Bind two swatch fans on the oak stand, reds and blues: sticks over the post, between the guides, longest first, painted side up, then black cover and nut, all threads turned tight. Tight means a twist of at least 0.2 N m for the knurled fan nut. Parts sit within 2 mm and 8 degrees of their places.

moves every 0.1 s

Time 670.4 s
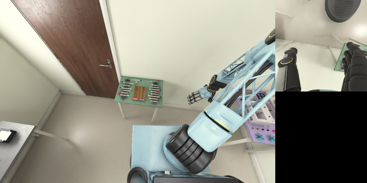C558 R645720364501600500400501502152t500408676i530590678m500590678r470590678e624543328

hold
B502500503
B507500512
B513500525
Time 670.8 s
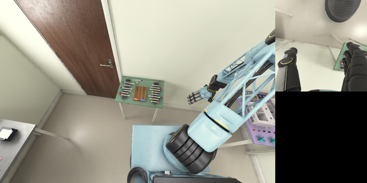C557 R644720365500600500400500502152t500408676i530590678m500590678r470590678e624543327

B520501538
R498500502 B526501550
R498500502 B532502558
B535502565
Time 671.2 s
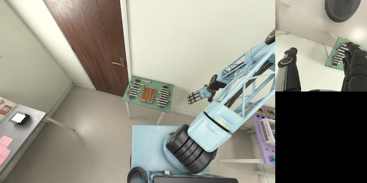C557 R644720365500600500400500502152t500408676i530590678m500590678r470590678e626543324

B538502570
R499500500 B540503573
B540503575
B539503572
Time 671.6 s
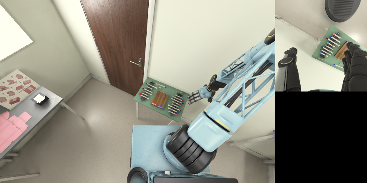C558 R644720365500600500400500502152t500408676i530590678m500590678r470590678e626543324

B537502566
B533502560
B528502553
B523501542
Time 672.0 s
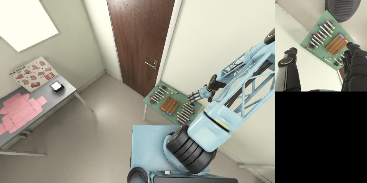C558 R644720365501600500400501502152t500408676i530590678m500590678r470590678e625543326

B516501529
R502499498 B509501517
R502499497
hold
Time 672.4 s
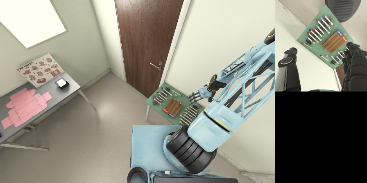C558 R645720364501600500400501502152t500408676i530590678m500590678r470590678e623543328

hold
hold
B500500500
Ri500505498r500505498
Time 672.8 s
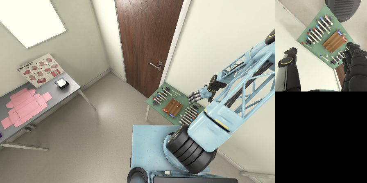C558 R644720364501600500400501502152t500408676i530590678m500590678r470590678e624543328

Ri500516492r500516492
Ri500522488r500522488
Ri500523486r500523486
Ri500516489r500516489
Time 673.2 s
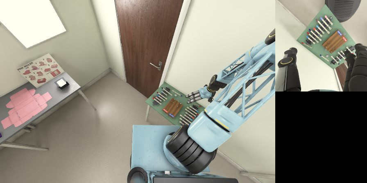C558 R644720364500600500400500502152t500407676i530614666m500590678r470614666e624543328

Ri500513490r500513490
Ri500509493r500509493
hold
R500500499500499500500t500502500m500499500
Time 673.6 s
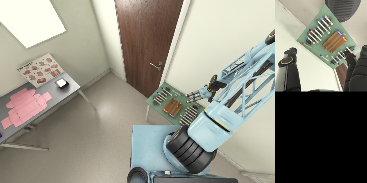C558 R644720364500600500400500502152t500407676i530625657m500590678r470625657e624543328

R497500494500492500500t500505500m500495500
R494500487500483500500t500508500m500492500
R491499480500474500500t500510500m500490500
R489499476500468500500t500511500m500490500
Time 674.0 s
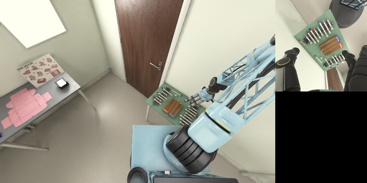C558 R642720358501600500403500474140t500417676i530625657m500580679r470625657e625542325

R488500474500465500500t500509499m500490499
R487500475500465500500t500507499m500490499
R489500478500470501500t500506500m500490500
R491500482500477501500t500506500m500489500
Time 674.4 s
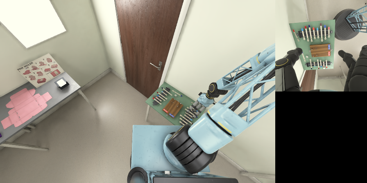C558 R637720349500600500426500433119t500426676i530625657m500568678r470625657e627540320

R496500490500487500500t500507500m500489500
R498500496500495500500t500508500m500488500
Rt500508500m500488500
R500500500t500508500m500488500
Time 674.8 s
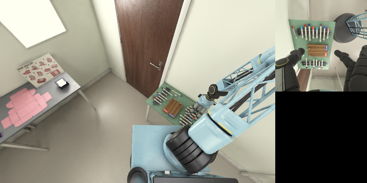C558 R636720347500600500432500427097t500434676i530625657m500553678r470625657e627539318

Rt500509500m500488496
Rt500509500m500488491
Rt500510500m500489486
Rt500510500m500490486
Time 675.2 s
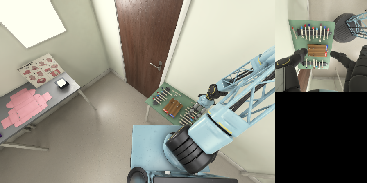C558 R636720347500600500431500427071t500443676i530625657m500538667r470625657e627539318

R500499500t500509499m500491490
Rt500509495m500490496e498500498
Rt500510490m500490499e497501495
Rt500511486m500489500e497502491
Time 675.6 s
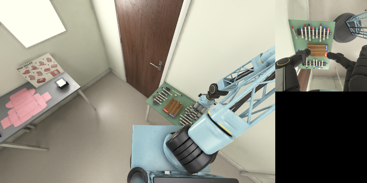C558 R636718347500600500431500427047t500456670i530625657m500526660r470625657e627538318

Rt500511486m500489500e498503488
R500499499t500510490m500495500e498504485
Rt500508495m500496500e497505483
R500499500t500507499e496506482
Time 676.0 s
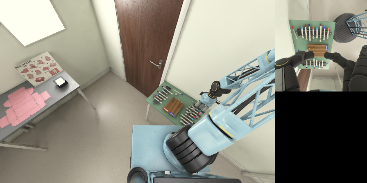C558 R636711347500600500431500427027t500468657i530625657m500518660r470625657e625532312

Rt500506501e496507481
Rt500506501e496508480
Rt500506500e495508480
Rt500506500e494509481
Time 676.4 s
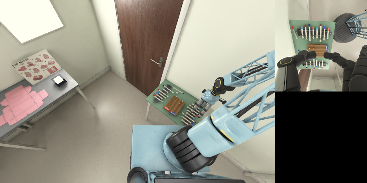C558 R636702347500600500431500427020t500474658i530625657m500517660r470625657e623527305

Rt500505500e494509481
Rt500505500e493509482
Rt500501499m500498499e493510483
Rm500499500e493509485
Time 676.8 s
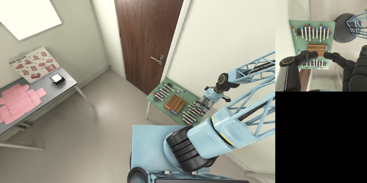C558 R636693347500600500431500427015t500479658i530625657m500517660r470625657e619521297

Rt500500499e494508488
Rt500502499i500499501m500497499r500499501e495507490
Rt500502500i500500499m500501500r500500499e496506492
Rt500502500m500501500
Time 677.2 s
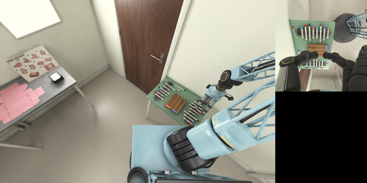C558 R636688347500600500431500427013t500480657i530623658m500516660r470623658e617519293

Re499503497
R500501501i500505496r500505496
Ri500505496r500505496
hold
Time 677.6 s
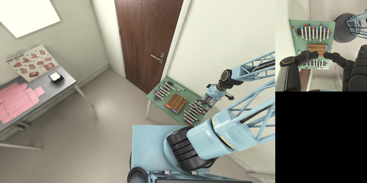C558 R636687347500600500431500427013t500480657i530624658m500517660r470624658e616519292

Ri500502498r500502498
hold
hold
R500503500e499503500
R500507500e499508500
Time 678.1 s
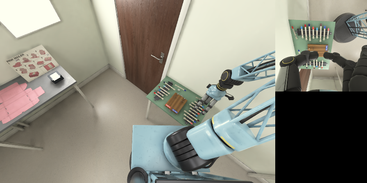C557 R636687347500600500431500427013t500480657i530625657m500517660r470625657e616518292

R499512500e500512500
R500515500e500516500
R500520500e500520500
R500524500e501523501
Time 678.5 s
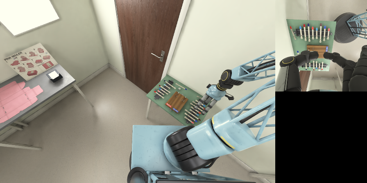C558 R636688347500600500431500427013t500480657i530625657m500517660r470625657e617518292

R499527500e503525503
R500526500e502524503
R500522500e500522501
R500520500e499521500
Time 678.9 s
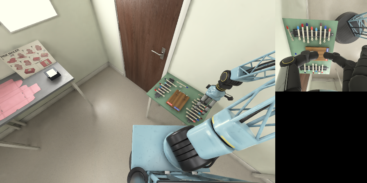C558 R636689347500600500431500427013t500480657i530625657m500517660r470625657e617519293

R500520499e500521500
R500520500e500521500
R500521500e500521500
R500521500e500521500
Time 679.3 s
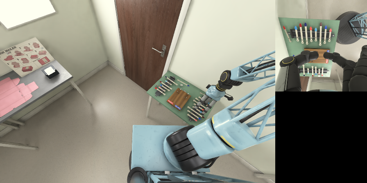C558 R636689347500600500431500427013t500480657i530625657m500517660r470625657e617518293

R500522500e500522501
R500521500e500521500
R500520500e500521499
R500521499e500521500
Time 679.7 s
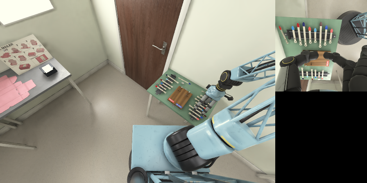C558 R636689347500600500431500427013t500480657i530625657m500517660r470625657e617519293

R500521500e500521500
R499520500e499521500
R500521500e499521500
R500522500e500522501
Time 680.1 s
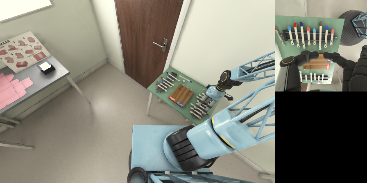C557 R636689347500600500431500427013t500480657i530625657m500517660r470625657e617518293

R500521500e500521500
R500520500e500521499
R500520499e500521499
R500520500e500521500
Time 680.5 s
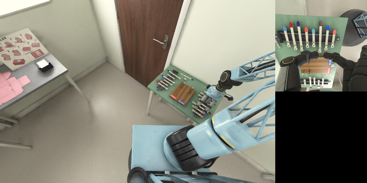C558 R636689347500600500431500427013t500480657i530625657m500517660r470625657e617519293

R500521500e500521501
R500521500e500521501
R500520500e500521500
R500520500e500520500
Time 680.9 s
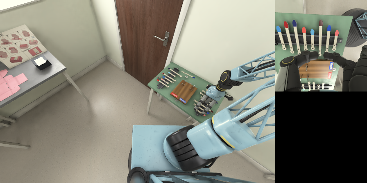C558 R636689347500600500431500427013t500480657i530625657m500517660r470625657e617519293

R500519500e500520500
R499518500e499519499
R500515500e497518496
R500511500e497514496
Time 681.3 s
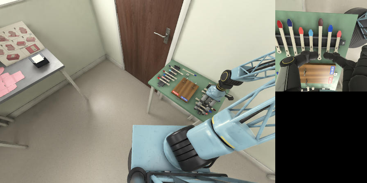C558 R636688347500600500431500427013t500480657i530625657m500517660r470625657e617518293

R500506500e498508498
hold
hold
hold
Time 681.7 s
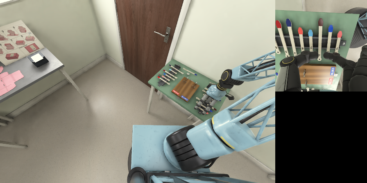C558 R636687347500600500431500427013t500480657i530625657m500517660r470625657e616519292

hold
R501510501
R502519502
R502523502
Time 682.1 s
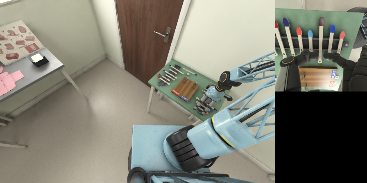C558 R636692347500600500431500427013t500480657i530625657m500517660r470625657e618521294

R501520500
R500514500500499500500
R500509500t500502500m500498500
R500504500t500505500m500495500
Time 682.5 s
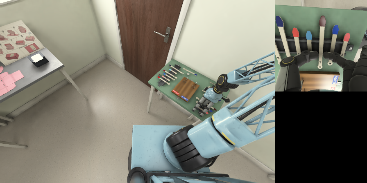C558 R636698348500600500432500427012t500481657i530625657m500516660r470625657e622525299

R500502500
R500501500t500504500m500495500
Rt500504500m500495500
R500499500t500499500m500499499
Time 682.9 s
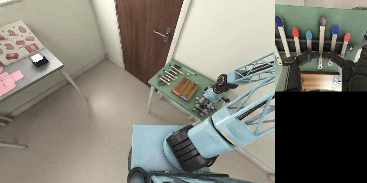C558 R637698348500600500432500427005t500484658i530625657m500512661r470625657e622525299

R500497500t500500499i500495504m500497498r500495504
R500493500i500493506r500493506
R499489500t500503499i500493506m500497499r500493506
R499489500i500492506r500492506
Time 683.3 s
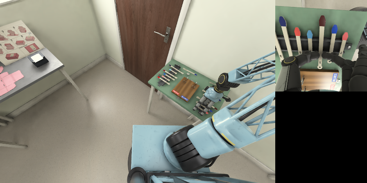C558 R636694348500600500432500427005t500484658i530618663m500512660r470618663e621523297

R500491499
R501495499i500495503
Ri500496502m500496498r500496502
R500500501
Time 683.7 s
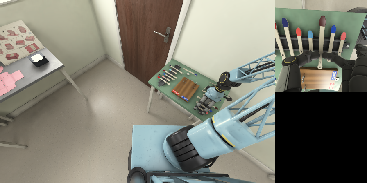C558 R637693347500600500432500427005t500484658i530611667m500512660r470611667e620522295

hold
R499499502500502500500
R495498508499508500500
R490497515499515501500
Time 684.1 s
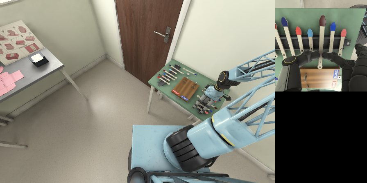C557 R635692350500600499427499432005t500484658i530610667m500512660r470610667e619522297

R485496523499522501500
R482495528499528501500
R479494534499533502500
R477494537499536502500
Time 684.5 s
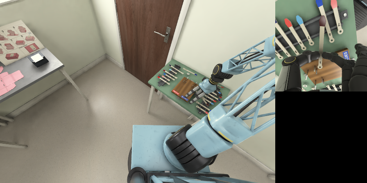C558 R628690362497600499405497469005t500484658i530610667m500512660r470610667e613522305

R476494538499538502500
R474494539499539503500
R475493539500539503500
R477493538501538502500
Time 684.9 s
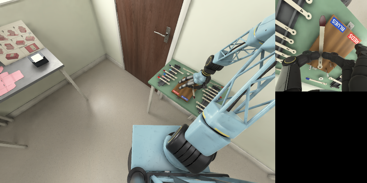C558 R618687379493600501404493526005t500484658i530610667m500512660r470610667e605522316

R478494535501534502500
R479495531501530502500
R484496525501525501500
R488496519501520501500
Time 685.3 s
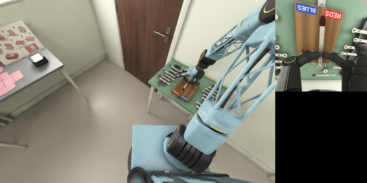C558 R610685391493600505423491563005t500484658i530610667m500512660r470610667e596522323

R492497510501511501500
R498499503
hold
R500500500
R499500500500500500500
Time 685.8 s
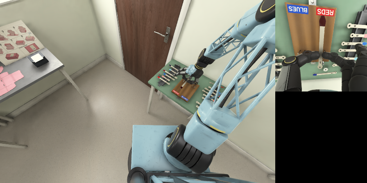C558 R609685393493600507427490567005t500484658i530610667m500512660r470610667e594522324

R496501502
R493503505
R493503505
R495501504
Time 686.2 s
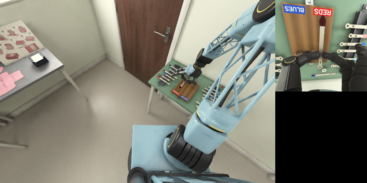C558 R607686394493600506427490568005t500484658i530610667m500512660r470610667e594523326

R497500502
R499502501
R500505500
R500506499
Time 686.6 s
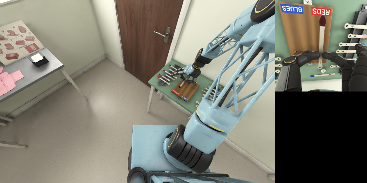C558 R606687395493600506427490567005t500484658i530610667m500512660r470610667e593523327

R500504499
hold
hold
hold
R500503501
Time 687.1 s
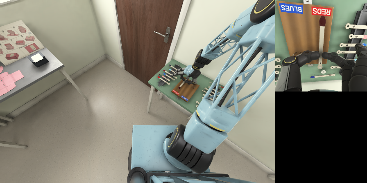C558 R606688395493600506427490567005t500484658i530610667m500512660r470610667e594524327

R500507501
R500511500
R500512500
R500512499
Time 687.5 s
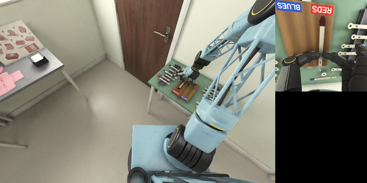C558 R606691395493600506427490567005t500484658i530610667m500512660r470610667e595526330

R500513500
R500511500
R500508500m500498499
R500505500t500501500m500499500
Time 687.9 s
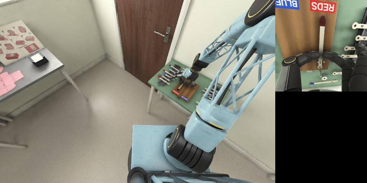C558 R606696395493600506427490567005t500484658i530610667m500512660r470610667e597529332

R500503500t500499500m500501500
R500501500
Rt500498500m500501500
Rt500498500m500502500
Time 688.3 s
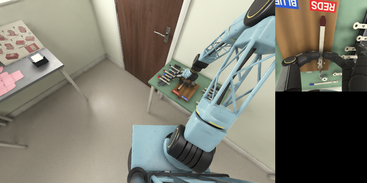C558 R606697395493600506427490567006t500484658i530610667m500513660r470610667e597529333

Rt500495501m500504500
Rt500495501
Rt500495501
R499499501500501500500t500495501
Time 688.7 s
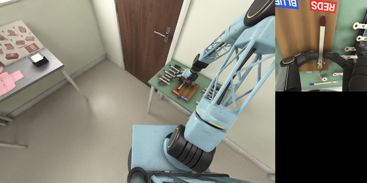C558 R606697395493600506427490568013t500480658i530610667m500517661r470610667e597529333

R495490505500508500500
R490481511499515499500
R484480517498523499500t500502500i500506496r500506496
R480486521498528499500i500509494r500509494
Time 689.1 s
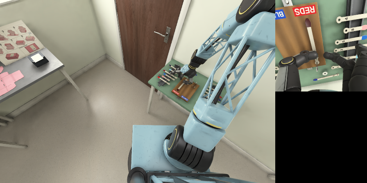C557 R602690400495600507446492584016t500478659i530613666m500517661r470613666e588526333

R479494522498531499500t500503499i500509494r500509494
R478497523498532498500i500508494r500508494
R477500525497534499500i500506495r500506495
R476500526497535499500e456510522
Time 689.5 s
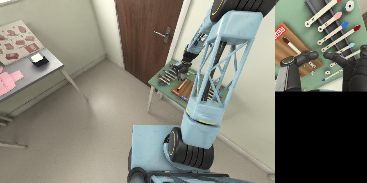C558 R593689410499600504492495600014t500480658i530623659m500517661r470623659e572527341

R476500526498536499500t500501500i500503498r500503498e456512521
R475500527498537499500e458513519
R476502526498536500500e463516518
R478505525498533501500
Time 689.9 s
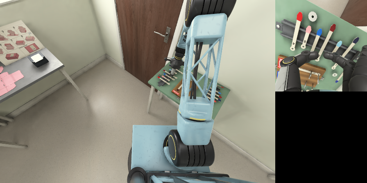C558 R583689421501600501544499590013t500481658i530625657m500517661r470625657e555533349

R481509521499528501500
R485513516499523500500
R490512511499515500500
R495507505500507500500
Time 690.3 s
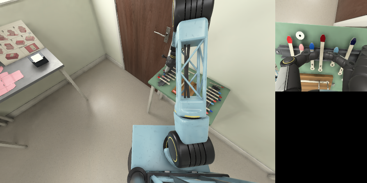C558 R577694428500600499568501574013t500481658i530625657m500517661r470625657e547540355

hold
hold
hold
R502503501
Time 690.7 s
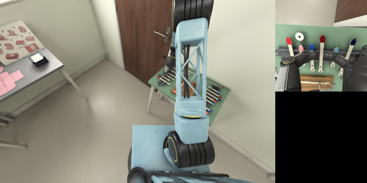C558 R577694428500600500568500573013t500481658i530625657m500517661r470625657e546540356

R503506501
R502508501
R500506500t500502500m500498500
R500504500t500505500m500494500
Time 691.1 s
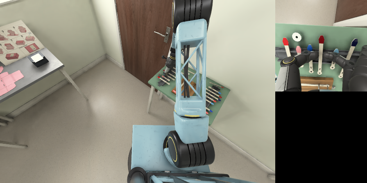C558 R578697428500600500568500573011t500481658i530625657m500516661r470625657e547542357

hold
Rt500504500m500494500
Rt500501500m500494500
R500499499t500500499i500499501m500497498r500499501
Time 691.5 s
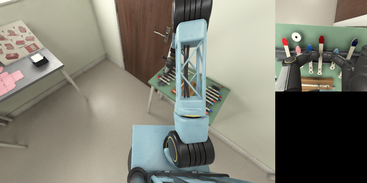C558 R578697428500600500568500573004t500484659i530625657m500511662r470625657e547542358

R500497499t500501498i500496503m500497497r500496503
R500493500i500494505r500495505
R500489500r500495505
R500488500i500492506r500493506
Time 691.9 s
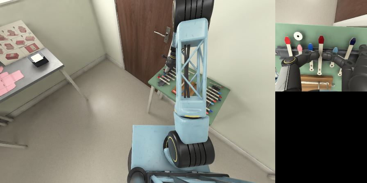C558 R578694428500600500568500573005t500484658i530619662m500512660r470620661e547541356

R500490500r500495504
R500494500i500494505r500498501
Ri500496503r500501499
R500500500
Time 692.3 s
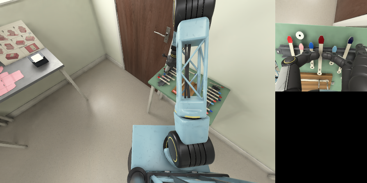C558 R578692428500600500568500573005t500484658i530612667m500512660r470613667e547539355

Ri500500499
R500500499500499500500i500500499m500498499
R503499494500493500500i500499500
R508497488501485500500
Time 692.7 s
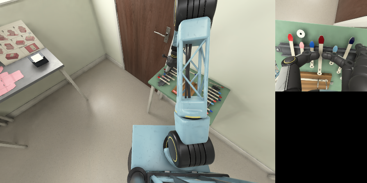C558 R579692426500600500563500578005t500484658i530611667m500512660r470613666e548539354

R512495482501477500500
R515494477501472500500
R516495473501467500500
R518494470501464500500
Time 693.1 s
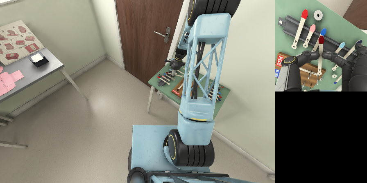C558 R585690416500600502524498597005t500484658i530610667m500512660r470613666e557532348

R520493469502461500500
R520493468502460500500
R520493468501461501500
R519494470501463501500
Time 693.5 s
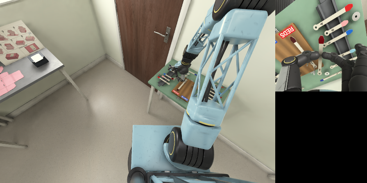C558 R593687403499600504468496594005t500484658i530610667m500512660r470613666e571525338

R518494473501465501500
R516495475501469501500
R513495479501475501500
R510497484500480501500
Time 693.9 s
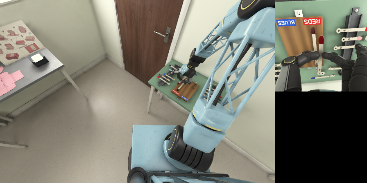C558 R598685393496600505431494573005t500484658i530610667m500512660r470613666e583521329

R506498492500489501500
R502500497
hold
hold
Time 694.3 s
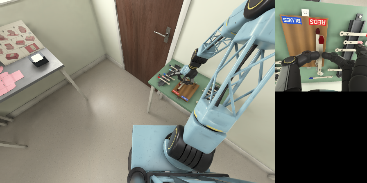C558 R599685392495600504427493568005t500484658i530610667m500512660r470613666e586521326

R502501496
R503502493
R503502492
R502501495
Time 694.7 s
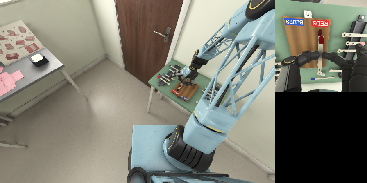C558 R600686389495600504427493568005t500484658i530610667m500512660r470613666e587520326

R501501497500499499500
R500502499
R499504500
R500506500
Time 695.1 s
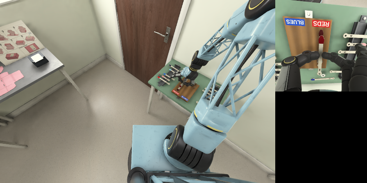C558 R600687389496600504427494568005t500484658i530610667m500512660r470613666e587521326

hold
hold
hold
R500497500499500501500
R500495501498500503500
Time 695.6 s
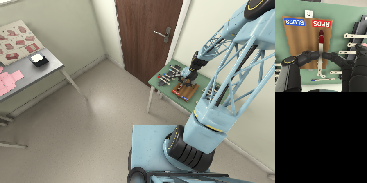C558 R600687389495600504427494568005t500484658i530610667m500512660r470613666e587521327

R500496501497501503500
hold
R499500500499500501500
R500501499
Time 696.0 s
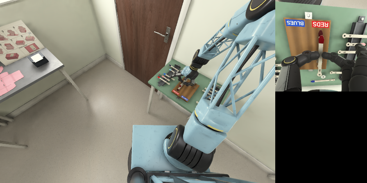C558 R600686389492600501427494568005t500484658i530610667m500512660r470613666e589521326

R500503499
R500506500
hold
hold
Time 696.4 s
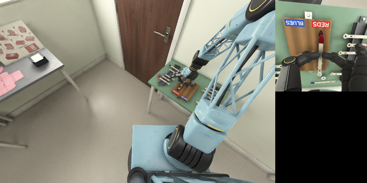C558 R600688389492600501427494568005t500484658i530610667m500512660r470613666e589522327

hold
hold
hold
R500503500
R500506500501500501500
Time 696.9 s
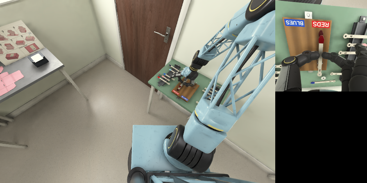C558 R600688389492600501427494568005t500484658i530610667m500512660r470613666e590523328

R500510500502500502500
R500511499
R500512500502500501500
R500512500
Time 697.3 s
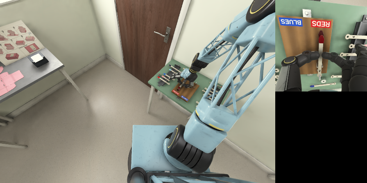C558 R600693389490599503427491568005t500484658i530610667m500512660r470613666e593525329

R501510499
R500508500r500502498
R499505500t500501500m500499500r500501499
Rt500499500m500501500r500501500
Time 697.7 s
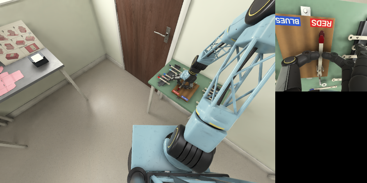C558 R600696389490599504427490568005t500484658i530610667m500512660r470611668e595527331

R500500500
Rt500498500m500502500
Rt500496500i500506496m500505500r500506495
Rt500498500i500510493r500509493
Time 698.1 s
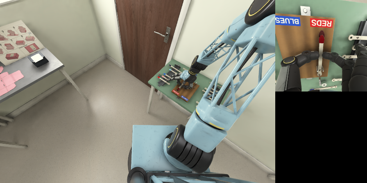C558 R600696389490599504427490568009t500482658i530611667m500514660r470614666e595527331

Ri500510493r500509493
R502498499499501500500i500508494r500507494
R510488497499507499500i500505496e492492494
R521478495500515499500i500504497e490486486
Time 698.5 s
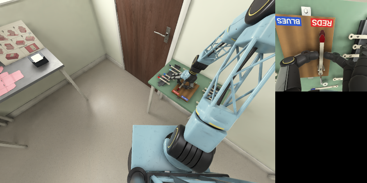C558 R602695388491599504430491571013t500481658i530622659m500517660r470622660e593526330

R532477491499523499500r500504496e492486484
R541484489498529498500e496491489
R547492489498533498500e500497495
R551497487498536498500r500503497
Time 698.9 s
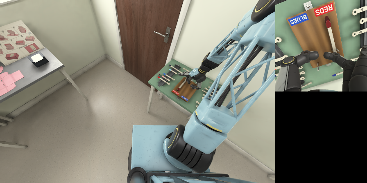C558 R618687384494600505463493593013t500481658i530625657m500517660r470621660e592522325

R554500485497539498500r500503497
R555501486497540498500
R555501486497539498500r500503497
R554501487497537499500
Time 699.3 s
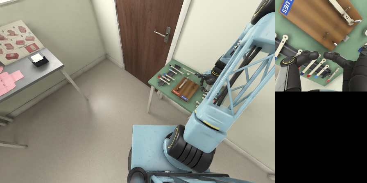C558 R641687378499600504519497598013t500481658i530625657m500517660r470620661e594525328

R549505488497534499500r500503497
R543509489498531499500r500503497
R535515491498526499500r500503497
R528518493498520500500r500507494
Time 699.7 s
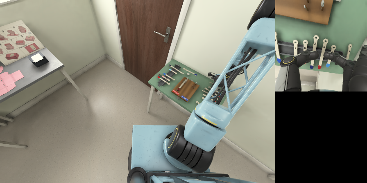C558 R659691373500600501561500579013t500481658i530625657m500517660r470618663e600531334

R516513496499511500500
hold
Rr500503497
hold
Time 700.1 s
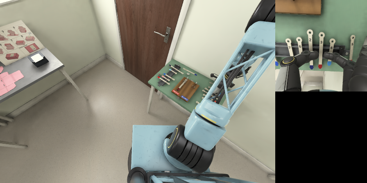C557 R663694372499600500569501573013t500481658i530625657m500517660r470624657e602534336

R500501500
R500504500
R500508500
R501508500
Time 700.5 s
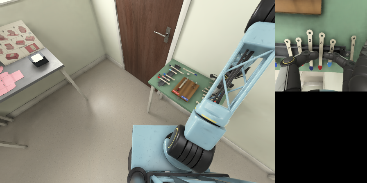C558 R663696372500600500568501573013t500481658i530625657m500517660r470625657e603535336

R501506500t500502500m500498500
R500503500t500505500m500495500
R500502500m500495500
R500501500t500504500m500495500
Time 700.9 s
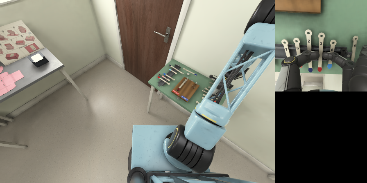C558 R663697372500600500568500573006t500484658i530625657m500513660r470625657e604536337

Rt500504500m500495500
R499499500t500500499m500498499r500499501
R499497500i500497503m500497498r500494505
R500493500i500495504r500493506
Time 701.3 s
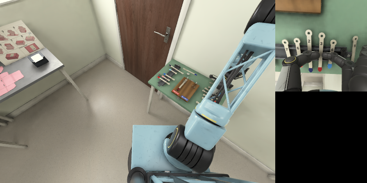C558 R663697372500600500568500573005t500484658i530624657m500512660r470623658e603536337

R500489500t500503498i500494505m500496498r500492506
R500488500i500496504m500497499r500492506
R500490500
R500494500t500503499i500501499r500495503
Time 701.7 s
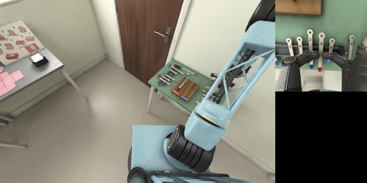C558 R663693372500600500568500573005t500484658i530616664m500512660r470614665e602534335

R500498500i500499500r500497502
Ri500497502
Ri500496503m500496498
R499499501500501500500i500495503
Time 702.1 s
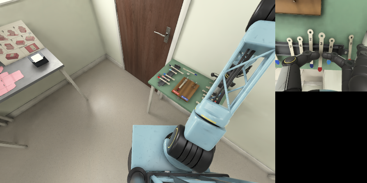C558 R663692372500600500568500573005t500484658i530614665m500512660r470611667e601533335

R491496504500508499500
R482492507501515499500
R471489511501522498500
R466487513501528498500
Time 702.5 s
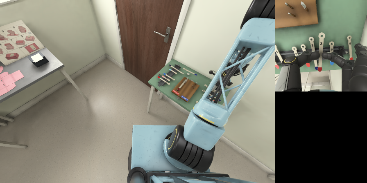C558 R657689374501600501581499558005t500484658i530610668m500512660r470611667e594531336

R463488515501530498500e453493512
R463490515500530498500e452495513
R464494514500530497500
R464497515500530497500
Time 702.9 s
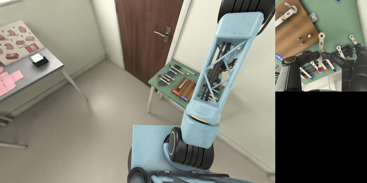C558 R642685381505600501598495517005t500484658i530610668m500512660r470611667e575528341

R464499514499529498500
R464500515499529498500
R464500515499529497500
R463500515499530497500
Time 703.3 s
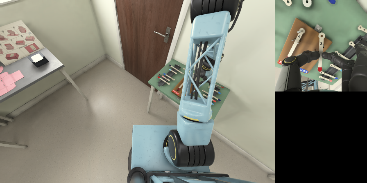C558 R627685387508600498596492474005t500484658i530610668m500512660r470611667e555531347

R463500515499530498500
R466501515499528498500
R471501512498524498500
R479500508498517499500
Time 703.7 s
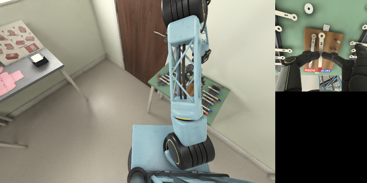C558 R613685393509599493578488438005t500484658i530610668m500512660r470611667e537537351

R490500504500508500500
R498500501500502500500
R501500500500500500500
hold
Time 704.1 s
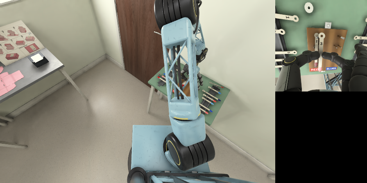C558 R610685394509599491573488433005t500484658i530610668m500512660r470611667e534538352

R499500500
R495501501
R491502501
R492502501
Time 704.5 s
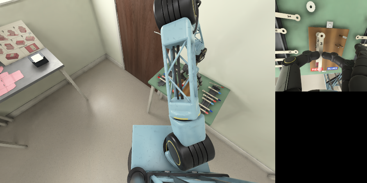C558 R608685394509599492573488433005t500484658i530610668m500512660r470611667e533538352

R495501501
R498501501
R499502500
R500505500
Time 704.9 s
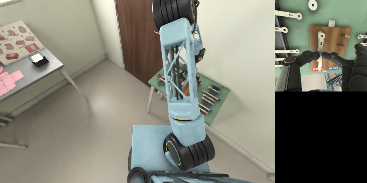C558 R607686395509599492573488433005t500484658i530610668m500512660r470611667e532538352

R500506500
hold
hold
hold
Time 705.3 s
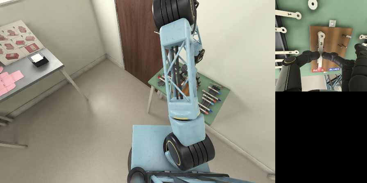C558 R607688395509599492573488433005t500484658i530610668m500512660r470611667e532539353

hold
R500503499
R500506499
R500509500500501500500
R500510500
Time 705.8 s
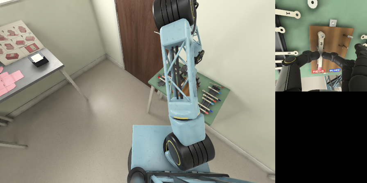C558 R607690395509599491573488433005t500484658i530610668m500512660r470611667e533540354

R500511500
R500511500
R500509500
R499507500t500502499m500497499
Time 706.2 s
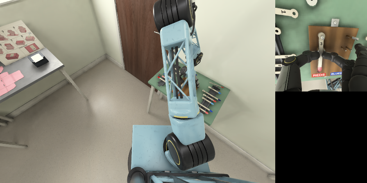C558 R607694395509599491572488432005t500484658i530610668m500512660r470611667e534543356

R500504500t500501500m500499500
R500502500t500499500m500501500
hold
Rt500498500
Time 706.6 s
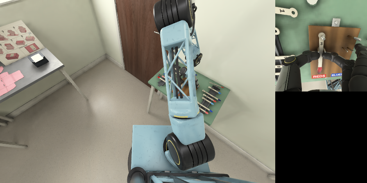C558 R607695395509599492573488432005t500484658i530610668m500513661r470611667e534543357

Rt500498500m500502500
Rt500495500m500504500
Rt500495501
Rt500497501i500505497m500503500r500504497
R499499500500499500500t500499500i500509494r500509494
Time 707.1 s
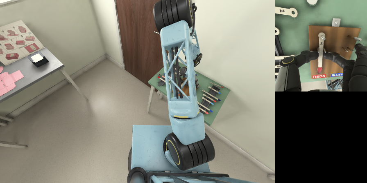C558 R607695395509599492573488432014t500480658i530611667m500516661r470611667e534543356

R493493501500493501500t500501500i500511492r500511492e495494494
R486485503501485501500i500509493r500509493
R478481505501477501500t500501500i500506495
R473482505501471501500r500504496
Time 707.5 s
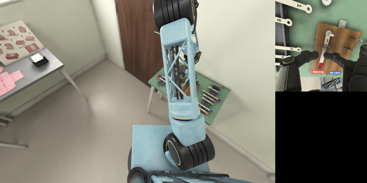C558 R601690396509599494585489448014t500480658i530622659m500517661r470621660e532538351

R468489507501467502500i500502498
R465495508500464503500r500504496
R463500508500461503500r500503497
R462500508500460503500
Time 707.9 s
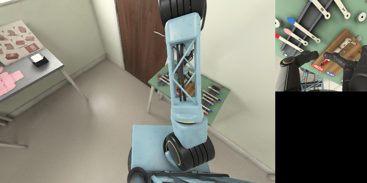C558 R587688399508600499600492497013t500481658i530624657m500517661r470621660e534530344

R463499508500461503500
R464500508500463503500
R467506507499466503500r500503497
R470511506499469503500
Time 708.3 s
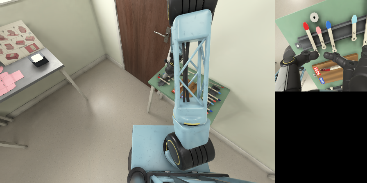C558 R572688403504600502586495550013t500481658i530624657m500517661r470620661e537527341

R476515506499474502500
R482514504500481502500r500503497
R489509502500490501500
Rr500503497
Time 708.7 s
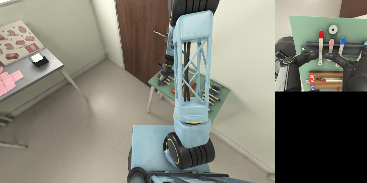C558 R564694405502600502568497573013t500481658i530624657m500517661r470618662e539529344

Rr500506494
R501500499500500501500
hold
hold
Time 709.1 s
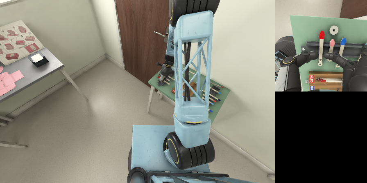C558 R564694405502600502568498573013t500481658i530624657m500517661r470619662e540529344

R500504500
R501508501
R501509501
R500506500t500502500m500497500
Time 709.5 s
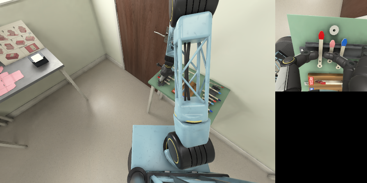C558 R564697405502600502568498573013t500481658i530624657m500517661r470619662e540531345

R499503499t500505500m500494500
R500502500
Rt500505500m500494500
Rt500504500m500494500
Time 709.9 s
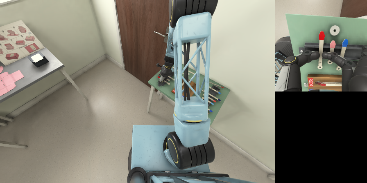C558 R564697405501600502568498573005t500484659i530624657m500512661r470619662e541531346

R500499499t500500499i500499501m500497498r500505496
R500497499t500501498i500494505m500496497r500502498
R500493500i500493506r500499500
R500489500i500492506m500498498r500498502
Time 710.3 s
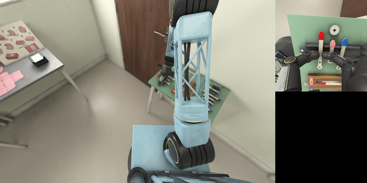C558 R564696405501600502568498573005t500483659i530620661m500511660r470618663e540530345

R500489500i500493506
R500490500i500493505r500502499
R500494500
hold
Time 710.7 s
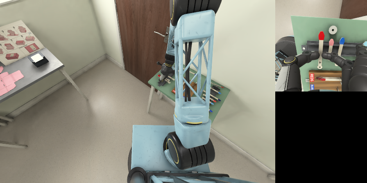C558 R564692405501600502568498573005t500484658i530612667m500511660r470616664e540528343

hold
R507499499500493500500i500499500r500498501
R514497498500484500500
R522496496500477500500r500497502
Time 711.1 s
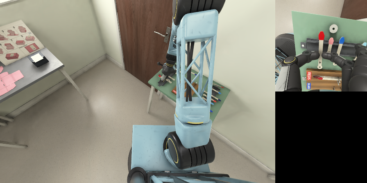C558 R567692404501600502560498580005t500484658i530610668m500511660r470615665e543527342

R525495496500472500500r500496503
R529495495500467500500
R533494494500464501500
R535494494500462501500
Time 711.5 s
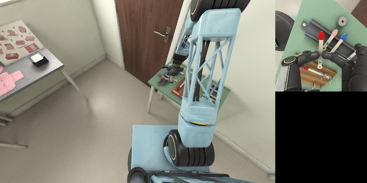C558 R578690402501600502517498598005t500484658i530610667m500511660r470611668e557525340

R535493494500460501500
R534494494500461500500
R534494493500463500500
R531495494500465500500e530499490
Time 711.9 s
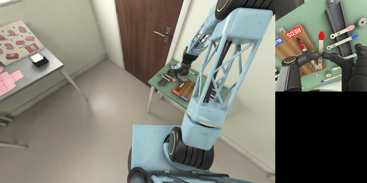C558 R593687399499600502462498592005t500484658i530610667m500511660r470611668e574523335

R528495495500469500500e526499491
R522496496500475500500e521500492
R518497497500481500500
R510498498500489500500
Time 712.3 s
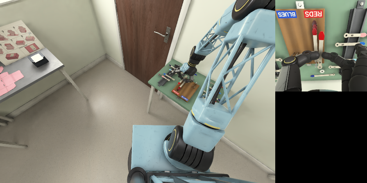C558 R602685397499600501430498571005t500484658i530610667m500511660r470611668e583523332

hold
R500500500
hold
R501500500500500500500
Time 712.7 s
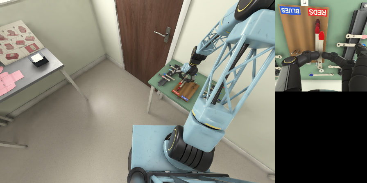C558 R603685397499600501427498568005t500484658i530610667m500511660r470611668e584523331

R503501498
R506502495
R507502495
R506501496
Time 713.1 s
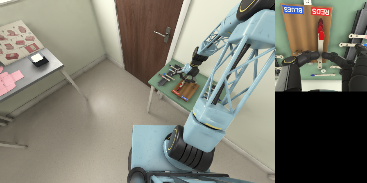C558 R605686396499600501427498568005t500484658i530610667m500511660r470611668e585523331

hold
R501502499
R500504500
R500506500
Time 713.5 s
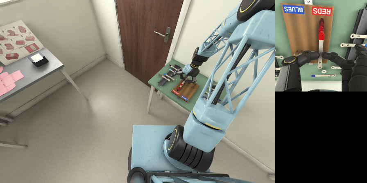C558 R606687395499600501427498568005t500484658i530610667m500511660r470611668e586524331

hold
hold
hold
R500504499500499500500
R500508499
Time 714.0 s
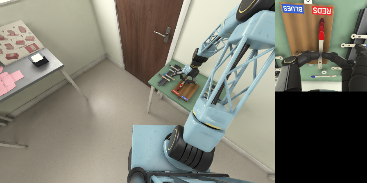C558 R606688395499600501427498568005t500484658i530610667m500511660r470611668e587525332

R500511499
R500511500
R500511499
R500509500m500499500
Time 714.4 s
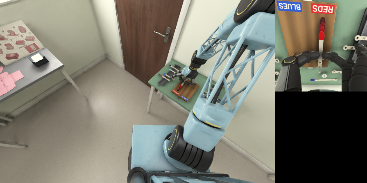C558 R606693395499600501426498568005t500484658i530610667m500511660r470611668e588527335

R500505500t500501500
R500502500t500499500m500501500
hold
Rt500498500m500501500
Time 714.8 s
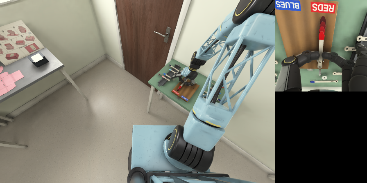C558 R606694395499600501426498568006t500483658i530610667m500512660r470611668e588528336

Rt500497500i500505497m500504500r500504497
Ri500509494m500505500r500509493
Ri500511492r500511492
R502497499500501500500i500509493r500509493
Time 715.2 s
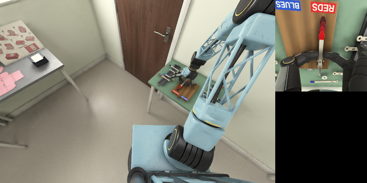C558 R606694395499600501426498568012t500481658i530618662m500516660r470618662e588528336

R511484495499508498500i500506495r500506495
R523471490497516497500i500504497
R534474485495525496500
R544487482493532496500r500501499
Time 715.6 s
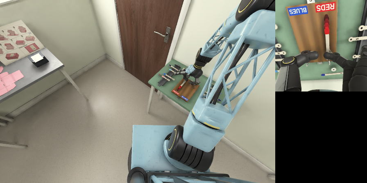C557 R615686391502600498443503582014t500480658i530625657m500517660r470624658e585523332

R551497480491536496500
R555500477490539497500
R557500476489540498500
R558501476489540499500
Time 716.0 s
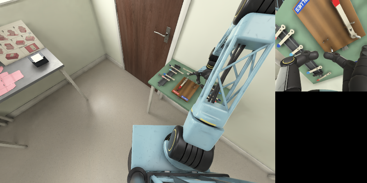C558 R637685381500599483495516598014t500480658i530624657m500517660r470624657e588528336

R555502478490538500500
R550503479492535501500
R541505483493528502500
R532506486495521502500
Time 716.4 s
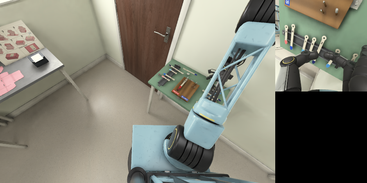C558 R657686372487596474542529586014t500480658i530624657m500517660r470624657e600538342

R518505492497512501500
R506502497
hold
hold
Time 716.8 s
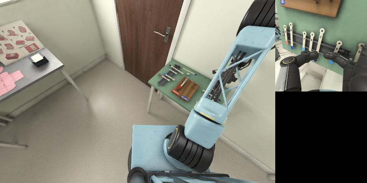C558 R662687370483595473551531580014t500480658i530624657m500517660r470624657e604542342

R500505500
R499510499
R499511499
R500508500
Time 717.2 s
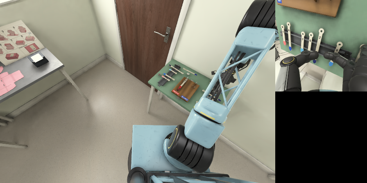C558 R661690370484595473550531580014t500480658i530625657m500517660r470625657e604543343

R500505500
hold
R499503500
hold
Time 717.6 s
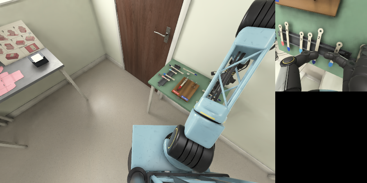C557 R662691370485596475551530581014t500480658i530625657m500517660r470625657e605543344

hold
hold
R499502504
R499502508
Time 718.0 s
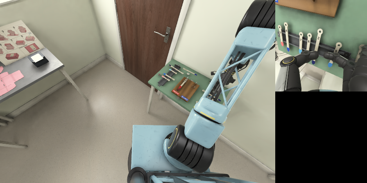C557 R661691371484596475551530581014t500480658i530625657m500517660r470625657e604543344

R498501506498494501500
R496500501499489501500
R495501497499484501500
R496501495499481501500
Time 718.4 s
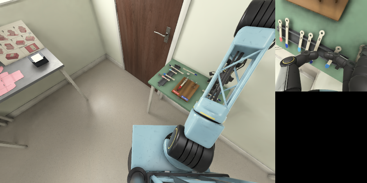C558 R660691371489595472536530588014t500480658i530625656m500517660r470625656e603543344

R496501496499479500500
R496501497499478500500
R497501499499478500500
R498500500499477501500r500498501
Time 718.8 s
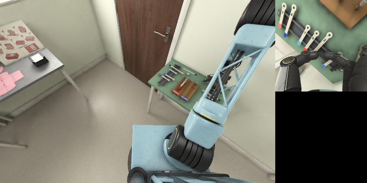C558 R659691370498596470507530595014t500480658i530625656m500517660r470625656e601540343

R500500500498477500500e492498502
R503501499499478500500i500498501
R503501500499479500500r500497503
R504501500499481500500
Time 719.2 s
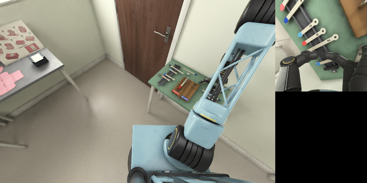C557 R660691370507595471477530593014t500480658i530624657m500517660r470624657e599538342

R502500503499482499500i500497502
R502501503499484499500i500500501r500499501
R501501503498487500500i500501500r500501500
R501500502498490500500i500500501
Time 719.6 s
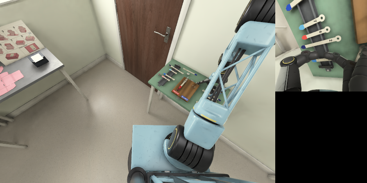C558 R661691372513595473458530586014t500480658i530626656m500517660r470625657e598537341

R500498502i500498501
R500494501499498499500r500501499
R501489500r500503497
R500486500i500502499r500502498
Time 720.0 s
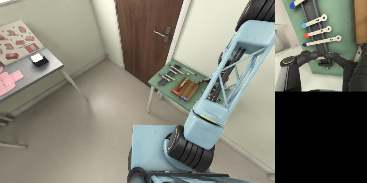C558 R661688372515595473456531584014t500480658i530623658m500517660r470624658e597535340

R500490500
Rr500502498
hold
hold
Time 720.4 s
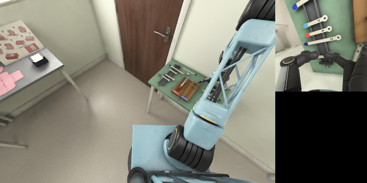C558 R661686372515595472456531584014t500480658i530625657m500517660r470623659e596534339

R495505516505500503500
R491512533510500506500
R488517548514500508500
R486519555516499509500
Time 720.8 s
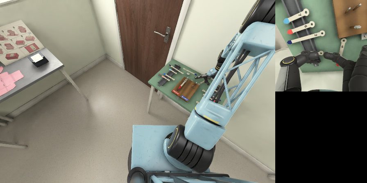C558 R657692387507599486454515587014t500480658i530625657m500517660r470623659e601537339

R487517552516499509500
R490515542514500507500
R494508525509500504500
hold
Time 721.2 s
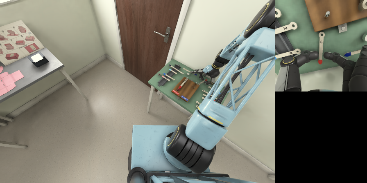C558 R654697402499600501452499588014t500480658i530625657m500517660r470623659e610542339

R499499502502500501500
hold
R501501500
R500504499
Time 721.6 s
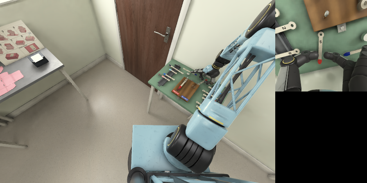C558 R654697402499600502452498588014t500480658i530625657m500517660r470623659e611542338

R500508498
R500509498
R500507499t500502500m500498500r500502498
R499505500t500505500m500495500
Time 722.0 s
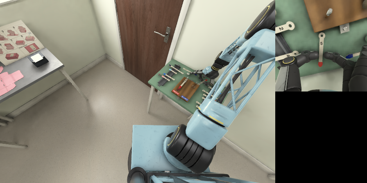C558 R654700401499600502452498588012t500481658i530625657m500516660r470623659e612544339

Rm500495500
R499502500t500504500m500495500
Rt500503500m500495500
Rt500499500m500499499
Rt500500499i500497502m500497498r500500499
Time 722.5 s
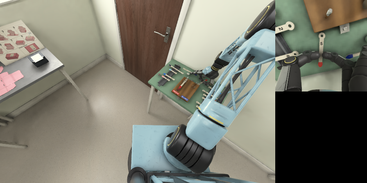C558 R654700401499600502452498588005t500484658i530625657m500513661r470622659e612544339

R500500500i500495504r500498502
R500497500t500501499i500493505m500496498r500497502
R500493500i500492506m500496499r500499501
R500490500
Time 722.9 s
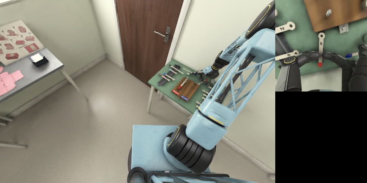C558 R654699401499600502452498588005t500484657i530616663m500512660r470616665e612543338

R500489500t500502499i500495504m500497499r500501499
R500490500i500495503
hold
R499497500i500498502r500498501
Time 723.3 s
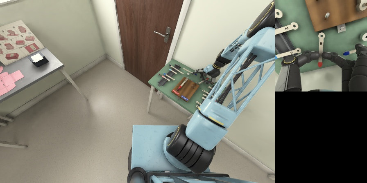C558 R654695401499600502452498588005t500484658i530611667m500512660r470617664e611541337

Rr500497502
R500500500r500496503
R500500500500501500500r500496503
R497495499500507500500
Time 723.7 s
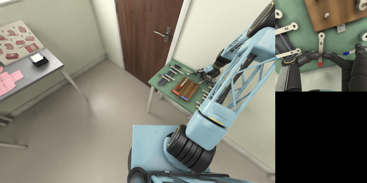C558 R654695401499600502454498589005t500484658i530611668m500512660r470612667e610541337

R492488499500513500500
R489483498500519500500
R487482497500523500500
R485482497500527500500
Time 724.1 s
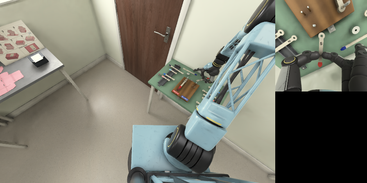C558 R649688400499600503482497598005t500484658i530611668m500512660r470611668e604536336

R483484496500530500500
R482490496499533500500e468489507
R480496496499536500500e468493510
R478500497499538500500
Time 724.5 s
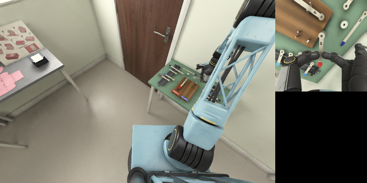C558 R641685399501600503531497595005t500484658i530611668m500512660r470611668e592531338

R478500495499539500500
R478500495500540499500
R477500495500541499500
R477500495499542499500
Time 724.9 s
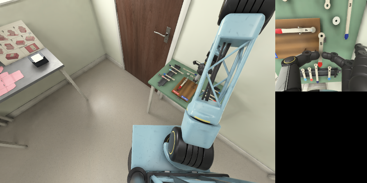C558 R632685397503600502579496561005t500484658i530611668m500512660r470611668e578529341

R477499495499542500500
R476500495500541500500
R478500495500540499500
R479500495499539499500
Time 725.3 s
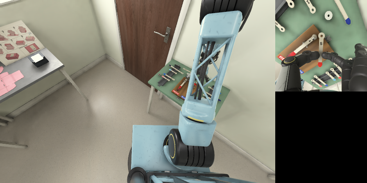C557 R623685395504600500600496505005t500484658i530611668m500512660r470611668e564529345

R479500497499537500500
R481500496499534500500
R483500496499532499500e470506506
R484500497500529499500e472506505
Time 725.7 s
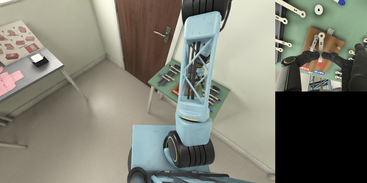C558 R615685393504600498590496457005t500484658i530611668m500512660r470611668e551531347

R485500497500525500500
R489500497500521500500
R492500498499516500500
R494500499499509500500
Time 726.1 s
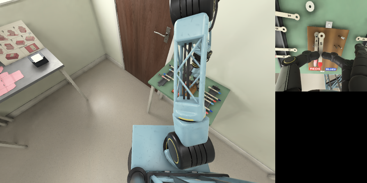C558 R610685392503600497574496433005t500484658i530611668m500512660r470611668e544533348

hold
hold
hold
R496501502
R493502504
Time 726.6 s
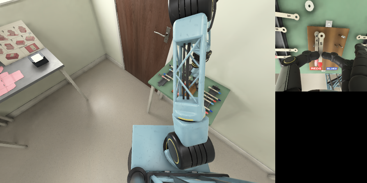C558 R609685393503600496574495433005t500484658i530611668m500512660r470611668e542533348

R492502505
R495501504
R497501502
R499502501
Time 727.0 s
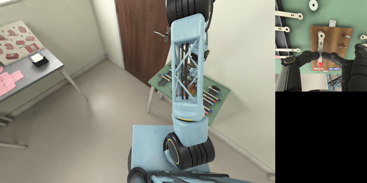C558 R607686394503600496574495433005t500484658i530611668m500512660r470611668e541534349

R500504500
R500506500
hold
hold
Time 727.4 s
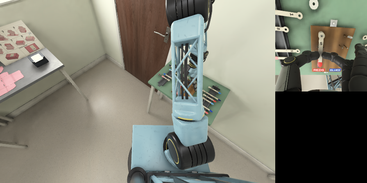C558 R607688394503600496574495433005t500484658i530611668m500512660r470611668e541535350

hold
R500503500501501500500
R500507500
R500510500500501500500
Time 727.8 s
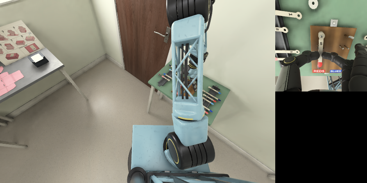C558 R607689394503600497573496432005t500484658i530611668m500512660r470611668e542535350

R500511500
R500510500
R500508500t500502500
R500504500t500501500m500499500
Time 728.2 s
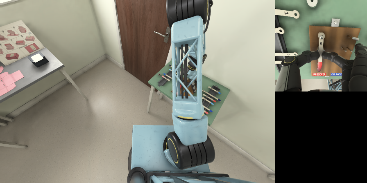C558 R607693394503600497573496432005t500484658i530611668m500512660r470611668e543537353

R500502500t500499500m500501500
hold
Rt500498500m500502500
Rt500497500i500504497m500505500r500504497
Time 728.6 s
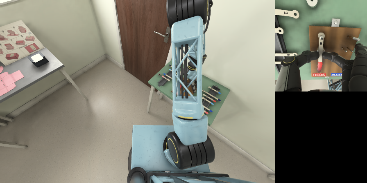C558 R607694394503600497573496432007t500483658i530611668m500513661r470611668e543538353

Ri500509493r500509493
Ri500511492r500510492
R501498499500499500500i500509493r500509493
R508490494500493500500i500506495r500506495
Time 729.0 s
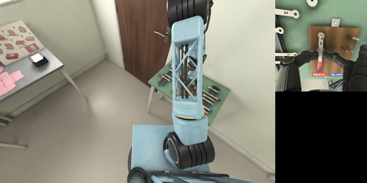C558 R607693394503600497574496433013t500481658i530622659m500517661r470622659e543537353

R517481487500485500500
R526483480501477500500r500501499
R531491476500472501500i500502498r500503497
R534497473500468501500
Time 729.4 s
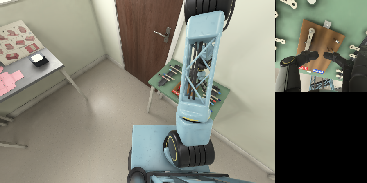C558 R618688386503600498593496463013t500480658i530622659m500517661r470622659e553530346

R536499472500466500500i500503497
R536499471500467500500
R536500472500468501500
R536500473500468501500
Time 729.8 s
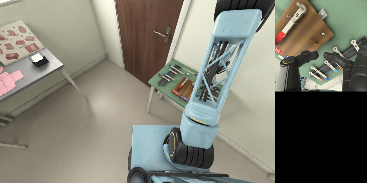C558 R633688374503600500599497510013t500480658i530622659m500517661r470622659e571525338

R535500472500468501500
R534499474500469500500
R533501474500469500500
R532504474500470501500
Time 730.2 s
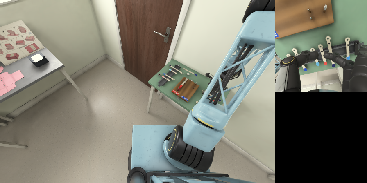C558 R647688362502600501584497554013t500480658i530622659m500517661r470622659e588523330

R528513478500474501500
R523520482500480500500
R512516490500488500500
R504506496
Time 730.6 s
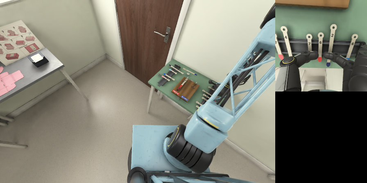C558 R654694356501600501568498573013t500480658i530622659m500517661r470622659e601526326

hold
hold
R500505500
R500508499
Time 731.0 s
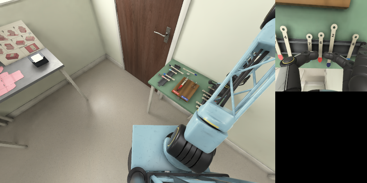C557 R655695356501600501568498573013t500480658i530622659m500517661r470622659e602527326

R500509499
R500506500t500502500i500503497m500498499r500502498
R500504500t500505500m500494499
hold
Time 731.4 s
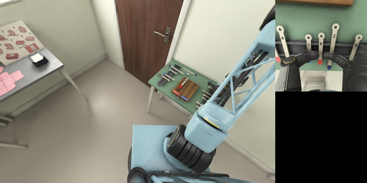C558 R655698356501600501568498573008t500483657i530622660m500514660r470621660e604528327

Rt500504500i500503497m500495500r500503497
Rt500504500m500495500
R500499500t500500499i500502498m500498499r500503497
R500497500i500499500m500497498r500500499
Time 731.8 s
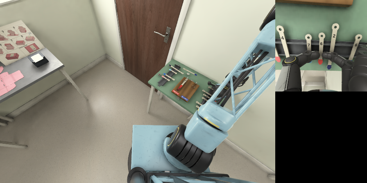C558 R655697356501600501568498573005t500484658i530621661m500512661r470620661e604528327

R500493500i500498501r500499501
R500489500t500503499i500499501m500496499r500499501
R500488500i500501499m500497499r500499500
R500490500
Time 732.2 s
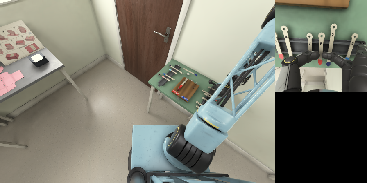C558 R655693356502600502568498573005t500484658i530617664m500512660r470617664e602526325

hold
R500498500i500497502r500495504
hold
Ri500495503r500495504
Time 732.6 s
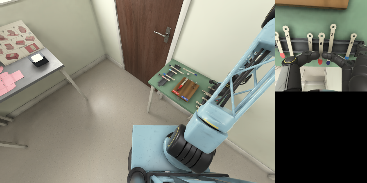C558 R655692356501600502568498573005t500484658i530615665m500512661r470613667e601525325

R499499501500502500500
R492496506500508500500i500497502m500496498r500500499
R484492512500515500500
R476489519500522500500r500499500
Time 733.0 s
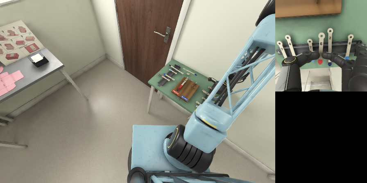C558 R650690359502600502579498562005t500484658i530611667m500512661r470611667e597525326

R471487523499527500500
R469488525499530500500e456498519
R468490526499531500500
R467494526500532500500
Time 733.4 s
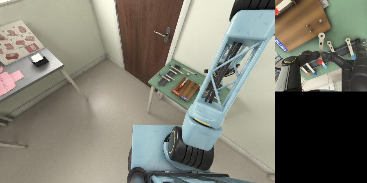C558 R638685370502600500598498522005t500484658i530611668m500512661r470610668e580523333

R466497527500534500500
R464499528499535500500
R462500530499536500500
R463500529500536500500
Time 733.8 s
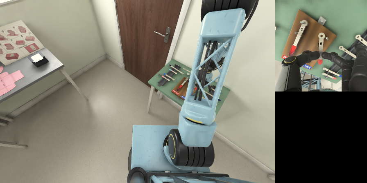C558 R623685382502600499596498470005t500484658i530611668m500512661r470610668e563526341

R466500527500533500500
R470501523500529500500
R475501520500524500500
R483500514500517500500
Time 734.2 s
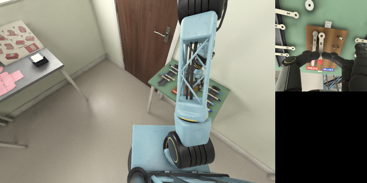C558 R611685391501600498576498435005t500484658i530611668m500512661r470610668e548531346

R492500506500508500500
R498500502
R500500500
hold
R499500501
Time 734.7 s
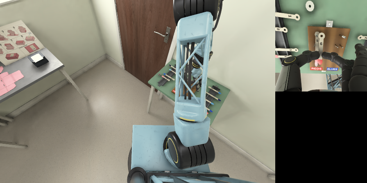C558 R610685392501600498574498432005t500484658i530611668m500512661r470610668e546531347

R495500503
R492501505
R493501505
R496501503
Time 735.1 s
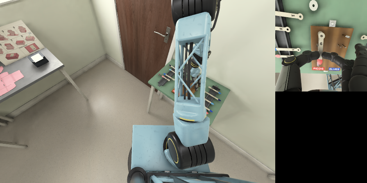C558 R607685394501600498574498432005t500484658i530611668m500512661r470610668e544532347

R498501501
R499503500
R500505500
R500506500
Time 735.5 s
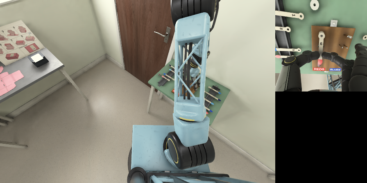C558 R607687394501600498574498432005t500484658i530611668m500512661r470610668e544533348

hold
hold
hold
R501503500
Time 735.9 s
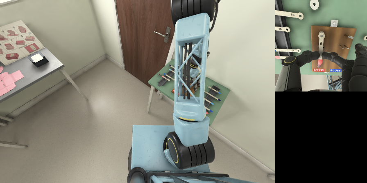C558 R607688394501600499574498433005t500484658i530611668m500512661r470610668e544533349

R501506500500501500500
R500508500
R499509500
R500509500
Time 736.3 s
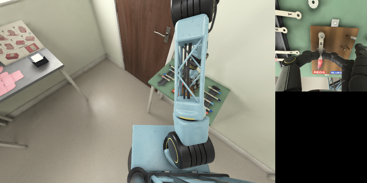C558 R607691394501600498573498432005t500484658i530611668m500512661r470610668e545535350

R500507500t500502499m500497499
R500504500t500501500m500499500
R500502499t500499500m500501500
hold
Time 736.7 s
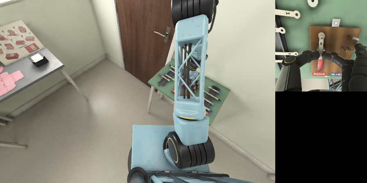C558 R607693394501600498573498432005t500484659i530611668m500512661r470610668e546536351

Rt500498500m500502500
Rt500497500i500505496m500504500r500505497
Ri500509493m500505500r500510493
Rt500498499i500511492r500511492
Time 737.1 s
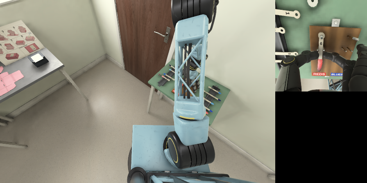C558 R607693394501600498573498432012t500481659i530617663m500516661r470617663e546536351

R501498498500499500500i500509493r500509493
R504489490500493500500
R509480478500485500500i500502498m500500499r500503497
R514482466500477500500i500502498r500502498e517475475
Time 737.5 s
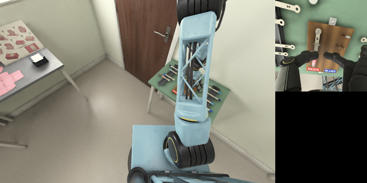C558 R609687388502600499582498443013t500481658i530623658m500517660r470623658e548531347

R517490459500472500500e525477475
R519497453500467500500e533478473
R521498448500464500500
R520499448500465500500
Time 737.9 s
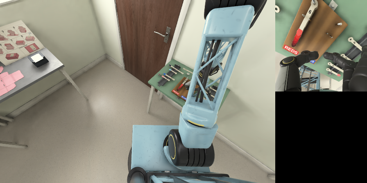C557 R617686368502600500599498489013t500481657i530625657m500517660r470624657e561522335

R519500453500468500500
R518500456499470500500
R517500458499472500500
R515500460500473500500
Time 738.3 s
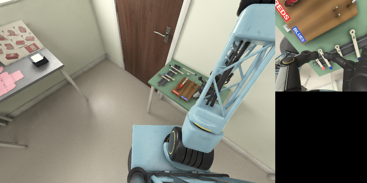C558 R624686350502600501595497532013t500481657i530625657m500517660r470624657e575516323

R515501462500474500500
R515502464500475500500e523495480
R514505466500477500500
R511515469500479500500e528505492
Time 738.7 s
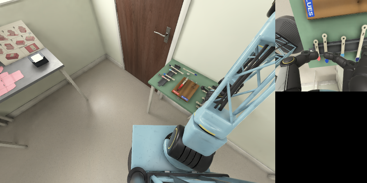C558 R630688335502600502577497563013t500481657i530625657m500517660r470624657e586513313

R510523473500482500500e531511500
R506518484499489500500e522510503
R503507494e508504502
hold
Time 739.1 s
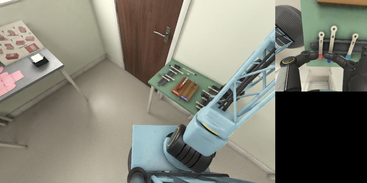C557 R632694329502600502568497573013t500481657i530625657m500517660r470624657e595516313

hold
R500505501
R499509500
R500509500
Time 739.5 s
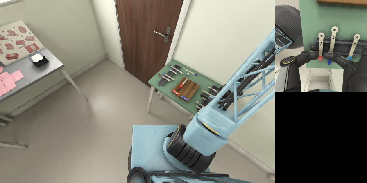C558 R631696329502600501568498573013t500481657i530625657m500517660r470624657e596517314

R500506500t500501500m500499500
R500503500t500505500m500495500
R500502500
R500501500m500495500
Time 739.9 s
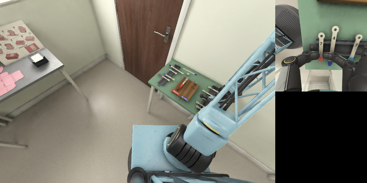C558 R632698329502600502568498573006t500484657i530625657m500513660r470624657e598519315

Rt500504500m500495500
R500499500t500499500m500499499
R500496500t500500499i500496504m500497498r500496504
R500493500i500494505r500494505
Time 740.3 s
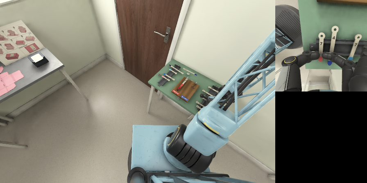C558 R632697329502600502568498573005t500484658i530623658m500512660r470623658e598518315

R500489500t500502499i500493506m500497499r500493506
R500489500i500494505r500495504
R500490500i500493505r500494505
hold
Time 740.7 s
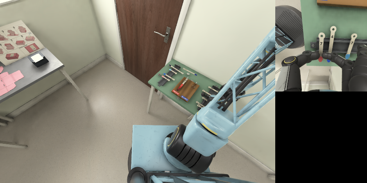C558 R632692329502600502568497573005t500484658i530615665m500512660r470616664e593516313

R500498500
Ri500497502r500500499
hold
R499500502500502500500r500501499
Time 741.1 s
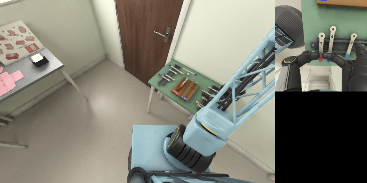C558 R632692329502600502568498573005t500484658i530611667m500512660r470614665e593515313

R496499510500508500500r500497502
R492497520500515500500
R488496530500520500500e478502518
R486496534500523500500e479502517
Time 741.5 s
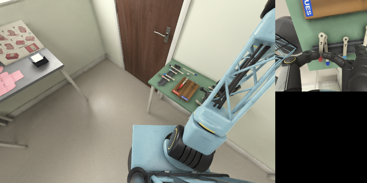C558 R628691338502600501583498555005t500484658i530611668m500512660r470611667e587516318

R486496536500526500500e480503516
R485496537500527500500e479503515
R484496538500527500500e479504515
R484496538500528500500e476506518
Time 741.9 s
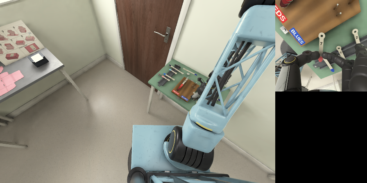C558 R622689354502600500598498519005t500484658i530611668m500512660r470611668e578517325

R484495540500528500500e471508521
R483495540500529500500e468509522
R482496542500530500500
R482496544500532500500
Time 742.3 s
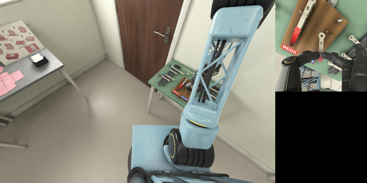C557 R615688372502600499597498475005t500484658i530611668m500512660r470611668e565521334

R482495544500532500500
R483495542500530500500
R485496536501526500500
R488498529501521500500
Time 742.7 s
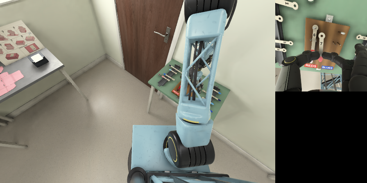C558 R609686388501600499579498438005t500484658i530611668m500512660r470611668e551527343

R493498517501513500500
R498499507
hold
hold
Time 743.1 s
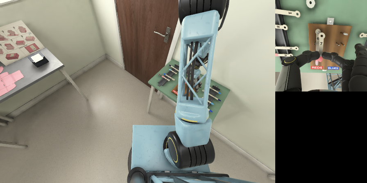C558 R608685391501600499574498432005t500484658i530611668m500512660r470611668e548529345

R499500504
R497501508500500500500
R497501508
R498501506
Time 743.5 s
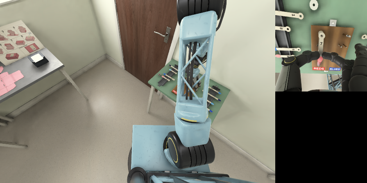C558 R607686394501600499574498432005t500484658i530611668m500512660r470611668e547530346

R499501503
R500502501
R500504500
R500506499
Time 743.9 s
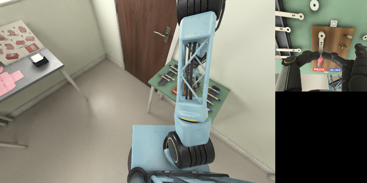C558 R607687395501600499574498432005t500484658i530611668m500512660r470611668e547531347

hold
hold
hold
hold
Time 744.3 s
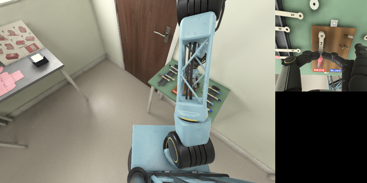C558 R607688394501600499574498432005t500484658i530611668m500512660r470611668e547531347

R500503500
R500505500500501500500
R500507500
R500508500
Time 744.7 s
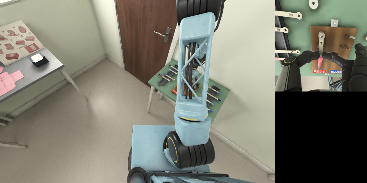C558 R607690394501600499573498432005t500484658i530611668m500512660r470611668e548532348

R500508500
R500506500m500498499
R499504500t500501500m500499500
Rt500499500m500501500
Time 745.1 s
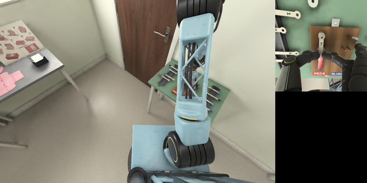C558 R607692394501600499573498432005t500484658i530611668m500512660r470611668e548534350

R500501500
Rt500498500m500502500
Rt500496500i500506496m500504500r500506496
Rt500497500i500510493m500504500r500510493
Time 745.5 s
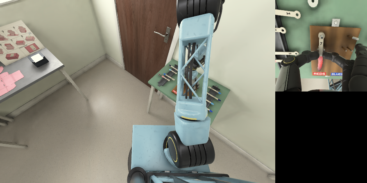C558 R607692394501600499573498432010t500482658i530613666m500515660r470613666e549534350

Ri500511492r500511492
R499498501500499500500i500508493r500508494
R494491503500493500500r500505496
R488485505500485500500i500503497
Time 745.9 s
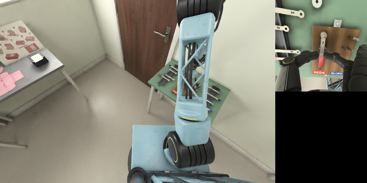C558 R605690395501600499577498437013t500481658i530620661m500517660r470623659e548533349

R482484507499477500500i500505496r500502498
R478489509499471499500i500505496
R474494511500466499500i500504496
R471498512500463500500i500501499
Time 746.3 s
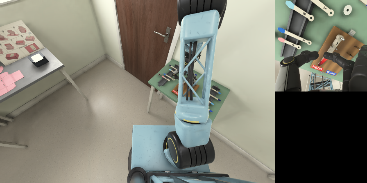C558 R596686399503600499597497476013t500480658i530623658m500517660r470624657e546529344

R470499512500461500500i500502498
R469501512500461499500
R469500512500461499500
R470500512500462500500
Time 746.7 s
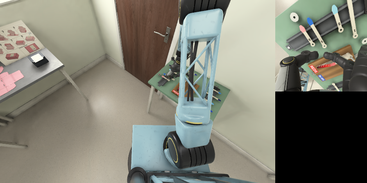C558 R583686405505600501594495533013t500480658i530623659m500517660r470625657e546527342

R473505511501465500500
R476510510501469500500
R479517508500475500500
R484521506500481501500
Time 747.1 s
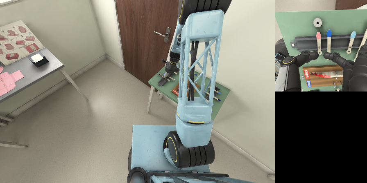C558 R573691409504600503572495569013t500480658i530623659m500517660r470625657e547528344

R492515503501489501500
R498506501
hold
hold
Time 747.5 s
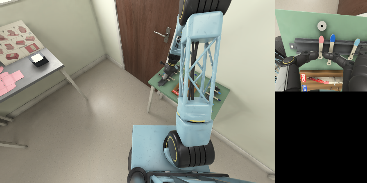C558 R572694410503600504567495574013t500480658i530623659m500517660r470625657e548530346

R501504499500501500500
R501508499
R500509500500501500500
R500507500t500502500i500502498m500498500
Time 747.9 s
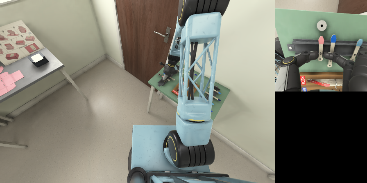C558 R572697409504600504568495573013t500480658i530623659m500517660r470625657e549531347

R500504500t500505500m500495500
R500502500m500495500
R501501500t500504500i500502498m500495500
Rt500504500m500495500
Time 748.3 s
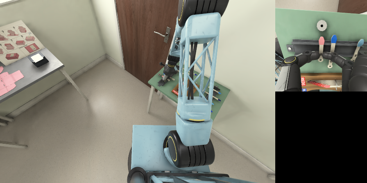C558 R572698410504600504568495573005t500484658i530622659m500513661r470625657e549532348

R500499500t500500499i500502498m500498499r500499501
R500497500i500499500m500497498r500495504
R500493500i500498502r500493506
R500489499t500503499i500498502m500496498r500493506
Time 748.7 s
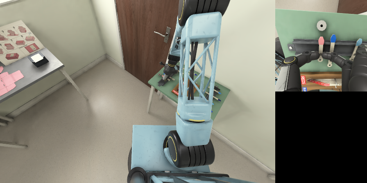C558 R572696410503600504568495573005t500484658i530618663m500512660r470620661e549531347

R500489500t500503499i500499500r500492506
R500491500
R500494500i500499501
Ri500494504r500497502
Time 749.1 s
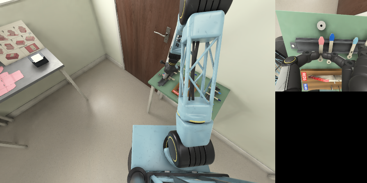C558 R572692409503600504568495573005t500484658i530618663m500512660r470613666e548529345

hold
Ri500497502
R501500500500499500500i500498501
R506499499500492500500
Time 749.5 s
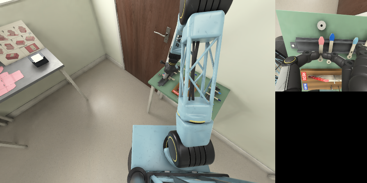C558 R572692409504600504567495574005t500484658i530611667m500512660r470611667e548529345

R512497497500485500500
R519496495499478501500
R523495494499472501500
R528495494500467501500
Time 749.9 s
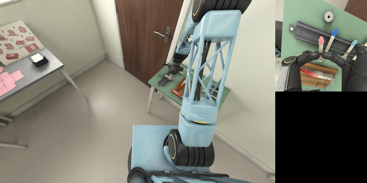C558 R580691407502600504537496593005t500484658i530610668m500512660r470611667e558527343

R530494493500463501500
R532493493499461500500
R532493493499461500500
R531494493499461500500
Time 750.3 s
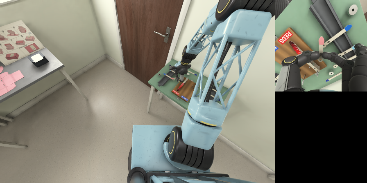C558 R593688404500600503481497598005t500484658i530610668m500512660r470611667e575526338

R531494492499462501500
R528495494500465500500
R525495494500469500500
R520496495500475500500
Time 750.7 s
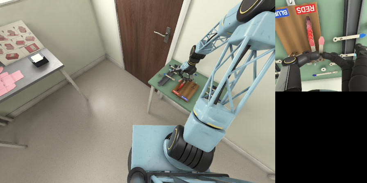C558 R604686401499600502437498577005t500484658i530610668m500512660r470611667e588526333

R517497497499481500500
R509498498499490500500
hold
hold
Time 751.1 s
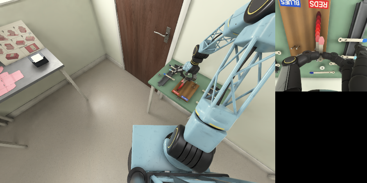C558 R607685400498600501427498569005t500484658i530610668m500512660r470611667e593526331

hold
R506501501500500500500
R511502502
R512502502
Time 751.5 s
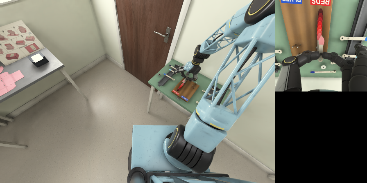C558 R610686401498600501427498568005t500484658i530610668m500512660r470611667e594527331

R509501502
R504500501
R502502500
R500504499
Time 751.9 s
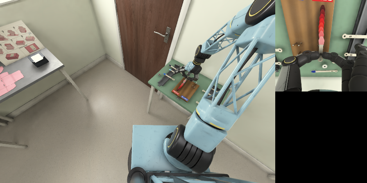C558 R612687401498600501427498569005t500484658i530610668m500512660r470611667e595527331

R500505499
R500503500
hold
hold
hold
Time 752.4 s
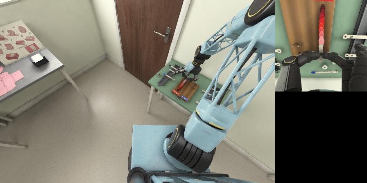C558 R612688401498600501427498569005t500484658i530610668m500512660r470611667e596528332

R500502500500499500500
R500504500499499501500
R500506500
R500507500498500502500
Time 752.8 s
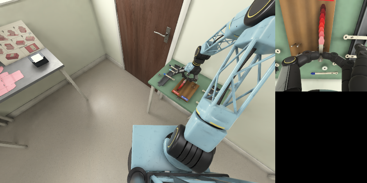C558 R612689401498600500427498568005t500484658i530610668m500512660r470611667e597529333

R500507500
R501506500t500502499m500497499
R500504500t500501500m500499500
Rt500499500m500501500
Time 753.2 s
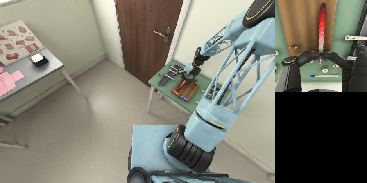C558 R612692401496600498427498568005t500484658i530610668m500512661r470611667e598531334

hold
Rt500498500m500502500
Rt500496500i500505496m500505500r500505497
Rt500497500i500510493r500509493
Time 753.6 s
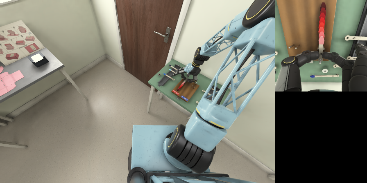C558 R612692401496600498427498568009t500482658i530611667m500514661r470612667e598531334

Ri500511492r500510492
R502498499500498500500i500508494
R511489497501492500500i500505496r500507494
R522479494501485500500i500504497r500507494
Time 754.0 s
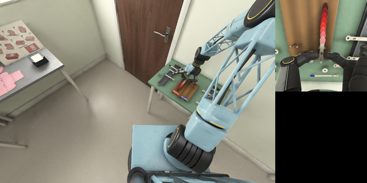C558 R614690401496600499423498564014t500480658i530622659m500517661r470618663e599530333

R533481490501478500500
R541490489501472500500r500505496
R548498487501467501500
R553499485501464501500
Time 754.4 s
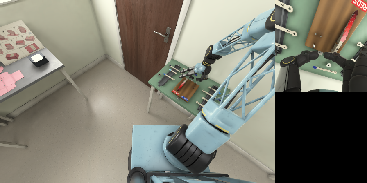C558 R630685396497600498405497530014t500480658i530625657m500517661r470624658e611530323

R556500484501462501500e539512477
R557501484501461501500
R557500485501461501500
R555500485501463501500
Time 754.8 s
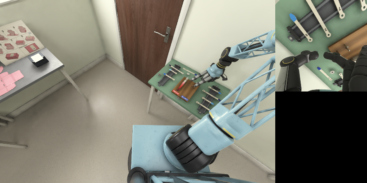C558 R653685389496600497404495474014t500480658i530625657m500517661r470625657e627536313

R550502486501466501500
R545508488501469500500
R537520490501474500500
R528529492501481500500
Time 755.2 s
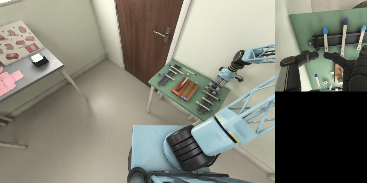C557 R672688384496600496425495434014t500480658i530625657m500517660r470625657e641545306

R515522495500490500500
R505508499
hold
R499500500500500499500
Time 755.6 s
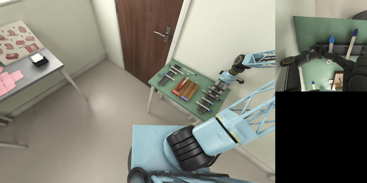C558 R676694383496600496431494427014t500480658i530625657m500517660r470625657e645550305

R500501499
R499504500
R499509501
R499510501
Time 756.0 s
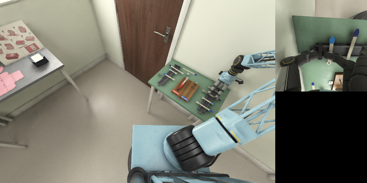C558 R676696383497600496432495427014t500480658i530625657m500517660r470625657e645550306

R499507500t500502500m500498500
R499503500t500505500m500494500
R500502500t500505500
Rt500505500m500494500
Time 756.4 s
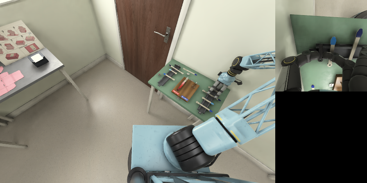C558 R676698383497600496432495427007t500483658i530625657m500513661r470625657e646551307

Rt500499500m500499499
R499499500t500500499i500498501m500496498r500497503
R499497500i500496504r500494505
R500492500t500502498i500495504r500493506
R500489500t500502499i500492506
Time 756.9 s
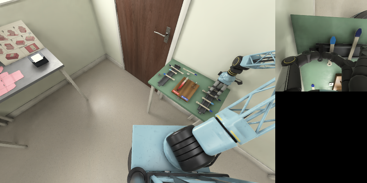C558 R676697383497600496432495427005t500483658i530621660m500511660r470620661e645551306

R500489500r500494505
R500490500i500493505r500495504
Ri500495504m500497499
Rr500499500
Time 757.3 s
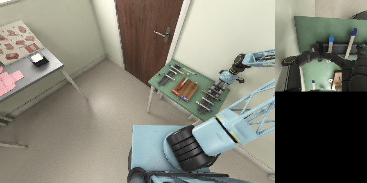C558 R676693383497600496432495427004t500484657i530613666m500511660r470614666e644548305

R500500500
Rm500497498r500499501
R498499500500501500500r500497502
R490496502500507500500
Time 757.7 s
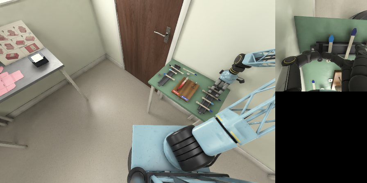C558 R675693383497600496431495428003t500484658i530611668m500511660r470614666e644548305

R479492504500515500500r500499500
R467488507500523500500r500499500
R459486509500528500500
R453487510500533499500
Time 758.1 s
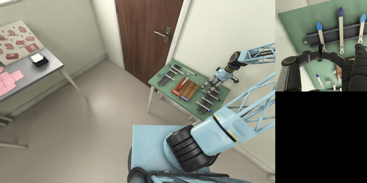C558 R663689386496600498413495452003t500484658i530611668m500510660r470610667e635541309

R448489511500536499500
R445493512499538500500
R444496512499539500500
R445499512499539500500
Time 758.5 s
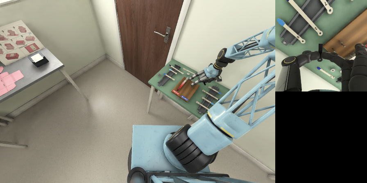C558 R641685391496600500400496505003t500484658i530611668m500510660r470610668e618531317

R446499511500538500500
R450500510500535500500
R455500509499531500500
R463500508499525500500
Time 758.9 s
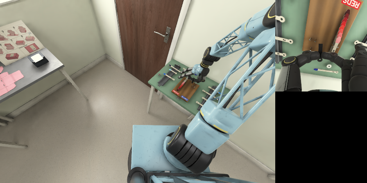C558 R620685395497600502415497553003t500484658i530611668m500510660r470610668e602526325

R473500506499519500500
R485500502500510500500
R494500501500503500500
hold
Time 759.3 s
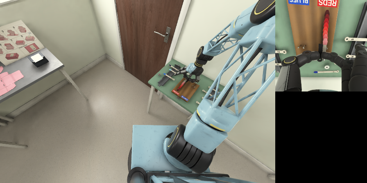C558 R613685397498600502427497568003t500484658i530611668m500510660r470610668e595525328

hold
R499500506
R497501510
R497502511
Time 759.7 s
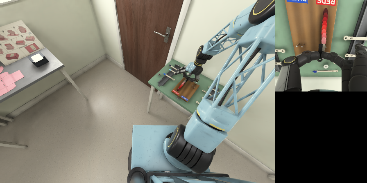C558 R612685399498600502426497568003t500484658i530611668m500510660r470610668e595526329

R498501508
R499501505
R499502502
R500504500
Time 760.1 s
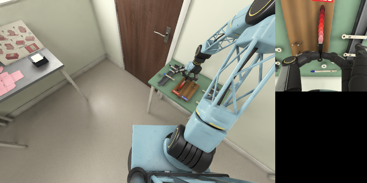C558 R612686402498600502426497567003t500484658i530611668m500510660r470610668e595527331

R500504499
R500503500
R500501500500501500500
R500500500
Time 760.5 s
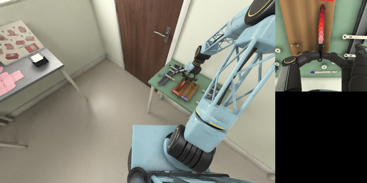C558 R612688401498600502427497568003t500484658i530611668m500510660r470610668e595528332

hold
hold
R500502500
R499504500
R499506500
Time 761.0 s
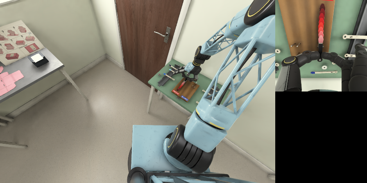C558 R612688402498600502427497568003t500484658i530611668m500510660r470610668e595528332

R500506499
R500506499
R500505500t500501500
R500504500m500499500
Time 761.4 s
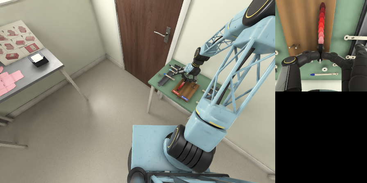C558 R612691401498600501427497568003t500484658i530611668m500510660r470610668e596530334

R500502500t500499500m500501500
hold
Rt500498500m500502500
Rt500498500
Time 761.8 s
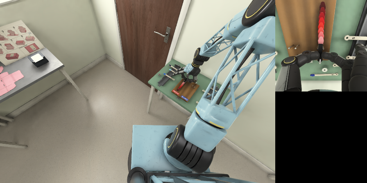C558 R612691401498600502427497568005t500483658i530611668m500511660r470610668e596530334

Rt500496500m500504500
Rt500495500
hold
Rt500499500i500506496m500503500r500506496
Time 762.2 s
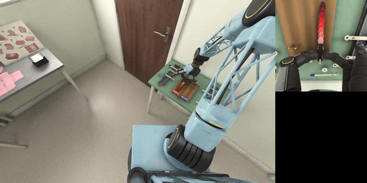C558 R612691401498600502427497568013t500479658i530611668m500515660r470610668e596530334

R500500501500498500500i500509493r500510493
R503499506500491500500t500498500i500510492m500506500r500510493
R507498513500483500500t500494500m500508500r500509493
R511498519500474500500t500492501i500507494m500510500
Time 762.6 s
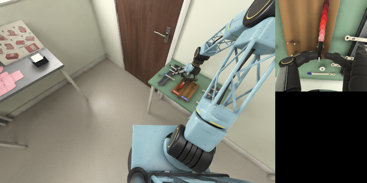C558 R613691404498600501419498558020t500477657i530618663m500520660r470621660e599531334

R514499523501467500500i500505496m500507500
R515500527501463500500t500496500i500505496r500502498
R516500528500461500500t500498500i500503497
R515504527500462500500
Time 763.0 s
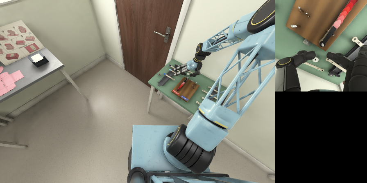C558 R619691414497600500401498510032t500471658i530623659m500527660r470624657e609539336

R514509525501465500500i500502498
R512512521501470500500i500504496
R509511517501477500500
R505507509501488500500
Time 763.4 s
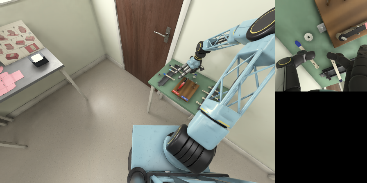C558 R624695423497600499406497466033t500471658i530622660m500527660r470624657e618549339

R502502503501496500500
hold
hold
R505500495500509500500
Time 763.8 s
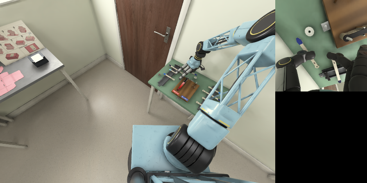C558 R625695424497600499407497462033t500471658i530622660m500527660r470624657e619550339

R511500491500518500500
R516500487500526500500
R518500485499530500500
R520499483499533500500
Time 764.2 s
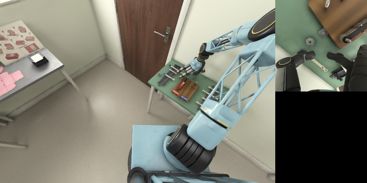C558 R630696419497600500400497495033t500471658i530622660m500527660r470624657e617547338

R520499484500532500500
R518500486500528500500
R514500489500522500500
R508499494500512500500
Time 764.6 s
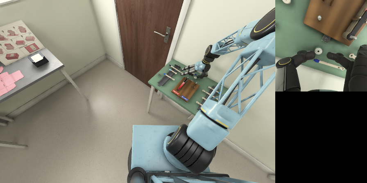C558 R638695413497600501407497536033t500471658i530622660m500527660r470624657e616544336

hold
hold
hold
R499504499
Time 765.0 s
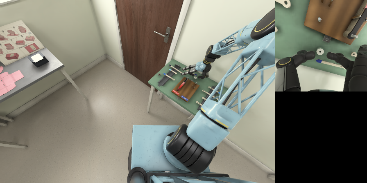C558 R638695413497600501408497539033t500471658i530622660m500527660r470624657e616544336

R500508499
R500509499
R500508500
R500507500
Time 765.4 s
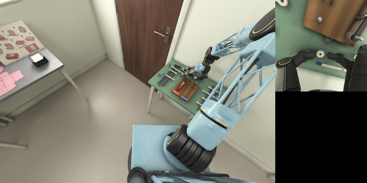C558 R638699413497600501408497539033t500471658i530622660m500527660r470624657e617545337

R500507500t500502500i500503497m500498500
R500505500t500505500m500495500
Rt500505500
Rm500495500
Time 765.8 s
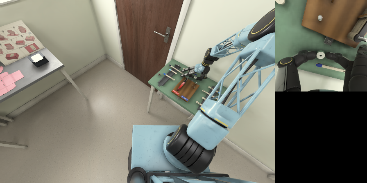C558 R639700413497600501408497539025t500474658i530621660m500523660r470624657e617547338

Rt500503500m500495500
Rm500495500
Rt500498500m500499500
R500499500t500500499i500502498m500497498r500497503
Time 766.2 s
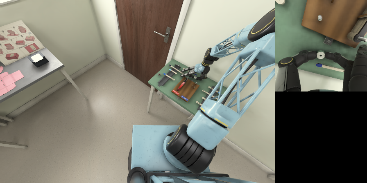C558 R638700413497600501408497539022t500475658i530621660m500520660r470624657e617546338

R500497500i500498501r500494505
R500493500t500503499i500496503m500496498r500493506
R500489500i500497503r500492506
R500487500i500499500r500492506
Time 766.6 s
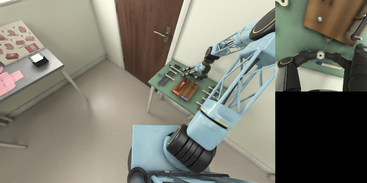C558 R639697413497600501408497539021t500475657i530614666m500519659r470616663e617545337

R500488500i500501499r500492506
R500493500i500499501r500492505
Ri500494504r500493505
R500500500i500496503
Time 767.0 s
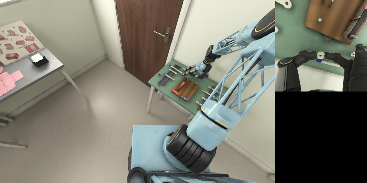C558 R638695413497600501408497539021t500475658i530611668m500519659r470608670e616543335

Ri500499500r500497502
R499498500499499500500i500499500
R496491499499494500500
R493482498500486500500i500496503
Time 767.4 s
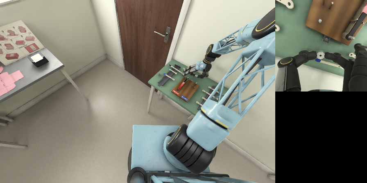C558 R637692412497600500406497533021t500475658i530609669m500519659r470605671e616543335

R490477496501479499500
R487478496500474499500
R483486496500470500500i500499500
R482495495500466500500i500501499
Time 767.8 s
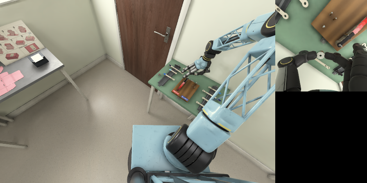C558 R632685411498600500400498494021t500475658i530606671m500519659r470605671e615537329

R482500494500463500500
R481500495500462500500i500499501m500497499
R480500495500462500500
R480500494500463500500
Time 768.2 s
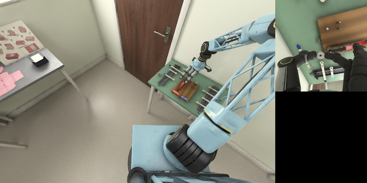C558 R623685408499600499419499442021t500475658i530606671m500520660r470605671e618537326

R480500494500464500500t500503499i500500499
R481499495501465500500
R484499495501468500500
R485500496500472500500i500499500m500496499
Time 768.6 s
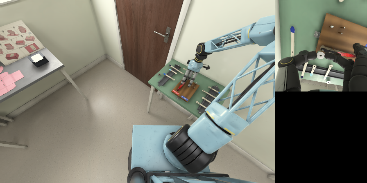C558 R616685406500600499456499410021t500476658i530606670m500520660r470605671e620537324

R488500497500477501500
R491500497500482501500
R495500498501490500500
hold
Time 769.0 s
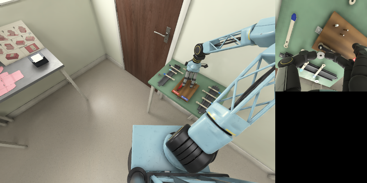C558 R613685406500600500477500403021t500476658i530605671m500520660r470605671e622537322

R499499500500500500500
R501499500
hold
hold
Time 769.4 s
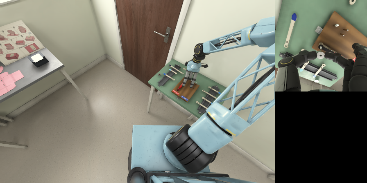C558 R613685406500600499477499403021t500476658i530605671m500520660r470605671e622537322

R504501499
R507502498
R508502498500499500500
R506501498
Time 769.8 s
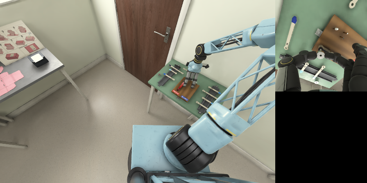C558 R615686405500600499478499402021t500476658i530605671m500520660r470605671e623538322

R503501499
R501502500
R500504500
R499505500
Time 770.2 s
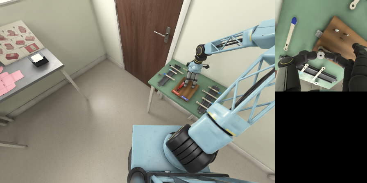C558 R616687405500600499478499402021t500476658i530605671m500520660r470605671e624538322

hold
R500501500
hold
hold
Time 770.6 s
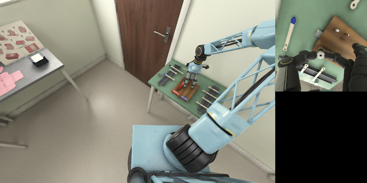C558 R616688405500600499478499402021t500476658i530605671m500520660r470605671e624539322

R500503500
R499506500t500502499i500501500r500501499
R500506500i500502499m500497499r500502499
R500504500500504500500i500503499r500503498
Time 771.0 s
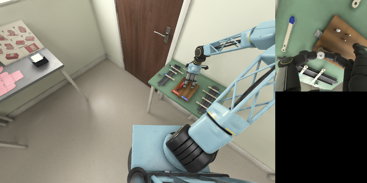C558 R616690405500600499477499403021t500476658i530606670m500520660r470607670e624540323

R500501500499522500500i500503499r500503498
R499500500499541500500t500501500i500503499
R499499500498552501500i500502499r500502499
R499499500498555501500i500501499r500502499
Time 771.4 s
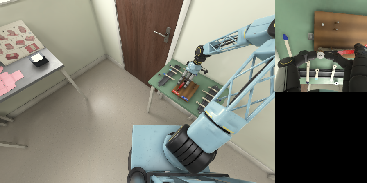C558 R616690405498600498426497432021t500475658i530610669m500519660r470609669e618537326

R500500500498555501500i500502498
R499500500499555501500
R500500500500555502500
R500500501500554502500
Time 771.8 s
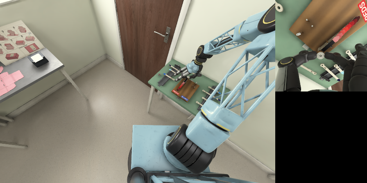C558 R615689405495600501400495507021t500475658i530611667m500519660r470610668e610534330

R500500501500554501500t500502499r500501499
R500500501500553501500
R500500500500553500500
R500500500499552500500
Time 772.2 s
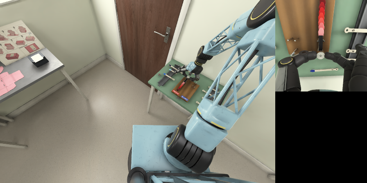C557 R616690406496600505434494575021t500476658i530612667m500519660r470611667e600531333

R500500500499552500500
R501500500500552500500
R501500500500552499500
R501500500499552499500
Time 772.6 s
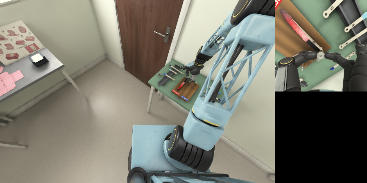C558 R616689406500600506505494600021t500476658i530612667m500519660r470611667e588529337

R501500500499553499500
R501500499499552499500
R501500499500551499500
R501500499500550499500
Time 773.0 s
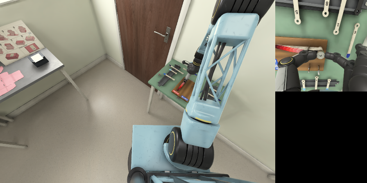C558 R617689405504600504572494569021t500476658i530612667m500519660r470611667e574530343

R501500499500550499500
R500500499499550500500
R500500499499550500500
R500500499500550499500
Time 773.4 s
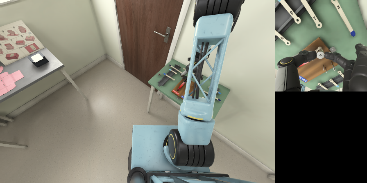C558 R617689405506600500600494502021t500475658i530612667m500519660r470611667e562533349

R500500499500550499500
R500500499500550499500
R500500499499550500500e472517515
R500500499499550500500
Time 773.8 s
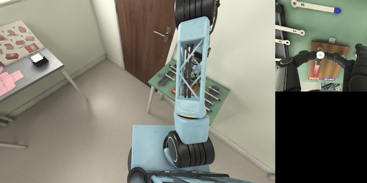C558 R617689404504600496575494435021t500475658i530612667m500519660r470611667e550539355

R500501499500550499500
R500500499500550499500
R500500499500550500500
R500501499499550500500
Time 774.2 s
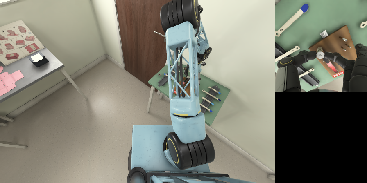C558 R616689404501600494512494401021t500475658i530612667m500519660r470611667e541546360

R500500499499550500500
R500500499500551500500t500501500m500499500
R500501499500550500500t500499500m500501500
R500500499500543500500e489515508
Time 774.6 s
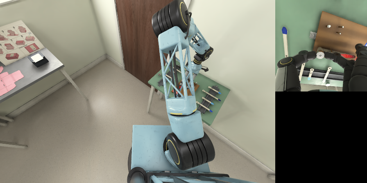C558 R616689404497600495443494418023t500474658i530612667m500520661r470611667e535553364

R500501499500525500500
Rt500499500m500501500
Rt500498500m500502500
Rt500495500m500504500
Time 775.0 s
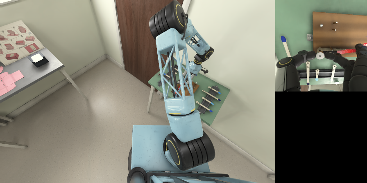C558 R616689404496600496432494427026t500472658i530612667m500521660r470611667e533555365

hold
Ri500501499r500501499
R500500500500499501500t500501500i500507495m500503500r500507495
R500499500500485501500t500503500i500510493r500510493
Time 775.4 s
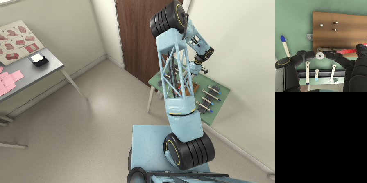C558 R616689404496600495434494425032t500469658i530615664m500525661r470615665e534555365

R500499500500466500500i500509493r500510493
R500498500500453500500i500506495r500507494
R500499500500450500500i500504497
R501499500501450500500r500502498
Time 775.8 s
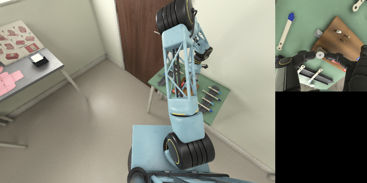C558 R616689404499600493494493400031t500472658i530624658m500526661r470620661e538550362

R501500500501450500500r500503497
R501499500500450500500r500503497
R501500500500450500500r500505496e515486490
R501499501501450500500
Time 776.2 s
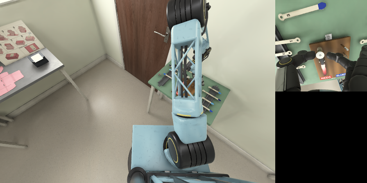C558 R617689404504600495563494422031t500472658i530624657m500526661r470620661e545543358

R500500501501450500500r500505496
R500499500500450500500r500504496
R500500500500450500500r500502498
R500500500500451501500
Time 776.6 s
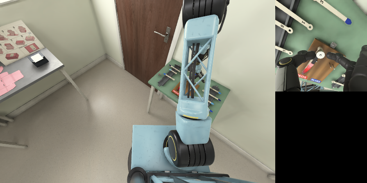C558 R617689405506600499599494485031t500472658i530624657m500526661r470625657e554536352

R501499501500451501500
R500499501501450501500
R500499501501450501500
R500500500501450500500
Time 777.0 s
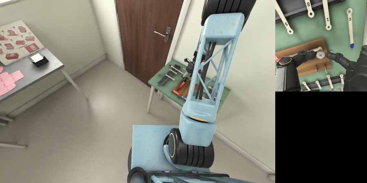C558 R617689405505600503583494555031t500472658i530624657m500526661r470625657e567531346

R499500500500449500500
R499500500500448501500
R500499501500448501500
R500500501501448501500
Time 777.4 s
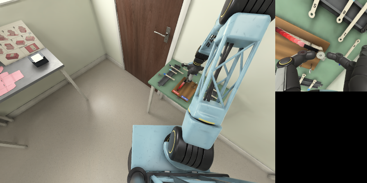C558 R616689406502600505522494597031t500472658i530624657m500526661r470625657e580529341

R499500500501448501500
R500500499500448501500
R500500500500448501500
R499500500500448501500
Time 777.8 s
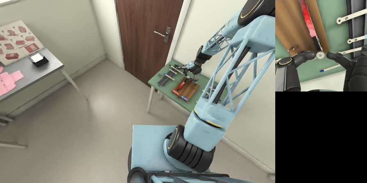C558 R616689406497600505448495585031t500472658i530624657m500526661r470625657e593530335

R499500499501448501500
R500499499501448501500
R500500499501448501500
R500500499500447501500
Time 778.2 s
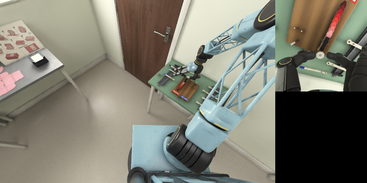C558 R615689405494600502403494524031t500472658i530624657m500526661r470625657e606532331

R500500499500446500500
R500500499500445500500
R499501499500445500500
R500500500501446501500
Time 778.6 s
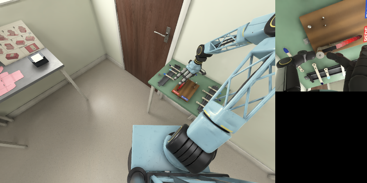C558 R615689405495600496416494447031t500472658i530624657m500526661r470625657e616537328

R500500499501446501500t500503500m500497500e519510495
R501500499500447500500t500501500m500494500
R501500499500453500500
R500500500500471500500t500499500m500494500
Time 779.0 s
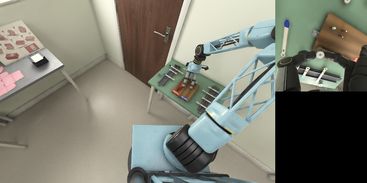C558 R616689404498600494471494404025t500473658i530624657m500521661r470625657e623541325

Rm500494500
Rm500494500
Rt500501499m500498498r500499501
R500500500500506500500t500502499i500497502m500498498r500495505
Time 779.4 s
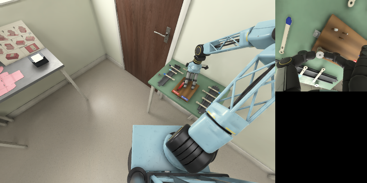C557 R616689404498600494474494404023t500472658i530624657m500518661r470624657e624541325

R500500501500524500500i500495504r500493506
R499500501500542500500t500503499i500494505m500496498
R499500501500552500500i500493506r500496503
R499500501500555500500i500492506r500496503
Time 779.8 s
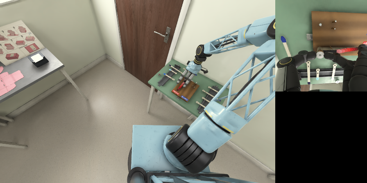C558 R615690405495600496423494436021t500474657i530617663m500518660r470618663e619538327

R500500501499555500500i500495504m500497499r500496503
R500499501499555500500r500495503
R500500501499555500500i500498501
R501500501500555500500i500499500r500497502
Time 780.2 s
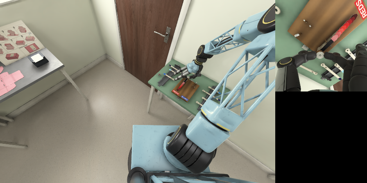C558 R615689405494600500401493512021t500474657i530612667m500518660r470612666e610534330

R501500501500555500500
R501500500499554499500i500499500
R501500500499552499500
R501500500499552500500
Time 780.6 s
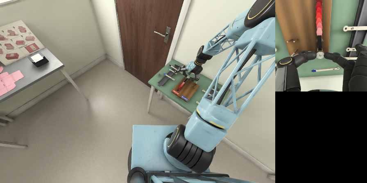C558 R616689406496600505438494578021t500474657i530611667m500518660r470611667e599531333

R501500500500552500500
R501500500500552499500
R501500499499553499500i500501500
R501500499499553500500
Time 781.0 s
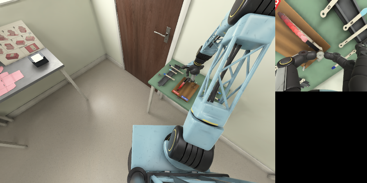C558 R616689406500600506511494599021t500474657i530612667m500518660r470611667e586529338

R501501499500552500500
R500500499500551499500
R500500499499551499500
R500500499499550500500
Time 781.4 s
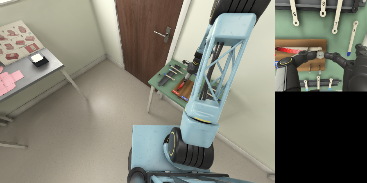C558 R617689405504600504576494564021t500474657i530612667m500518660r470611667e573530344

R500500498499550500500
R500501498499550499500
R499501498499550499500
R499500499500550499500
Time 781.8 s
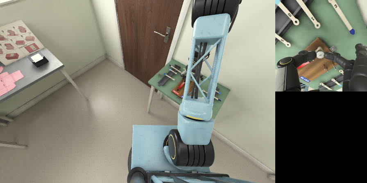C558 R617689405506600500600494496021t500474657i530612667m500518660r470611667e560534349

R500500499500550499500
R499500499499550499500
R499501499499550500500
R499501499500550500500e474518514
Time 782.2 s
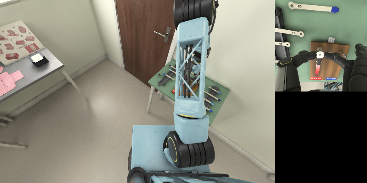C558 R617689404504600496571494430021t500474657i530612667m500518660r470611667e549540355

R499500499500550499500
R499500500499550499500
R499500500499550500500
R499501500500550500500
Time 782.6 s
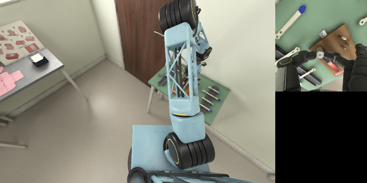C558 R616689404500600494506494400021t500474657i530612667m500518660r470611667e540547361

R499501500500550500500
R500500500500550500500t500501500m500499499
R500500500499549500500t500499500m500501500
R500500500499541500500
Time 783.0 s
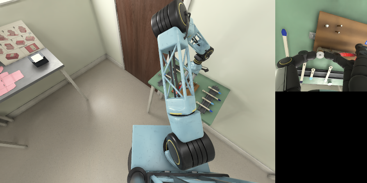C558 R616689404496600495439494421022t500473658i530612667m500519660r470611667e535553364

R500501500500522500500t500499500m500501500
R500500500500507500500t500499500m500501500
R500500500t500497500m500502500
Rt500495500m500505499
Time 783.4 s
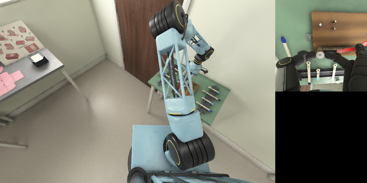C558 R616689404496600495429494430026t500472657i530612667m500521661r470611667e533555365

Rm500504500
Rt500498500i500505497m500505500r500505497
R500500500500492500500t500501500i500509494r500509493
R501501499500474500500t500503500i500509493m500502500r500510492e505494497
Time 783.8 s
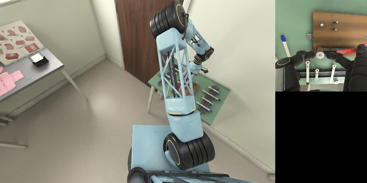C558 R616689404496600495436494424033t500469657i530619662m500526660r470617663e534555365

R501501499500459500500i500506494r500508494
R501500500501452500500i500505496
R500499500501450500500r500503498
R501500499500449500500
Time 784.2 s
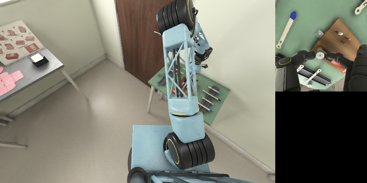C558 R616689404500600494500494400031t500472657i530621660m500526660r470624658e539549362

R501500500500449500500i500505496
R501500501500450500500e515485490
R500499500500450500500
R500499500500450500500i500501499
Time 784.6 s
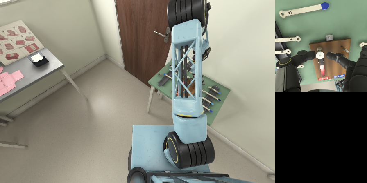C558 R617689404504600495568493427031t500471657i530625657m500526660r470624657e546543357

R501499501501450501500
R501500500501450501500
R501500501501450500500
R500499501500450500500
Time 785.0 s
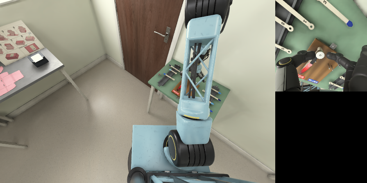C558 R617690405506600499599494492031t500471657i530625657m500526660r470624657e556536352

R500499501500450500500
R500500501501450501500
R500500500501450501500
R500499500500450501500
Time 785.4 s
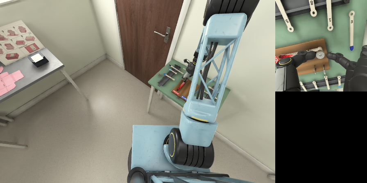C558 R617690405505600504579494561031t500471657i530625657m500526660r470624657e568531346

R499499500500450500500
R499500501501450501500
R500500500501449501500
R501500500501448501500
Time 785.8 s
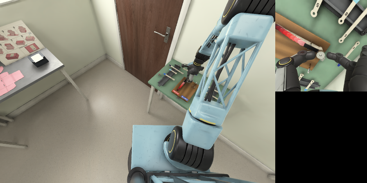C558 R616690406501600506516494599031t500471657i530625657m500526660r470624657e581529340

R499500500500448501500
R499500500500448501500
R500500500500447501500
R500500499501447501500
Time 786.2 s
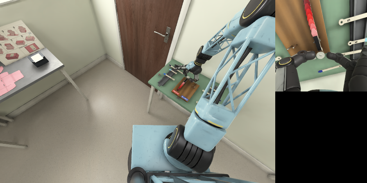C558 R616690406497600504442494581031t500471657i530625657m500526660r470624657e595530335

R499499499501448501500
R499499499501448500500e524506492
R500500500500447500500
R500501499500446500500
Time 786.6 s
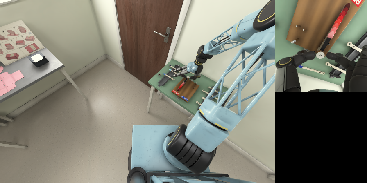C558 R616690405495600501402495517031t500471657i530625657m500526660r470624657e606533331

R500500499500445501500
R500500499500445501500
R500500500501445501500
R500500499501446500500m500499500
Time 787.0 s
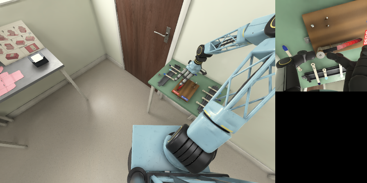C558 R616690405495600496420494440031t500471657i530625657m500526660r470624657e617537328

R501500498500446500500t500504501m500496500
R500500499500447500500m500495500
R501501500500459500500t500505500m500495500
R500500500500480500500t500499500m500495500
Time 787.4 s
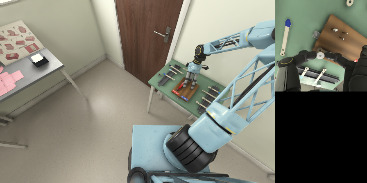C558 R616690405499600494474494404023t500475658i530625657m500521660r470624657e624542325

Rm500495500
Rt500499500m500499500
Rt500502499i500497503m500498499r500497502
R499500500500512500500i500495505r500494505
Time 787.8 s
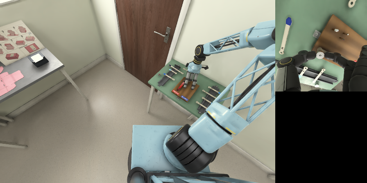C558 R616690404498600494473494404023t500474658i530624658m500520660r470623659e625542325

R499500500500532500500t500504499i500494505m500497499r500493506
R499500501500547500500t500503499m500497499r500494505
R500500500500554500500i500496503r500493505
R500500501500555500500i500495503
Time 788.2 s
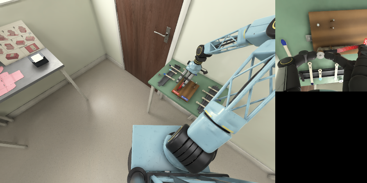C558 R615690405495600497418494442021t500475658i530618663m500519660r470615665e619538327

R500500501499555500500i500495504r500496503
R500500501499555500500i500495503
R500500501500555500500i500497502
R500499501500555500500
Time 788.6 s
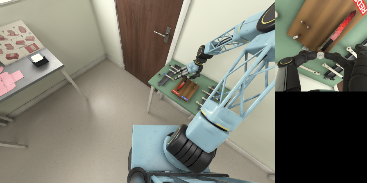C558 R616690405494600501402494519021t500475658i530612667m500519660r470612667e609534330

R501500500499554500500
R501500500499553500500
R501500500499553499500
R501500501499553499500
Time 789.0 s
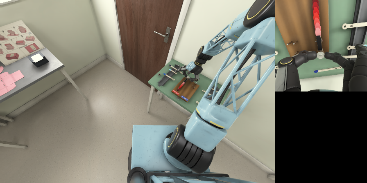C558 R616690406496600505445494583021t500475658i530612667m500519660r470612667e598531334

R501500500500552499500
R501500500500552499500
R501500500499552500500
R501500500499552500500m500496498
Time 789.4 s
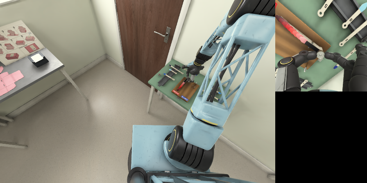C558 R617690406500600506518494598021t500475658i530612667m500519660r470612667e586529339

R501500499500552499500
R500500499500551499500
R500500499499551499500
R501500499499550500500
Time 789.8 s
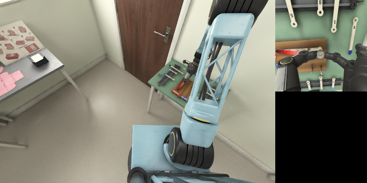C558 R617690405505600503581494559021t500475658i530612667m500519660r470612667e572531344

R500500499499550499500
R501500499500550499500e465511516
R500500499500550499500
R500500499499550500500
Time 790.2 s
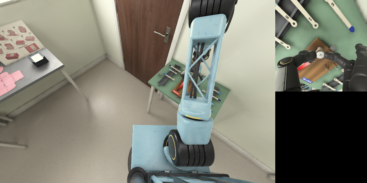C558 R617690405506600500599494489021t500475658i530612667m500519660r470612667e559535351

R500500499499550500500
R500500500499550499500
R500500500500550499500
R500500499500550499500
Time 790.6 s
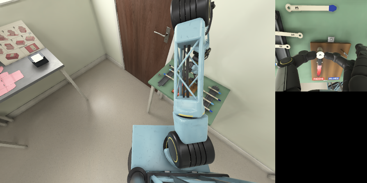C558 R617690404504600496566494425021t500474658i530612667m500519660r470612667e548541356

R500500499499550500500
R500500500499551500500
R500501500499551500500
R500500500500550500500
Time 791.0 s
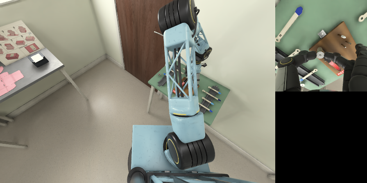C558 R616690404500600494498494400021t500474658i530612667m500519660r470612667e540548361

R500500500500550500500t500501500m500498499
R500500500500549500500m500499500e485518509
R500500500499548500500t500499500m500500499
R500501499499534500500m500500499
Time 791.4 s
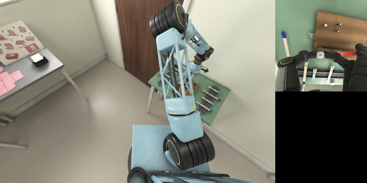C558 R616689405496600495434494425023t500474658i530612667m500520661r470612667e533555365

R500501499500515500500t500498500m500500499
Rt500498500m500501500
Rt500496500m500503500
Rt500495500m500505500
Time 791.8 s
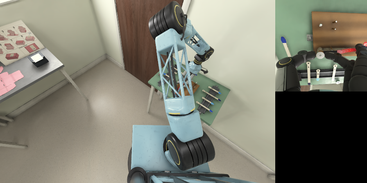C558 R616689404496600496430494429027t500471658i530612667m500522660r470612667e533556365

Rt500497500i500502499r500502499
Rt500499500i500507495m500503500r500507495
R501500500500486500500t500502500i500509493r500509493
R501500499500467500500i500509493r500508493
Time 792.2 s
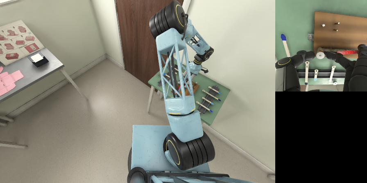C558 R616689404497600495440494420032t500470658i530619662m500525660r470619662e533555365

R500500499500455501500t500502500i500507495r500506494
R500499499500451500500r500504496
R500500500500450500500i500502499
R501499500500449500500i500501499r500502499
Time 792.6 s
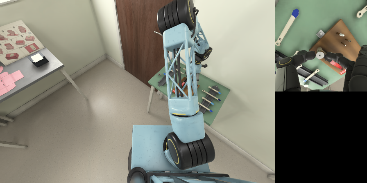C558 R616690404500600494508493401031t500471658i530623658m500526660r470624657e539549362

R501500500500449500500
R501499500501450500500i500501499e516484490
R500499500501451501500
R501500501500450500500
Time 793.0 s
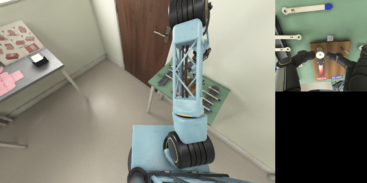C558 R617690404504600496573494432031t500471658i530624657m500526660r470625657e546542357

R501500501500450500500
R499500500500450500500
R500499500501450501500
R500499501501450501500
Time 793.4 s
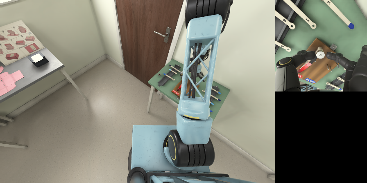C558 R617690405506600500600494499031t500471658i530625657m500526660r470625657e557536352

R501499501501450500500
R500499501500450500500
R500500500500450501500
R500500501500451501500
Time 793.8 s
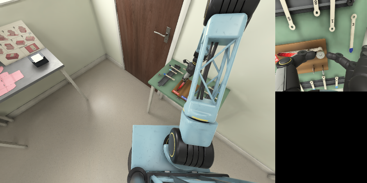C558 R617690405505600503574494567031t500471658i530625657m500526660r470625657e569531346

R500500500501450501500
R499500500501449501500
R500499500501448501500
R500499500500448501500
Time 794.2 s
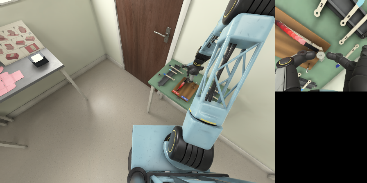C558 R616690406501600506508494599031t500471658i530625657m500526660r470625657e583529340

R499499500500448501500
R499500500501448501500
R499500500501448501500
R500500499501448500500
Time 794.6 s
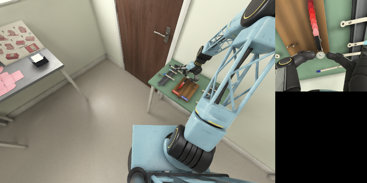C558 R616690406496600505437494577031t500471658i530625657m500526660r470625657e596530335

R500500499500448500500
R500500499500447501500
R500500500500447501500
R500500499500446501500
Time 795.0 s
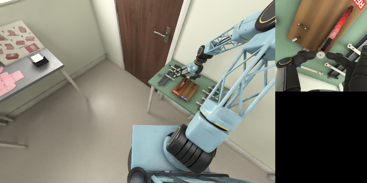C558 R615690405494600500401494510031t500471658i530625657m500526660r470625657e607533331

R499500499501445500500
R500501499501445500500
R500500499500446500500e519510495
R500500499500446501500t500502500m500498500
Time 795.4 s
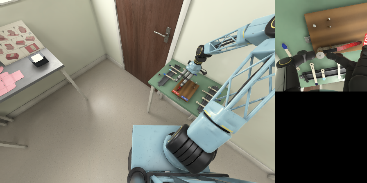C558 R615690405496600496424494435031t500471658i530625657m500526660r470625657e617538328

R500500499500446501500t500505500m500495500
R501500499500450500500
R500500500500467500500t500504500m500495500
R499500500500487500500t500498500m500495500
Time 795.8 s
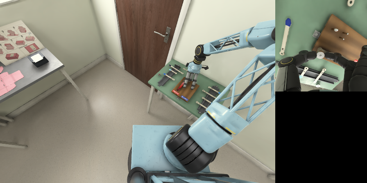C558 R616690404498600494474493404023t500475658i530625657m500520660r470625657e624542325

Rm500495500
Rt500500499m500499499
Rt500503499i500495504m500499499r500497502
Rt500504499i500493506m500498499r500495504
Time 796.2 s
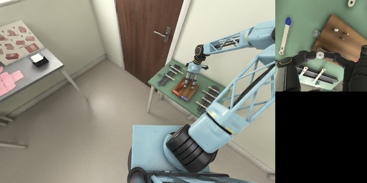C558 R616690404498600494474493404022t500474658i530622659m500519660r470622659e624542325

R500500500500510500500i500493506r500495504
R499500500500530500500i500492506m500497499r500492506
R499500500500546500500r500492506
R500500500500554500500
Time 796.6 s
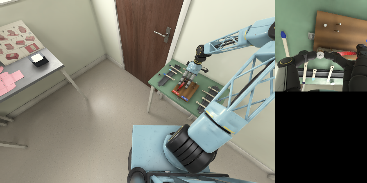C558 R616690405496600495433494426021t500475658i530614666m500519660r470614665e621540327

R500500501500555500500i500497502
R500500501499555500500
R500500501499555500500
R500500501499555500500
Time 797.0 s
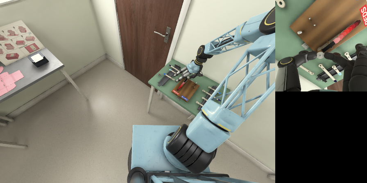C558 R615690405493600500400493498021t500475658i530612667m500519660r470613666e612535329

R500499501500555499500
R501500501500554499500
R501500500499553500500
R501500500499553500500
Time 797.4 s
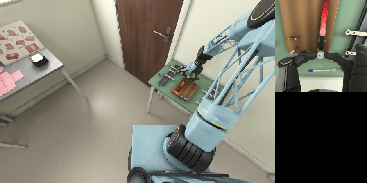C558 R616690405495600504429494570021t500475658i530612667m500519660r470613666e601531333

R501500500500553500500
R501500500500552499500
R501500500499552499500
R501500500499552500500
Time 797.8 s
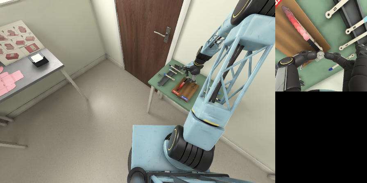C558 R616690406500600506498494600021t500475658i530612667m500519660r470613666e589529337

R501500500500552500500
R501500499500552499500
R501500499499552499500
R501500499499551500500
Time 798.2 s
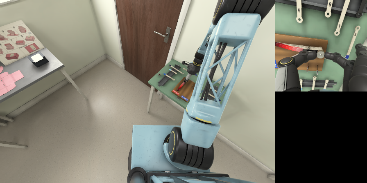C558 R617690405504600505568494573021t500475658i530612667m500519660r470613666e576530343

R501500499499550500500
R500500499499550499500e464509516
R500500499499550499500
R500500499500550499500
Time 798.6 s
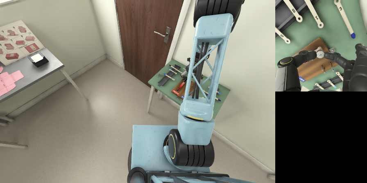C558 R617690405506600500599494508021t500475658i530612667m500519660r470613666e562533349

R500500499500550499500
R500500500499550499500
R500500500499550500500
R500500500500550500500
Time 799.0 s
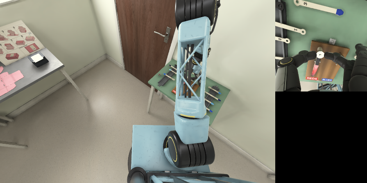C558 R617690404504600496579494439021t500475658i530612667m500519660r470613666e550539355

R500500499500550500500
R500500499499550500500
R500500500499550500500e478520513
R500500500499550500500r500499501
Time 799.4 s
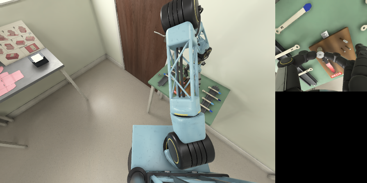C558 R616689404501600494518494402021t500475658i530612667m500519660r470613666e541546360

R500500500499550500500
R500500500500550500500m500498499
R500501500500550499500t500501500m500499500r500500499
R500501499499549500500t500499500m500500499r500501499
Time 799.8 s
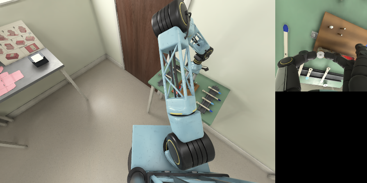C558 R616689405497600495447494415021t500475658i530612667m500519660r470611667e535553364

R500501499499536500500m500501500r500501499
R500500500500517500500t500498500
Rt500498500m500501500
Rt500496500m500503500
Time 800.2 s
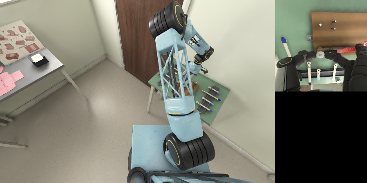C558 R616689405496600496429494430025t500473658i530612667m500521660r470613666e533556365

Rt500495500m500505500
Rt500497500
Rt500499500i500506496m500504500r500506496
R501501499500488500500t500502500i500509493m500502500r500509494e501498499
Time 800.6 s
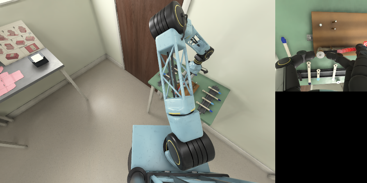C558 R616689405496600496430494429033t500470658i530614665m500526660r470616664e533556365

R501501499501469500500i500510492r500509493
R500501499502456500500i500508494r500506495
R501500499502452499500i500505496r500504496
R500500499502453499500
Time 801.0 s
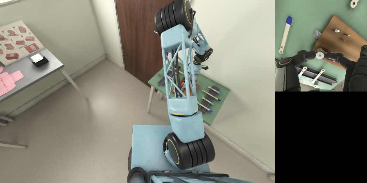C558 R616690404500600496485496401032t500471658i530624658m500526661r470623658e537550362

R500499500503454500500i500501499e517482489
R501499500503454501500
R501499500502454501500
R500500500502453501500
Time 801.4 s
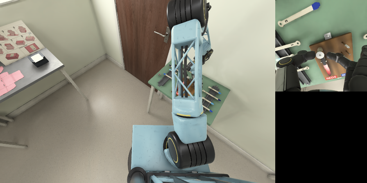C558 R617690404500600499550499414032t500471658i530625657m500526661r470624657e546543358

R500500500502453501500
R501499500501452501500
R501499501501451501500
R501500501501449501500
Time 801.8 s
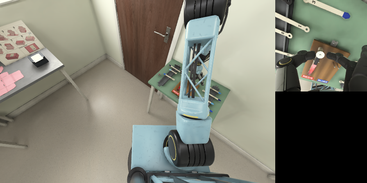C558 R617690404499600500595501468032t500471658i530625657m500526661r470624657e557537353

R501500501500448501500
R500500501500448500500
R499500501501448500500
R499499500501453501500
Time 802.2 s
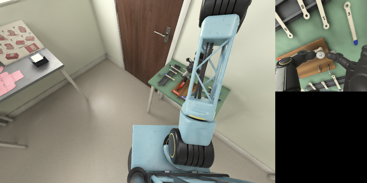C558 R617690405500600500590501543032t500471658i530625657m500526661r470624657e567534349

R500499499500472501500
R500500500500490500500
R499500500500499500500
hold
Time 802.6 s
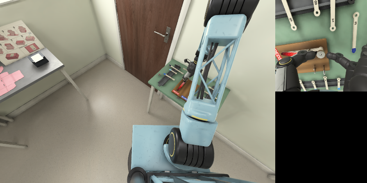C558 R617690405499600499582501557032t500471658i530625657m500526661r470624657e570533347

R500500500500496500500
R500500501500478500500
R500499501500460500500
R500499501500451501500
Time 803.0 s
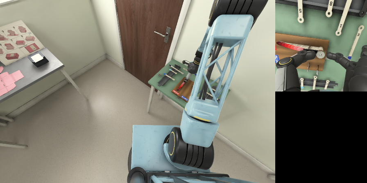C558 R617690405500600499554501584032t500471658i530625657m500526661r470624657e574532346

R499499500500449501500
R499500500501449500500
R500500500501449500500e518498492
R500500500500449500500
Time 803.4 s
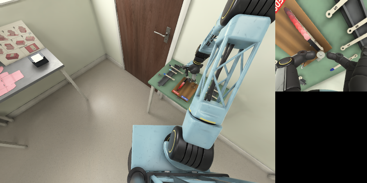C558 R616690405500600499481501598032t500471658i530625657m500526661r470624657e583531342

R499500500500450501500
R499500499500450501500
R500500499500450500500
R499500500501449500500
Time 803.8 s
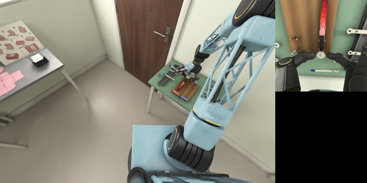C558 R616690405501600499420502560032t500471658i530625657m500526661r470624657e591531338

R499500499501454501500
R500500499500472501500
R500500500
hold
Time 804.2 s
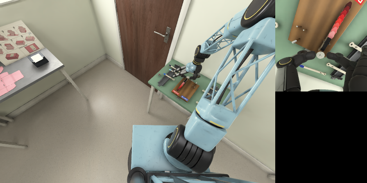C558 R616690405501600499404501528032t500471658i530625657m500526661r470624657e598532335

hold
hold
Rm500499500
Rt500504500m500496500
R500501500t500505500m500494500
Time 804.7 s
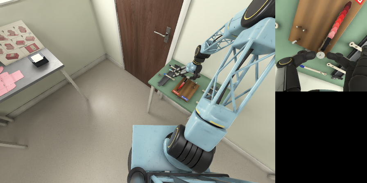C558 R616690405500600499404501529030t500472658i530625657m500525660r470624657e597532335

hold
Rt500504500m500494500
Rt500498500m500494500
Rt500501498i500499501m500495497r500499501
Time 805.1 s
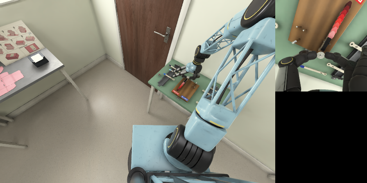C558 R616690405500600499404501529022t500475658i530625657m500520661r470624657e598532335

Rt500506496i500494505m500489493r500496504
Rt500510495i500493506m500484490r500493506
Rt500506498i500492506m500491495r500492506
Rt500503499i500492506m500493497r500492506
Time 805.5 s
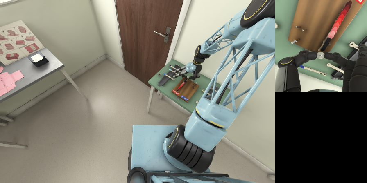C558 R616690405501600499404501529019t500476657i530617663m500518659r470617663e597532336

Ri500492506r500492506
Ri500492505r500492505
R500499500500508500500i500492505r500492505
R500500500500522500500i500492505r500492505
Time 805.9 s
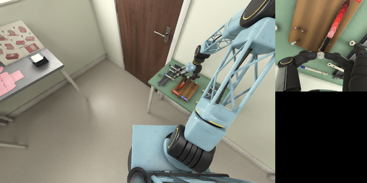C558 R616690405501600499407501537020t500476657i530607669m500519660r470608669e597532336

R500500500500532500500t500504498i500492505m500492496r500492505
R500500500500535500500t500506497i500492505m500490494r500492505
R501500500500534500500t500507497i500493504m500488494r500492504
R500499500499534500500t500508496m500486492
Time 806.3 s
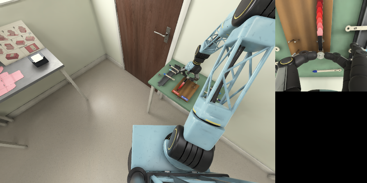C558 R616690405500600499436500577019t500476657i530599675m500518659r470598675e591531338

R500499500499534500500t500509496m500485492r500496502
R501500500500535499500t500510495i500498500m500483490r500497501
R501499500500535499500
R500499500500534500500t500512495i500498500m500481490
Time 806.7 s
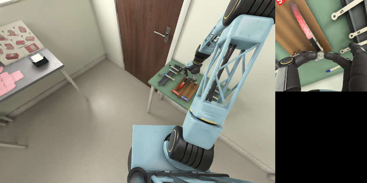C558 R616690405500600499482501598018t500477657i530596676m500518659r470594676e585531341

R501500500500534500500
R501500500500534500500
R500500500500534500500
R500500500500535500500
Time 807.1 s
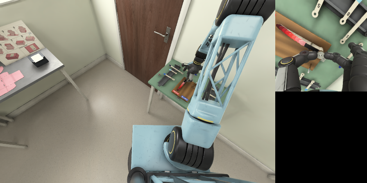C558 R616690405499600499531501595018t500477657i530595676m500518659r470594676e579532344

R501500500499535500500
R500500500499534500500
R501500500500534499500
R501500500500535499500
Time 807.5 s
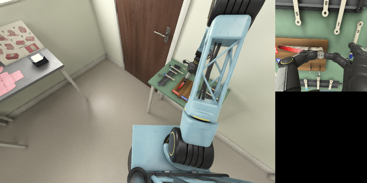C558 R617690405499600499573501568018t500477657i530595676m500518659r470594676e573533347

R500500500500530500500e483504507
R500500500500499500500e501500500
hold
hold
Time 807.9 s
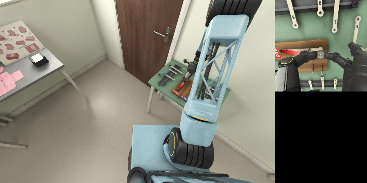C557 R616690405499600499576501564018t500477657i530595676m500518659r470594676e571533347

hold
hold
R501501500500505500500
R501501501501510500500
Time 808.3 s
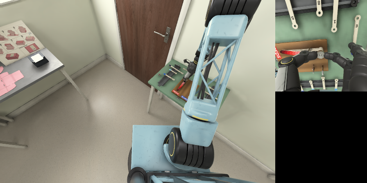C558 R617690405499600499579502561018t500477657i530595676m500518659r470594676e572533347

R501501501501509499500
hold
R501501501500501500500
hold
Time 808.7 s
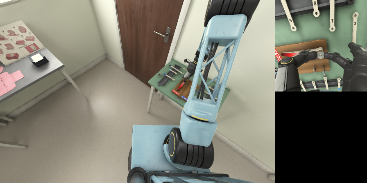C558 R617690405499600500582501557018t500477657i530595676m500518659r470594676e571533347

hold
R500500500500500500500
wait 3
Rt500510496m500483492
Rt500504498m500492497
Rt500499500m500499500
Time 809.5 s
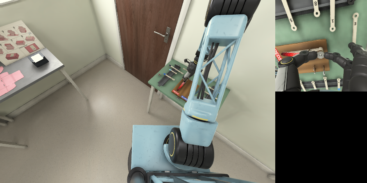C558 R617690405499600500582501558019t500477657i530595676m500518660r470594676e571533347

R501501501500502499500m500500499
Rt500499500m500501500
hold
R500500500500500500500t500498500i500502499m500503500r500502499
Rt500495501i500509496m500507500r500509496
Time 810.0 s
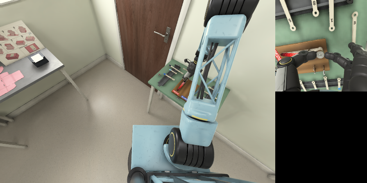C558 R617690405499600500583501556023t500474657i530595676m500520660r470595676e570533347

Rt500495501i500516492r500519490
Ri500517490m500504500r500520488
Rt500499500i500516489r500517488
Rt500502500i500514489r500513490
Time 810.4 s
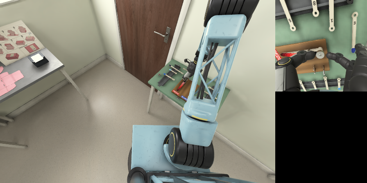C558 R617690405500600500583500556033t500470658i530613666m500526660r470615665e570533347

Rr500509493
Ri500506495
Ri500503498r500503498
Ri500503498m500499500
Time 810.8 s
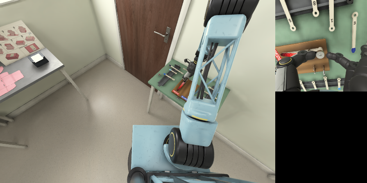C558 R617690405500600500583501556031t500472658i530623658m500526660r470624657e570533347

R499494502500505500500t500504500m500495500
R497487505500512500500t500505500
R495485508500518500500m500495500
R495489510500522499500t500504500m500496500
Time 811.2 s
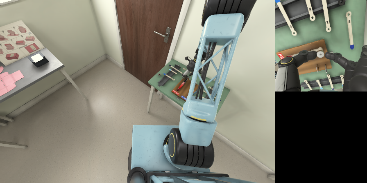C558 R616686407499600500590500543022t500476658i530625657m500521660r470623658e567532347

R494495512500526499500t500503500
R493498513500529499500t500503500
R493500513500532500500t500500499i500498501m500496499r500501499
R493500514500535499500t500499500i500500501m500499500r500502498
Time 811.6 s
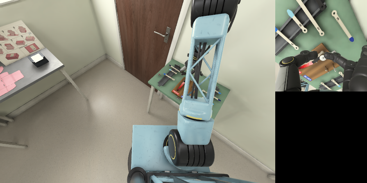C558 R613684412500600500600500503017t500478658i530624657m500518660r470623659e559535350

R492500516500537499500t500501500m500501500
R490500516499538499500m500501500
R491500517499540499500r500503497
R491501517499541499500
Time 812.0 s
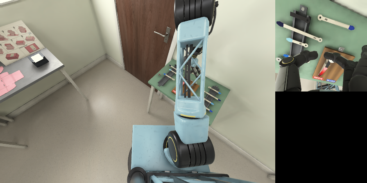C558 R610684419501600499586499449016t500479658i530624657m500518660r470623659e548541356

R490500518500541499500
R490501517499541499500
R491500517499540499500
R491500517499539499500e477523513
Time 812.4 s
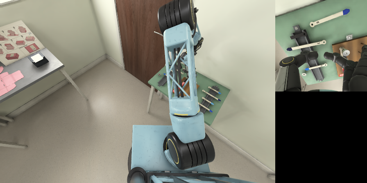C558 R606684426501600497542497409016t500479658i530624657m500518660r470622659e538549362

R491500516499538500500e480522512
R491501516499537500500
R493501515499535500500
R493501513499532500500
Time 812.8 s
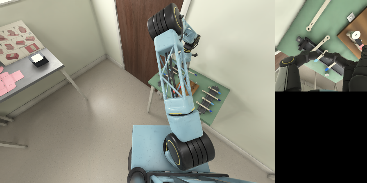C558 R602684433499600496488496401016t500479658i530624657m500518660r470622659e531558366

R493505512500529500500
R494511511500526500500
R496519509500521500500
R497526507500517500500
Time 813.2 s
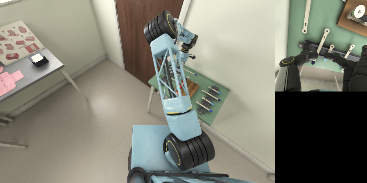C558 R600689438498600496452495413016t500479658i530624657m500518660r470622659e528566370

R498520504500511500500
R499509501
hold
hold
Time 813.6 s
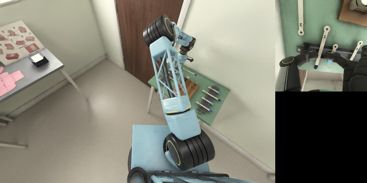C557 R599694439497600496443495418016t500479658i530624657m500518660r470622659e528570372

R500505501
R499508501
R499509500
R499506500t500502500m500498500r500502498
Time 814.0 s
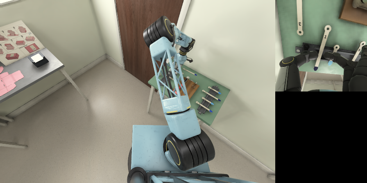C558 R599697439497600496444495418016t500479658i530624657m500518660r470622659e528571373

R500503500t500505500m500495500e499505502
R501502500
Rt500505500m500495500r500503497
Rt500504500m500495500
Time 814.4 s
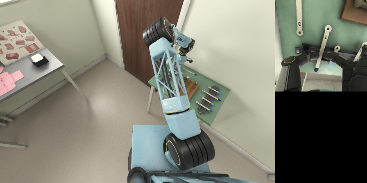C558 R599697439498600496444495417007t500483658i530624657m500514660r470621660e527572373

Rt500504500m500495500
Rt500499500m500499500
R500499500t500501499i500497503m500497498r500502498
R500497500i500494505r500499500
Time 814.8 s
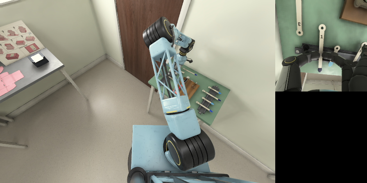C558 R599697439497600496444495417005t500484658i530624657m500512660r470621661e527572373

R500492500t500502498i500493506m500496498r500498502
R500489500i500492506r500499501
R500489500t500502499i500492506
R500491500r500500499
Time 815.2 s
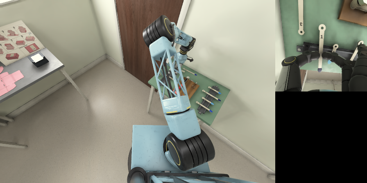C558 R599693439497600496444495418004t500484658i530615665m500512660r470617663e527570372

R500494500
hold
Ri500498501r500495504
hold
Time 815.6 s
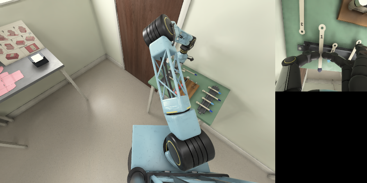C558 R599692439497600496444495418004t500484658i530612667m500512660r470616664e527569371

R501499498500499500500
R504496488500492500500
R508492475501483500500r500500499
R513488462501474500500
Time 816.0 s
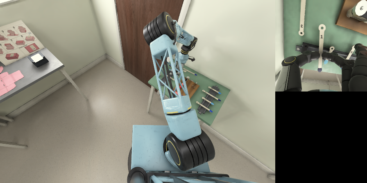C558 R601691434498600496454496411004t500484658i530610668m500512660r470611668e528564369

R516487454501468500500r500500499
R517488449500465500500e512461478
R517489447500464500500e515462476
R517493447500464500500e520463476
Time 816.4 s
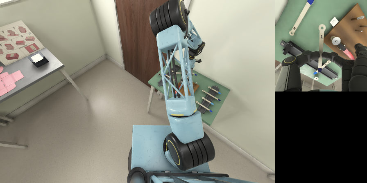C558 R607686414500600497501497400004t500484658i530610668m500512660r470611667e533548360

R518496448501464500500
R518499448500464500500
R517500448500465500500
R515500453500468500500
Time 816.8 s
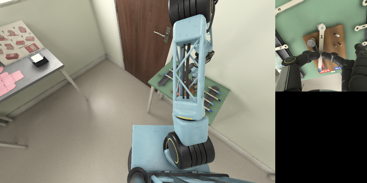C558 R614686392501600499552498414004t500484658i530610668m500512660r470611667e546534349

R513499461500473500500
R509499474500481500500
R504500487
R501500496499498500500
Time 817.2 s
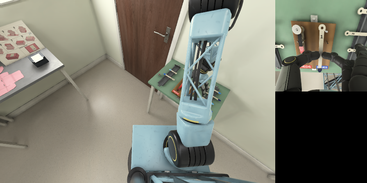C557 R618685380501600500574499432004t500484658i530610668m500512660r470611667e554527343

hold
R500500501
R501500498
R502501494
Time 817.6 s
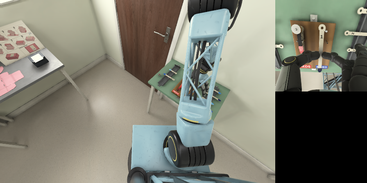C558 R618686380501600499574498433004t500484658i530610668m500512660r470611667e554527343

R503501491
R503501492
R501501494
R500501497
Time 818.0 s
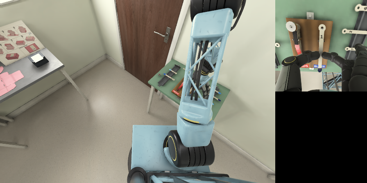C558 R619686377501600499574498433004t500484658i530610668m500512660r470611667e555527342

R500502499
R501505500
R500505500
R500503500
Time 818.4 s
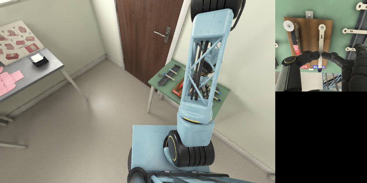C558 R619688376501600499574498433004t500484658i530610668m500512660r470611667e556527343

hold
hold
R500503500
R500507500500501500500
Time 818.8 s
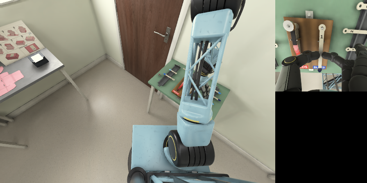C558 R619688376501600499574498432004t500484658i530610668m500512660r470611667e556528343

R500511500
R500512500
R500512500
R500513500
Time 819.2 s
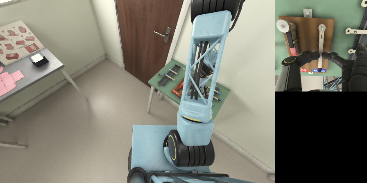C558 R619693376501600499573498432004t500484658i530610668m500512660r470611667e558530346

R500512500
R500509500t500501500m500497498r500500501
R500504500m500499499r500500501
R500502500t500499500m500501500r500499500
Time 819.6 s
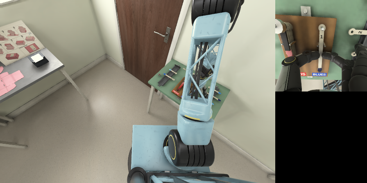C558 R619697376501600499573498432004t500484658i530610668m500512660r470612667e560532348

Rr500499500
Rt500498500m500502500
hold
Rt500496500m500504500
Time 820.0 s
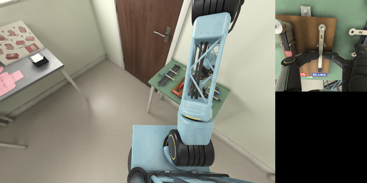C558 R619697376501600499573498432008t500483658i530610668m500514660r470610667e560532348

hold
hold
R507492498500493500500
R514484496500484500500
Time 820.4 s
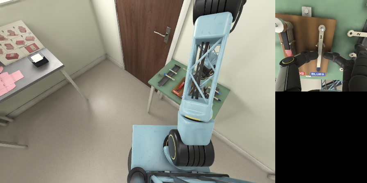C558 R621695376502600499578498437014t500480658i530610668m500516660r470610667e561532347

R522485493500477500500t500501500i500506496m500501500r500506496
R526493492500472500500i500510493r500510493
R530499492500467500500i500511492r500510493
R533500490500464500500i500508493r500508494
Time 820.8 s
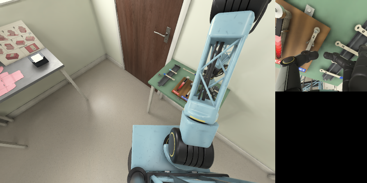C558 R632692373502600499597498476014t500481658i530620661m500517661r470620661e571528342

R535500489500461500500i500505496r500505496
R536500489501460500500i500503497r500504497
R536500489501461500500i500502498
R535499490501463500500
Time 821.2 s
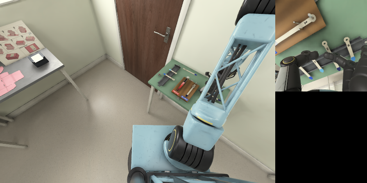C557 R646692368502600501594498533013t500481658i530624657m500517661r470625657e588527335

R531500491500466500500
R528501492500469500500
R523504493501474500500
R518506494501481500500
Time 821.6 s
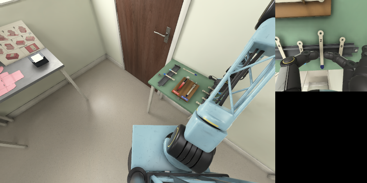C558 R657693365501600502572498569013t500481658i530624657m500517661r470625657e601528329

R510505497500490499500
R503502500500496499500
hold
hold
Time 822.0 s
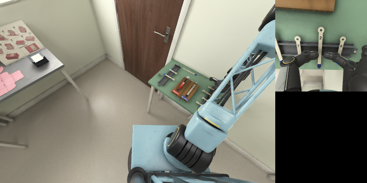C558 R659694364502600502568497573013t500481658i530624657m500517661r470625657e604529328

R499504498
R499508498
R499508498
R500506500t500502500m500498500
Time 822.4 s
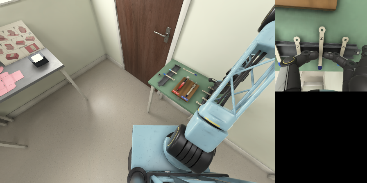C558 R659697364502600502568497573013t500481658i530624657m500517661r470625657e605531328

R500504500t500505500m500494500
hold
Rt500505500m500494500
Rt500501500m500494500
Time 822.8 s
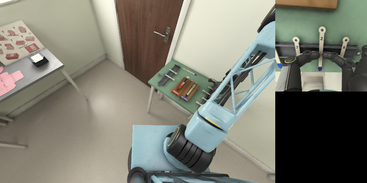C558 R659698364502600502568497573005t500485659i530624657m500512661r470625657e606531329

R500499500t500500499i500499502m500497498r500499501
R500497500i500496504m500497497r500496503
R500493500t500501498i500494505r500494505
R500489500t500503498i500493506m500496498
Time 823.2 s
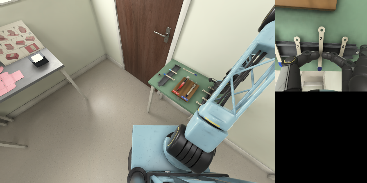C558 R659696364502600502568497573004t500484658i530620661m500511660r470620661e605530328

R500488500i500493506r500493506
R500490500t500503499i500493505r500493505
R500494500i500496503r500495503
R500498500i500499500r500499500
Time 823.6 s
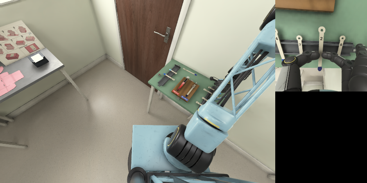C558 R659692364502600502568497573004t500484658i530613666m500511661r470613666e603528327

Ri500498501r500497502
hold
R499500500500501500500
R494499502500508500500
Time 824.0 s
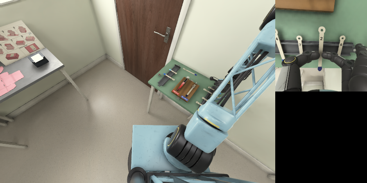C558 R659693364502600502569497572004t500484658i530611667m500511661r470610668e603528327

R487497504500515500500
R480496507500523500500
R477495508500528500500
R473495509499533501500e465498517
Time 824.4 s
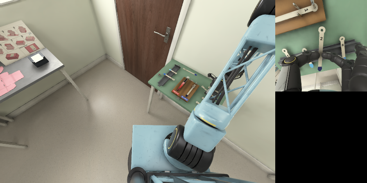C558 R650691367502600502590497543004t500484658i530611667m500511661r470610668e595527330

R471494510499536501500e461499518
R468494511499538500500
R468494511500539500500
R468494511500539500500
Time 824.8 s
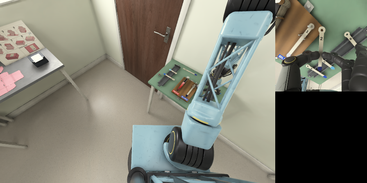C558 R638688371502600501599498488004t500484658i530611667m500511661r470610668e579526337

R470495510499538500500
R471495509499535500500
R474496508500531500500
R480496507500525501500
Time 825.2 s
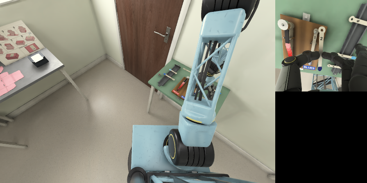C558 R626686375502600499582498443004t500484658i530611667m500511661r470610668e563526341

R485497506500519501500
R491498504500511500500
hold
hold
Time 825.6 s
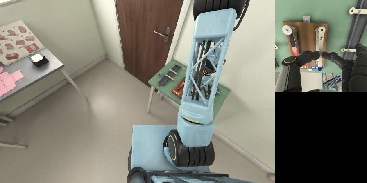C558 R623685376502600499573498432004t500484658i530611667m500511661r470610668e558527342

hold
hold
R496500501
R492501502
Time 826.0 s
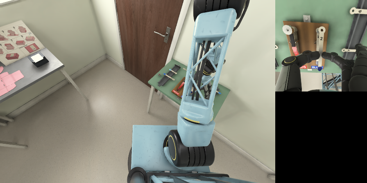C558 R622686377501600499573498432004t500484658i530611667m500511661r470610668e558527342

R491501502
R493501501
R497501501
R499502500
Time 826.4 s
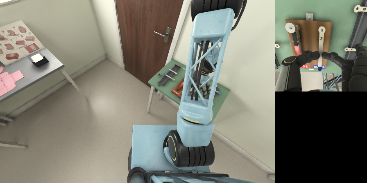C558 R620686377502600499573498432004t500484658i530611667m500511661r470610668e556527342

R500504500
R500506499
R500504500
hold
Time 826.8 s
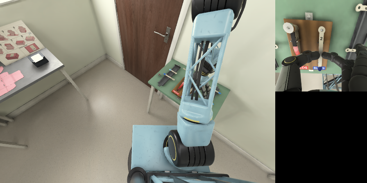C558 R620688377502600499573498432004t500484658i530611667m500511661r470610668e557528343

hold
hold
R500503500
R500506500
R500510500
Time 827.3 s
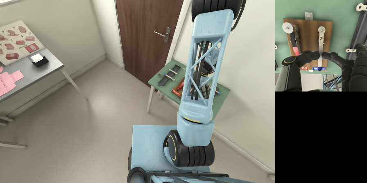C558 R620689377502600499573498432004t500484658i530611667m500511661r470610668e557528344

R500511500500501500500
R500512499
R500511500
R500510500
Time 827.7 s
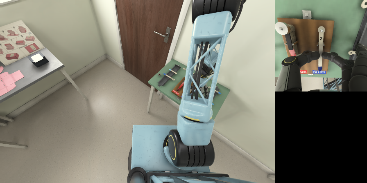C558 R620694377501600499573498431004t500484658i530611667m500511661r470610668e559531347

R500508500t500502499m500497498
R500505499t500501500m500499500
Rt500499500m500501500
hold
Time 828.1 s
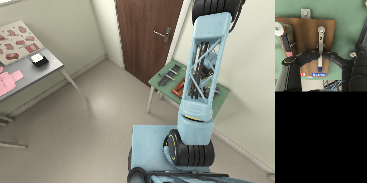C558 R620696377502600499573498432004t500484658i530611667m500512661r470610668e560532348

Rt500498500m500502500
Rt500498500m500502500
Rt500496500i500501499m500504500r500501499
Rt500497500i500507495m500504500r500507495
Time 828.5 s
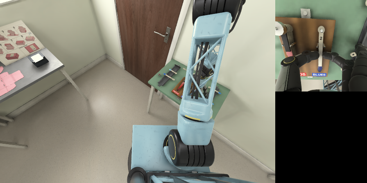C558 R620696377502600499573498431009t500482658i530611667m500514661r470610668e560532348

Rt500499500i500510493r500511492
R499498501500499501500i500510492r500511492
R498489507501492502500i500507495m500501499r500508494
R496478513502484503500r500504496
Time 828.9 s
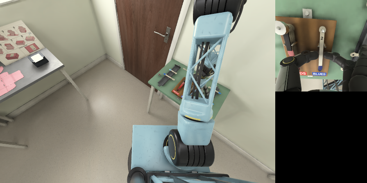C558 R619695378500600500576500435013t500481658i530622659m500517661r470622659e561531346

R494472519503476504500i500503498r500502498
R492473524503470505500r500503497
R491483529503465507500r500503497
R490493532502462509500r500505496
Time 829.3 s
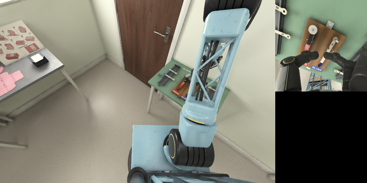C557 R616684388493600502595507471013t500481658i530625657m500517660r470622660e565526340

R490500534501460509500
R489501535500459510500
R488501534499460510500r500501499e516522521
R489501533498461509500e512525523
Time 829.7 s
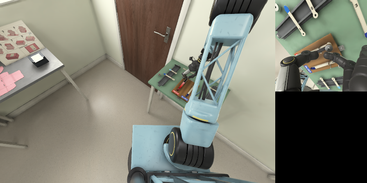C558 R611684402481598494594520529013t500481658i530624657m500517660r470625656e573533346

R489503531497464507500
R491504528496468506500
R492506523496474505500
R493506518497480504500
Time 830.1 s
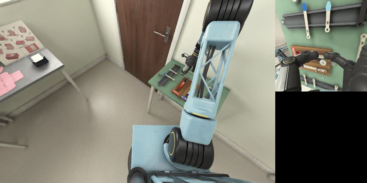C558 R607686413479595478568530567013t500481658i530624657m500517660r470625657e576543355

R496503509499489502500
R499501503500496501500
hold
R500500500
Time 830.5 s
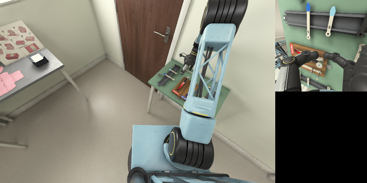C558 R606686416479594475560533573013t500481658i530624657m500517660r470625657e577546358

R500501500
R500505500
R500510500
R500510501
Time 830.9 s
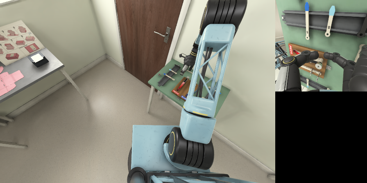C558 R606689416479595475560533573013t500481658i530624657m500517660r470625657e577547359

R500507500
R500505500
hold
R500502500i500501499
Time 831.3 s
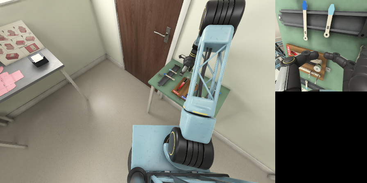C558 R607691416479595476560532573013t500481658i530625657m500517660r470625657e577548359

hold
Ri500501499
hold
Ri500499500r500499501
hold
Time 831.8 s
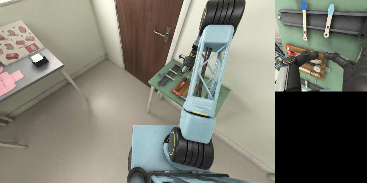C558 R607691416480595476560532573013t500481658i530626656m500517660r470626656e577548359

R499501500i500499501r500498501
R496501502499504500500i500500501r500499501
R492501504499508500500i500501500r500498501
R488501507499511501500i500499501
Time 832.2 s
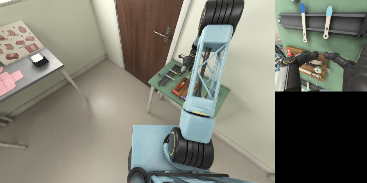C558 R605691417479595477564531570013t500481658i530626656m500517660r470626656e576548360

R486501509499514501500i500500499r500498502
R484501511499517501500i500499500r500497503
R483501513499518501500i500498501r500498502
R483501515500520501500i500499501
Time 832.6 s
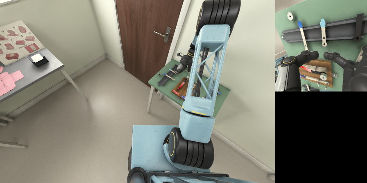C558 R599691422474595482579531553013t500481658i530625656m500517660r470625657e574548360

R484501518500521501500i500501500r500498502
R485501523500522502500
R486501529500522502500i500498502
R487501534500522501500i500498502
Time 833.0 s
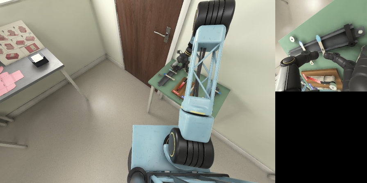C558 R593691432470595491591532527013t500481658i530626656m500517660r470626656e571550362

R487501536500521501500
R490501532500520502500i500498502
R493501526500519502500i500498502
R495501521501518501500i500497502
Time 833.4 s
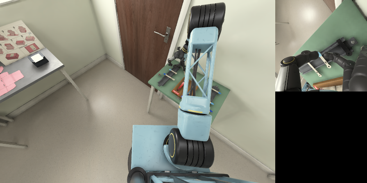C558 R589691445469595500595531499013t500481658i530625657m500517660r470625657e568554365

R497501519501516501500i500497502
R498501515501513502500i500499501
R499500511501510502500
R499498506
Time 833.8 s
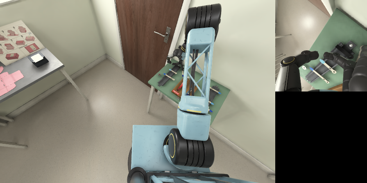C558 R588691452469595507593532480013t500481658i530625657m500517660r470624657e566555366

R499494502500502501500i500500499
R500489500i500501499r500499500
R500486500i500501499r500501499
R500490500i500504496
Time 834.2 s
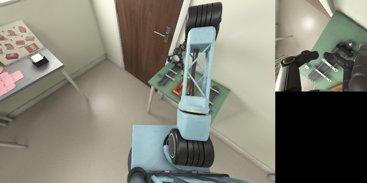C558 R588687452469595507592532478013t500481658i530622659m500517660r470623658e566553365

Ri500503497
hold
Ri500503497
R502501499
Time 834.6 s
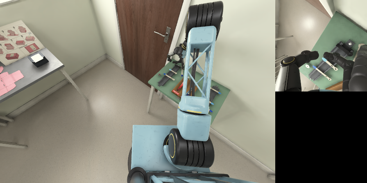C558 R588686452468595507592532479013t500481658i530622659m500517660r470625657e566553365

R510504492500500497500
R519508483499500492500
R528511475497500488500e485495498
R533514470497501486500e483496499
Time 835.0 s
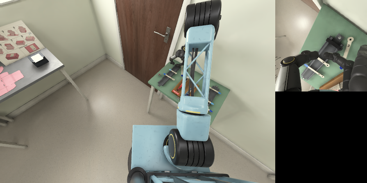C558 R597690444480598505595521478013t500481658i530622659m500517660r470625657e563551364

R537516467496501485500
R537515467496501485500
R532513472497500486500
R525510478498500489500
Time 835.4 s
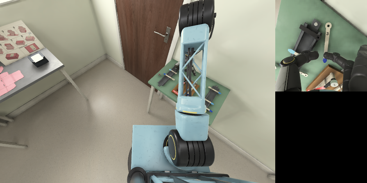C558 R611696431498600501597502476013t500481658i530622659m500517660r470625657e558551364

R514505487498500493500
R505502496
hold
R500500500
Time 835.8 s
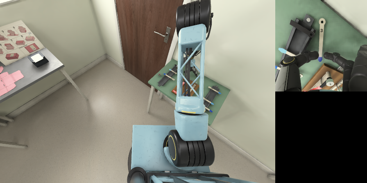C558 R614697429503600500597497476013t500481658i530622659m500517660r470625657e556551364

R500501499
R500505500
R500509501
R500510501
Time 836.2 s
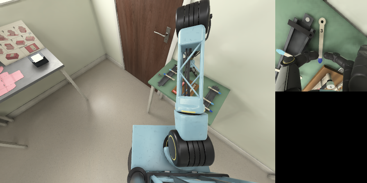C558 R614699429503600499597497476013t500481658i530622659m500517660r470625657e556552365

R500507500t500502500i500502498m500498500
R501504499t500505500m500495500
R501502499
Rt500504500i500503497m500495500
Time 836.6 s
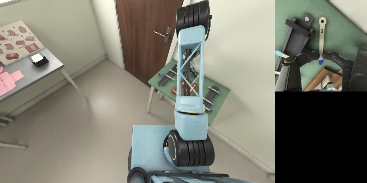C558 R614700429503600499597497476005t500485657i530621660m500513660r470625657e556553366

R500502500t500503500m500495500
Rt500499500i500503497m500498499r500499501
Rt500500499i500501499m500497498r500495504
R500500500i500499501r500493506
R500497500i500498501m500498499r500493506
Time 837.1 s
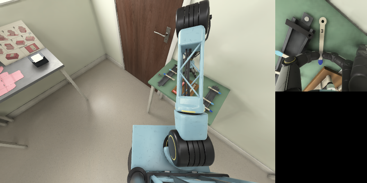C558 R614700429503600499597497476005t500484657i530619662m500513660r470620661e556553366

R500493500t500501500i500498501m500497499r500492506
R500490500
R500489500i500495504
R500490500t500502499i500494504r500497502
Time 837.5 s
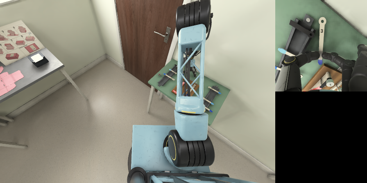C558 R614696429503600500597497476005t500484658i530615665m500512660r470613666e556551364

R500494500i500494504
Ri500497502
R500500500
hold
R500498498500501500500
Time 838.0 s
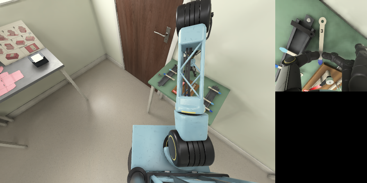C558 R614695429503600499597497476005t500484658i530611667m500512660r470611667e556551364

R501490486500504500500
R501480472500508499500
R502474457500512499500
R502476447499515499500
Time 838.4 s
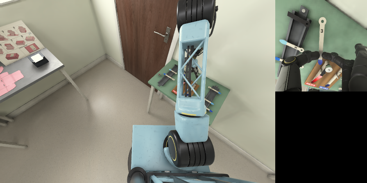C557 R614689419503600499594497466005t500484658i530611668m500512660r470611667e553542357

R503485440499517499500
R502494437499517499500
R503499438498517498500
R503500442498516498500
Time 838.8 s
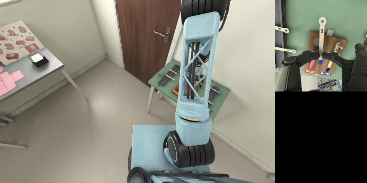C558 R615685393505600498583495444005t500484658i530611668m500512660r470611667e550531347

R502500452498514499500e493490489
R502501462498510500500
R501501480498506500500
R500500493
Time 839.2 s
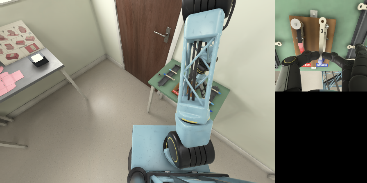C558 R615685378505600496573494432005t500484658i530611668m500512660r470611667e549527342

hold
R500500500
hold
hold
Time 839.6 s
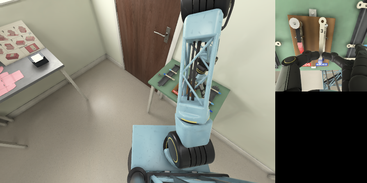C558 R615685377505600495573493432005t500484658i530611668m500512660r470611667e549527343

R501501495
R503502491
R503501490
R502501493
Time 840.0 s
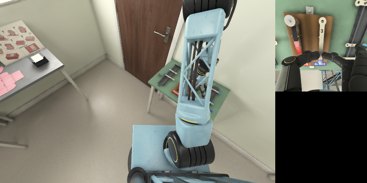C558 R616686375505600495573493432005t500484658i530611668m500512660r470611667e550527342

R501501496
R501502499
R500504500
R500506500
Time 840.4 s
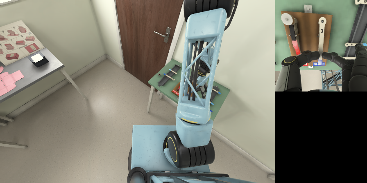C558 R616687374505600495573493432005t500484658i530611668m500512660r470611667e551527342

hold
hold
hold
R500503500
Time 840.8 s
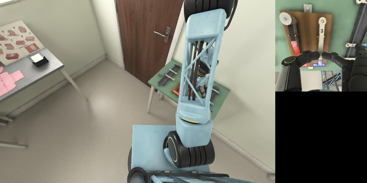C558 R616688374505600495573493432005t500484658i530611668m500512660r470611667e551527343

R500506500
R500509500
R499510500
R499510500
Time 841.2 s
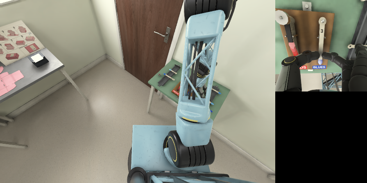C558 R616692374505600495573493432005t500484658i530611668m500512660r470611667e552529345

R500510500
R501509499
R500507500m500499500
R500504500t500501500
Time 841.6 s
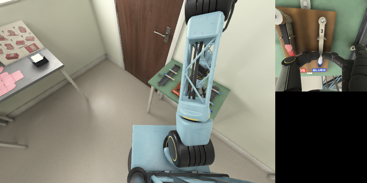C558 R616695374505600495573493432005t500484658i530611668m500512660r470611667e554531347

R500502500t500499500m500501500
hold
Rt500498500m500501500
Rt500496500i500506496m500504500r500505496
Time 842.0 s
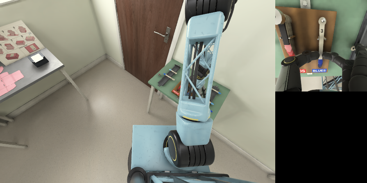C558 R616695374505600495573493432007t500483658i530611667m500513660r470611667e554531347

Rt500497500i500509493m500504500r500509493
Rt500498500i500510492r500511492
R500498499500499500500i500508493r500509493
R503491494500492500500
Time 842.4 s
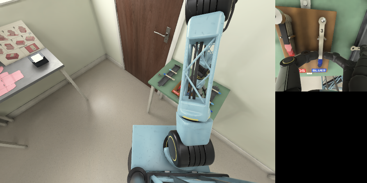C558 R616695373505600495574493433013t500481658i530622659m500517660r470623658e554531347

R507483488501485500500i500503497
R511482482501477500500r500503497
R512487478500472501500i500501499
R513494475500468501500
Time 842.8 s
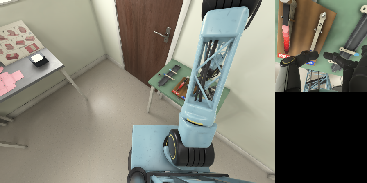C558 R620689365506600498593494463013t500480658i530624657m500517660r470621660e561523338

R515497473500467501500i500501500r500505496
R515499473500467501500
R514500475500468501500r500503497
R514500475500468501500
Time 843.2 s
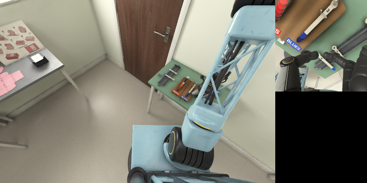C558 R626689354505600501599495511013t500480658i530625657m500517660r470625657e575518327

R514500474500468502500
R515500475500468502500
R514503475500468501500
R513507476500470501500
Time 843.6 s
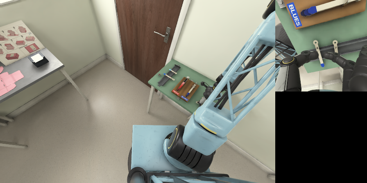C558 R632689344503600502583496555013t500480658i530625657m500517660r470625656e588516317

R511512480500475501500
R509515484499481501500
R504511491500489500500
R501504497
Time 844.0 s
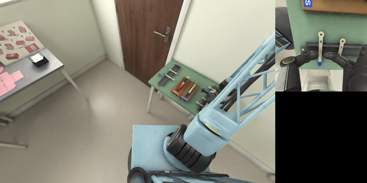C558 R635694338502600502568497574013t500480658i530625657m500517660r470625656e598518313

hold
hold
R499505501
R499509500
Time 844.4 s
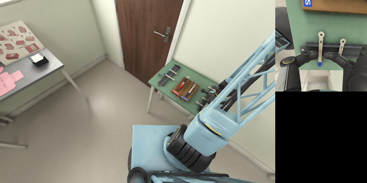C557 R635695339502600503568497573013t500480658i530625657m500517660r470625656e599518314

R499509500
R500506500t500502500m500498500
R500504500t500505500m500495500
Rm500495500
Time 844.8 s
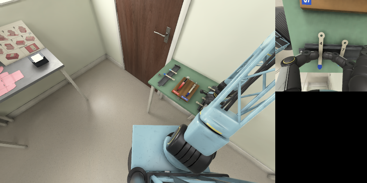C558 R635698339502600502568497573008t500483658i530625657m500514660r470625656e602520315

Rt500505500m500495500
Rt500504500m500495500
R500498500t500500499i500499501m500497498r500498502
R500496500i500496503r500493506
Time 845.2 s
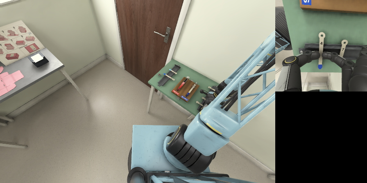C558 R635697339502600503568497573004t500484658i530624657m500512661r470624657e601520315

R500493500t500500498i500495505
R499490500i500495504r500493506
R499489500i500493505r500493505
R500490500
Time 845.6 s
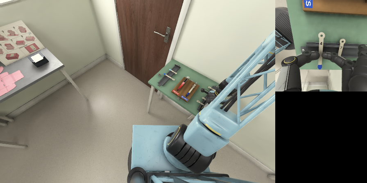C558 R634693339502600503568497573005t500484657i530617663m500512660r470615665e598518313

R501494500i500494505r500496503
Ri500495503r500497502
hold
hold
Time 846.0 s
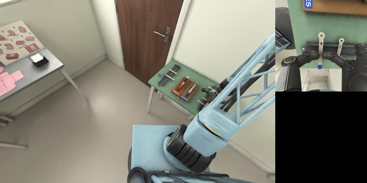C558 R635692339502600503568497573005t500484657i530610668m500512660r470611667e597517312

R498499506499508500500
R495498513499516500500
R493496521500523500500
R492495524500528499500
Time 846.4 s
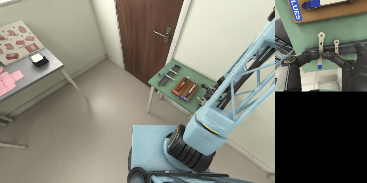C558 R633691345502600502585497553005t500484657i530610667m500512660r470611667e592517317

R492495526500531499500
R490496528500532499500
R491495528500533500500
R491494529500534500500
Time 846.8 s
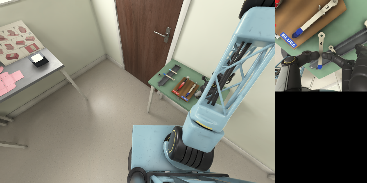C558 R629689356503600500600497508005t500484657i530610667m500512660r470611667e580519327

R490495530500535499500
R490495531500536499500
R490494531500535499500
R491495529500533499500
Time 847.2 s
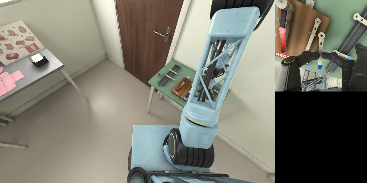C558 R625687369504600499591496458005t500484657i530610667m500512660r470611667e566523336

R491496524500529500500
R493497520500523500500
R496497514500516500500
hold
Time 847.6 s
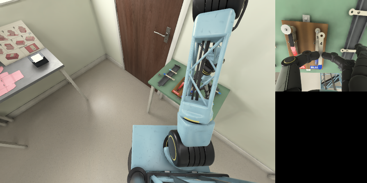C558 R623685376503600497574496432005t500484657i530610667m500512660r470611667e557527342

R500500501500502500500
hold
hold
R498500504
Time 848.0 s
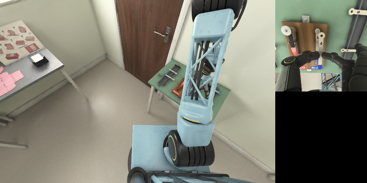C558 R623686376503600497573496432005t500484657i530610667m500512660r470611667e557527343

R497501508
R497501509
R498501506
R500501503
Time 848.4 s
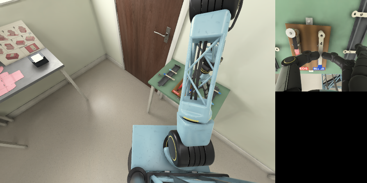C558 R622686380503600497573496432005t500484657i530610667m500512660r470611667e556528344

R500502501
R500504500
R500505500
R500504500
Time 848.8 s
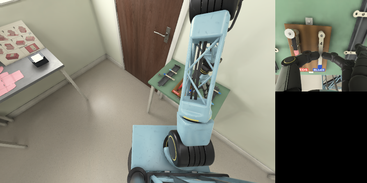C558 R622688380503600497573496432005t500484657i530610667m500512660r470611667e556529345

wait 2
R500500500
hold
R500502500
R500505500
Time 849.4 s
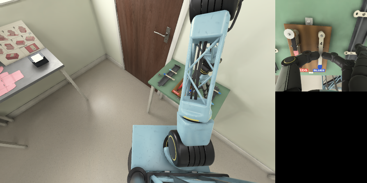C558 R622688380503600497573496432005t500484657i530610667m500512660r470611667e557530345

R500508500
R500509500
R500510500
R500510500
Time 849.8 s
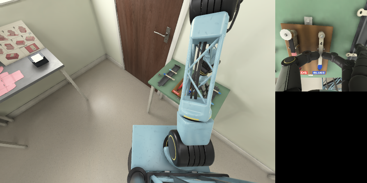C558 R622692380503600497574496432005t500484657i530610667m500512660r470611667e558532348

R500508500
R500506500m500499500
R500504499t500501500
R500502500t500499500m500501500
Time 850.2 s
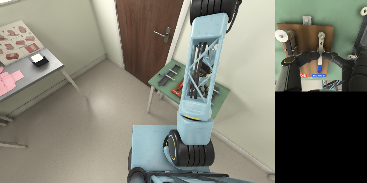C558 R622695380503600497573496432005t500484657i530610667m500512660r470611667e559533349

hold
R500500500t500498500m500502500
Rt500497500i500503498m500504500r500503498
Ri500509494m500504500r500508494
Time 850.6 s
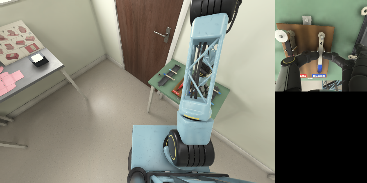C558 R622695380503600497573496432008t500482657i530611667m500514660r470611667e559533349

R498498501500499500500i500509494r500510492
R492486506500493500500i500509494m500502500r500510493
R485475512500485500500i500506495r500507495
R477478518500477500500i500504496r500504497
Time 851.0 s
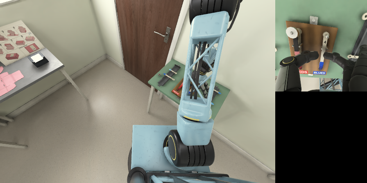C558 R619690382503600498580496440013t500481657i530622660m500517660r470623658e556530346

R471489523500471500500
R467497528500466500500i500502498
R463499529500463499500r500501499
R461500530500461500500
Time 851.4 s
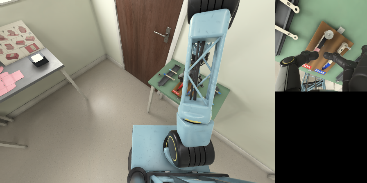C558 R606687393505600500599495484013t500481657i530624657m500517660r470624657e552527343

R460500532500460500500
R461500532500461500500
R462500530500463500500
R465502527501465501500
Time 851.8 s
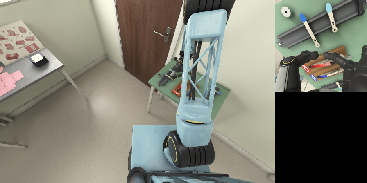C558 R590687407505600501592495540013t500481657i530625657m500517660r470625657e550528344

R469505525501469501500
R474514520501475501500
R480522516500481500500
R490517509500489500500
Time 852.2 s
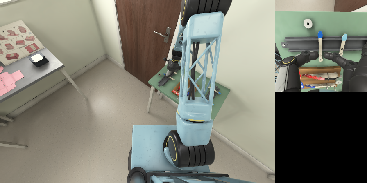C558 R579692416504600503570495572013t500481657i530625657m500517660r470625657e550532348

R496507503
hold
hold
R500504500
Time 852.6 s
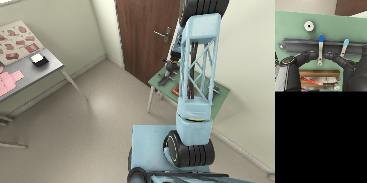C558 R577694417504600504567495574013t500481657i530625657m500517660r470625657e550533349

R499508500
R499509500
R500507500t500501500m500498500
Rt500505500m500495500
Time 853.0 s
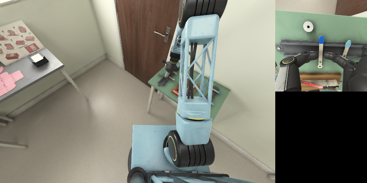C558 R577697417504600504567495574013t500481657i530625657m500517660r470625657e551535351

R500502500
Rm500495500
Rt500504500m500495500
R500498500t500499500m500499499
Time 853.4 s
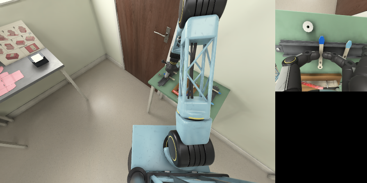C558 R577698417504600504567495574005t500484658i530625657m500512661r470625657e551535351

R500496499t500500499i500497503m500497498r500495504
R500492500i500495504r500493506
R500489500t500503499i500494505m500496499r500493506
R500489500i500493506m500497499r500492506
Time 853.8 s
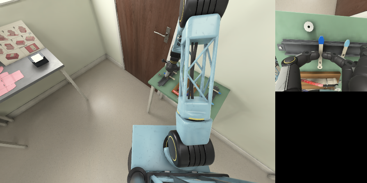C558 R577695417504600504567495574005t500484658i530620660m500512660r470619661e550534350

R500491500i500494504r500493505
R501494500i500494505
Ri500494504r500496503
hold
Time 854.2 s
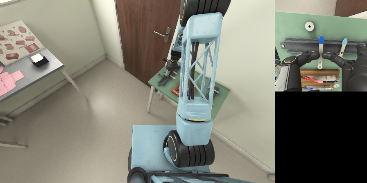C558 R577692417504600504567495574005t500484658i530613666m500512660r470612666e550532348

hold
R507496495501492500500
R515492489501484500500
R524488482501477500500
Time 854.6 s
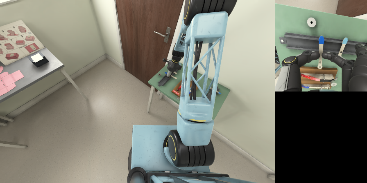C558 R580691415504600505559494581005t500484658i530611667m500512660r470611668e554530346

R528488479501473500500
R530489478501470500500
R532490477500469500500
R531493477500469500500
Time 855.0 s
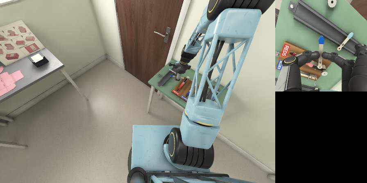C558 R592686405502600507520493598005t500484658i530611667m500512660r470611668e569524337

R530497478501470501500
R530499478501471501500
R530500479501471500500
R529500479501471500500
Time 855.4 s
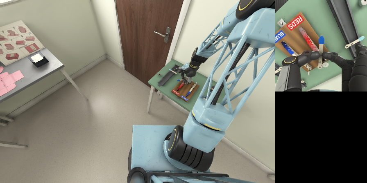C558 R604685396498600508476492597005t500484658i530611667m500512660r470611668e585522329

R529500478500472501500e533500482
R530500478500472501500
R527500480501473501500
R523500483501476501500
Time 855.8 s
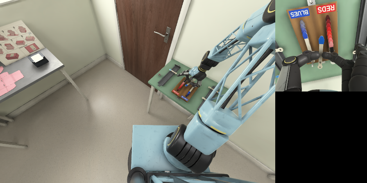C558 R616685387494600507439491579005t500484658i530611667m500512660r470611668e599522320

R518500487500482500500
R510500493500491500500
hold
hold
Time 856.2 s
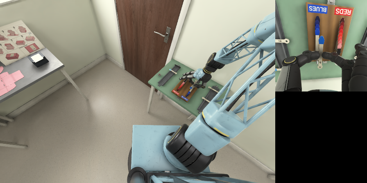C558 R621685383493600507427490568005t500484658i530611667m500512660r470611668e604522317

hold
R501500497
R502501493
R502501493
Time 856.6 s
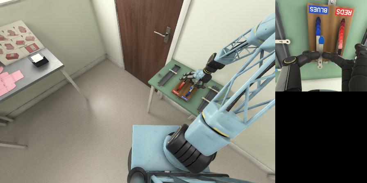C558 R621686382493600507427490568005t500484658i530611667m500512660r470611668e604522316

R502501495
R501502497
hold
R500504500
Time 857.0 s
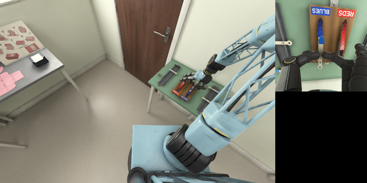C558 R621686381493600507427490568005t500484658i530611667m500512660r470611668e605522316

R500506500
hold
hold
hold
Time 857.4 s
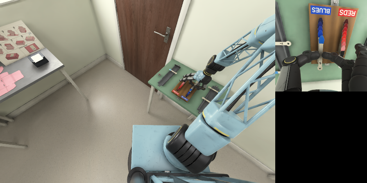C558 R622688381493600507427490568005t500484658i530611667m500512661r470611668e605523317

hold
R500498500498499502500
R500495500496498504500
R501496501495499505500
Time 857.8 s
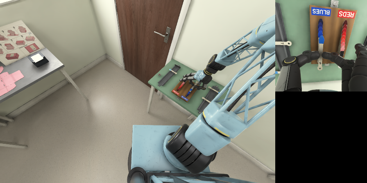C558 R622687380490599504427490567005t500484658i530611667m500512661r470611668e607523316

R500498501495499504500
hold
R500500500
R500503500
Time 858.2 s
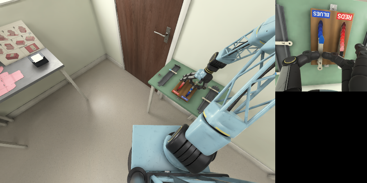C558 R621687381487599499426491567005t500484658i530611667m500512661r470611668e608525317

R500506500
hold
hold
hold
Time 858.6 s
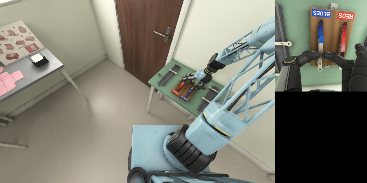C558 R622688381487599499426490567005t500484658i530611667m500512661r470611668e609526318

R500497500498500502500
R501495501496500504500
R501495501495500505500
R501498501496500504500
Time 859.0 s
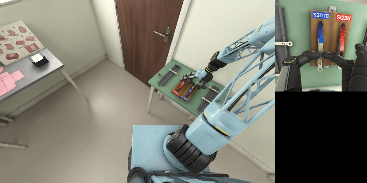C558 R621687381482598495427490567005t500484658i530611667m500512661r470611668e611527319

R501499500497500502500
R501500500
R500504499
R500506500
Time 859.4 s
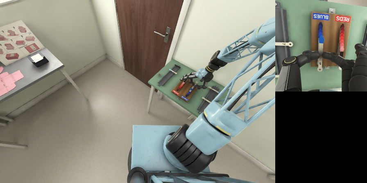C558 R622687381480598492427491568005t500484658i530611667m500512661r470611668e612528320

R500504500
hold
hold
R500503500499500501500
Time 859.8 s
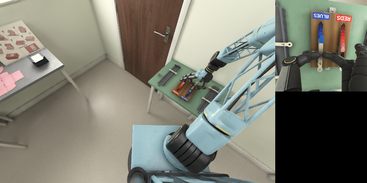C558 R622688381480598492427491568005t500484658i530611667m500512661r470611668e612529320

R500506500498499502500
R500508500498499502500
R501508500498499502500
R500509500
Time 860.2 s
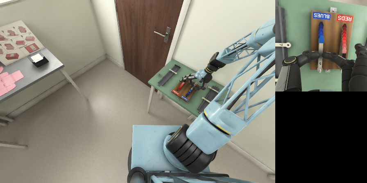C558 R622691381478597489426490567005t500484658i530611667m500512661r470611668e615532322

R500508500t500502498m500498499
R500505500t500501500m500499500
Rt500499500m500501500
R500501500
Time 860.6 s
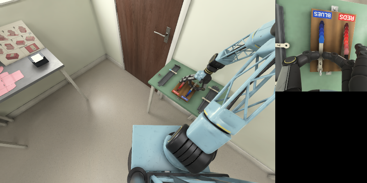C558 R622693381477597489426490567005t500484658i530611667m500512661r470611668e616534324

Rt500498500m500502500
Rt500496500i500506496m500504500r500506496
Rt500497500i500510493m500504500r500510493
Ri500511492r500511492
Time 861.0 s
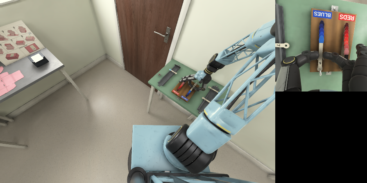C558 R622693381477597489426490567011t500481658i530615664m500516661r470616665e616534324

R501498500500499500500i500508494r500508493
R508486499501493499500i500505496
R517474498502485498500r500504496
R526476497503478497500i500501499
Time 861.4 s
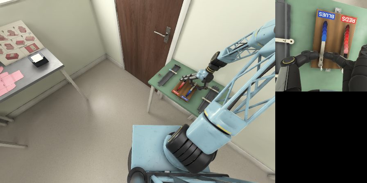C558 R625688380480597488420491559013t500481658i530624658m500517661r470620661e615531321

R531488497503472497500
R537497497504467498500
R541499495505464498500i500502498
R544500494506462498500
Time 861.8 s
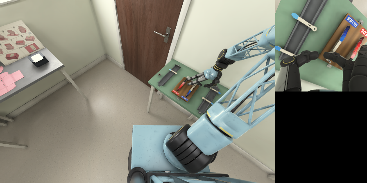C558 R640685378489599487402491516013t500481658i530623659m500517661r470620661e620531316

R544501494506461498500
R544500495507462499500
R543500495507463500500
R540503495506466501500
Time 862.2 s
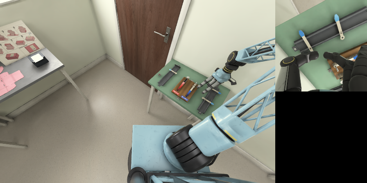C558 R659685376496600492408493461013t500481658i530623659m500517661r470620661e630535307

R536507496505470501500
R529519496504475501500
R522529497503481501500
R512524499502489500500
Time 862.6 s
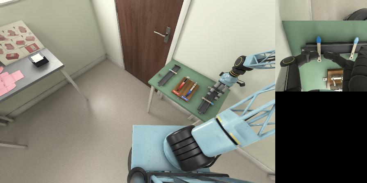C557 R671692374496600495430494429013t500481658i530623659m500517661r470620661e642543301

hold
hold
hold
R499506500
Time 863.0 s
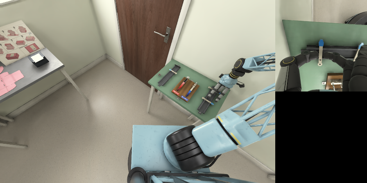C558 R672694374497600496432495427013t500481658i530623659m500517661r470620661e643545301

R497509500
R498509500
R500506500t500502500i500502498m500497500r500504496
R500503500t500505500m500494500
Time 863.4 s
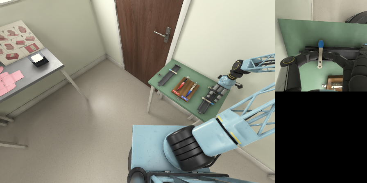C558 R672698374497600496432495427013t500481658i530623659m500517661r470620661e644546302

R499502500
Rt500504500m500494499
Rt500499500m500499499
R500499500t500500499i500501499m500496498r500503497
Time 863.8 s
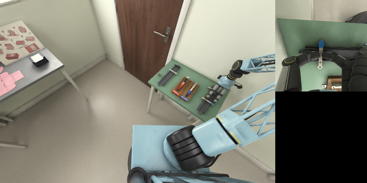C558 R672698374497600496432495427005t500484658i530622659m500512661r470620661e644546302

R500497500i500498501r500501499
R500493500t500502499i500497502r500499500
R500489500i500498502r500499500
R500488500
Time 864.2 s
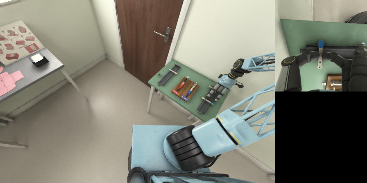C558 R672695374497600496432495427005t500483658i530615665m500511660r470614666e643545301

R500490500i500502498r500502498
hold
R500498500
hold
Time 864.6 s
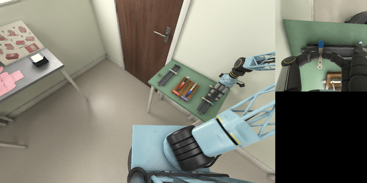C558 R672693374497600496432495427005t500483658i530612667m500511660r470611668e642544301

hold
R492496500500508500500
R484492501500516501500
R475488503500523500500
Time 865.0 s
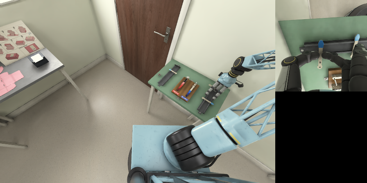C558 R668691375496600497422495438005t500483658i530612668m500511660r470611668e640541301

R469488503499528500500
R464488504499533501500
R461489504499536501500
R460493504499538501500
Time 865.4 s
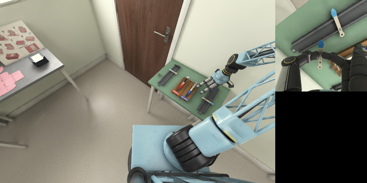C557 R652686377495600499402494482005t500483658i530612668m500511660r470611668e628533306

R458497505500539501500
R458499504500539501500
R460499503500538501500
R463500503500535501500
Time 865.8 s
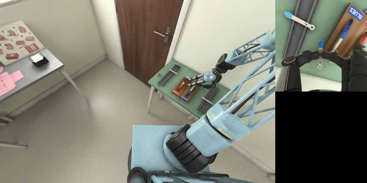C558 R636686379494600503408494538005t500483658i530612668m500511660r470611668e615525311

R467500503500531501500
R473500503500525501500
R479500502499519501500
R488500501499511501500
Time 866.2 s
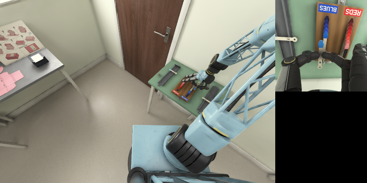C558 R625686380495600505426493567005t500483658i530612668m500511660r470611668e605522316

hold
R500500500500500500500
hold
R499500500
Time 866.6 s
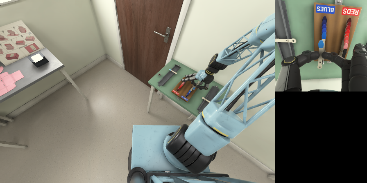C558 R625686380495600505427493568005t500483658i530612668m500511660r470611668e604522316

R496500501
R492500502
R491501502
R493501501
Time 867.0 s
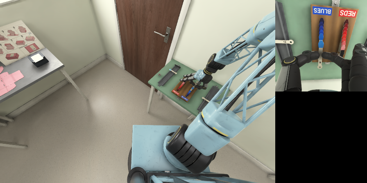C558 R622686381495600505427493568005t500483658i530612668m500511660r470611668e603522317

hold
R499502500
R500504500
R500506500
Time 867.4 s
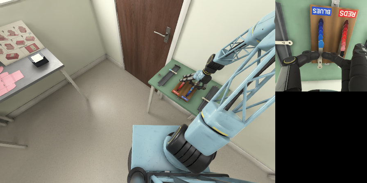C558 R621687381495600505427493568005t500483658i530612668m500511660r470611668e603522318

R500504500
hold
hold
R500503500
R500506500
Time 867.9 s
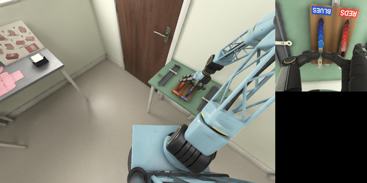C558 R621688381495600505427493568005t500483658i530612668m500511660r470611668e603523319

R500509500
R500509500
R500509500
R500507500i500504497m500498500r500505497
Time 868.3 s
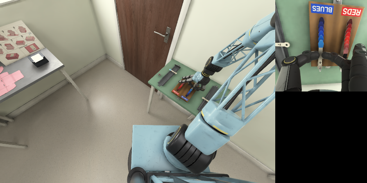C558 R621692381495600505427493568005t500483658i530612668m500511660r470611668e605525321

R500504500t500501500i500501499m500499500r500502499
R500502500t500499500i500501500m500500499r500499500
Rm500501499r500498502
Rt500498500i500502499r500497502
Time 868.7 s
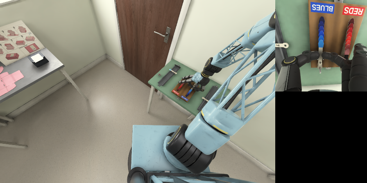C558 R622693381495600505427493568005t500483658i530611668m500511660r470611668e605526321

Rt500497500i500502498m500503500r500502499
Rt500497500i500507495m500505500r500508494
Rt500498500r500510492
R500499499500501500500i500507495
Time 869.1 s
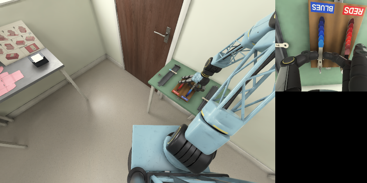C558 R622693381495600505427493568012t500480658i530614666m500516660r470616664e605526321

R504492495500508500500i500505496
R510486489500515499500t500501500i500505496r500505496
R515485483500523499500i500506495
R518489480499529500500i500506494r500505496
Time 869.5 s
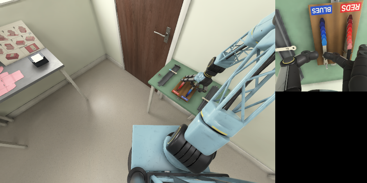C557 R625689377497600506442493581013t500481658i530620661m500517660r470620661e602522318

R522494477499534500500i500504496r500505495
R524498474498536500500i500503497
R525500473498538500500i500505496
R526500472498539500500r500505496
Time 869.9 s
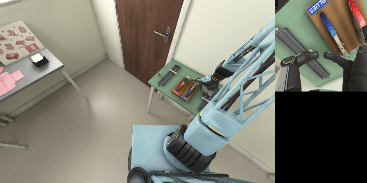C558 R635687366499600505490494599013t500481658i530622660m500517660r470620661e600519315

R525500472498539499500i500504497
R524501473498538500500i500501499
R522504476499535500500
R521509478499531500500r500502498
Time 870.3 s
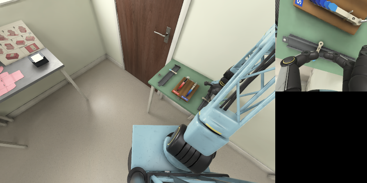C558 R645688355501600504544496590013t500481658i530624658m500517660r470624658e599519316

R517515482499525500500
R513518486499519500500
R507513492499511500500
Rr500503497
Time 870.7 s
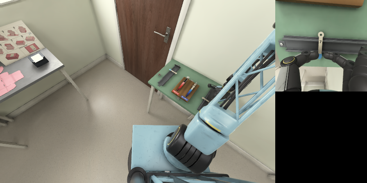C558 R650694348501600502568497573013t500481658i530623658m500517660r470623659e603523319

hold
R500499500
R500501500
R499504500
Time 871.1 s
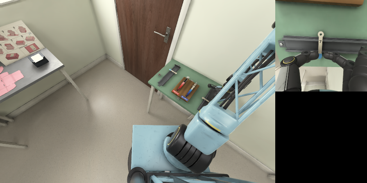C558 R650694348502600502568497573013t500481658i530623658m500517660r470623659e603523319

R498508500
R499509500
R500507499t500502500m500498500r500502498
R500503500t500505500m500495500
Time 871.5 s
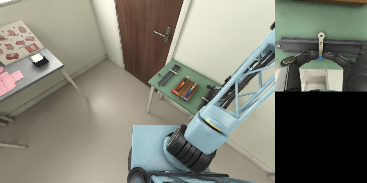C558 R650698348501600502568498573012t500481658i530623658m500517660r470622659e605525321

R500501500
R500501500t500504500m500495500
Rt500504500m500495500
R500499500t500500499i500501499m500498498
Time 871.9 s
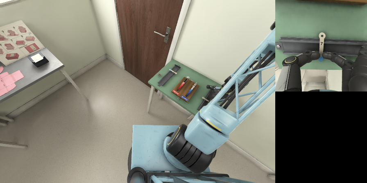C558 R650698348502600502568497573005t500485658i530623658m500513661r470622660e605525321

R500497500i500498501m500497498r500499500
R500493500t500500498i500496503r500498502
R500489500t500502499i500497503m500496499r500498502
R500489500i500499500r500499500
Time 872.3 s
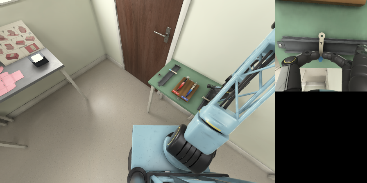C558 R650695348502600502568497573005t500484658i530616664m500512660r470618663e603524320

R500491500
R500494500i500499500r500499501
Ri500495504m500497498r500494504
hold
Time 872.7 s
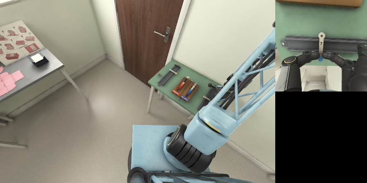C558 R650692348502600502568497573005t500484658i530616664m500512661r470616664e602522318

Ri500495504r500498502
R499500501500502500500i500498501r500498501
R496499505500508500500
R491497509500515500500r500502498
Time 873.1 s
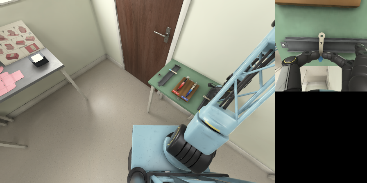C558 R649692349502600502572497570005t500484658i530611668m500512660r470609670e601522319

R486496514499522500500
R483495518499528500500
R481495522500533500500
R479494524500536500500
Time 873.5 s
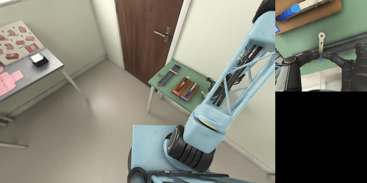C558 R643690356502600501593498537005t500484658i530611667m500512660r470611668e590522326

R477494524499537500500
R477494525499538500500
R478494524500538500500
R479494523500537500500
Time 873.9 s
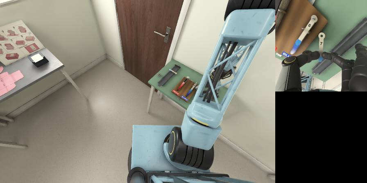C558 R634688367502600500598498483005t500484658i530611667m500512660r470611668e575524335

R479495522500534500500e463507518
R481495521500531500500e466508516
R484496517500526500500
R489497513500520500500
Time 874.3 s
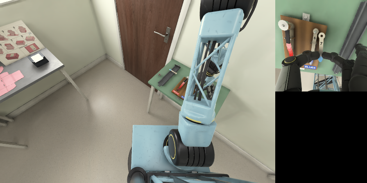C558 R626686375502600499581498441005t500484658i530611667m500512660r470611668e561527342

R493498508500512500500
hold
hold
hold
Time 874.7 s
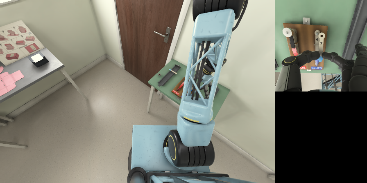C558 R624685377502600499574498432005t500484658i530611667m500512660r470611668e558528343

R497501503
R495501506
R494501507
R496501505
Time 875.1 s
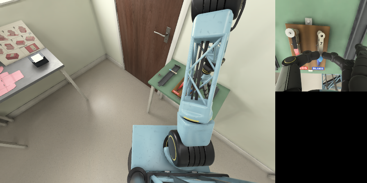C558 R623686379502600499574498433005t500484658i530611667m500512660r470611668e557528344

R498501503
R499502501
R500504500
R500506500
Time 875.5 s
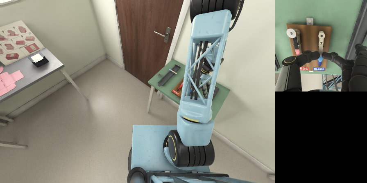C558 R622687380501600499574498433005t500484658i530611667m500512660r470611668e557529345

hold
hold
hold
hold
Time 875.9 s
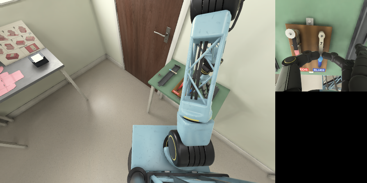C558 R622688380501600499574498433005t500484658i530611667m500512660r470611668e557529345

R500503500
R500505500500501500500
R500507500
R500508500500501500500
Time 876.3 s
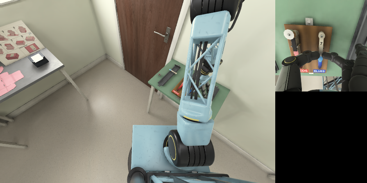C558 R622689380501600499573498432005t500484658i530611667m500512660r470611668e558530346

R500508499
R500507500i500499501m500498499r500505497
R500504500t500501500i500499500m500499500r500502499
R500502500t500499500i500500499m500501500r500499500
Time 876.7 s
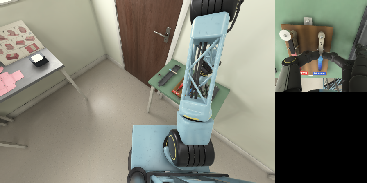C558 R622692380501600499573498432005t500484658i530611668m500512660r470613666e559532348

Ri500501500
Rt500498500m500502500r500497502
Rt500496500i500504497m500504500r500505497
Rt500497500i500507494m500504500r500508494
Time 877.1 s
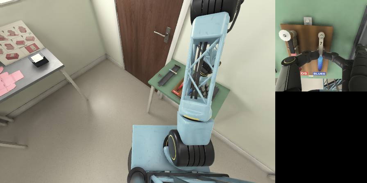C558 R622692380501600499573498432008t500482658i530613667m500514660r470612668e559532348

Ri500510492r500511492
R499498501500499500500i500509493r500509493
R495489508500493500500i500506495r500507494
R490481517500485500500
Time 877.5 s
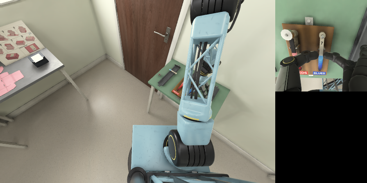C558 R621691381501600499576498434013t500481658i530623659m500517661r470623658e558531347

R484483526500477500500
R481492532500472500500i500501499r500503497
R478498537500467500500
R475499540500464500500r500504496
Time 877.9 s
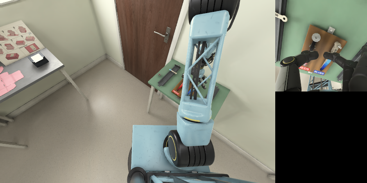C558 R614686394502600500595498468013t500480658i530624657m500517661r470622660e555530346

R473500543500462500500
R473500544500461500500
R474500543501462500500
R475500542501463501500
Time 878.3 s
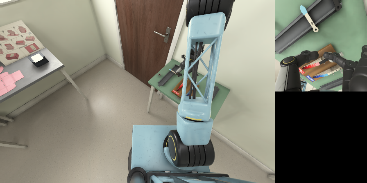C558 R603686412503600500597497524013t500480658i530624657m500517661r470622660e555533349

R477502539501466501500
R479506535501470500500
R483516528501475500500
R487524521501481500500
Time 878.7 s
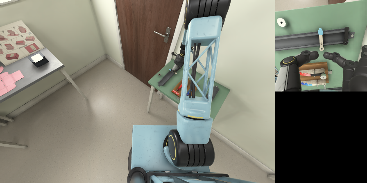C557 R595689427502600501576497564013t500480658i530624657m500517661r470622660e557538354

R493520512501490500500
R498507504501497501500
Rr500505496
R501499499
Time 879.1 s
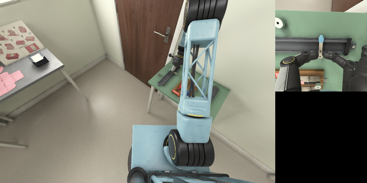C557 R593694431502600502570497571013t500480658i530624657m500517661r470622659e558542357

R499501500r500503497
R499504500
R500508500500501500500
R500509500
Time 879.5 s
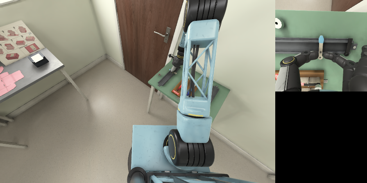C558 R593696430501600502571497571013t500480658i530624657m500517661r470625656e558543358

R499507500t500502500m500498500
R500504500t500506500m500494500
R500502500
Rm500494499
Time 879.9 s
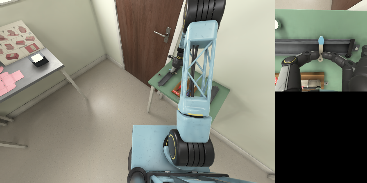C558 R593698430502600502571497571005t500484658i530624657m500513661r470625656e558544359

Rt500501500m500498500
R500499500t500500498i500498502m500497498r500497503
R500496500i500495504r500494505
R500492500t500502499i500494505m500496498r500493506
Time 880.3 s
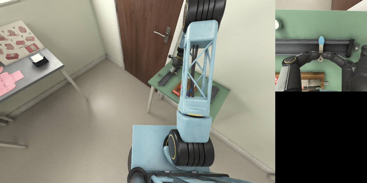C558 R593697430502600502571497571005t500484658i530623658m500512660r470623658e558543358

R500489500t500502499i500494505
R500489500i500495504m500497499r500495504
R500491500
R500494500i500497502r500496503
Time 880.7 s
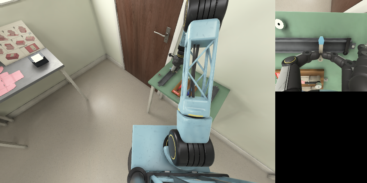C558 R593693431502600502571497571005t500484658i530616664m500512661r470616664e558541356

hold
hold
hold
R506496492500492499500
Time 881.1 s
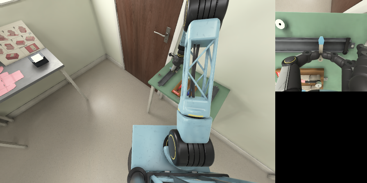C558 R593692430502600502570497571005t500484658i530615665m500512661r470614665e558541356

R511492484501484499500
R517488476501476499500
R520487472502471499500
R523488468502466500500
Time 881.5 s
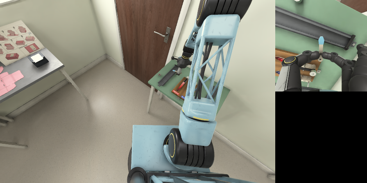C558 R600688420502600505539494592005t500484658i530615665m500512661r470614665e565533348

R525489465502464500500
R525493466502465500500
R523497468502467500500
R522500469501468501500
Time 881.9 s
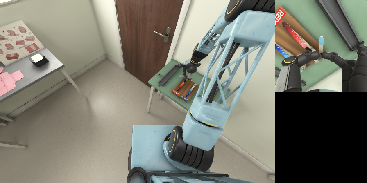C558 R609685406500600509489491599005t500484658i530615665m500512661r470614665e581526336

R522501470501470501500
R521500471502471501500
R520500472502471501500
R521501472501470501500
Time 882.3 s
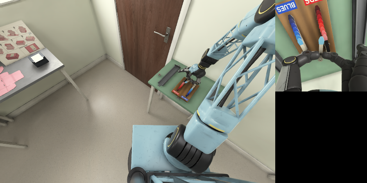C557 R618685394495599509448489585005t500484658i530615665m500512661r470614665e596524326

R519501475501473501500
R516501479501478501500
R509500487501487501500
R504500495500495501500e504500497
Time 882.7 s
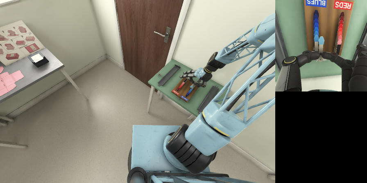C558 R623686386491599509427487568005t500484658i530615665m500512661r470614665e606524317

Re498500501
R500500500
hold
R504500501
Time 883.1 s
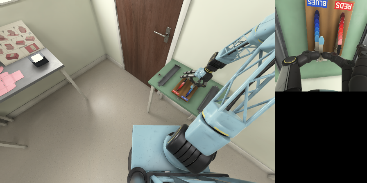C558 R623686386491599509427488568005t500484658i530615665m500512661r470614665e605523318

R508501502
R511502501
R509502501
R506501501
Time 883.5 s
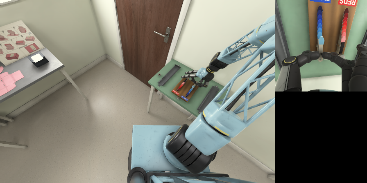C558 R627686387491599508428488568005t500484658i530615665m500512661r470614665e608525318

R502501501
R501502500
R500504500
R500504500
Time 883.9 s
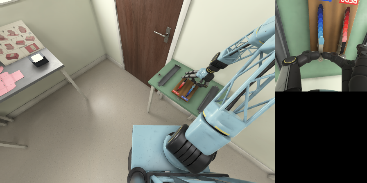C558 R627688387491599508428488568005t500484658i530615665m500512661r470614665e608526318

hold
hold
R500502500
R500505500
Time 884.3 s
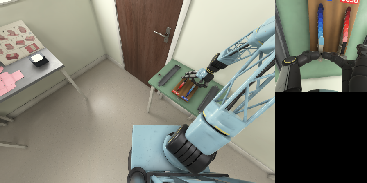C558 R627688387491599509428488568005t500484658i530615665m500512661r470614665e609526319

R500507500
R499507499
R500506499
R500505500m500498499
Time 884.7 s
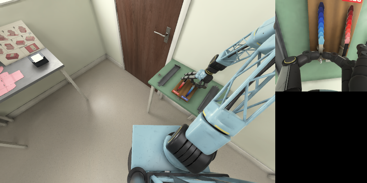C558 R627691387491599508428488568005t500484658i530615665m500512661r470614665e610527320

Rt500501500m500499500
R500502500t500499500m500501500
hold
Rt500498500m500502500
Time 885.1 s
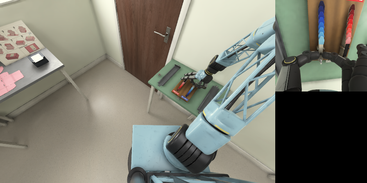C558 R627692387491599509428488568007t500483658i530615665m500513661r470614665e610528321

hold
Rt500495500m500504500
Rt500496500i500503498m500504500r500503498
Rt500498500i500506495r500506495
R499496502500499500500i500508494r500508494
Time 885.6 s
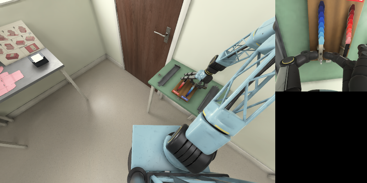C558 R627692387491599508427488568014t500480658i530618662m500517661r470618663e610528321

R496480511500496500500t500501500i500507495r500507494
R492465521500492499500i500505496m500500499
R488468532499484499500
R485483540499476499500r500502498
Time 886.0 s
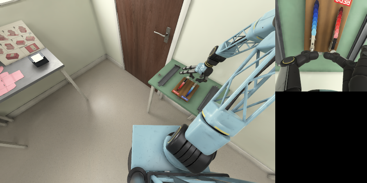C557 R624681397491599506417489554013t500480658i530624657m500517660r470624658e606525320

R484495548499469499500r500501499
R482499551499464498500
R479500554500460497500
R479501555501458497500
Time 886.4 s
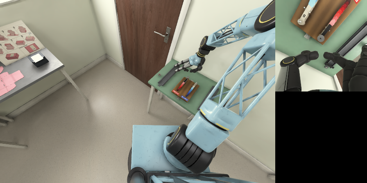C558 R616680418492600500400492504013t500481658i530624657m500517660r470624657e608534331

R480500554501458497500
R481502552501459497500
R482512548502462498500
R484523543502466498500
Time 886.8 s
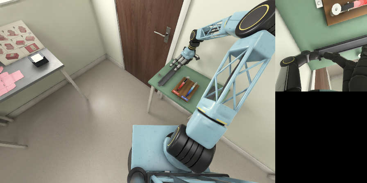C558 R609683439496600497415495448013t500481658i530624657m500517660r470624657e609547344

R488532535502472498500
R490534528502478499500
R494523515502488499500
R498509504
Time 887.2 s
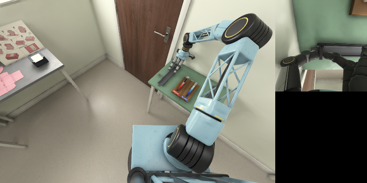C558 R605694449498600498432497427013t500481658i530624657m500517660r470624657e609561355

hold
hold
R500506500500500500500
R498510500
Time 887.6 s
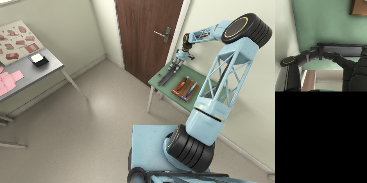C557 R605695449499600498432498427013t500481658i530624657m500517660r470624657e609561355

R498510500
R499506500t500502500m500498500
R500503499t500505500m500495500
R500502500
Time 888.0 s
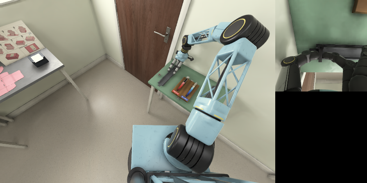C558 R605698449499600498432498427008t500483658i530624657m500514660r470624657e609563356

R500501500t500505500m500495500
Rt500504500m500495500
R500498499t500500499i500499501m500498499r500499501
R500496500i500494505m500497498r500494505
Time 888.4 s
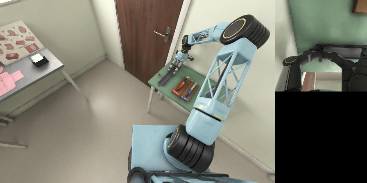C558 R605698449499600498432498427004t500485658i530624657m500512661r470624657e609563356

R500493500t500500498i500493506r500493506
R500490500i500492506m500498498r500492506
R500489500i500492506r500492506
R500490500
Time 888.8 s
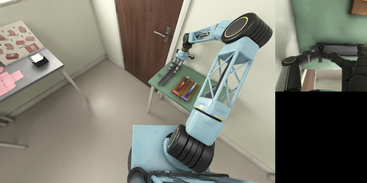C558 R605694449499600498432498427005t500484657i530615665m500512660r470615665e609561355

R500494500i500495503r500495503
hold
hold
R501496497500505500500
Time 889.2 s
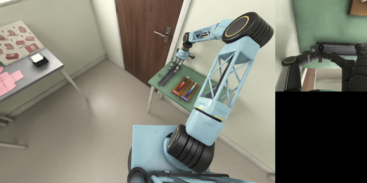C558 R605693449498600498431498427005t500484657i530611667m500512660r470610667e609560354

R501491494500511500500
R502487492500516500500
R502487492500519500500
R503487491500522500500
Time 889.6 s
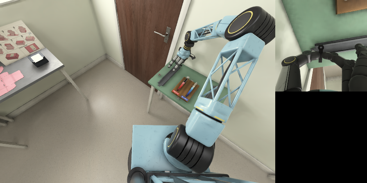C558 R606688446498600499416498446005t500484657i530611667m500512660r470611667e607555352

R504489489499524500500
R504493488499526500500
R505498487499528500500
R504499486500531500500
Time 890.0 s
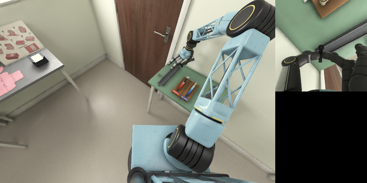C558 R608685441498600499401498483005t500484657i530611667m500512660r470611667e604549349

R505499485500532500500
R505499485500534500500
R506500484499535500500
R506500483499536500500
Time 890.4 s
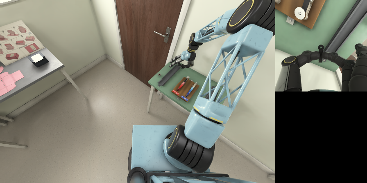C558 R610685434498600501406498533005t500484657i530611667m500512660r470611667e599543347

R505500483500537500500
R506500482500539500500
R506499482499540500500
R507500482499541500500
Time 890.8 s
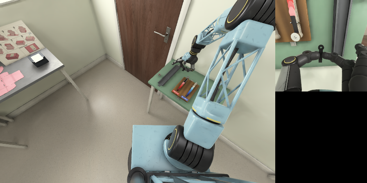C558 R612685427498600502439497580005t500484657i530611667m500512660r470611667e593538344

R506500482499541500500
R506500481499541499500
R506499481499542499500
R506500481499542500500
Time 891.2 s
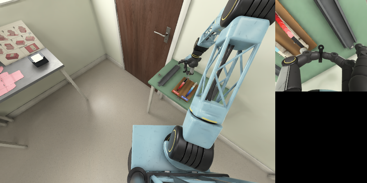C558 R615685419500600502497498600005t500484657i530611667m500512660r470611667e585534344

R507500481500542500500
R507500481500542500500
R506499481499541500500
R507500482499541500500
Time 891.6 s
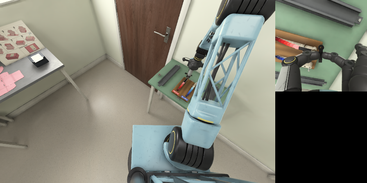C558 R618685411501600502555498584005t500484657i530611667m500512660r470611667e579531343

R507500482499540499500
R506500482499539499500
R505500482499538500500
R506500483500537500500
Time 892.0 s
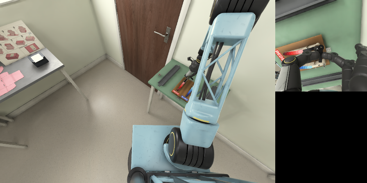C558 R620685403502600501592498540005t500484657i530611667m500512660r470611667e572530343

R506500483500536500500
R505499485499535500500
R505500485499533500500
R505500486499531500500
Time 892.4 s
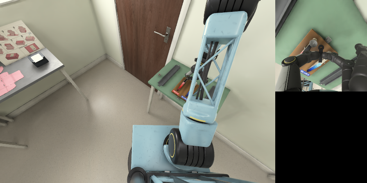C558 R623685397501600500600499490005t500484657i530611667m500512660r470611667e567529344

R505500486500529499500e487502504
R504501488500527499500e487502504
R503501489500525500500e490502504
R504501489499522500500
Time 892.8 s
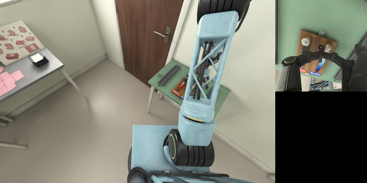C558 R624685391501600500588499453005t500484657i530611667m500512660r470611667e563530345

R504501490499520500500
R503501492500517500500
R502501494500514500500
R502501496500509500500
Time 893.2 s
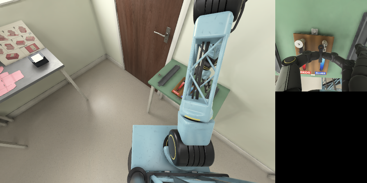C557 R625686388501600499575499434005t500484657i530611667m500512660r470611667e560531347

hold
hold
hold
R503499498
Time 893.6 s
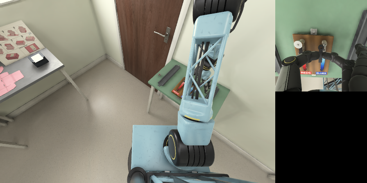C558 R626686388501600499574499433005t500484657i530611667m500512660r470611667e560531347

R507499495
R508500495
R505501496
R502502499
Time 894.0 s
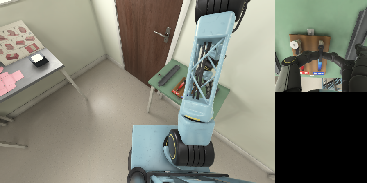C558 R628686386501600499574499433005t500484657i530611667m500512660r470611667e562531346

R500502499
R500503500
R500504500
R500504500
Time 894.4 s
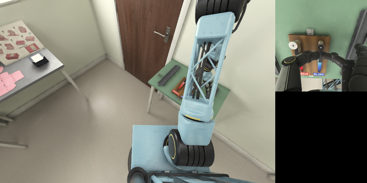C558 R628687386501600499574499433005t500484657i530611667m500512660r470611667e563532347

hold
hold
hold
R501503500
R500506500500501500500
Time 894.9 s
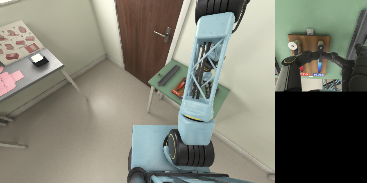C558 R628688386501600499574499433005t500484657i530611667m500512660r470611667e563532348

R500508500
R500507500t500500501i500500501r500500501
R500505500t500500501i500500501m500499500r500500501
Rt500499500i500499500m500501500r500499500
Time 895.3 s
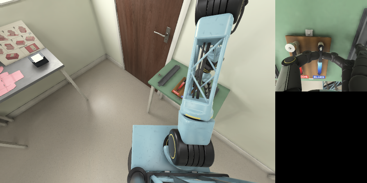C558 R628691386501600499573498432005t500484658i530611667m500512660r470611667e564534349

R500501500i500499500r500499500
Rt500499499m500502500
Rt500497500i500507496m500504500r500507496
Rt500497500i500507495m500504500r500507495
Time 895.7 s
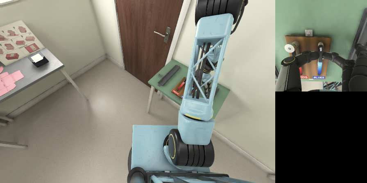C558 R628691386501600499573498432008t500483657i530612667m500514660r470612667e564534349

Ri500508495r500508495
Rt500503500i500510492m500498500r500510492
Rt500506500m500495500
R500499500i500504496r500504496
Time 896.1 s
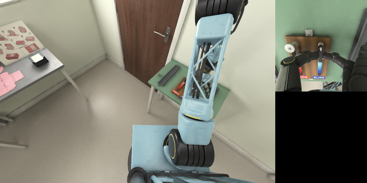C558 R628691386501600499573499432008t500483658i530623658m500514660r470623658e564534349

Rt500505500m500495500
Rt500500499m500499500
Rt500501498i500500499m500497498r500501499
Ri500499500r500499500
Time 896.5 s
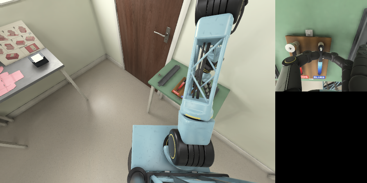C558 R628691387501600499573499432005t500484658i530620661m500512660r470620661e564534349

Rt500502499i500499501r500498501
Rt500503499i500499500m500497499r500499501
Ri500501499r500501499
R500501501
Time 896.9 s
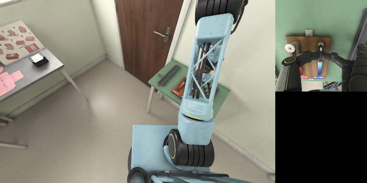C558 R628691386501600499573499432005t500484658i530616664m500512660r470616665e564534349

Ri500495503r500501499
R499502500i500495503r500498501
Ri500495503r500496503
R499501499
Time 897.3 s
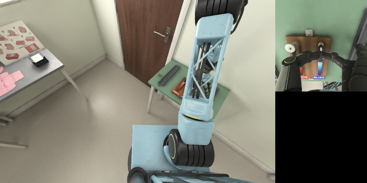C558 R628691387501600499573499432005t500484658i530612667m500512660r470615665e564534349

R501501499i500499501r500496503
hold
R501500500
R501500501t500502499m500497499r500500499
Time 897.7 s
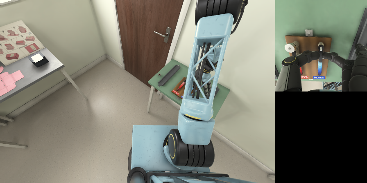C558 R628691386501600499573499432005t500484658i530611667m500512660r470611668e564534349

Rt500501500m500499500r500501499
R500499500t500499500m500501500
Rr500501500
Rt500498500m500502500
Rt500496500i500505496m500504500r500504497
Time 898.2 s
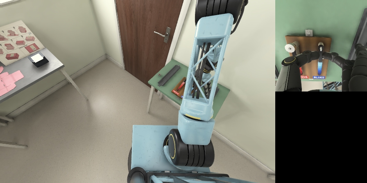C558 R628691387501600499573499432006t500484658i530611667m500513660r470613667e564534349

Rt500497500i500509493m500504500r500508494
Ri500511492r500509492
Ri500509494r500508493
R498499500500499500500i500505496
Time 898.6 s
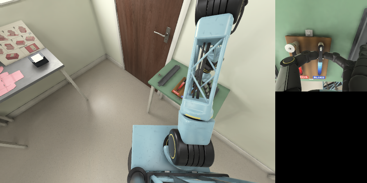C558 R628691387501600499573499432013t500481658i530622659m500517660r470619662e564534349

R490495505500493500500t500496500i500502498m500504500r500505496
R480490510500486500500t500493500i500502498m500507500
R470488515500479500500t500490501m500509500
R462488518500474500500t500492500r500504496
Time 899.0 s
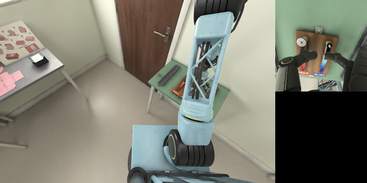C558 R621688390501600499584499447024t500475658i530622659m500523660r470622659e560531346

R456493522500470499500
R451497524500466500500
R448500526500463500500t500499500i500503497r500504496
R446500527500462500500r500503497
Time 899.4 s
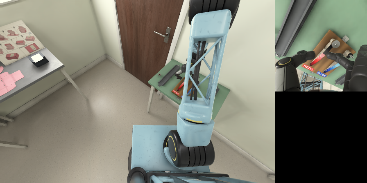C558 R601686400502600500600498492033t500471658i530622659m500526661r470621660e553528344

R444500528500462500500
R444500528500462500500
R447500526501463501500r500503497
R450501525501465501500
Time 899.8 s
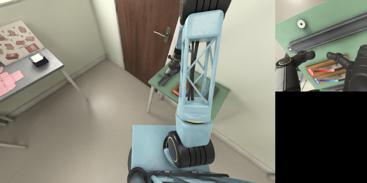C558 R578686412503600501588497547033t500470658i530622659m500526661r470620661e547529344

R455509523500468501500i500504496
R459517521500472500500r500503497
R466522517501477500500
R474520512501482501500r500503497
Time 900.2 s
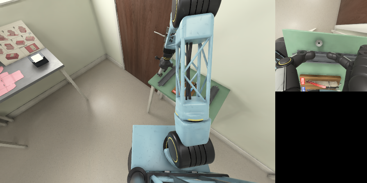C558 R561692421502600502562497579033t500470658i530622659m500526661r470618662e544534349

R486513507501490501500r500506494
hold
hold
hold
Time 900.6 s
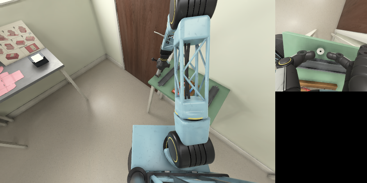C557 R558695423502600503554497584033t500470658i530622659m500526661r470619662e544536352

hold
hold
R499503501
R499508501
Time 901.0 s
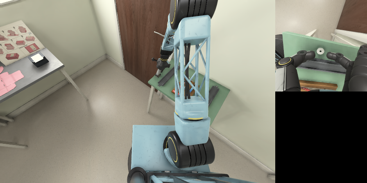C558 R557696424501600503554497584033t500470658i530622659m500526661r470619662e544536352

R499510501
R499509501
R500507500
R500506500t500502500i500503498m500498500
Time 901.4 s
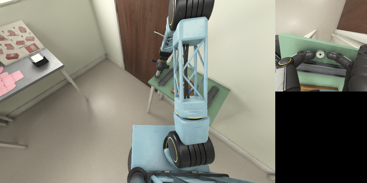C558 R557700424502600503554497584033t500470658i530622659m500526661r470619662e544539354

R500504500t500505500m500494500
R500503500t500505500
Rt500504500m500494500
Rt500503500m500494500
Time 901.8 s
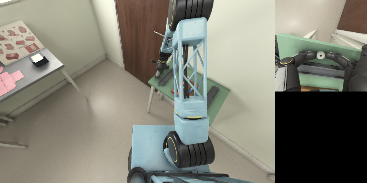C558 R557701424501600503554497584024t500474658i530624657m500521661r470619662e544539355

Rt500499499i500500501m500498498r500505495
Rt500500499i500494505m500496498r500502498
R500499500i500493506r500499501
R500496500t500503499i500492507m500495498r500498502
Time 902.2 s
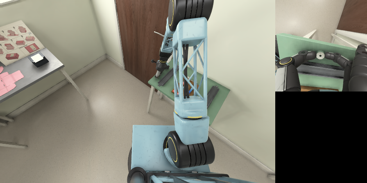C558 R557700424501600503554497584023t500474657i530616664m500520660r470617664e544539354

R500492500i500497502r500498501
R500489500r500498501
R500487500i500499500r500498501
R500488500i500496503r500494504
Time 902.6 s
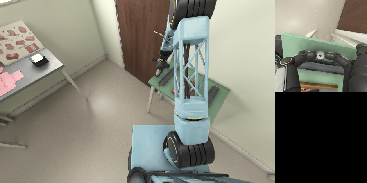C558 R557696424501600503554497584022t500474657i530614666m500520660r470614665e544537352

R500493500i500494504r500493504
hold
Ri500497502r500495503
Ri500497501
R501500499500499500500
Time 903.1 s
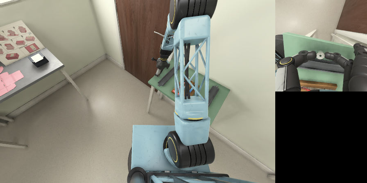C558 R557695424501600503554497584022t500474657i530607670m500520660r470606671e544536351

R505499498500493500500
R510498496500487500500i500499501
R515497494500482500500
R517497492500478500500
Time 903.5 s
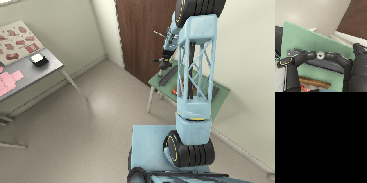C558 R561694422501600503536497593022t500474657i530606671m500520660r470605671e548534350

R519496492500474501500
R522496491500471501500
R525495490500469500500
R526495489500466500500
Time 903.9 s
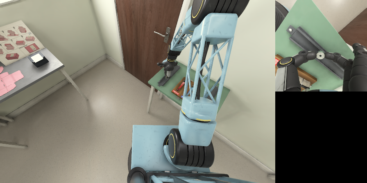C558 R570692418500600503493497600022t500474657i530605671m500520660r470605671e561532347

R528495488499464500500
R530495487499462500500
R530495487500461500500
R531494486500459500500
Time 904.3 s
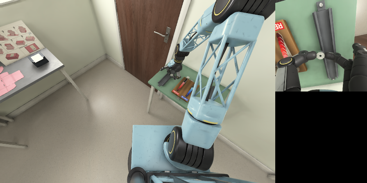C558 R583690412499600502441498580022t500474657i530605671m500520660r470605671e576530342

R532494486500458500500
R532495486500458500500
R532496486500458500500
R532496486500457500500
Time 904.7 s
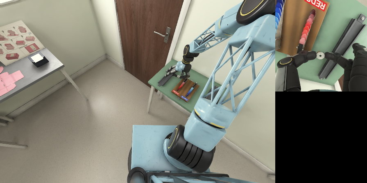C558 R596688406499600501405498530022t500474657i530605671m500520660r470605671e592529335

R533495486500457500500
R532495486500459500500
R531496487500460500500
R530497488500461500500
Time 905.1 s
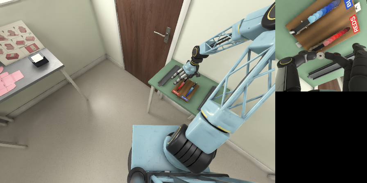C558 R609687400499600500405499470022t500474657i530605671m500520660r470605671e607530326

R529497488500463500500
R527497488500465500500
R525499489500467500500
R523500490501470500500
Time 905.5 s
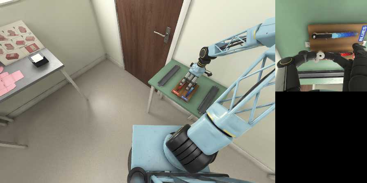C558 R620686395499600499431498427022t500474657i530605671m500520660r470605671e619532318

R521500491501473499500
R518499492500476499500
R514500494500480500500
R512501495500484500500
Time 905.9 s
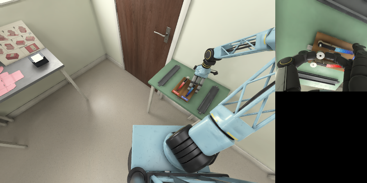C558 R627686392500600499459499409022t500474657i530605671m500520660r470605671e626534312

R508500496500491500500
hold
hold
hold
R503501499
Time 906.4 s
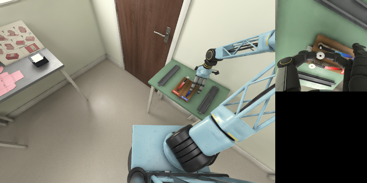C558 R628686391500600499464499407022t500474657i530605671m500520660r470605671e628535311

R506502498
R507502497500499500500
R505502498
hold
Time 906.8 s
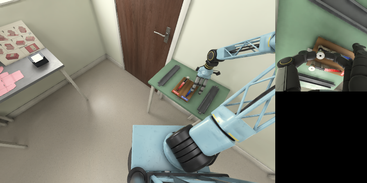C558 R631687391500600499464499407022t500474657i530605671m500520660r470605671e629536310

R501502499
R500503499
R500505500
hold
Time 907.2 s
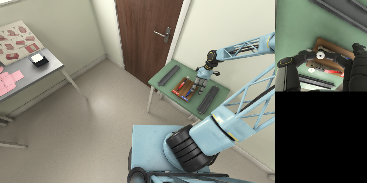C558 R631688390500600499464499407022t500474657i530605671m500520660r470605671e629536311

hold
hold
hold
R500503500
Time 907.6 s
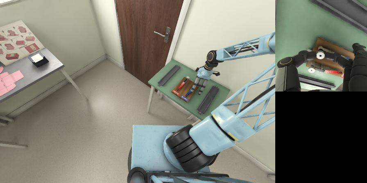C558 R631688390500600499464499407022t500474657i530605671m500520660r470605671e629536311

R499506500i500501499m500497499r500501500
R499506500r500502499
R500504500500504500500t500502499i500502498
R499501500500522500500i500503498r500502498
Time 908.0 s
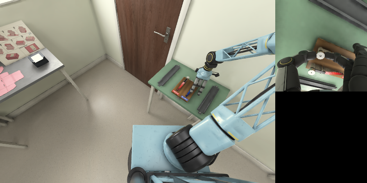C557 R631690390500600499459499409022t500475657i530606670m500520660r470607670e630537312

R499500501499541501500i500503498r500502498
R499499501498552501500t500502500i500503499r500503498
R499500501498555501500i500502499
R499500501499555501500
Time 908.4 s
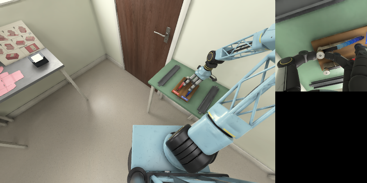C558 R630690391497600499408497461021t500475657i530610668m500519660r470610668e622534317

R500499501500556502500
R500499500500557502500
R500499500500558502500
R500500501500557501500
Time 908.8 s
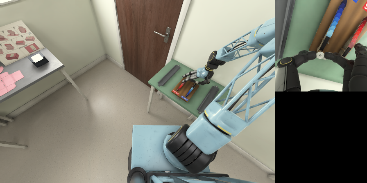C558 R631690391495600503410494543021t500475658i530610668m500519660r470610668e614531321

R500500500499556501500i500501499r500501499
R500500500499554500500
R500500500500553500500
R500500500500553500500
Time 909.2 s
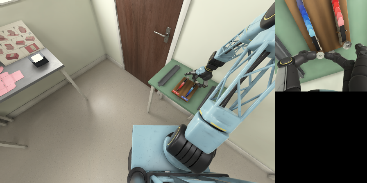C558 R631690392498600506468493594021t500475658i530611667m500519660r470611667e604528326

R500500500499553500500
R500500500499552499500
R500500500499552499500
R500500500499552499500
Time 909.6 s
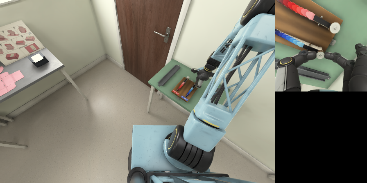C558 R632690391502600506543494590021t500475658i530611667m500519660r470611667e592527333

R500500500499552500500
R499500500500552499500
R499500499500552499500
R499500500499552499500e464510522
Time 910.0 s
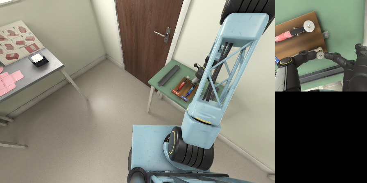C558 R632690391505600503594494535021t500475658i530611667m500519660r470611667e579529340

R500500499499552500500
R499500500499551500500
R499500499499550500500
R499501499499550499500
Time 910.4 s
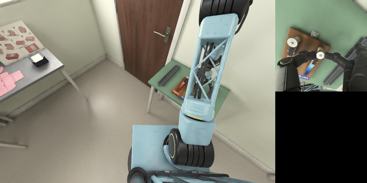C558 R632690390505600498592495462021t500475658i530611667m500519660r470611667e567533348

R499501499499550499500
R499500500499550500500
R500500500499550500500
R499500500500550500500
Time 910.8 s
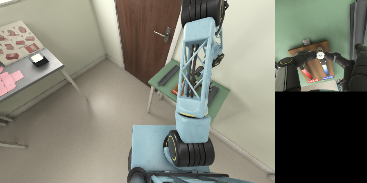C558 R632690390502600495542494410021t500475658i530611667m500519660r470611667e557540356

R499500500500550500500
R500500500499550500500e481520515
R499500500499550500500
R499500500500551500500t500501499m500498499
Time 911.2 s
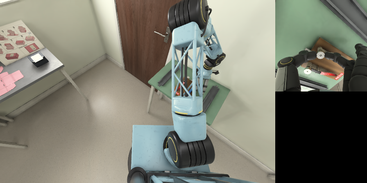C558 R631689390498600494470494405021t500475658i530611667m500520660r470611667e549547361

R500500500500551500500t500501500m500499500
R500501500499549500500t500499500m500501500
R499500500499533500500
R500500500500514500500t500498500m500501500
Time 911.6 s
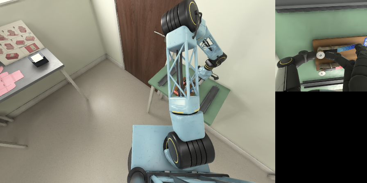C558 R631689390495600496423494437024t500474658i530611667m500521661r470611667e545553365

Rt500498500m500501500
Rt500496500m500504500
Rt500496500
Rt500498500i500502498m500504499r500502498
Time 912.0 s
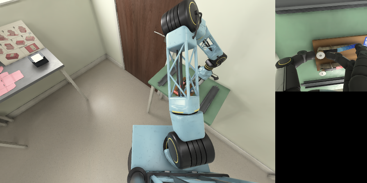C558 R631689390495600496422494437030t500471658i530611667m500524661r470611667e545553365

R500500500500498500500t500501500i500508495r500508495
R500499499500483500500t500501500i500509493r500509493e502497498
R500499499500464500500i500509494r500509493
R500499499500453500500i500506495r500505496
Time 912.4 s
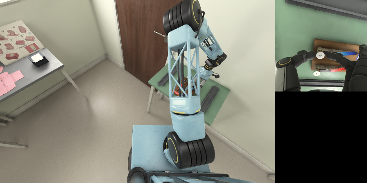C558 R631689390497600495448494415031t500471657i530622660m500526660r470618663e546551364

R501499499500450500500i500505496r500503497
R501499499500450500500r500506495
R500499500501450500500i500503497
R500500500500450500500
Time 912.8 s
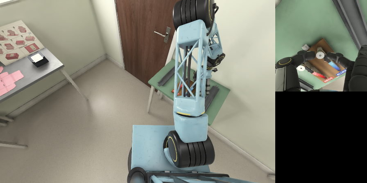C558 R632689390501600494519494402031t500471658i530623659m500526660r470623659e552544359

R501500500500450500500r500503497
R501500500500450500500i500503497
R501499500501450500500
R500499500501450500500r500503497
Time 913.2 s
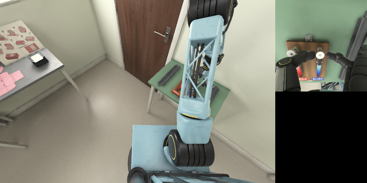C558 R632689390505600497580494440031t500471658i530622659m500526660r470621660e560537352

R500500501500450500500
R500500501500450500500
R501499501500450500500
R501499500501450501500r500504496
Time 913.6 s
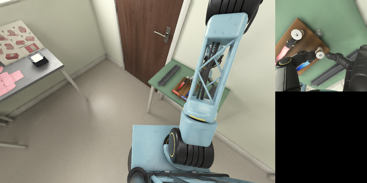C558 R632689391507600500599493510031t500471658i530622659m500526660r470622660e570531345

R500500501501449501500
R500500501500448500500
R499500501500448500500r500504496
R499500500500448501500
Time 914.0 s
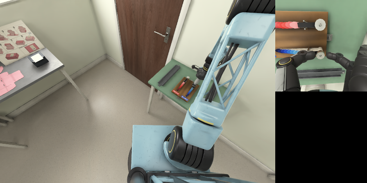C558 R632689391505600504565494576031t500471658i530622659m500526660r470622660e583528338

R500500500501448501500
R500499500501448501500
R499500500501448501500
R499500500500447500500
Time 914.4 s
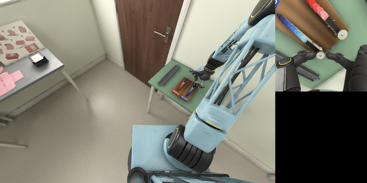C558 R631689391500600506493494600031t500471658i530622659m500526660r470622660e596527330

R499500500500447500500e527503487
R499500500501446501500
R500500499501445501500
R500500499500445500500
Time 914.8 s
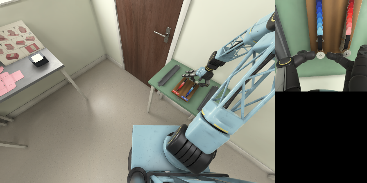C557 R631690391496600504424494564031t500471658i530622659m500526660r470622660e608529324

R499500500500446500500
R499500500500446501500
R500500498500446501500
R500501498501445500500
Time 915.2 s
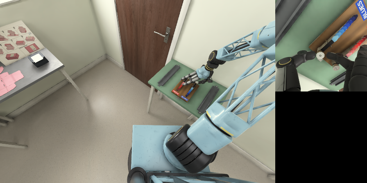C558 R630690391494600499401494490031t500471658i530622659m500526660r470622660e618532319

R500500500501445500500
R501500499500445500500t500501500i500503497r500503497
R500500499500446500500t500504500m500496500
R500500499500446500500t500505500m500495500
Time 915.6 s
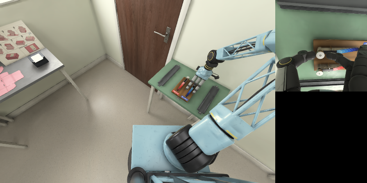C558 R631690390496600495439494421028t500473658i530622660m500524660r470621660e627537315

R500500499500459500500i500503497
R500501500500481500500t500499500m500495500
Rt500498500m500495500
Rm500499500
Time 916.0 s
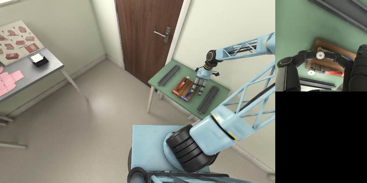C558 R631690390498600494463494407023t500473658i530621660m500519660r470621660e631539313

Rt500502499i500502498m500499499r500502498
R499500500500514500500i500499500r500499500
R498499501500536500500t500504499i500499501m500498499r500499501
R498499501500551500500i500499501r500499501
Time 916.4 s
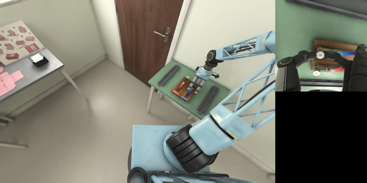C558 R630690390496600495434494425022t500474657i530617664m500519659r470617664e629538314

R499499501500555500500t500502500
R500499500500556500500
R500500500500556500500i500499500r500499500
R500500500500555500500
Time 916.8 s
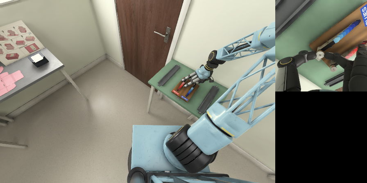C558 R630690391494600500400494496022t500474658i530617664m500519659r470617664e620533318

R500500500500555501500
R500500500499555501500i500495503r500495503
R500500499499555500500
R500500500499555500500
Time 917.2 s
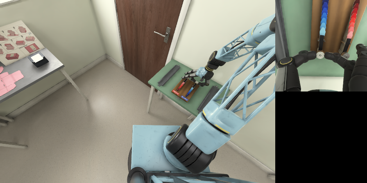C558 R631690391495600504428494570022t500474658i530612666m500519660r470612666e610530323

R500500500500554500500
R500500500500553499500
R500500500499553499500t500502499
R500500499499553500500e466497518
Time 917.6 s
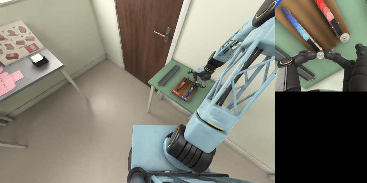C558 R632690391500600506499494600022t500475658i530612667m500519660r470612667e599527329

R500500499500553500500
R500500499500553499500
R500500499499552499500
R500500500499552500500
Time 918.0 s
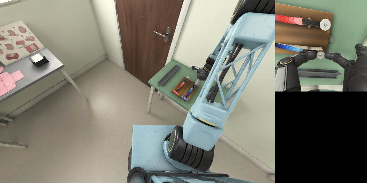C558 R632690391504600505569494572022t500475658i530612667m500520660r470612667e586527336

R500500499499553500500
R500500499499553500500
R500500499499552499500
R500500499499551499500
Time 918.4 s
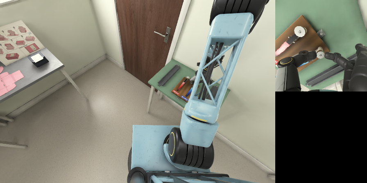C558 R632689390506600501600494504022t500475658i530612667m500520660r470612667e573530344

R499500499500551499500
R499501499500550500500
R499500499499550500500
R500500499499550500500
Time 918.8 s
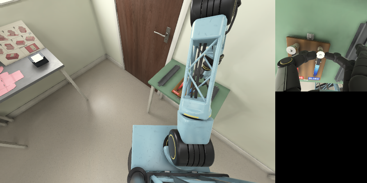C558 R632689390504600496576494435022t500475658i530612667m500520660r470612667e562536351

R500500500499550500500
R500500500500550500500
R499500500500550500500
R499500499499550500500
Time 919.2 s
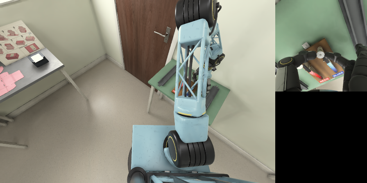C558 R631689390500600495513495401022t500475658i530612667m500520660r470612667e553543358

R500500500499550500500e481520515
R500501500499550500500
R500500500500550500500t500501500m500499500
R500500500500549500500t500500501m500501500
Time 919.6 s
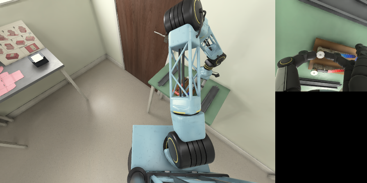C558 R631689390497600495443494418023t500474658i530612667m500520660r470612667e546550363

R500500499500543500500t500499500
R500501499500525500500
Rt500499500m500501500
Rt500498500m500502500
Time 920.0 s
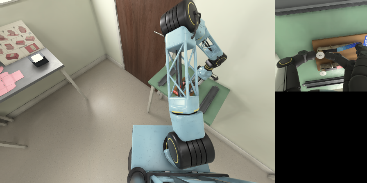C558 R631690390495600497421494440025t500473658i530612667m500521660r470612667e544554366

Rt500496500m500504500
Rt500496499m500503500
Ri500501499r500501499
R500499500500494500500t500501500i500507495m500502500r500507495
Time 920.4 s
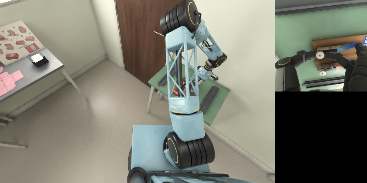C558 R631690390495600497421494438032t500469658i530612666m500524660r470612666e544553365

R500499500500476500500i500509493r500509494
R501499499500460500500i500510493r500510493e508490494
R501500499500452500500t500502500r500507495
R501500500500450500500i500504497
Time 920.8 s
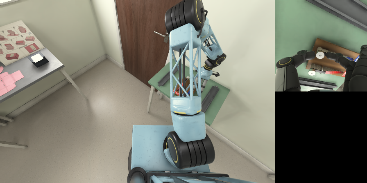C558 R631690390498600495468494406031t500471658i530623658m500526660r470624658e547550363

R500499500500450500500r500502498
R500499499500450500500i500501499
R500500499500450500500i500501499
R501500500501450500500r500503497
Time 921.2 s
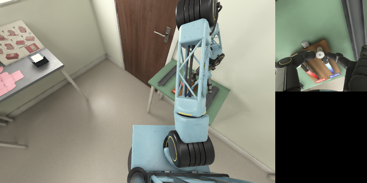C558 R632690390502600494540494408031t500472658i530624657m500526660r470622659e554542358

R501500501501450500500
R501499501500450500500
R500500501500450500500
R500500500501450500500
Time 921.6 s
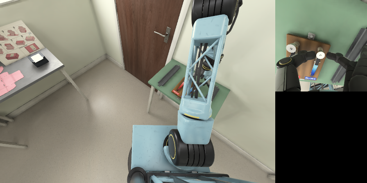C558 R632690390506600497591494459031t500472658i530624657m500526660r470622659e563536351

R500500500501450500500
R501499501501450500500
R500500501500450500500
R500499500500450500500
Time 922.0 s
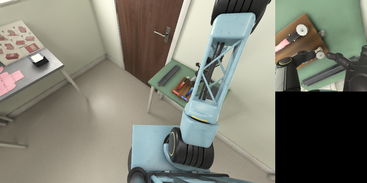C558 R632690391506600502595493532031t500472658i530624657m500526660r470622659e573530344

R499500500500449501500
R500500501501448501500
R500500501501448501500
R499499501501448500500
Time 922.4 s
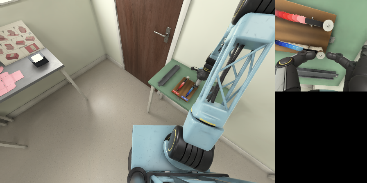C558 R632690391503600506546494588031t500472658i530624657m500526660r470622659e586527336

R499499500501448500500
R500500500500448501500
R500500500500448501500
R499500500500448501500
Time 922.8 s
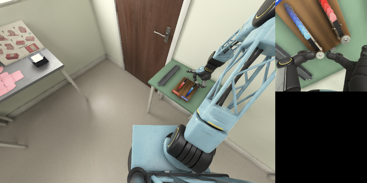C558 R631690391499600506472494596031t500472658i530624657m500526660r470622659e599527329

R499500499501448500500
R499500499501447500500
R499500500500445501500e526507488
R500500499500445501500
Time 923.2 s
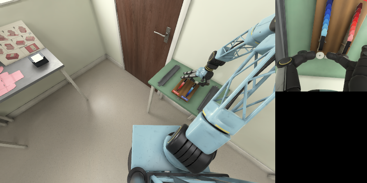C558 R631690391495600503412494547031t500472658i530624657m500526660r470622659e610529323

R500501499500445500500
R500500499501445500500
R499500499500445500500
R500500499500446500500
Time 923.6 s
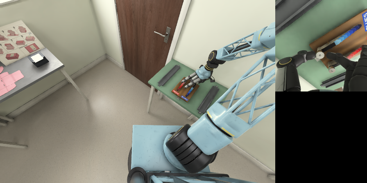C558 R630690391495600498405494468031t500472658i530624657m500526660r470622659e620533318

R500500499500446500500t500501500m500499500r500502498
R500501500501445500500t500505500m500495500
R501500500501446500500
R500500499500462500500m500495500r500503497
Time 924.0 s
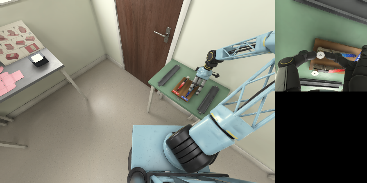C558 R631690390497600495455495411024t500475658i530624657m500522660r470621660e629538314

R500500499500483500500t500498500m500495500
Rm500495500
Rt500499499m500499500
R499500500500502500500t500503499i500497502m500499499r500502498
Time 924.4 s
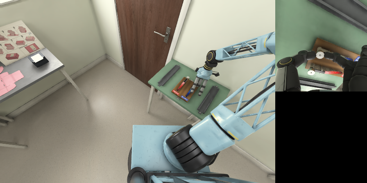C558 R631690390498600495462494408022t500473658i530624657m500519660r470621661e630538313

R499500501500517500500i500493505r500499500
R499500501500538500500t500504499i500493506m500498499r500499501
R499500501499551500500r500499500
R499500501499555500500i500496503r500501499
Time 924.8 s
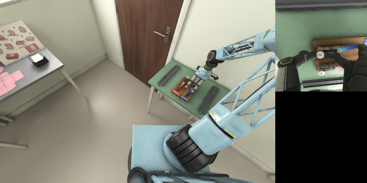C558 R630690391495600496419494442021t500475658i530618663m500519660r470617663e626536316

R499500500500556500500i500494504m500497499
R499500500500555500500r500495503
R500500500500555500500
R500500501500555500500
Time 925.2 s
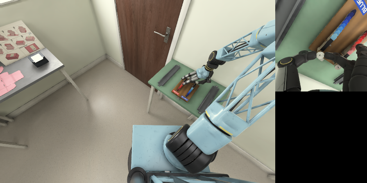C558 R631690391494600501402494519021t500475658i530612666m500519660r470613666e617532320

R500500500500555500500
R500500500499555500500
R500500500499555500500
R500500500500554500500i500499501r500499501
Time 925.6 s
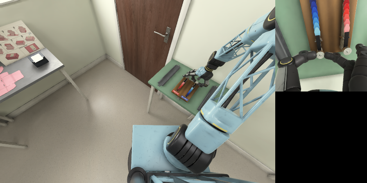C558 R631690391497600505446494584021t500475658i530612666m500519660r470612666e606529325

R500500500500553500500
R500500500500552500500
R499500499499552500500
R500500499499552500500
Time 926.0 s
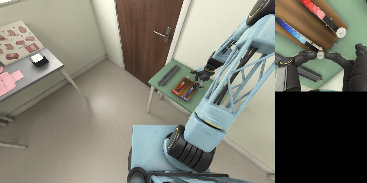C558 R632690391500600506520494598021t500475658i530611667m500519660r470611667e595527331

R500500500499553499500
R500500499499553499500
R499500499499552499500
R500501499499552500500
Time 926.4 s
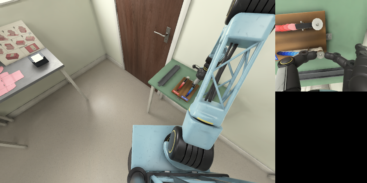C558 R632690391505600504583494556021t500475658i530611667m500519660r470611667e582528338

R500501499500552499500
R500500499499552499500
R499500499499551500500e465513521
R499501499499551500500
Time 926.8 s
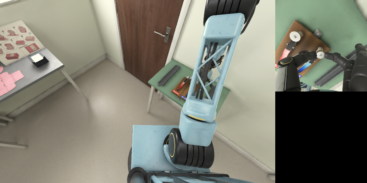C558 R632690390505600499598495483021t500475658i530611667m500519660r470611667e569532346

R499500499499550499500
R499500499499550499500
R500500500500550500500
R500500500500550500500
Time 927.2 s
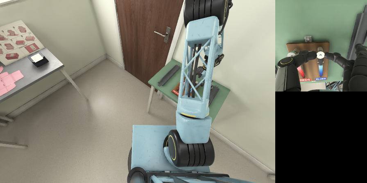C558 R632690390503600496561495421021t500475658i530611667m500519660r470611667e558538354

R499500499499550500500
R499500499499550500500
R499501500500550500500
R500500500500550500500
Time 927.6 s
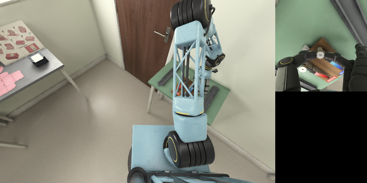C558 R631690390499600495492494400021t500475658i530611667m500519660r470611667e550545360

R499500500499550500500t500501500
R499500500499550500500m500499499
R500500500500549500500t500499500m500500499
R500500500500541500500m500501500e490514509
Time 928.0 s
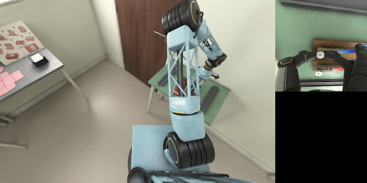C558 R631689390496600496428494430023t500474658i530611667m500520660r470611667e545552365

R500500499500523500500
Rt500499500m500501500
R500500499t500498500m500502500
Rt500495500m500504500
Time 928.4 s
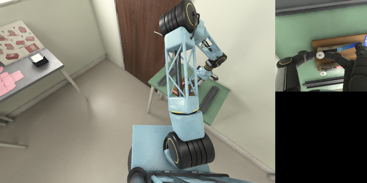C558 R631690390495600497420494440026t500472658i530611667m500521660r470611667e543554366

Rt500495500
R500500500t500497500i500501499m500503500r500501499
R500500500500492500500t500501500i500507495m500503500r500507495
R501500500500474500500i500510493m500502500r500510493
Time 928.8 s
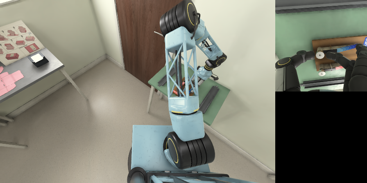C558 R631690390496600496426494433032t500470658i530615665m500525660r470615665e544554366

R501500499500459500500t500503500i500510492r500510493
R501499499500452500500i500506495r500507495
R500500499500450500500i500503497r500503497
R501500500500450500500i500503497r500502498
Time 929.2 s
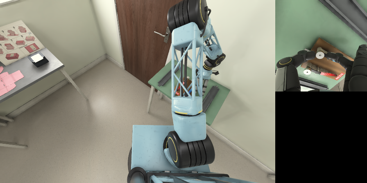C558 R631690390499600494487494401031t500472658i530620661m500526660r470622660e549548362

R501500500501450500500r500503497
R501499500501450500500e514484487
R501499500500450500500i500503497
R501500501500450500500i500503497r500504496
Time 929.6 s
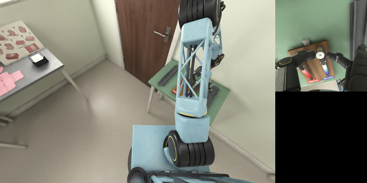C558 R632690390503600495557494418031t500472658i530618663m500526660r470622660e555541356

R500500500500450500500i500503497
R501499500501450500500i500507494
R500500500501450500500r500503497
R501500501501450500500
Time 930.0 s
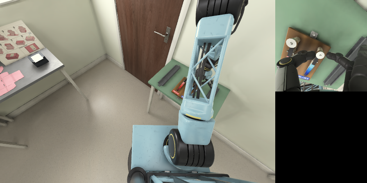C558 R632690390506600499597494478031t500472658i530623659m500526660r470621660e565534350

R500499501500450500500r500503497
R500499501500450500500
R499500501501450500500
R500500500501449501500r500503497
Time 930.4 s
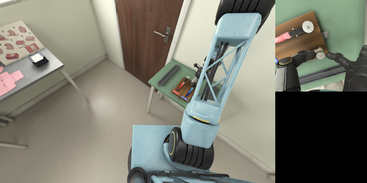C558 R632690391506600503587493549031t500472658i530625657m500526660r470621661e576530342

R500499500500448501500
R500500500500448500500
R499500501501448500500r500503497
R499500501501448501500
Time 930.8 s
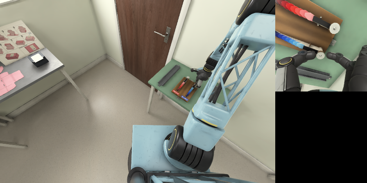C558 R632690391502600506528494596031t500472658i530625657m500526660r470619662e589527334

R500500500500448501500r500503497
R500500500500447501500r500503497
R499500500501446501500r500503497
R499500499501446501500r500503497
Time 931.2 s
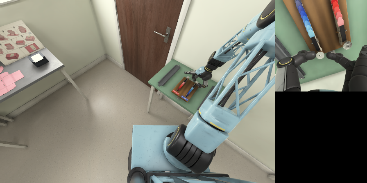C558 R631690391497600505451494587031t500472658i530625657m500526660r470617664e602528327

R499500499501445500500
R499500500501445500500
R500500499500445500500
R500500499500446500500
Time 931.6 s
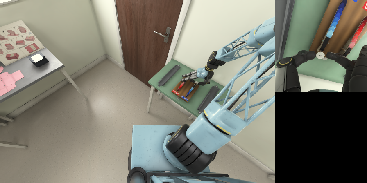C558 R631690391495600502403494525031t500472658i530625657m500526660r470616665e613531321

R499500499500445500500r500506495
R499501499500445500500
R501500499500445501500
R500500499500446501500t500502500m500498500r500507493
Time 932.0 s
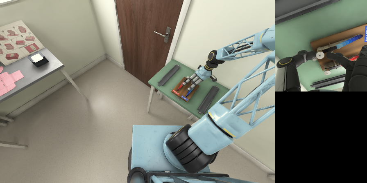C558 R631690390495600497415494447031t500472658i530625657m500526660r470618663e623535317

R500500499501446500500t500501500m500495500
R500501500501448500500t500500499m500495500
R500500500500465500500t500499500m500495500
R500500500500486500500m500494500
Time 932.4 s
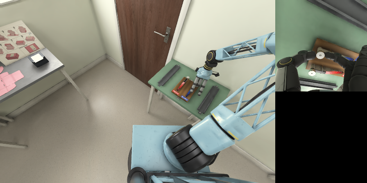C558 R631690390497600494462494408025t500472658i530625657m500521660r470619662e630539314

hold
Rt500501500m500498499
R500500500500504500500t500502499i500497502m500498498r500503498
R500500500500521500500t500504499i500495504m500497498r500501499
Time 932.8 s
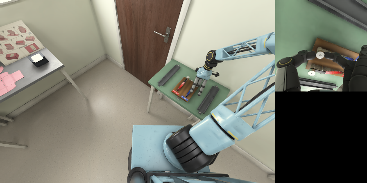C558 R631690390497600495457494410023t500473658i530623659m500519660r470620661e630539314

R500499501500541500500i500495504r500499500
R500499501499553500500i500492506r500498502
R500499501499556500500i500492506m500497499r500495504
R500500501500555500500i500493505r500493505
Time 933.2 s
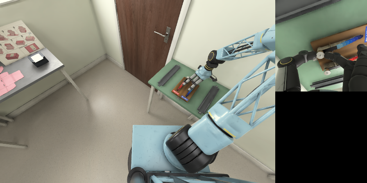C558 R631690391494600498407494464021t500474658i530614665m500518660r470617663e624535317

R500499501500555500500r500496503
R500499501500555500500r500498502
R500500501499555500500r500498501
R501500501499555500500r500499501
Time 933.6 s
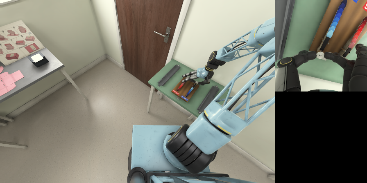C558 R631690391494600503410494543021t500474658i530612666m500518660r470612667e614531321

R501500500500555500500r500501499
R501499500500554500500r500500499
R501499500500553500500r500501499e470494516
R501500500499553500500r500498501
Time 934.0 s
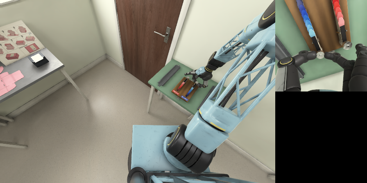C558 R631690391498600506468493594021t500475658i530612667m500519660r470613666e603528327

R501500500499553500500
R501500499499552500500
R501500499500552499500
R500500499499552499500
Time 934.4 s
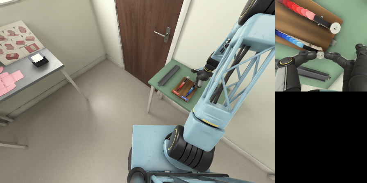C558 R632690391503600506543493590021t500475658i530612667m500519660r470612667e591527334

R500499499499552500500
R501500499499553500500
R501500499500552499500
R500500499500551499500
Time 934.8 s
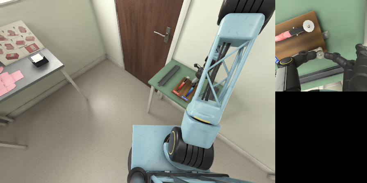C558 R632690391505600503593494535021t500474658i530612667m500518660r470612667e578529341

R500500499499550500500
R500500499499550500500
R500500499499550499500
R499499499500550499500
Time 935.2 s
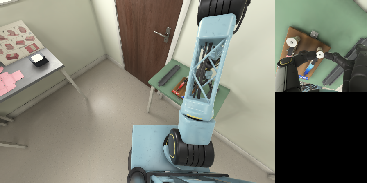C558 R632690390506600498593494463021t500474658i530612667m500518660r470612667e566534349

R499500499500550500500
R500500500499550500500
R500500500499550500500
R499500500499550500500
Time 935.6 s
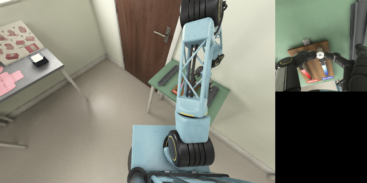C558 R632690390503600495543494410021t500474658i530612667m500518660r470612667e556540356

R499499500500550500500
R500500500500550500500e481519514
R500500500500550500500
R500500500499550500500
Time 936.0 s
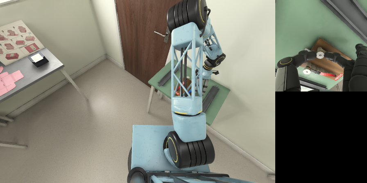C558 R631690390498600495472495404021t500474658i530612667m500519661r470612667e549548362

R500500500499550500500t500501500m500499500
R500500500500549500500t500499500m500500499
R500500500500539500500m500501500
R500500500500521501500t500498500
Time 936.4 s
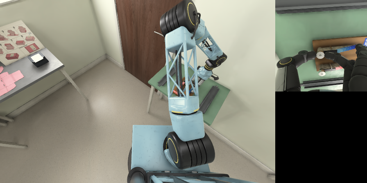C558 R631689390496600497421494439024t500473658i530612667m500520661r470612667e544554366

Rm500501500
Rt500497500m500502500
Rt500496500m500504499
Rt500497500m500504499
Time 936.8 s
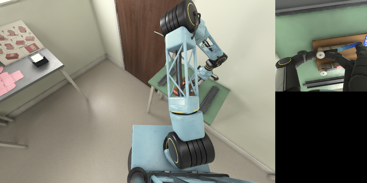C558 R631689390495600497420494440029t500471658i530612667m500523661r470612667e544554366

Rt500499500i500503498r500503498
R499500499500491499500t500501500i500507495m500502500r500508494
R499500499501473499500i500510493r500510492
R499500499502458499500t500502500i500509493r500509493e507486491
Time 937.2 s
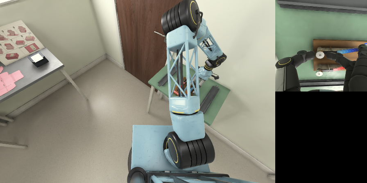C558 R631689390497600497438495422032t500471658i530620661m500526660r470619661e545552365

R501500499502453499500r500506495
R500500500502453499500i500503497r500504497
R501499500502453499500
R501499500503454500500
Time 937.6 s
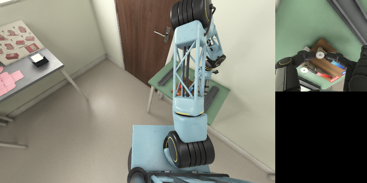C558 R631690390500600498502498400031t500472658i530624657m500526660r470625657e550545360

R500500500503454500500
R501500500502454501500
R501499500502463501500
R500499500501481500500
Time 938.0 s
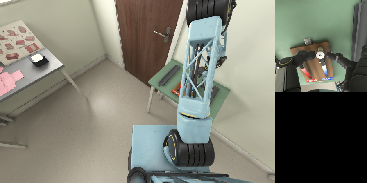C558 R632690390499600501557501418031t500472658i530624657m500526660r470625657e560538353

hold
R499500500500501500500
hold
R501500500500489500500
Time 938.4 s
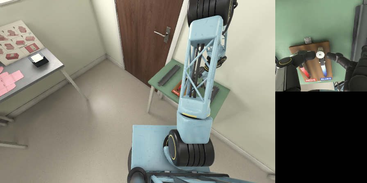C558 R631690390500600501558501419031t500472658i530624657m500526660r470625657e561537353

R501500501500469500500
R502499501500455500500
R502499501500450500500
R500500501501449501500
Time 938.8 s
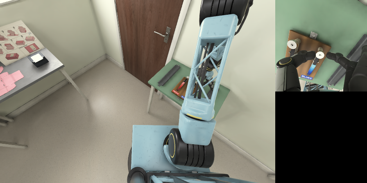C558 R632690391500600500596500471031t500472658i530624657m500526660r470625657e568534349

R499500501500449501500
R500500500500449500500
R499500501501449500500e519494490
R500500501501449501500
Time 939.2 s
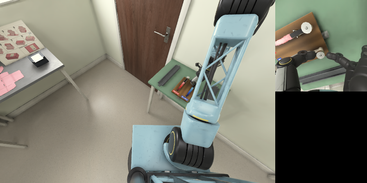C558 R632690391499600500590501544031t500472658i530624657m500526660r470625657e577532344

R500500500500450500500
R499500500500450500500
R499499500500449500500
R500499501500460500500
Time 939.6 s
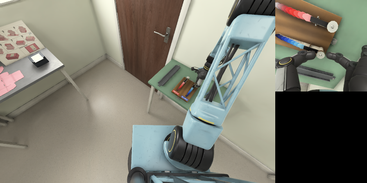C558 R632690391500600499537501593031t500472658i530624657m500526660r470625657e585530339

R500500501500481500500
hold
hold
hold
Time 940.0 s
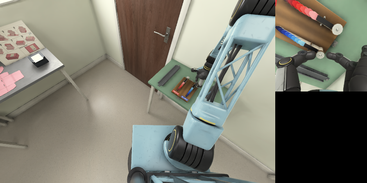C558 R632690391500600499528501596031t500472658i530624657m500526660r470625657e587530338

R500500500500500501500t500503500m500496500
Rt500505500m500495500
Rm500495500
R500500500t500499500m500495500
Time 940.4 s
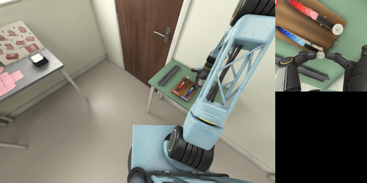C558 R632690391499600499528501596023t500475658i530624657m500521660r470625657e588530338

Rm500495500
Rt500500499m500499499
Rt500505498i500497503m500493496r500498502
Rt500510495i500493506m500487492r500494505
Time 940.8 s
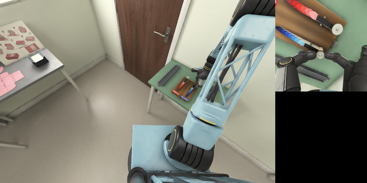C558 R632690391499600499528501596021t500474657i530623658m500519660r470624658e588530338

Rt500513494i500493506m500482489r500492507
Ri500492506m500483491r500492506
Rt500512495i500492506m500482491r500492506
Ri500492506r500492506
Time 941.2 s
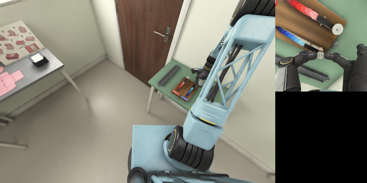C558 R632690391499600499528501596019t500476657i530614666m500518659r470614666e588530338

Ri500492505r500492505
Rt500512495i500492505r500492505
R500500500500507500500i500492505r500494504
R500500500500521499500i500492505r500493504
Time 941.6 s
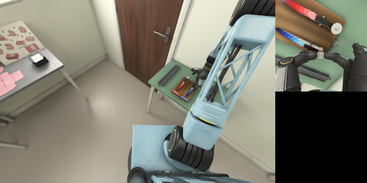C558 R632690391499600499535501594018t500476657i530604672m500518659r470606671e587530338

R500500500500531499500i500492504m500482490
R500500500500534500500i500495502r500497502
R501500500500535500500i500497501r500497501
R501500500500535500500i500496501
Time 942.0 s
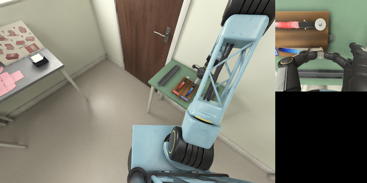C558 R632690391499600499576501565018t500476657i530598675m500518659r470600674e582531342

R501500500500534500500
R501500499500534500500r500497501
R501500500500534500500r500496502
R500500500500535500500
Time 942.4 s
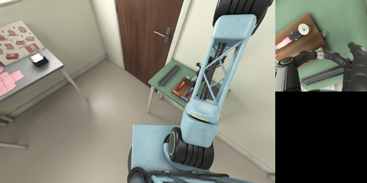C558 R632690391499600500598501521018t500476657i530594676m500517659r470596676e577532345

R500500500500535500500
R500500499499534500500
R500500499499534500500
R500500499500535499500
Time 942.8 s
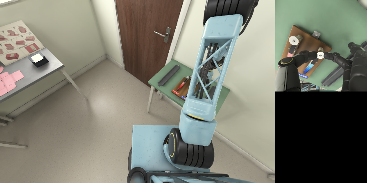C558 R632690391499600501596502471018t500477657i530594676m500518659r470595677e571534348

R500500499500535499500
R500500499499534500500e481509511
R500501500499534500500
R500501500500535500500
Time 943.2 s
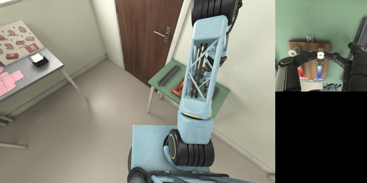C558 R632690390499600501570501428018t500477657i530594676m500518659r470595677e564537352

R500501499500535500500
R500501499499535500500
R500501499499535499500
R500501499499535499500
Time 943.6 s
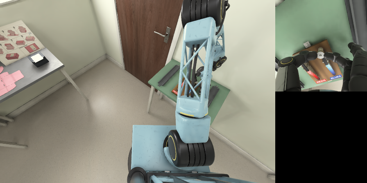C558 R632690390500600501526501403018t500477657i530594676m500518659r470595677e557540355

R500501499500530500500
R500500500500500500500
hold
hold
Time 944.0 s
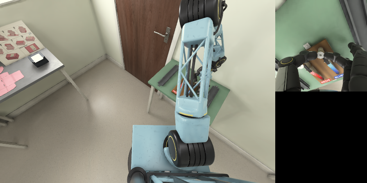C557 R631690390500600502520502402018t500477657i530594676m500518660r470595677e556541356

hold
hold
R500500500500501500500
R500501500499506500500
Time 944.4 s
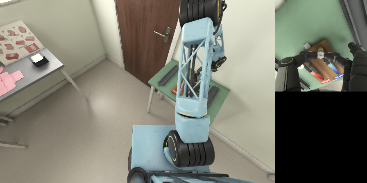C558 R632690390500600502519502402018t500477657i530594676m500518660r470595677e556541356

R501501499499510500500
R501501499499508500500
hold
hold
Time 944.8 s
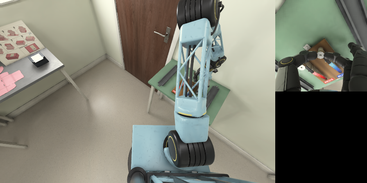C558 R632690390500600501511501401018t500477657i530594676m500518659r470595677e554542357

R500500500500500500500
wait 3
Rt500509496m500484492
Rt500504498m500493497
Rt500499500m500499500
R501501500m500501500
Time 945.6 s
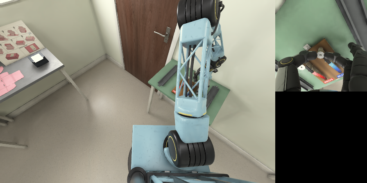C558 R632690390500600501512501401019t500476657i530594676m500519660r470595677e554541357

Rt500499500
Rt500499500m500501500
R500500499500501500500t500498500i500504498m500503500r500504498
Rt500495501i500510495m500507500r500510495
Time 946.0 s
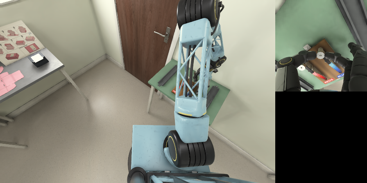C558 R632690390500600501511501401023t500474657i530595676m500520660r470595676e554542357

Rt500495501i500516492r500517491
Rt500495501i500521488m500504500r500516490
Rt500499500i500515490m500501500r500515490
Rt500502500i500513490r500511491
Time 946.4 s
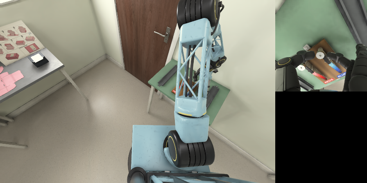C558 R632690390500600501510501401033t500470658i530615664m500526660r470613666e554542357

Ri500508493r500511491
Ri500507495
Rr500505496
Rr500505496
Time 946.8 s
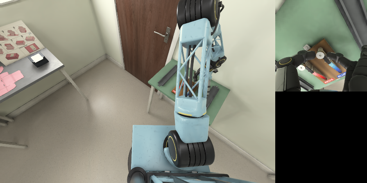C558 R632690390500600501510501401031t500472658i530625657m500526660r470621661e554542357

R500497500r500505496
R500492500t500499500m500501500
R500485500t500497500m500502500
R500479500t500499500m500501500
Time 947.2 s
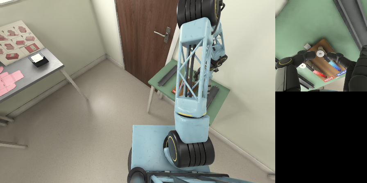C558 R632687390500600501510501401032t500471658i530625657m500527660r470625657e553540356

R496474498t500496500m500504500
R490470495t500493500m500507500
R485467493499500500500t500490505m500510505
R484464492t500488510m500510509
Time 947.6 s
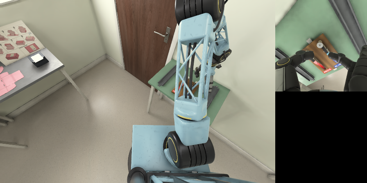C558 R628675388500600501510501401045t500465659i530625657m500533661r470625656e548532348

R484463492t500488514m500507511
R484464492t500490514m500505512
R485469493m500505508
R488474494t500497505m500505506
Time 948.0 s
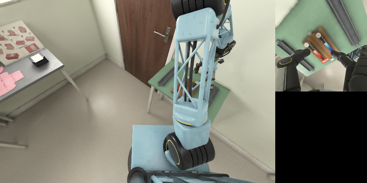C558 R621660385500600501510501401068t500452675i530625657m500543676r470625656e541523337

R492481496
R494487497
R497494499t500501499
hold
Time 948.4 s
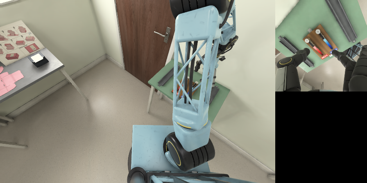C558 R619654384500600501510501401073t500450677i530625657m500547678r470625656e539520332

hold
hold
hold
hold
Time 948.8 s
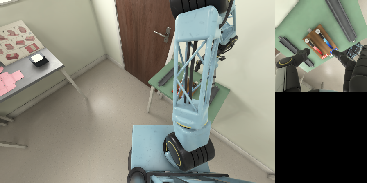C558 R619654384500600501510501401072t500451676i530625657m500547678r470625656e539520332

hold
hold
hold
hold
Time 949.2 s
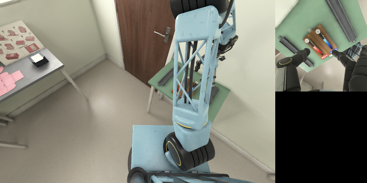C558 R619654384500600501510501401072t500451676i530625657m500547678r470625656e539520332

hold
hold
hold
hold
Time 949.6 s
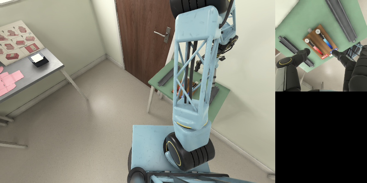C558 R619654384500600501510501401072t500451676i530625657m500547678r470625656e539520332

done
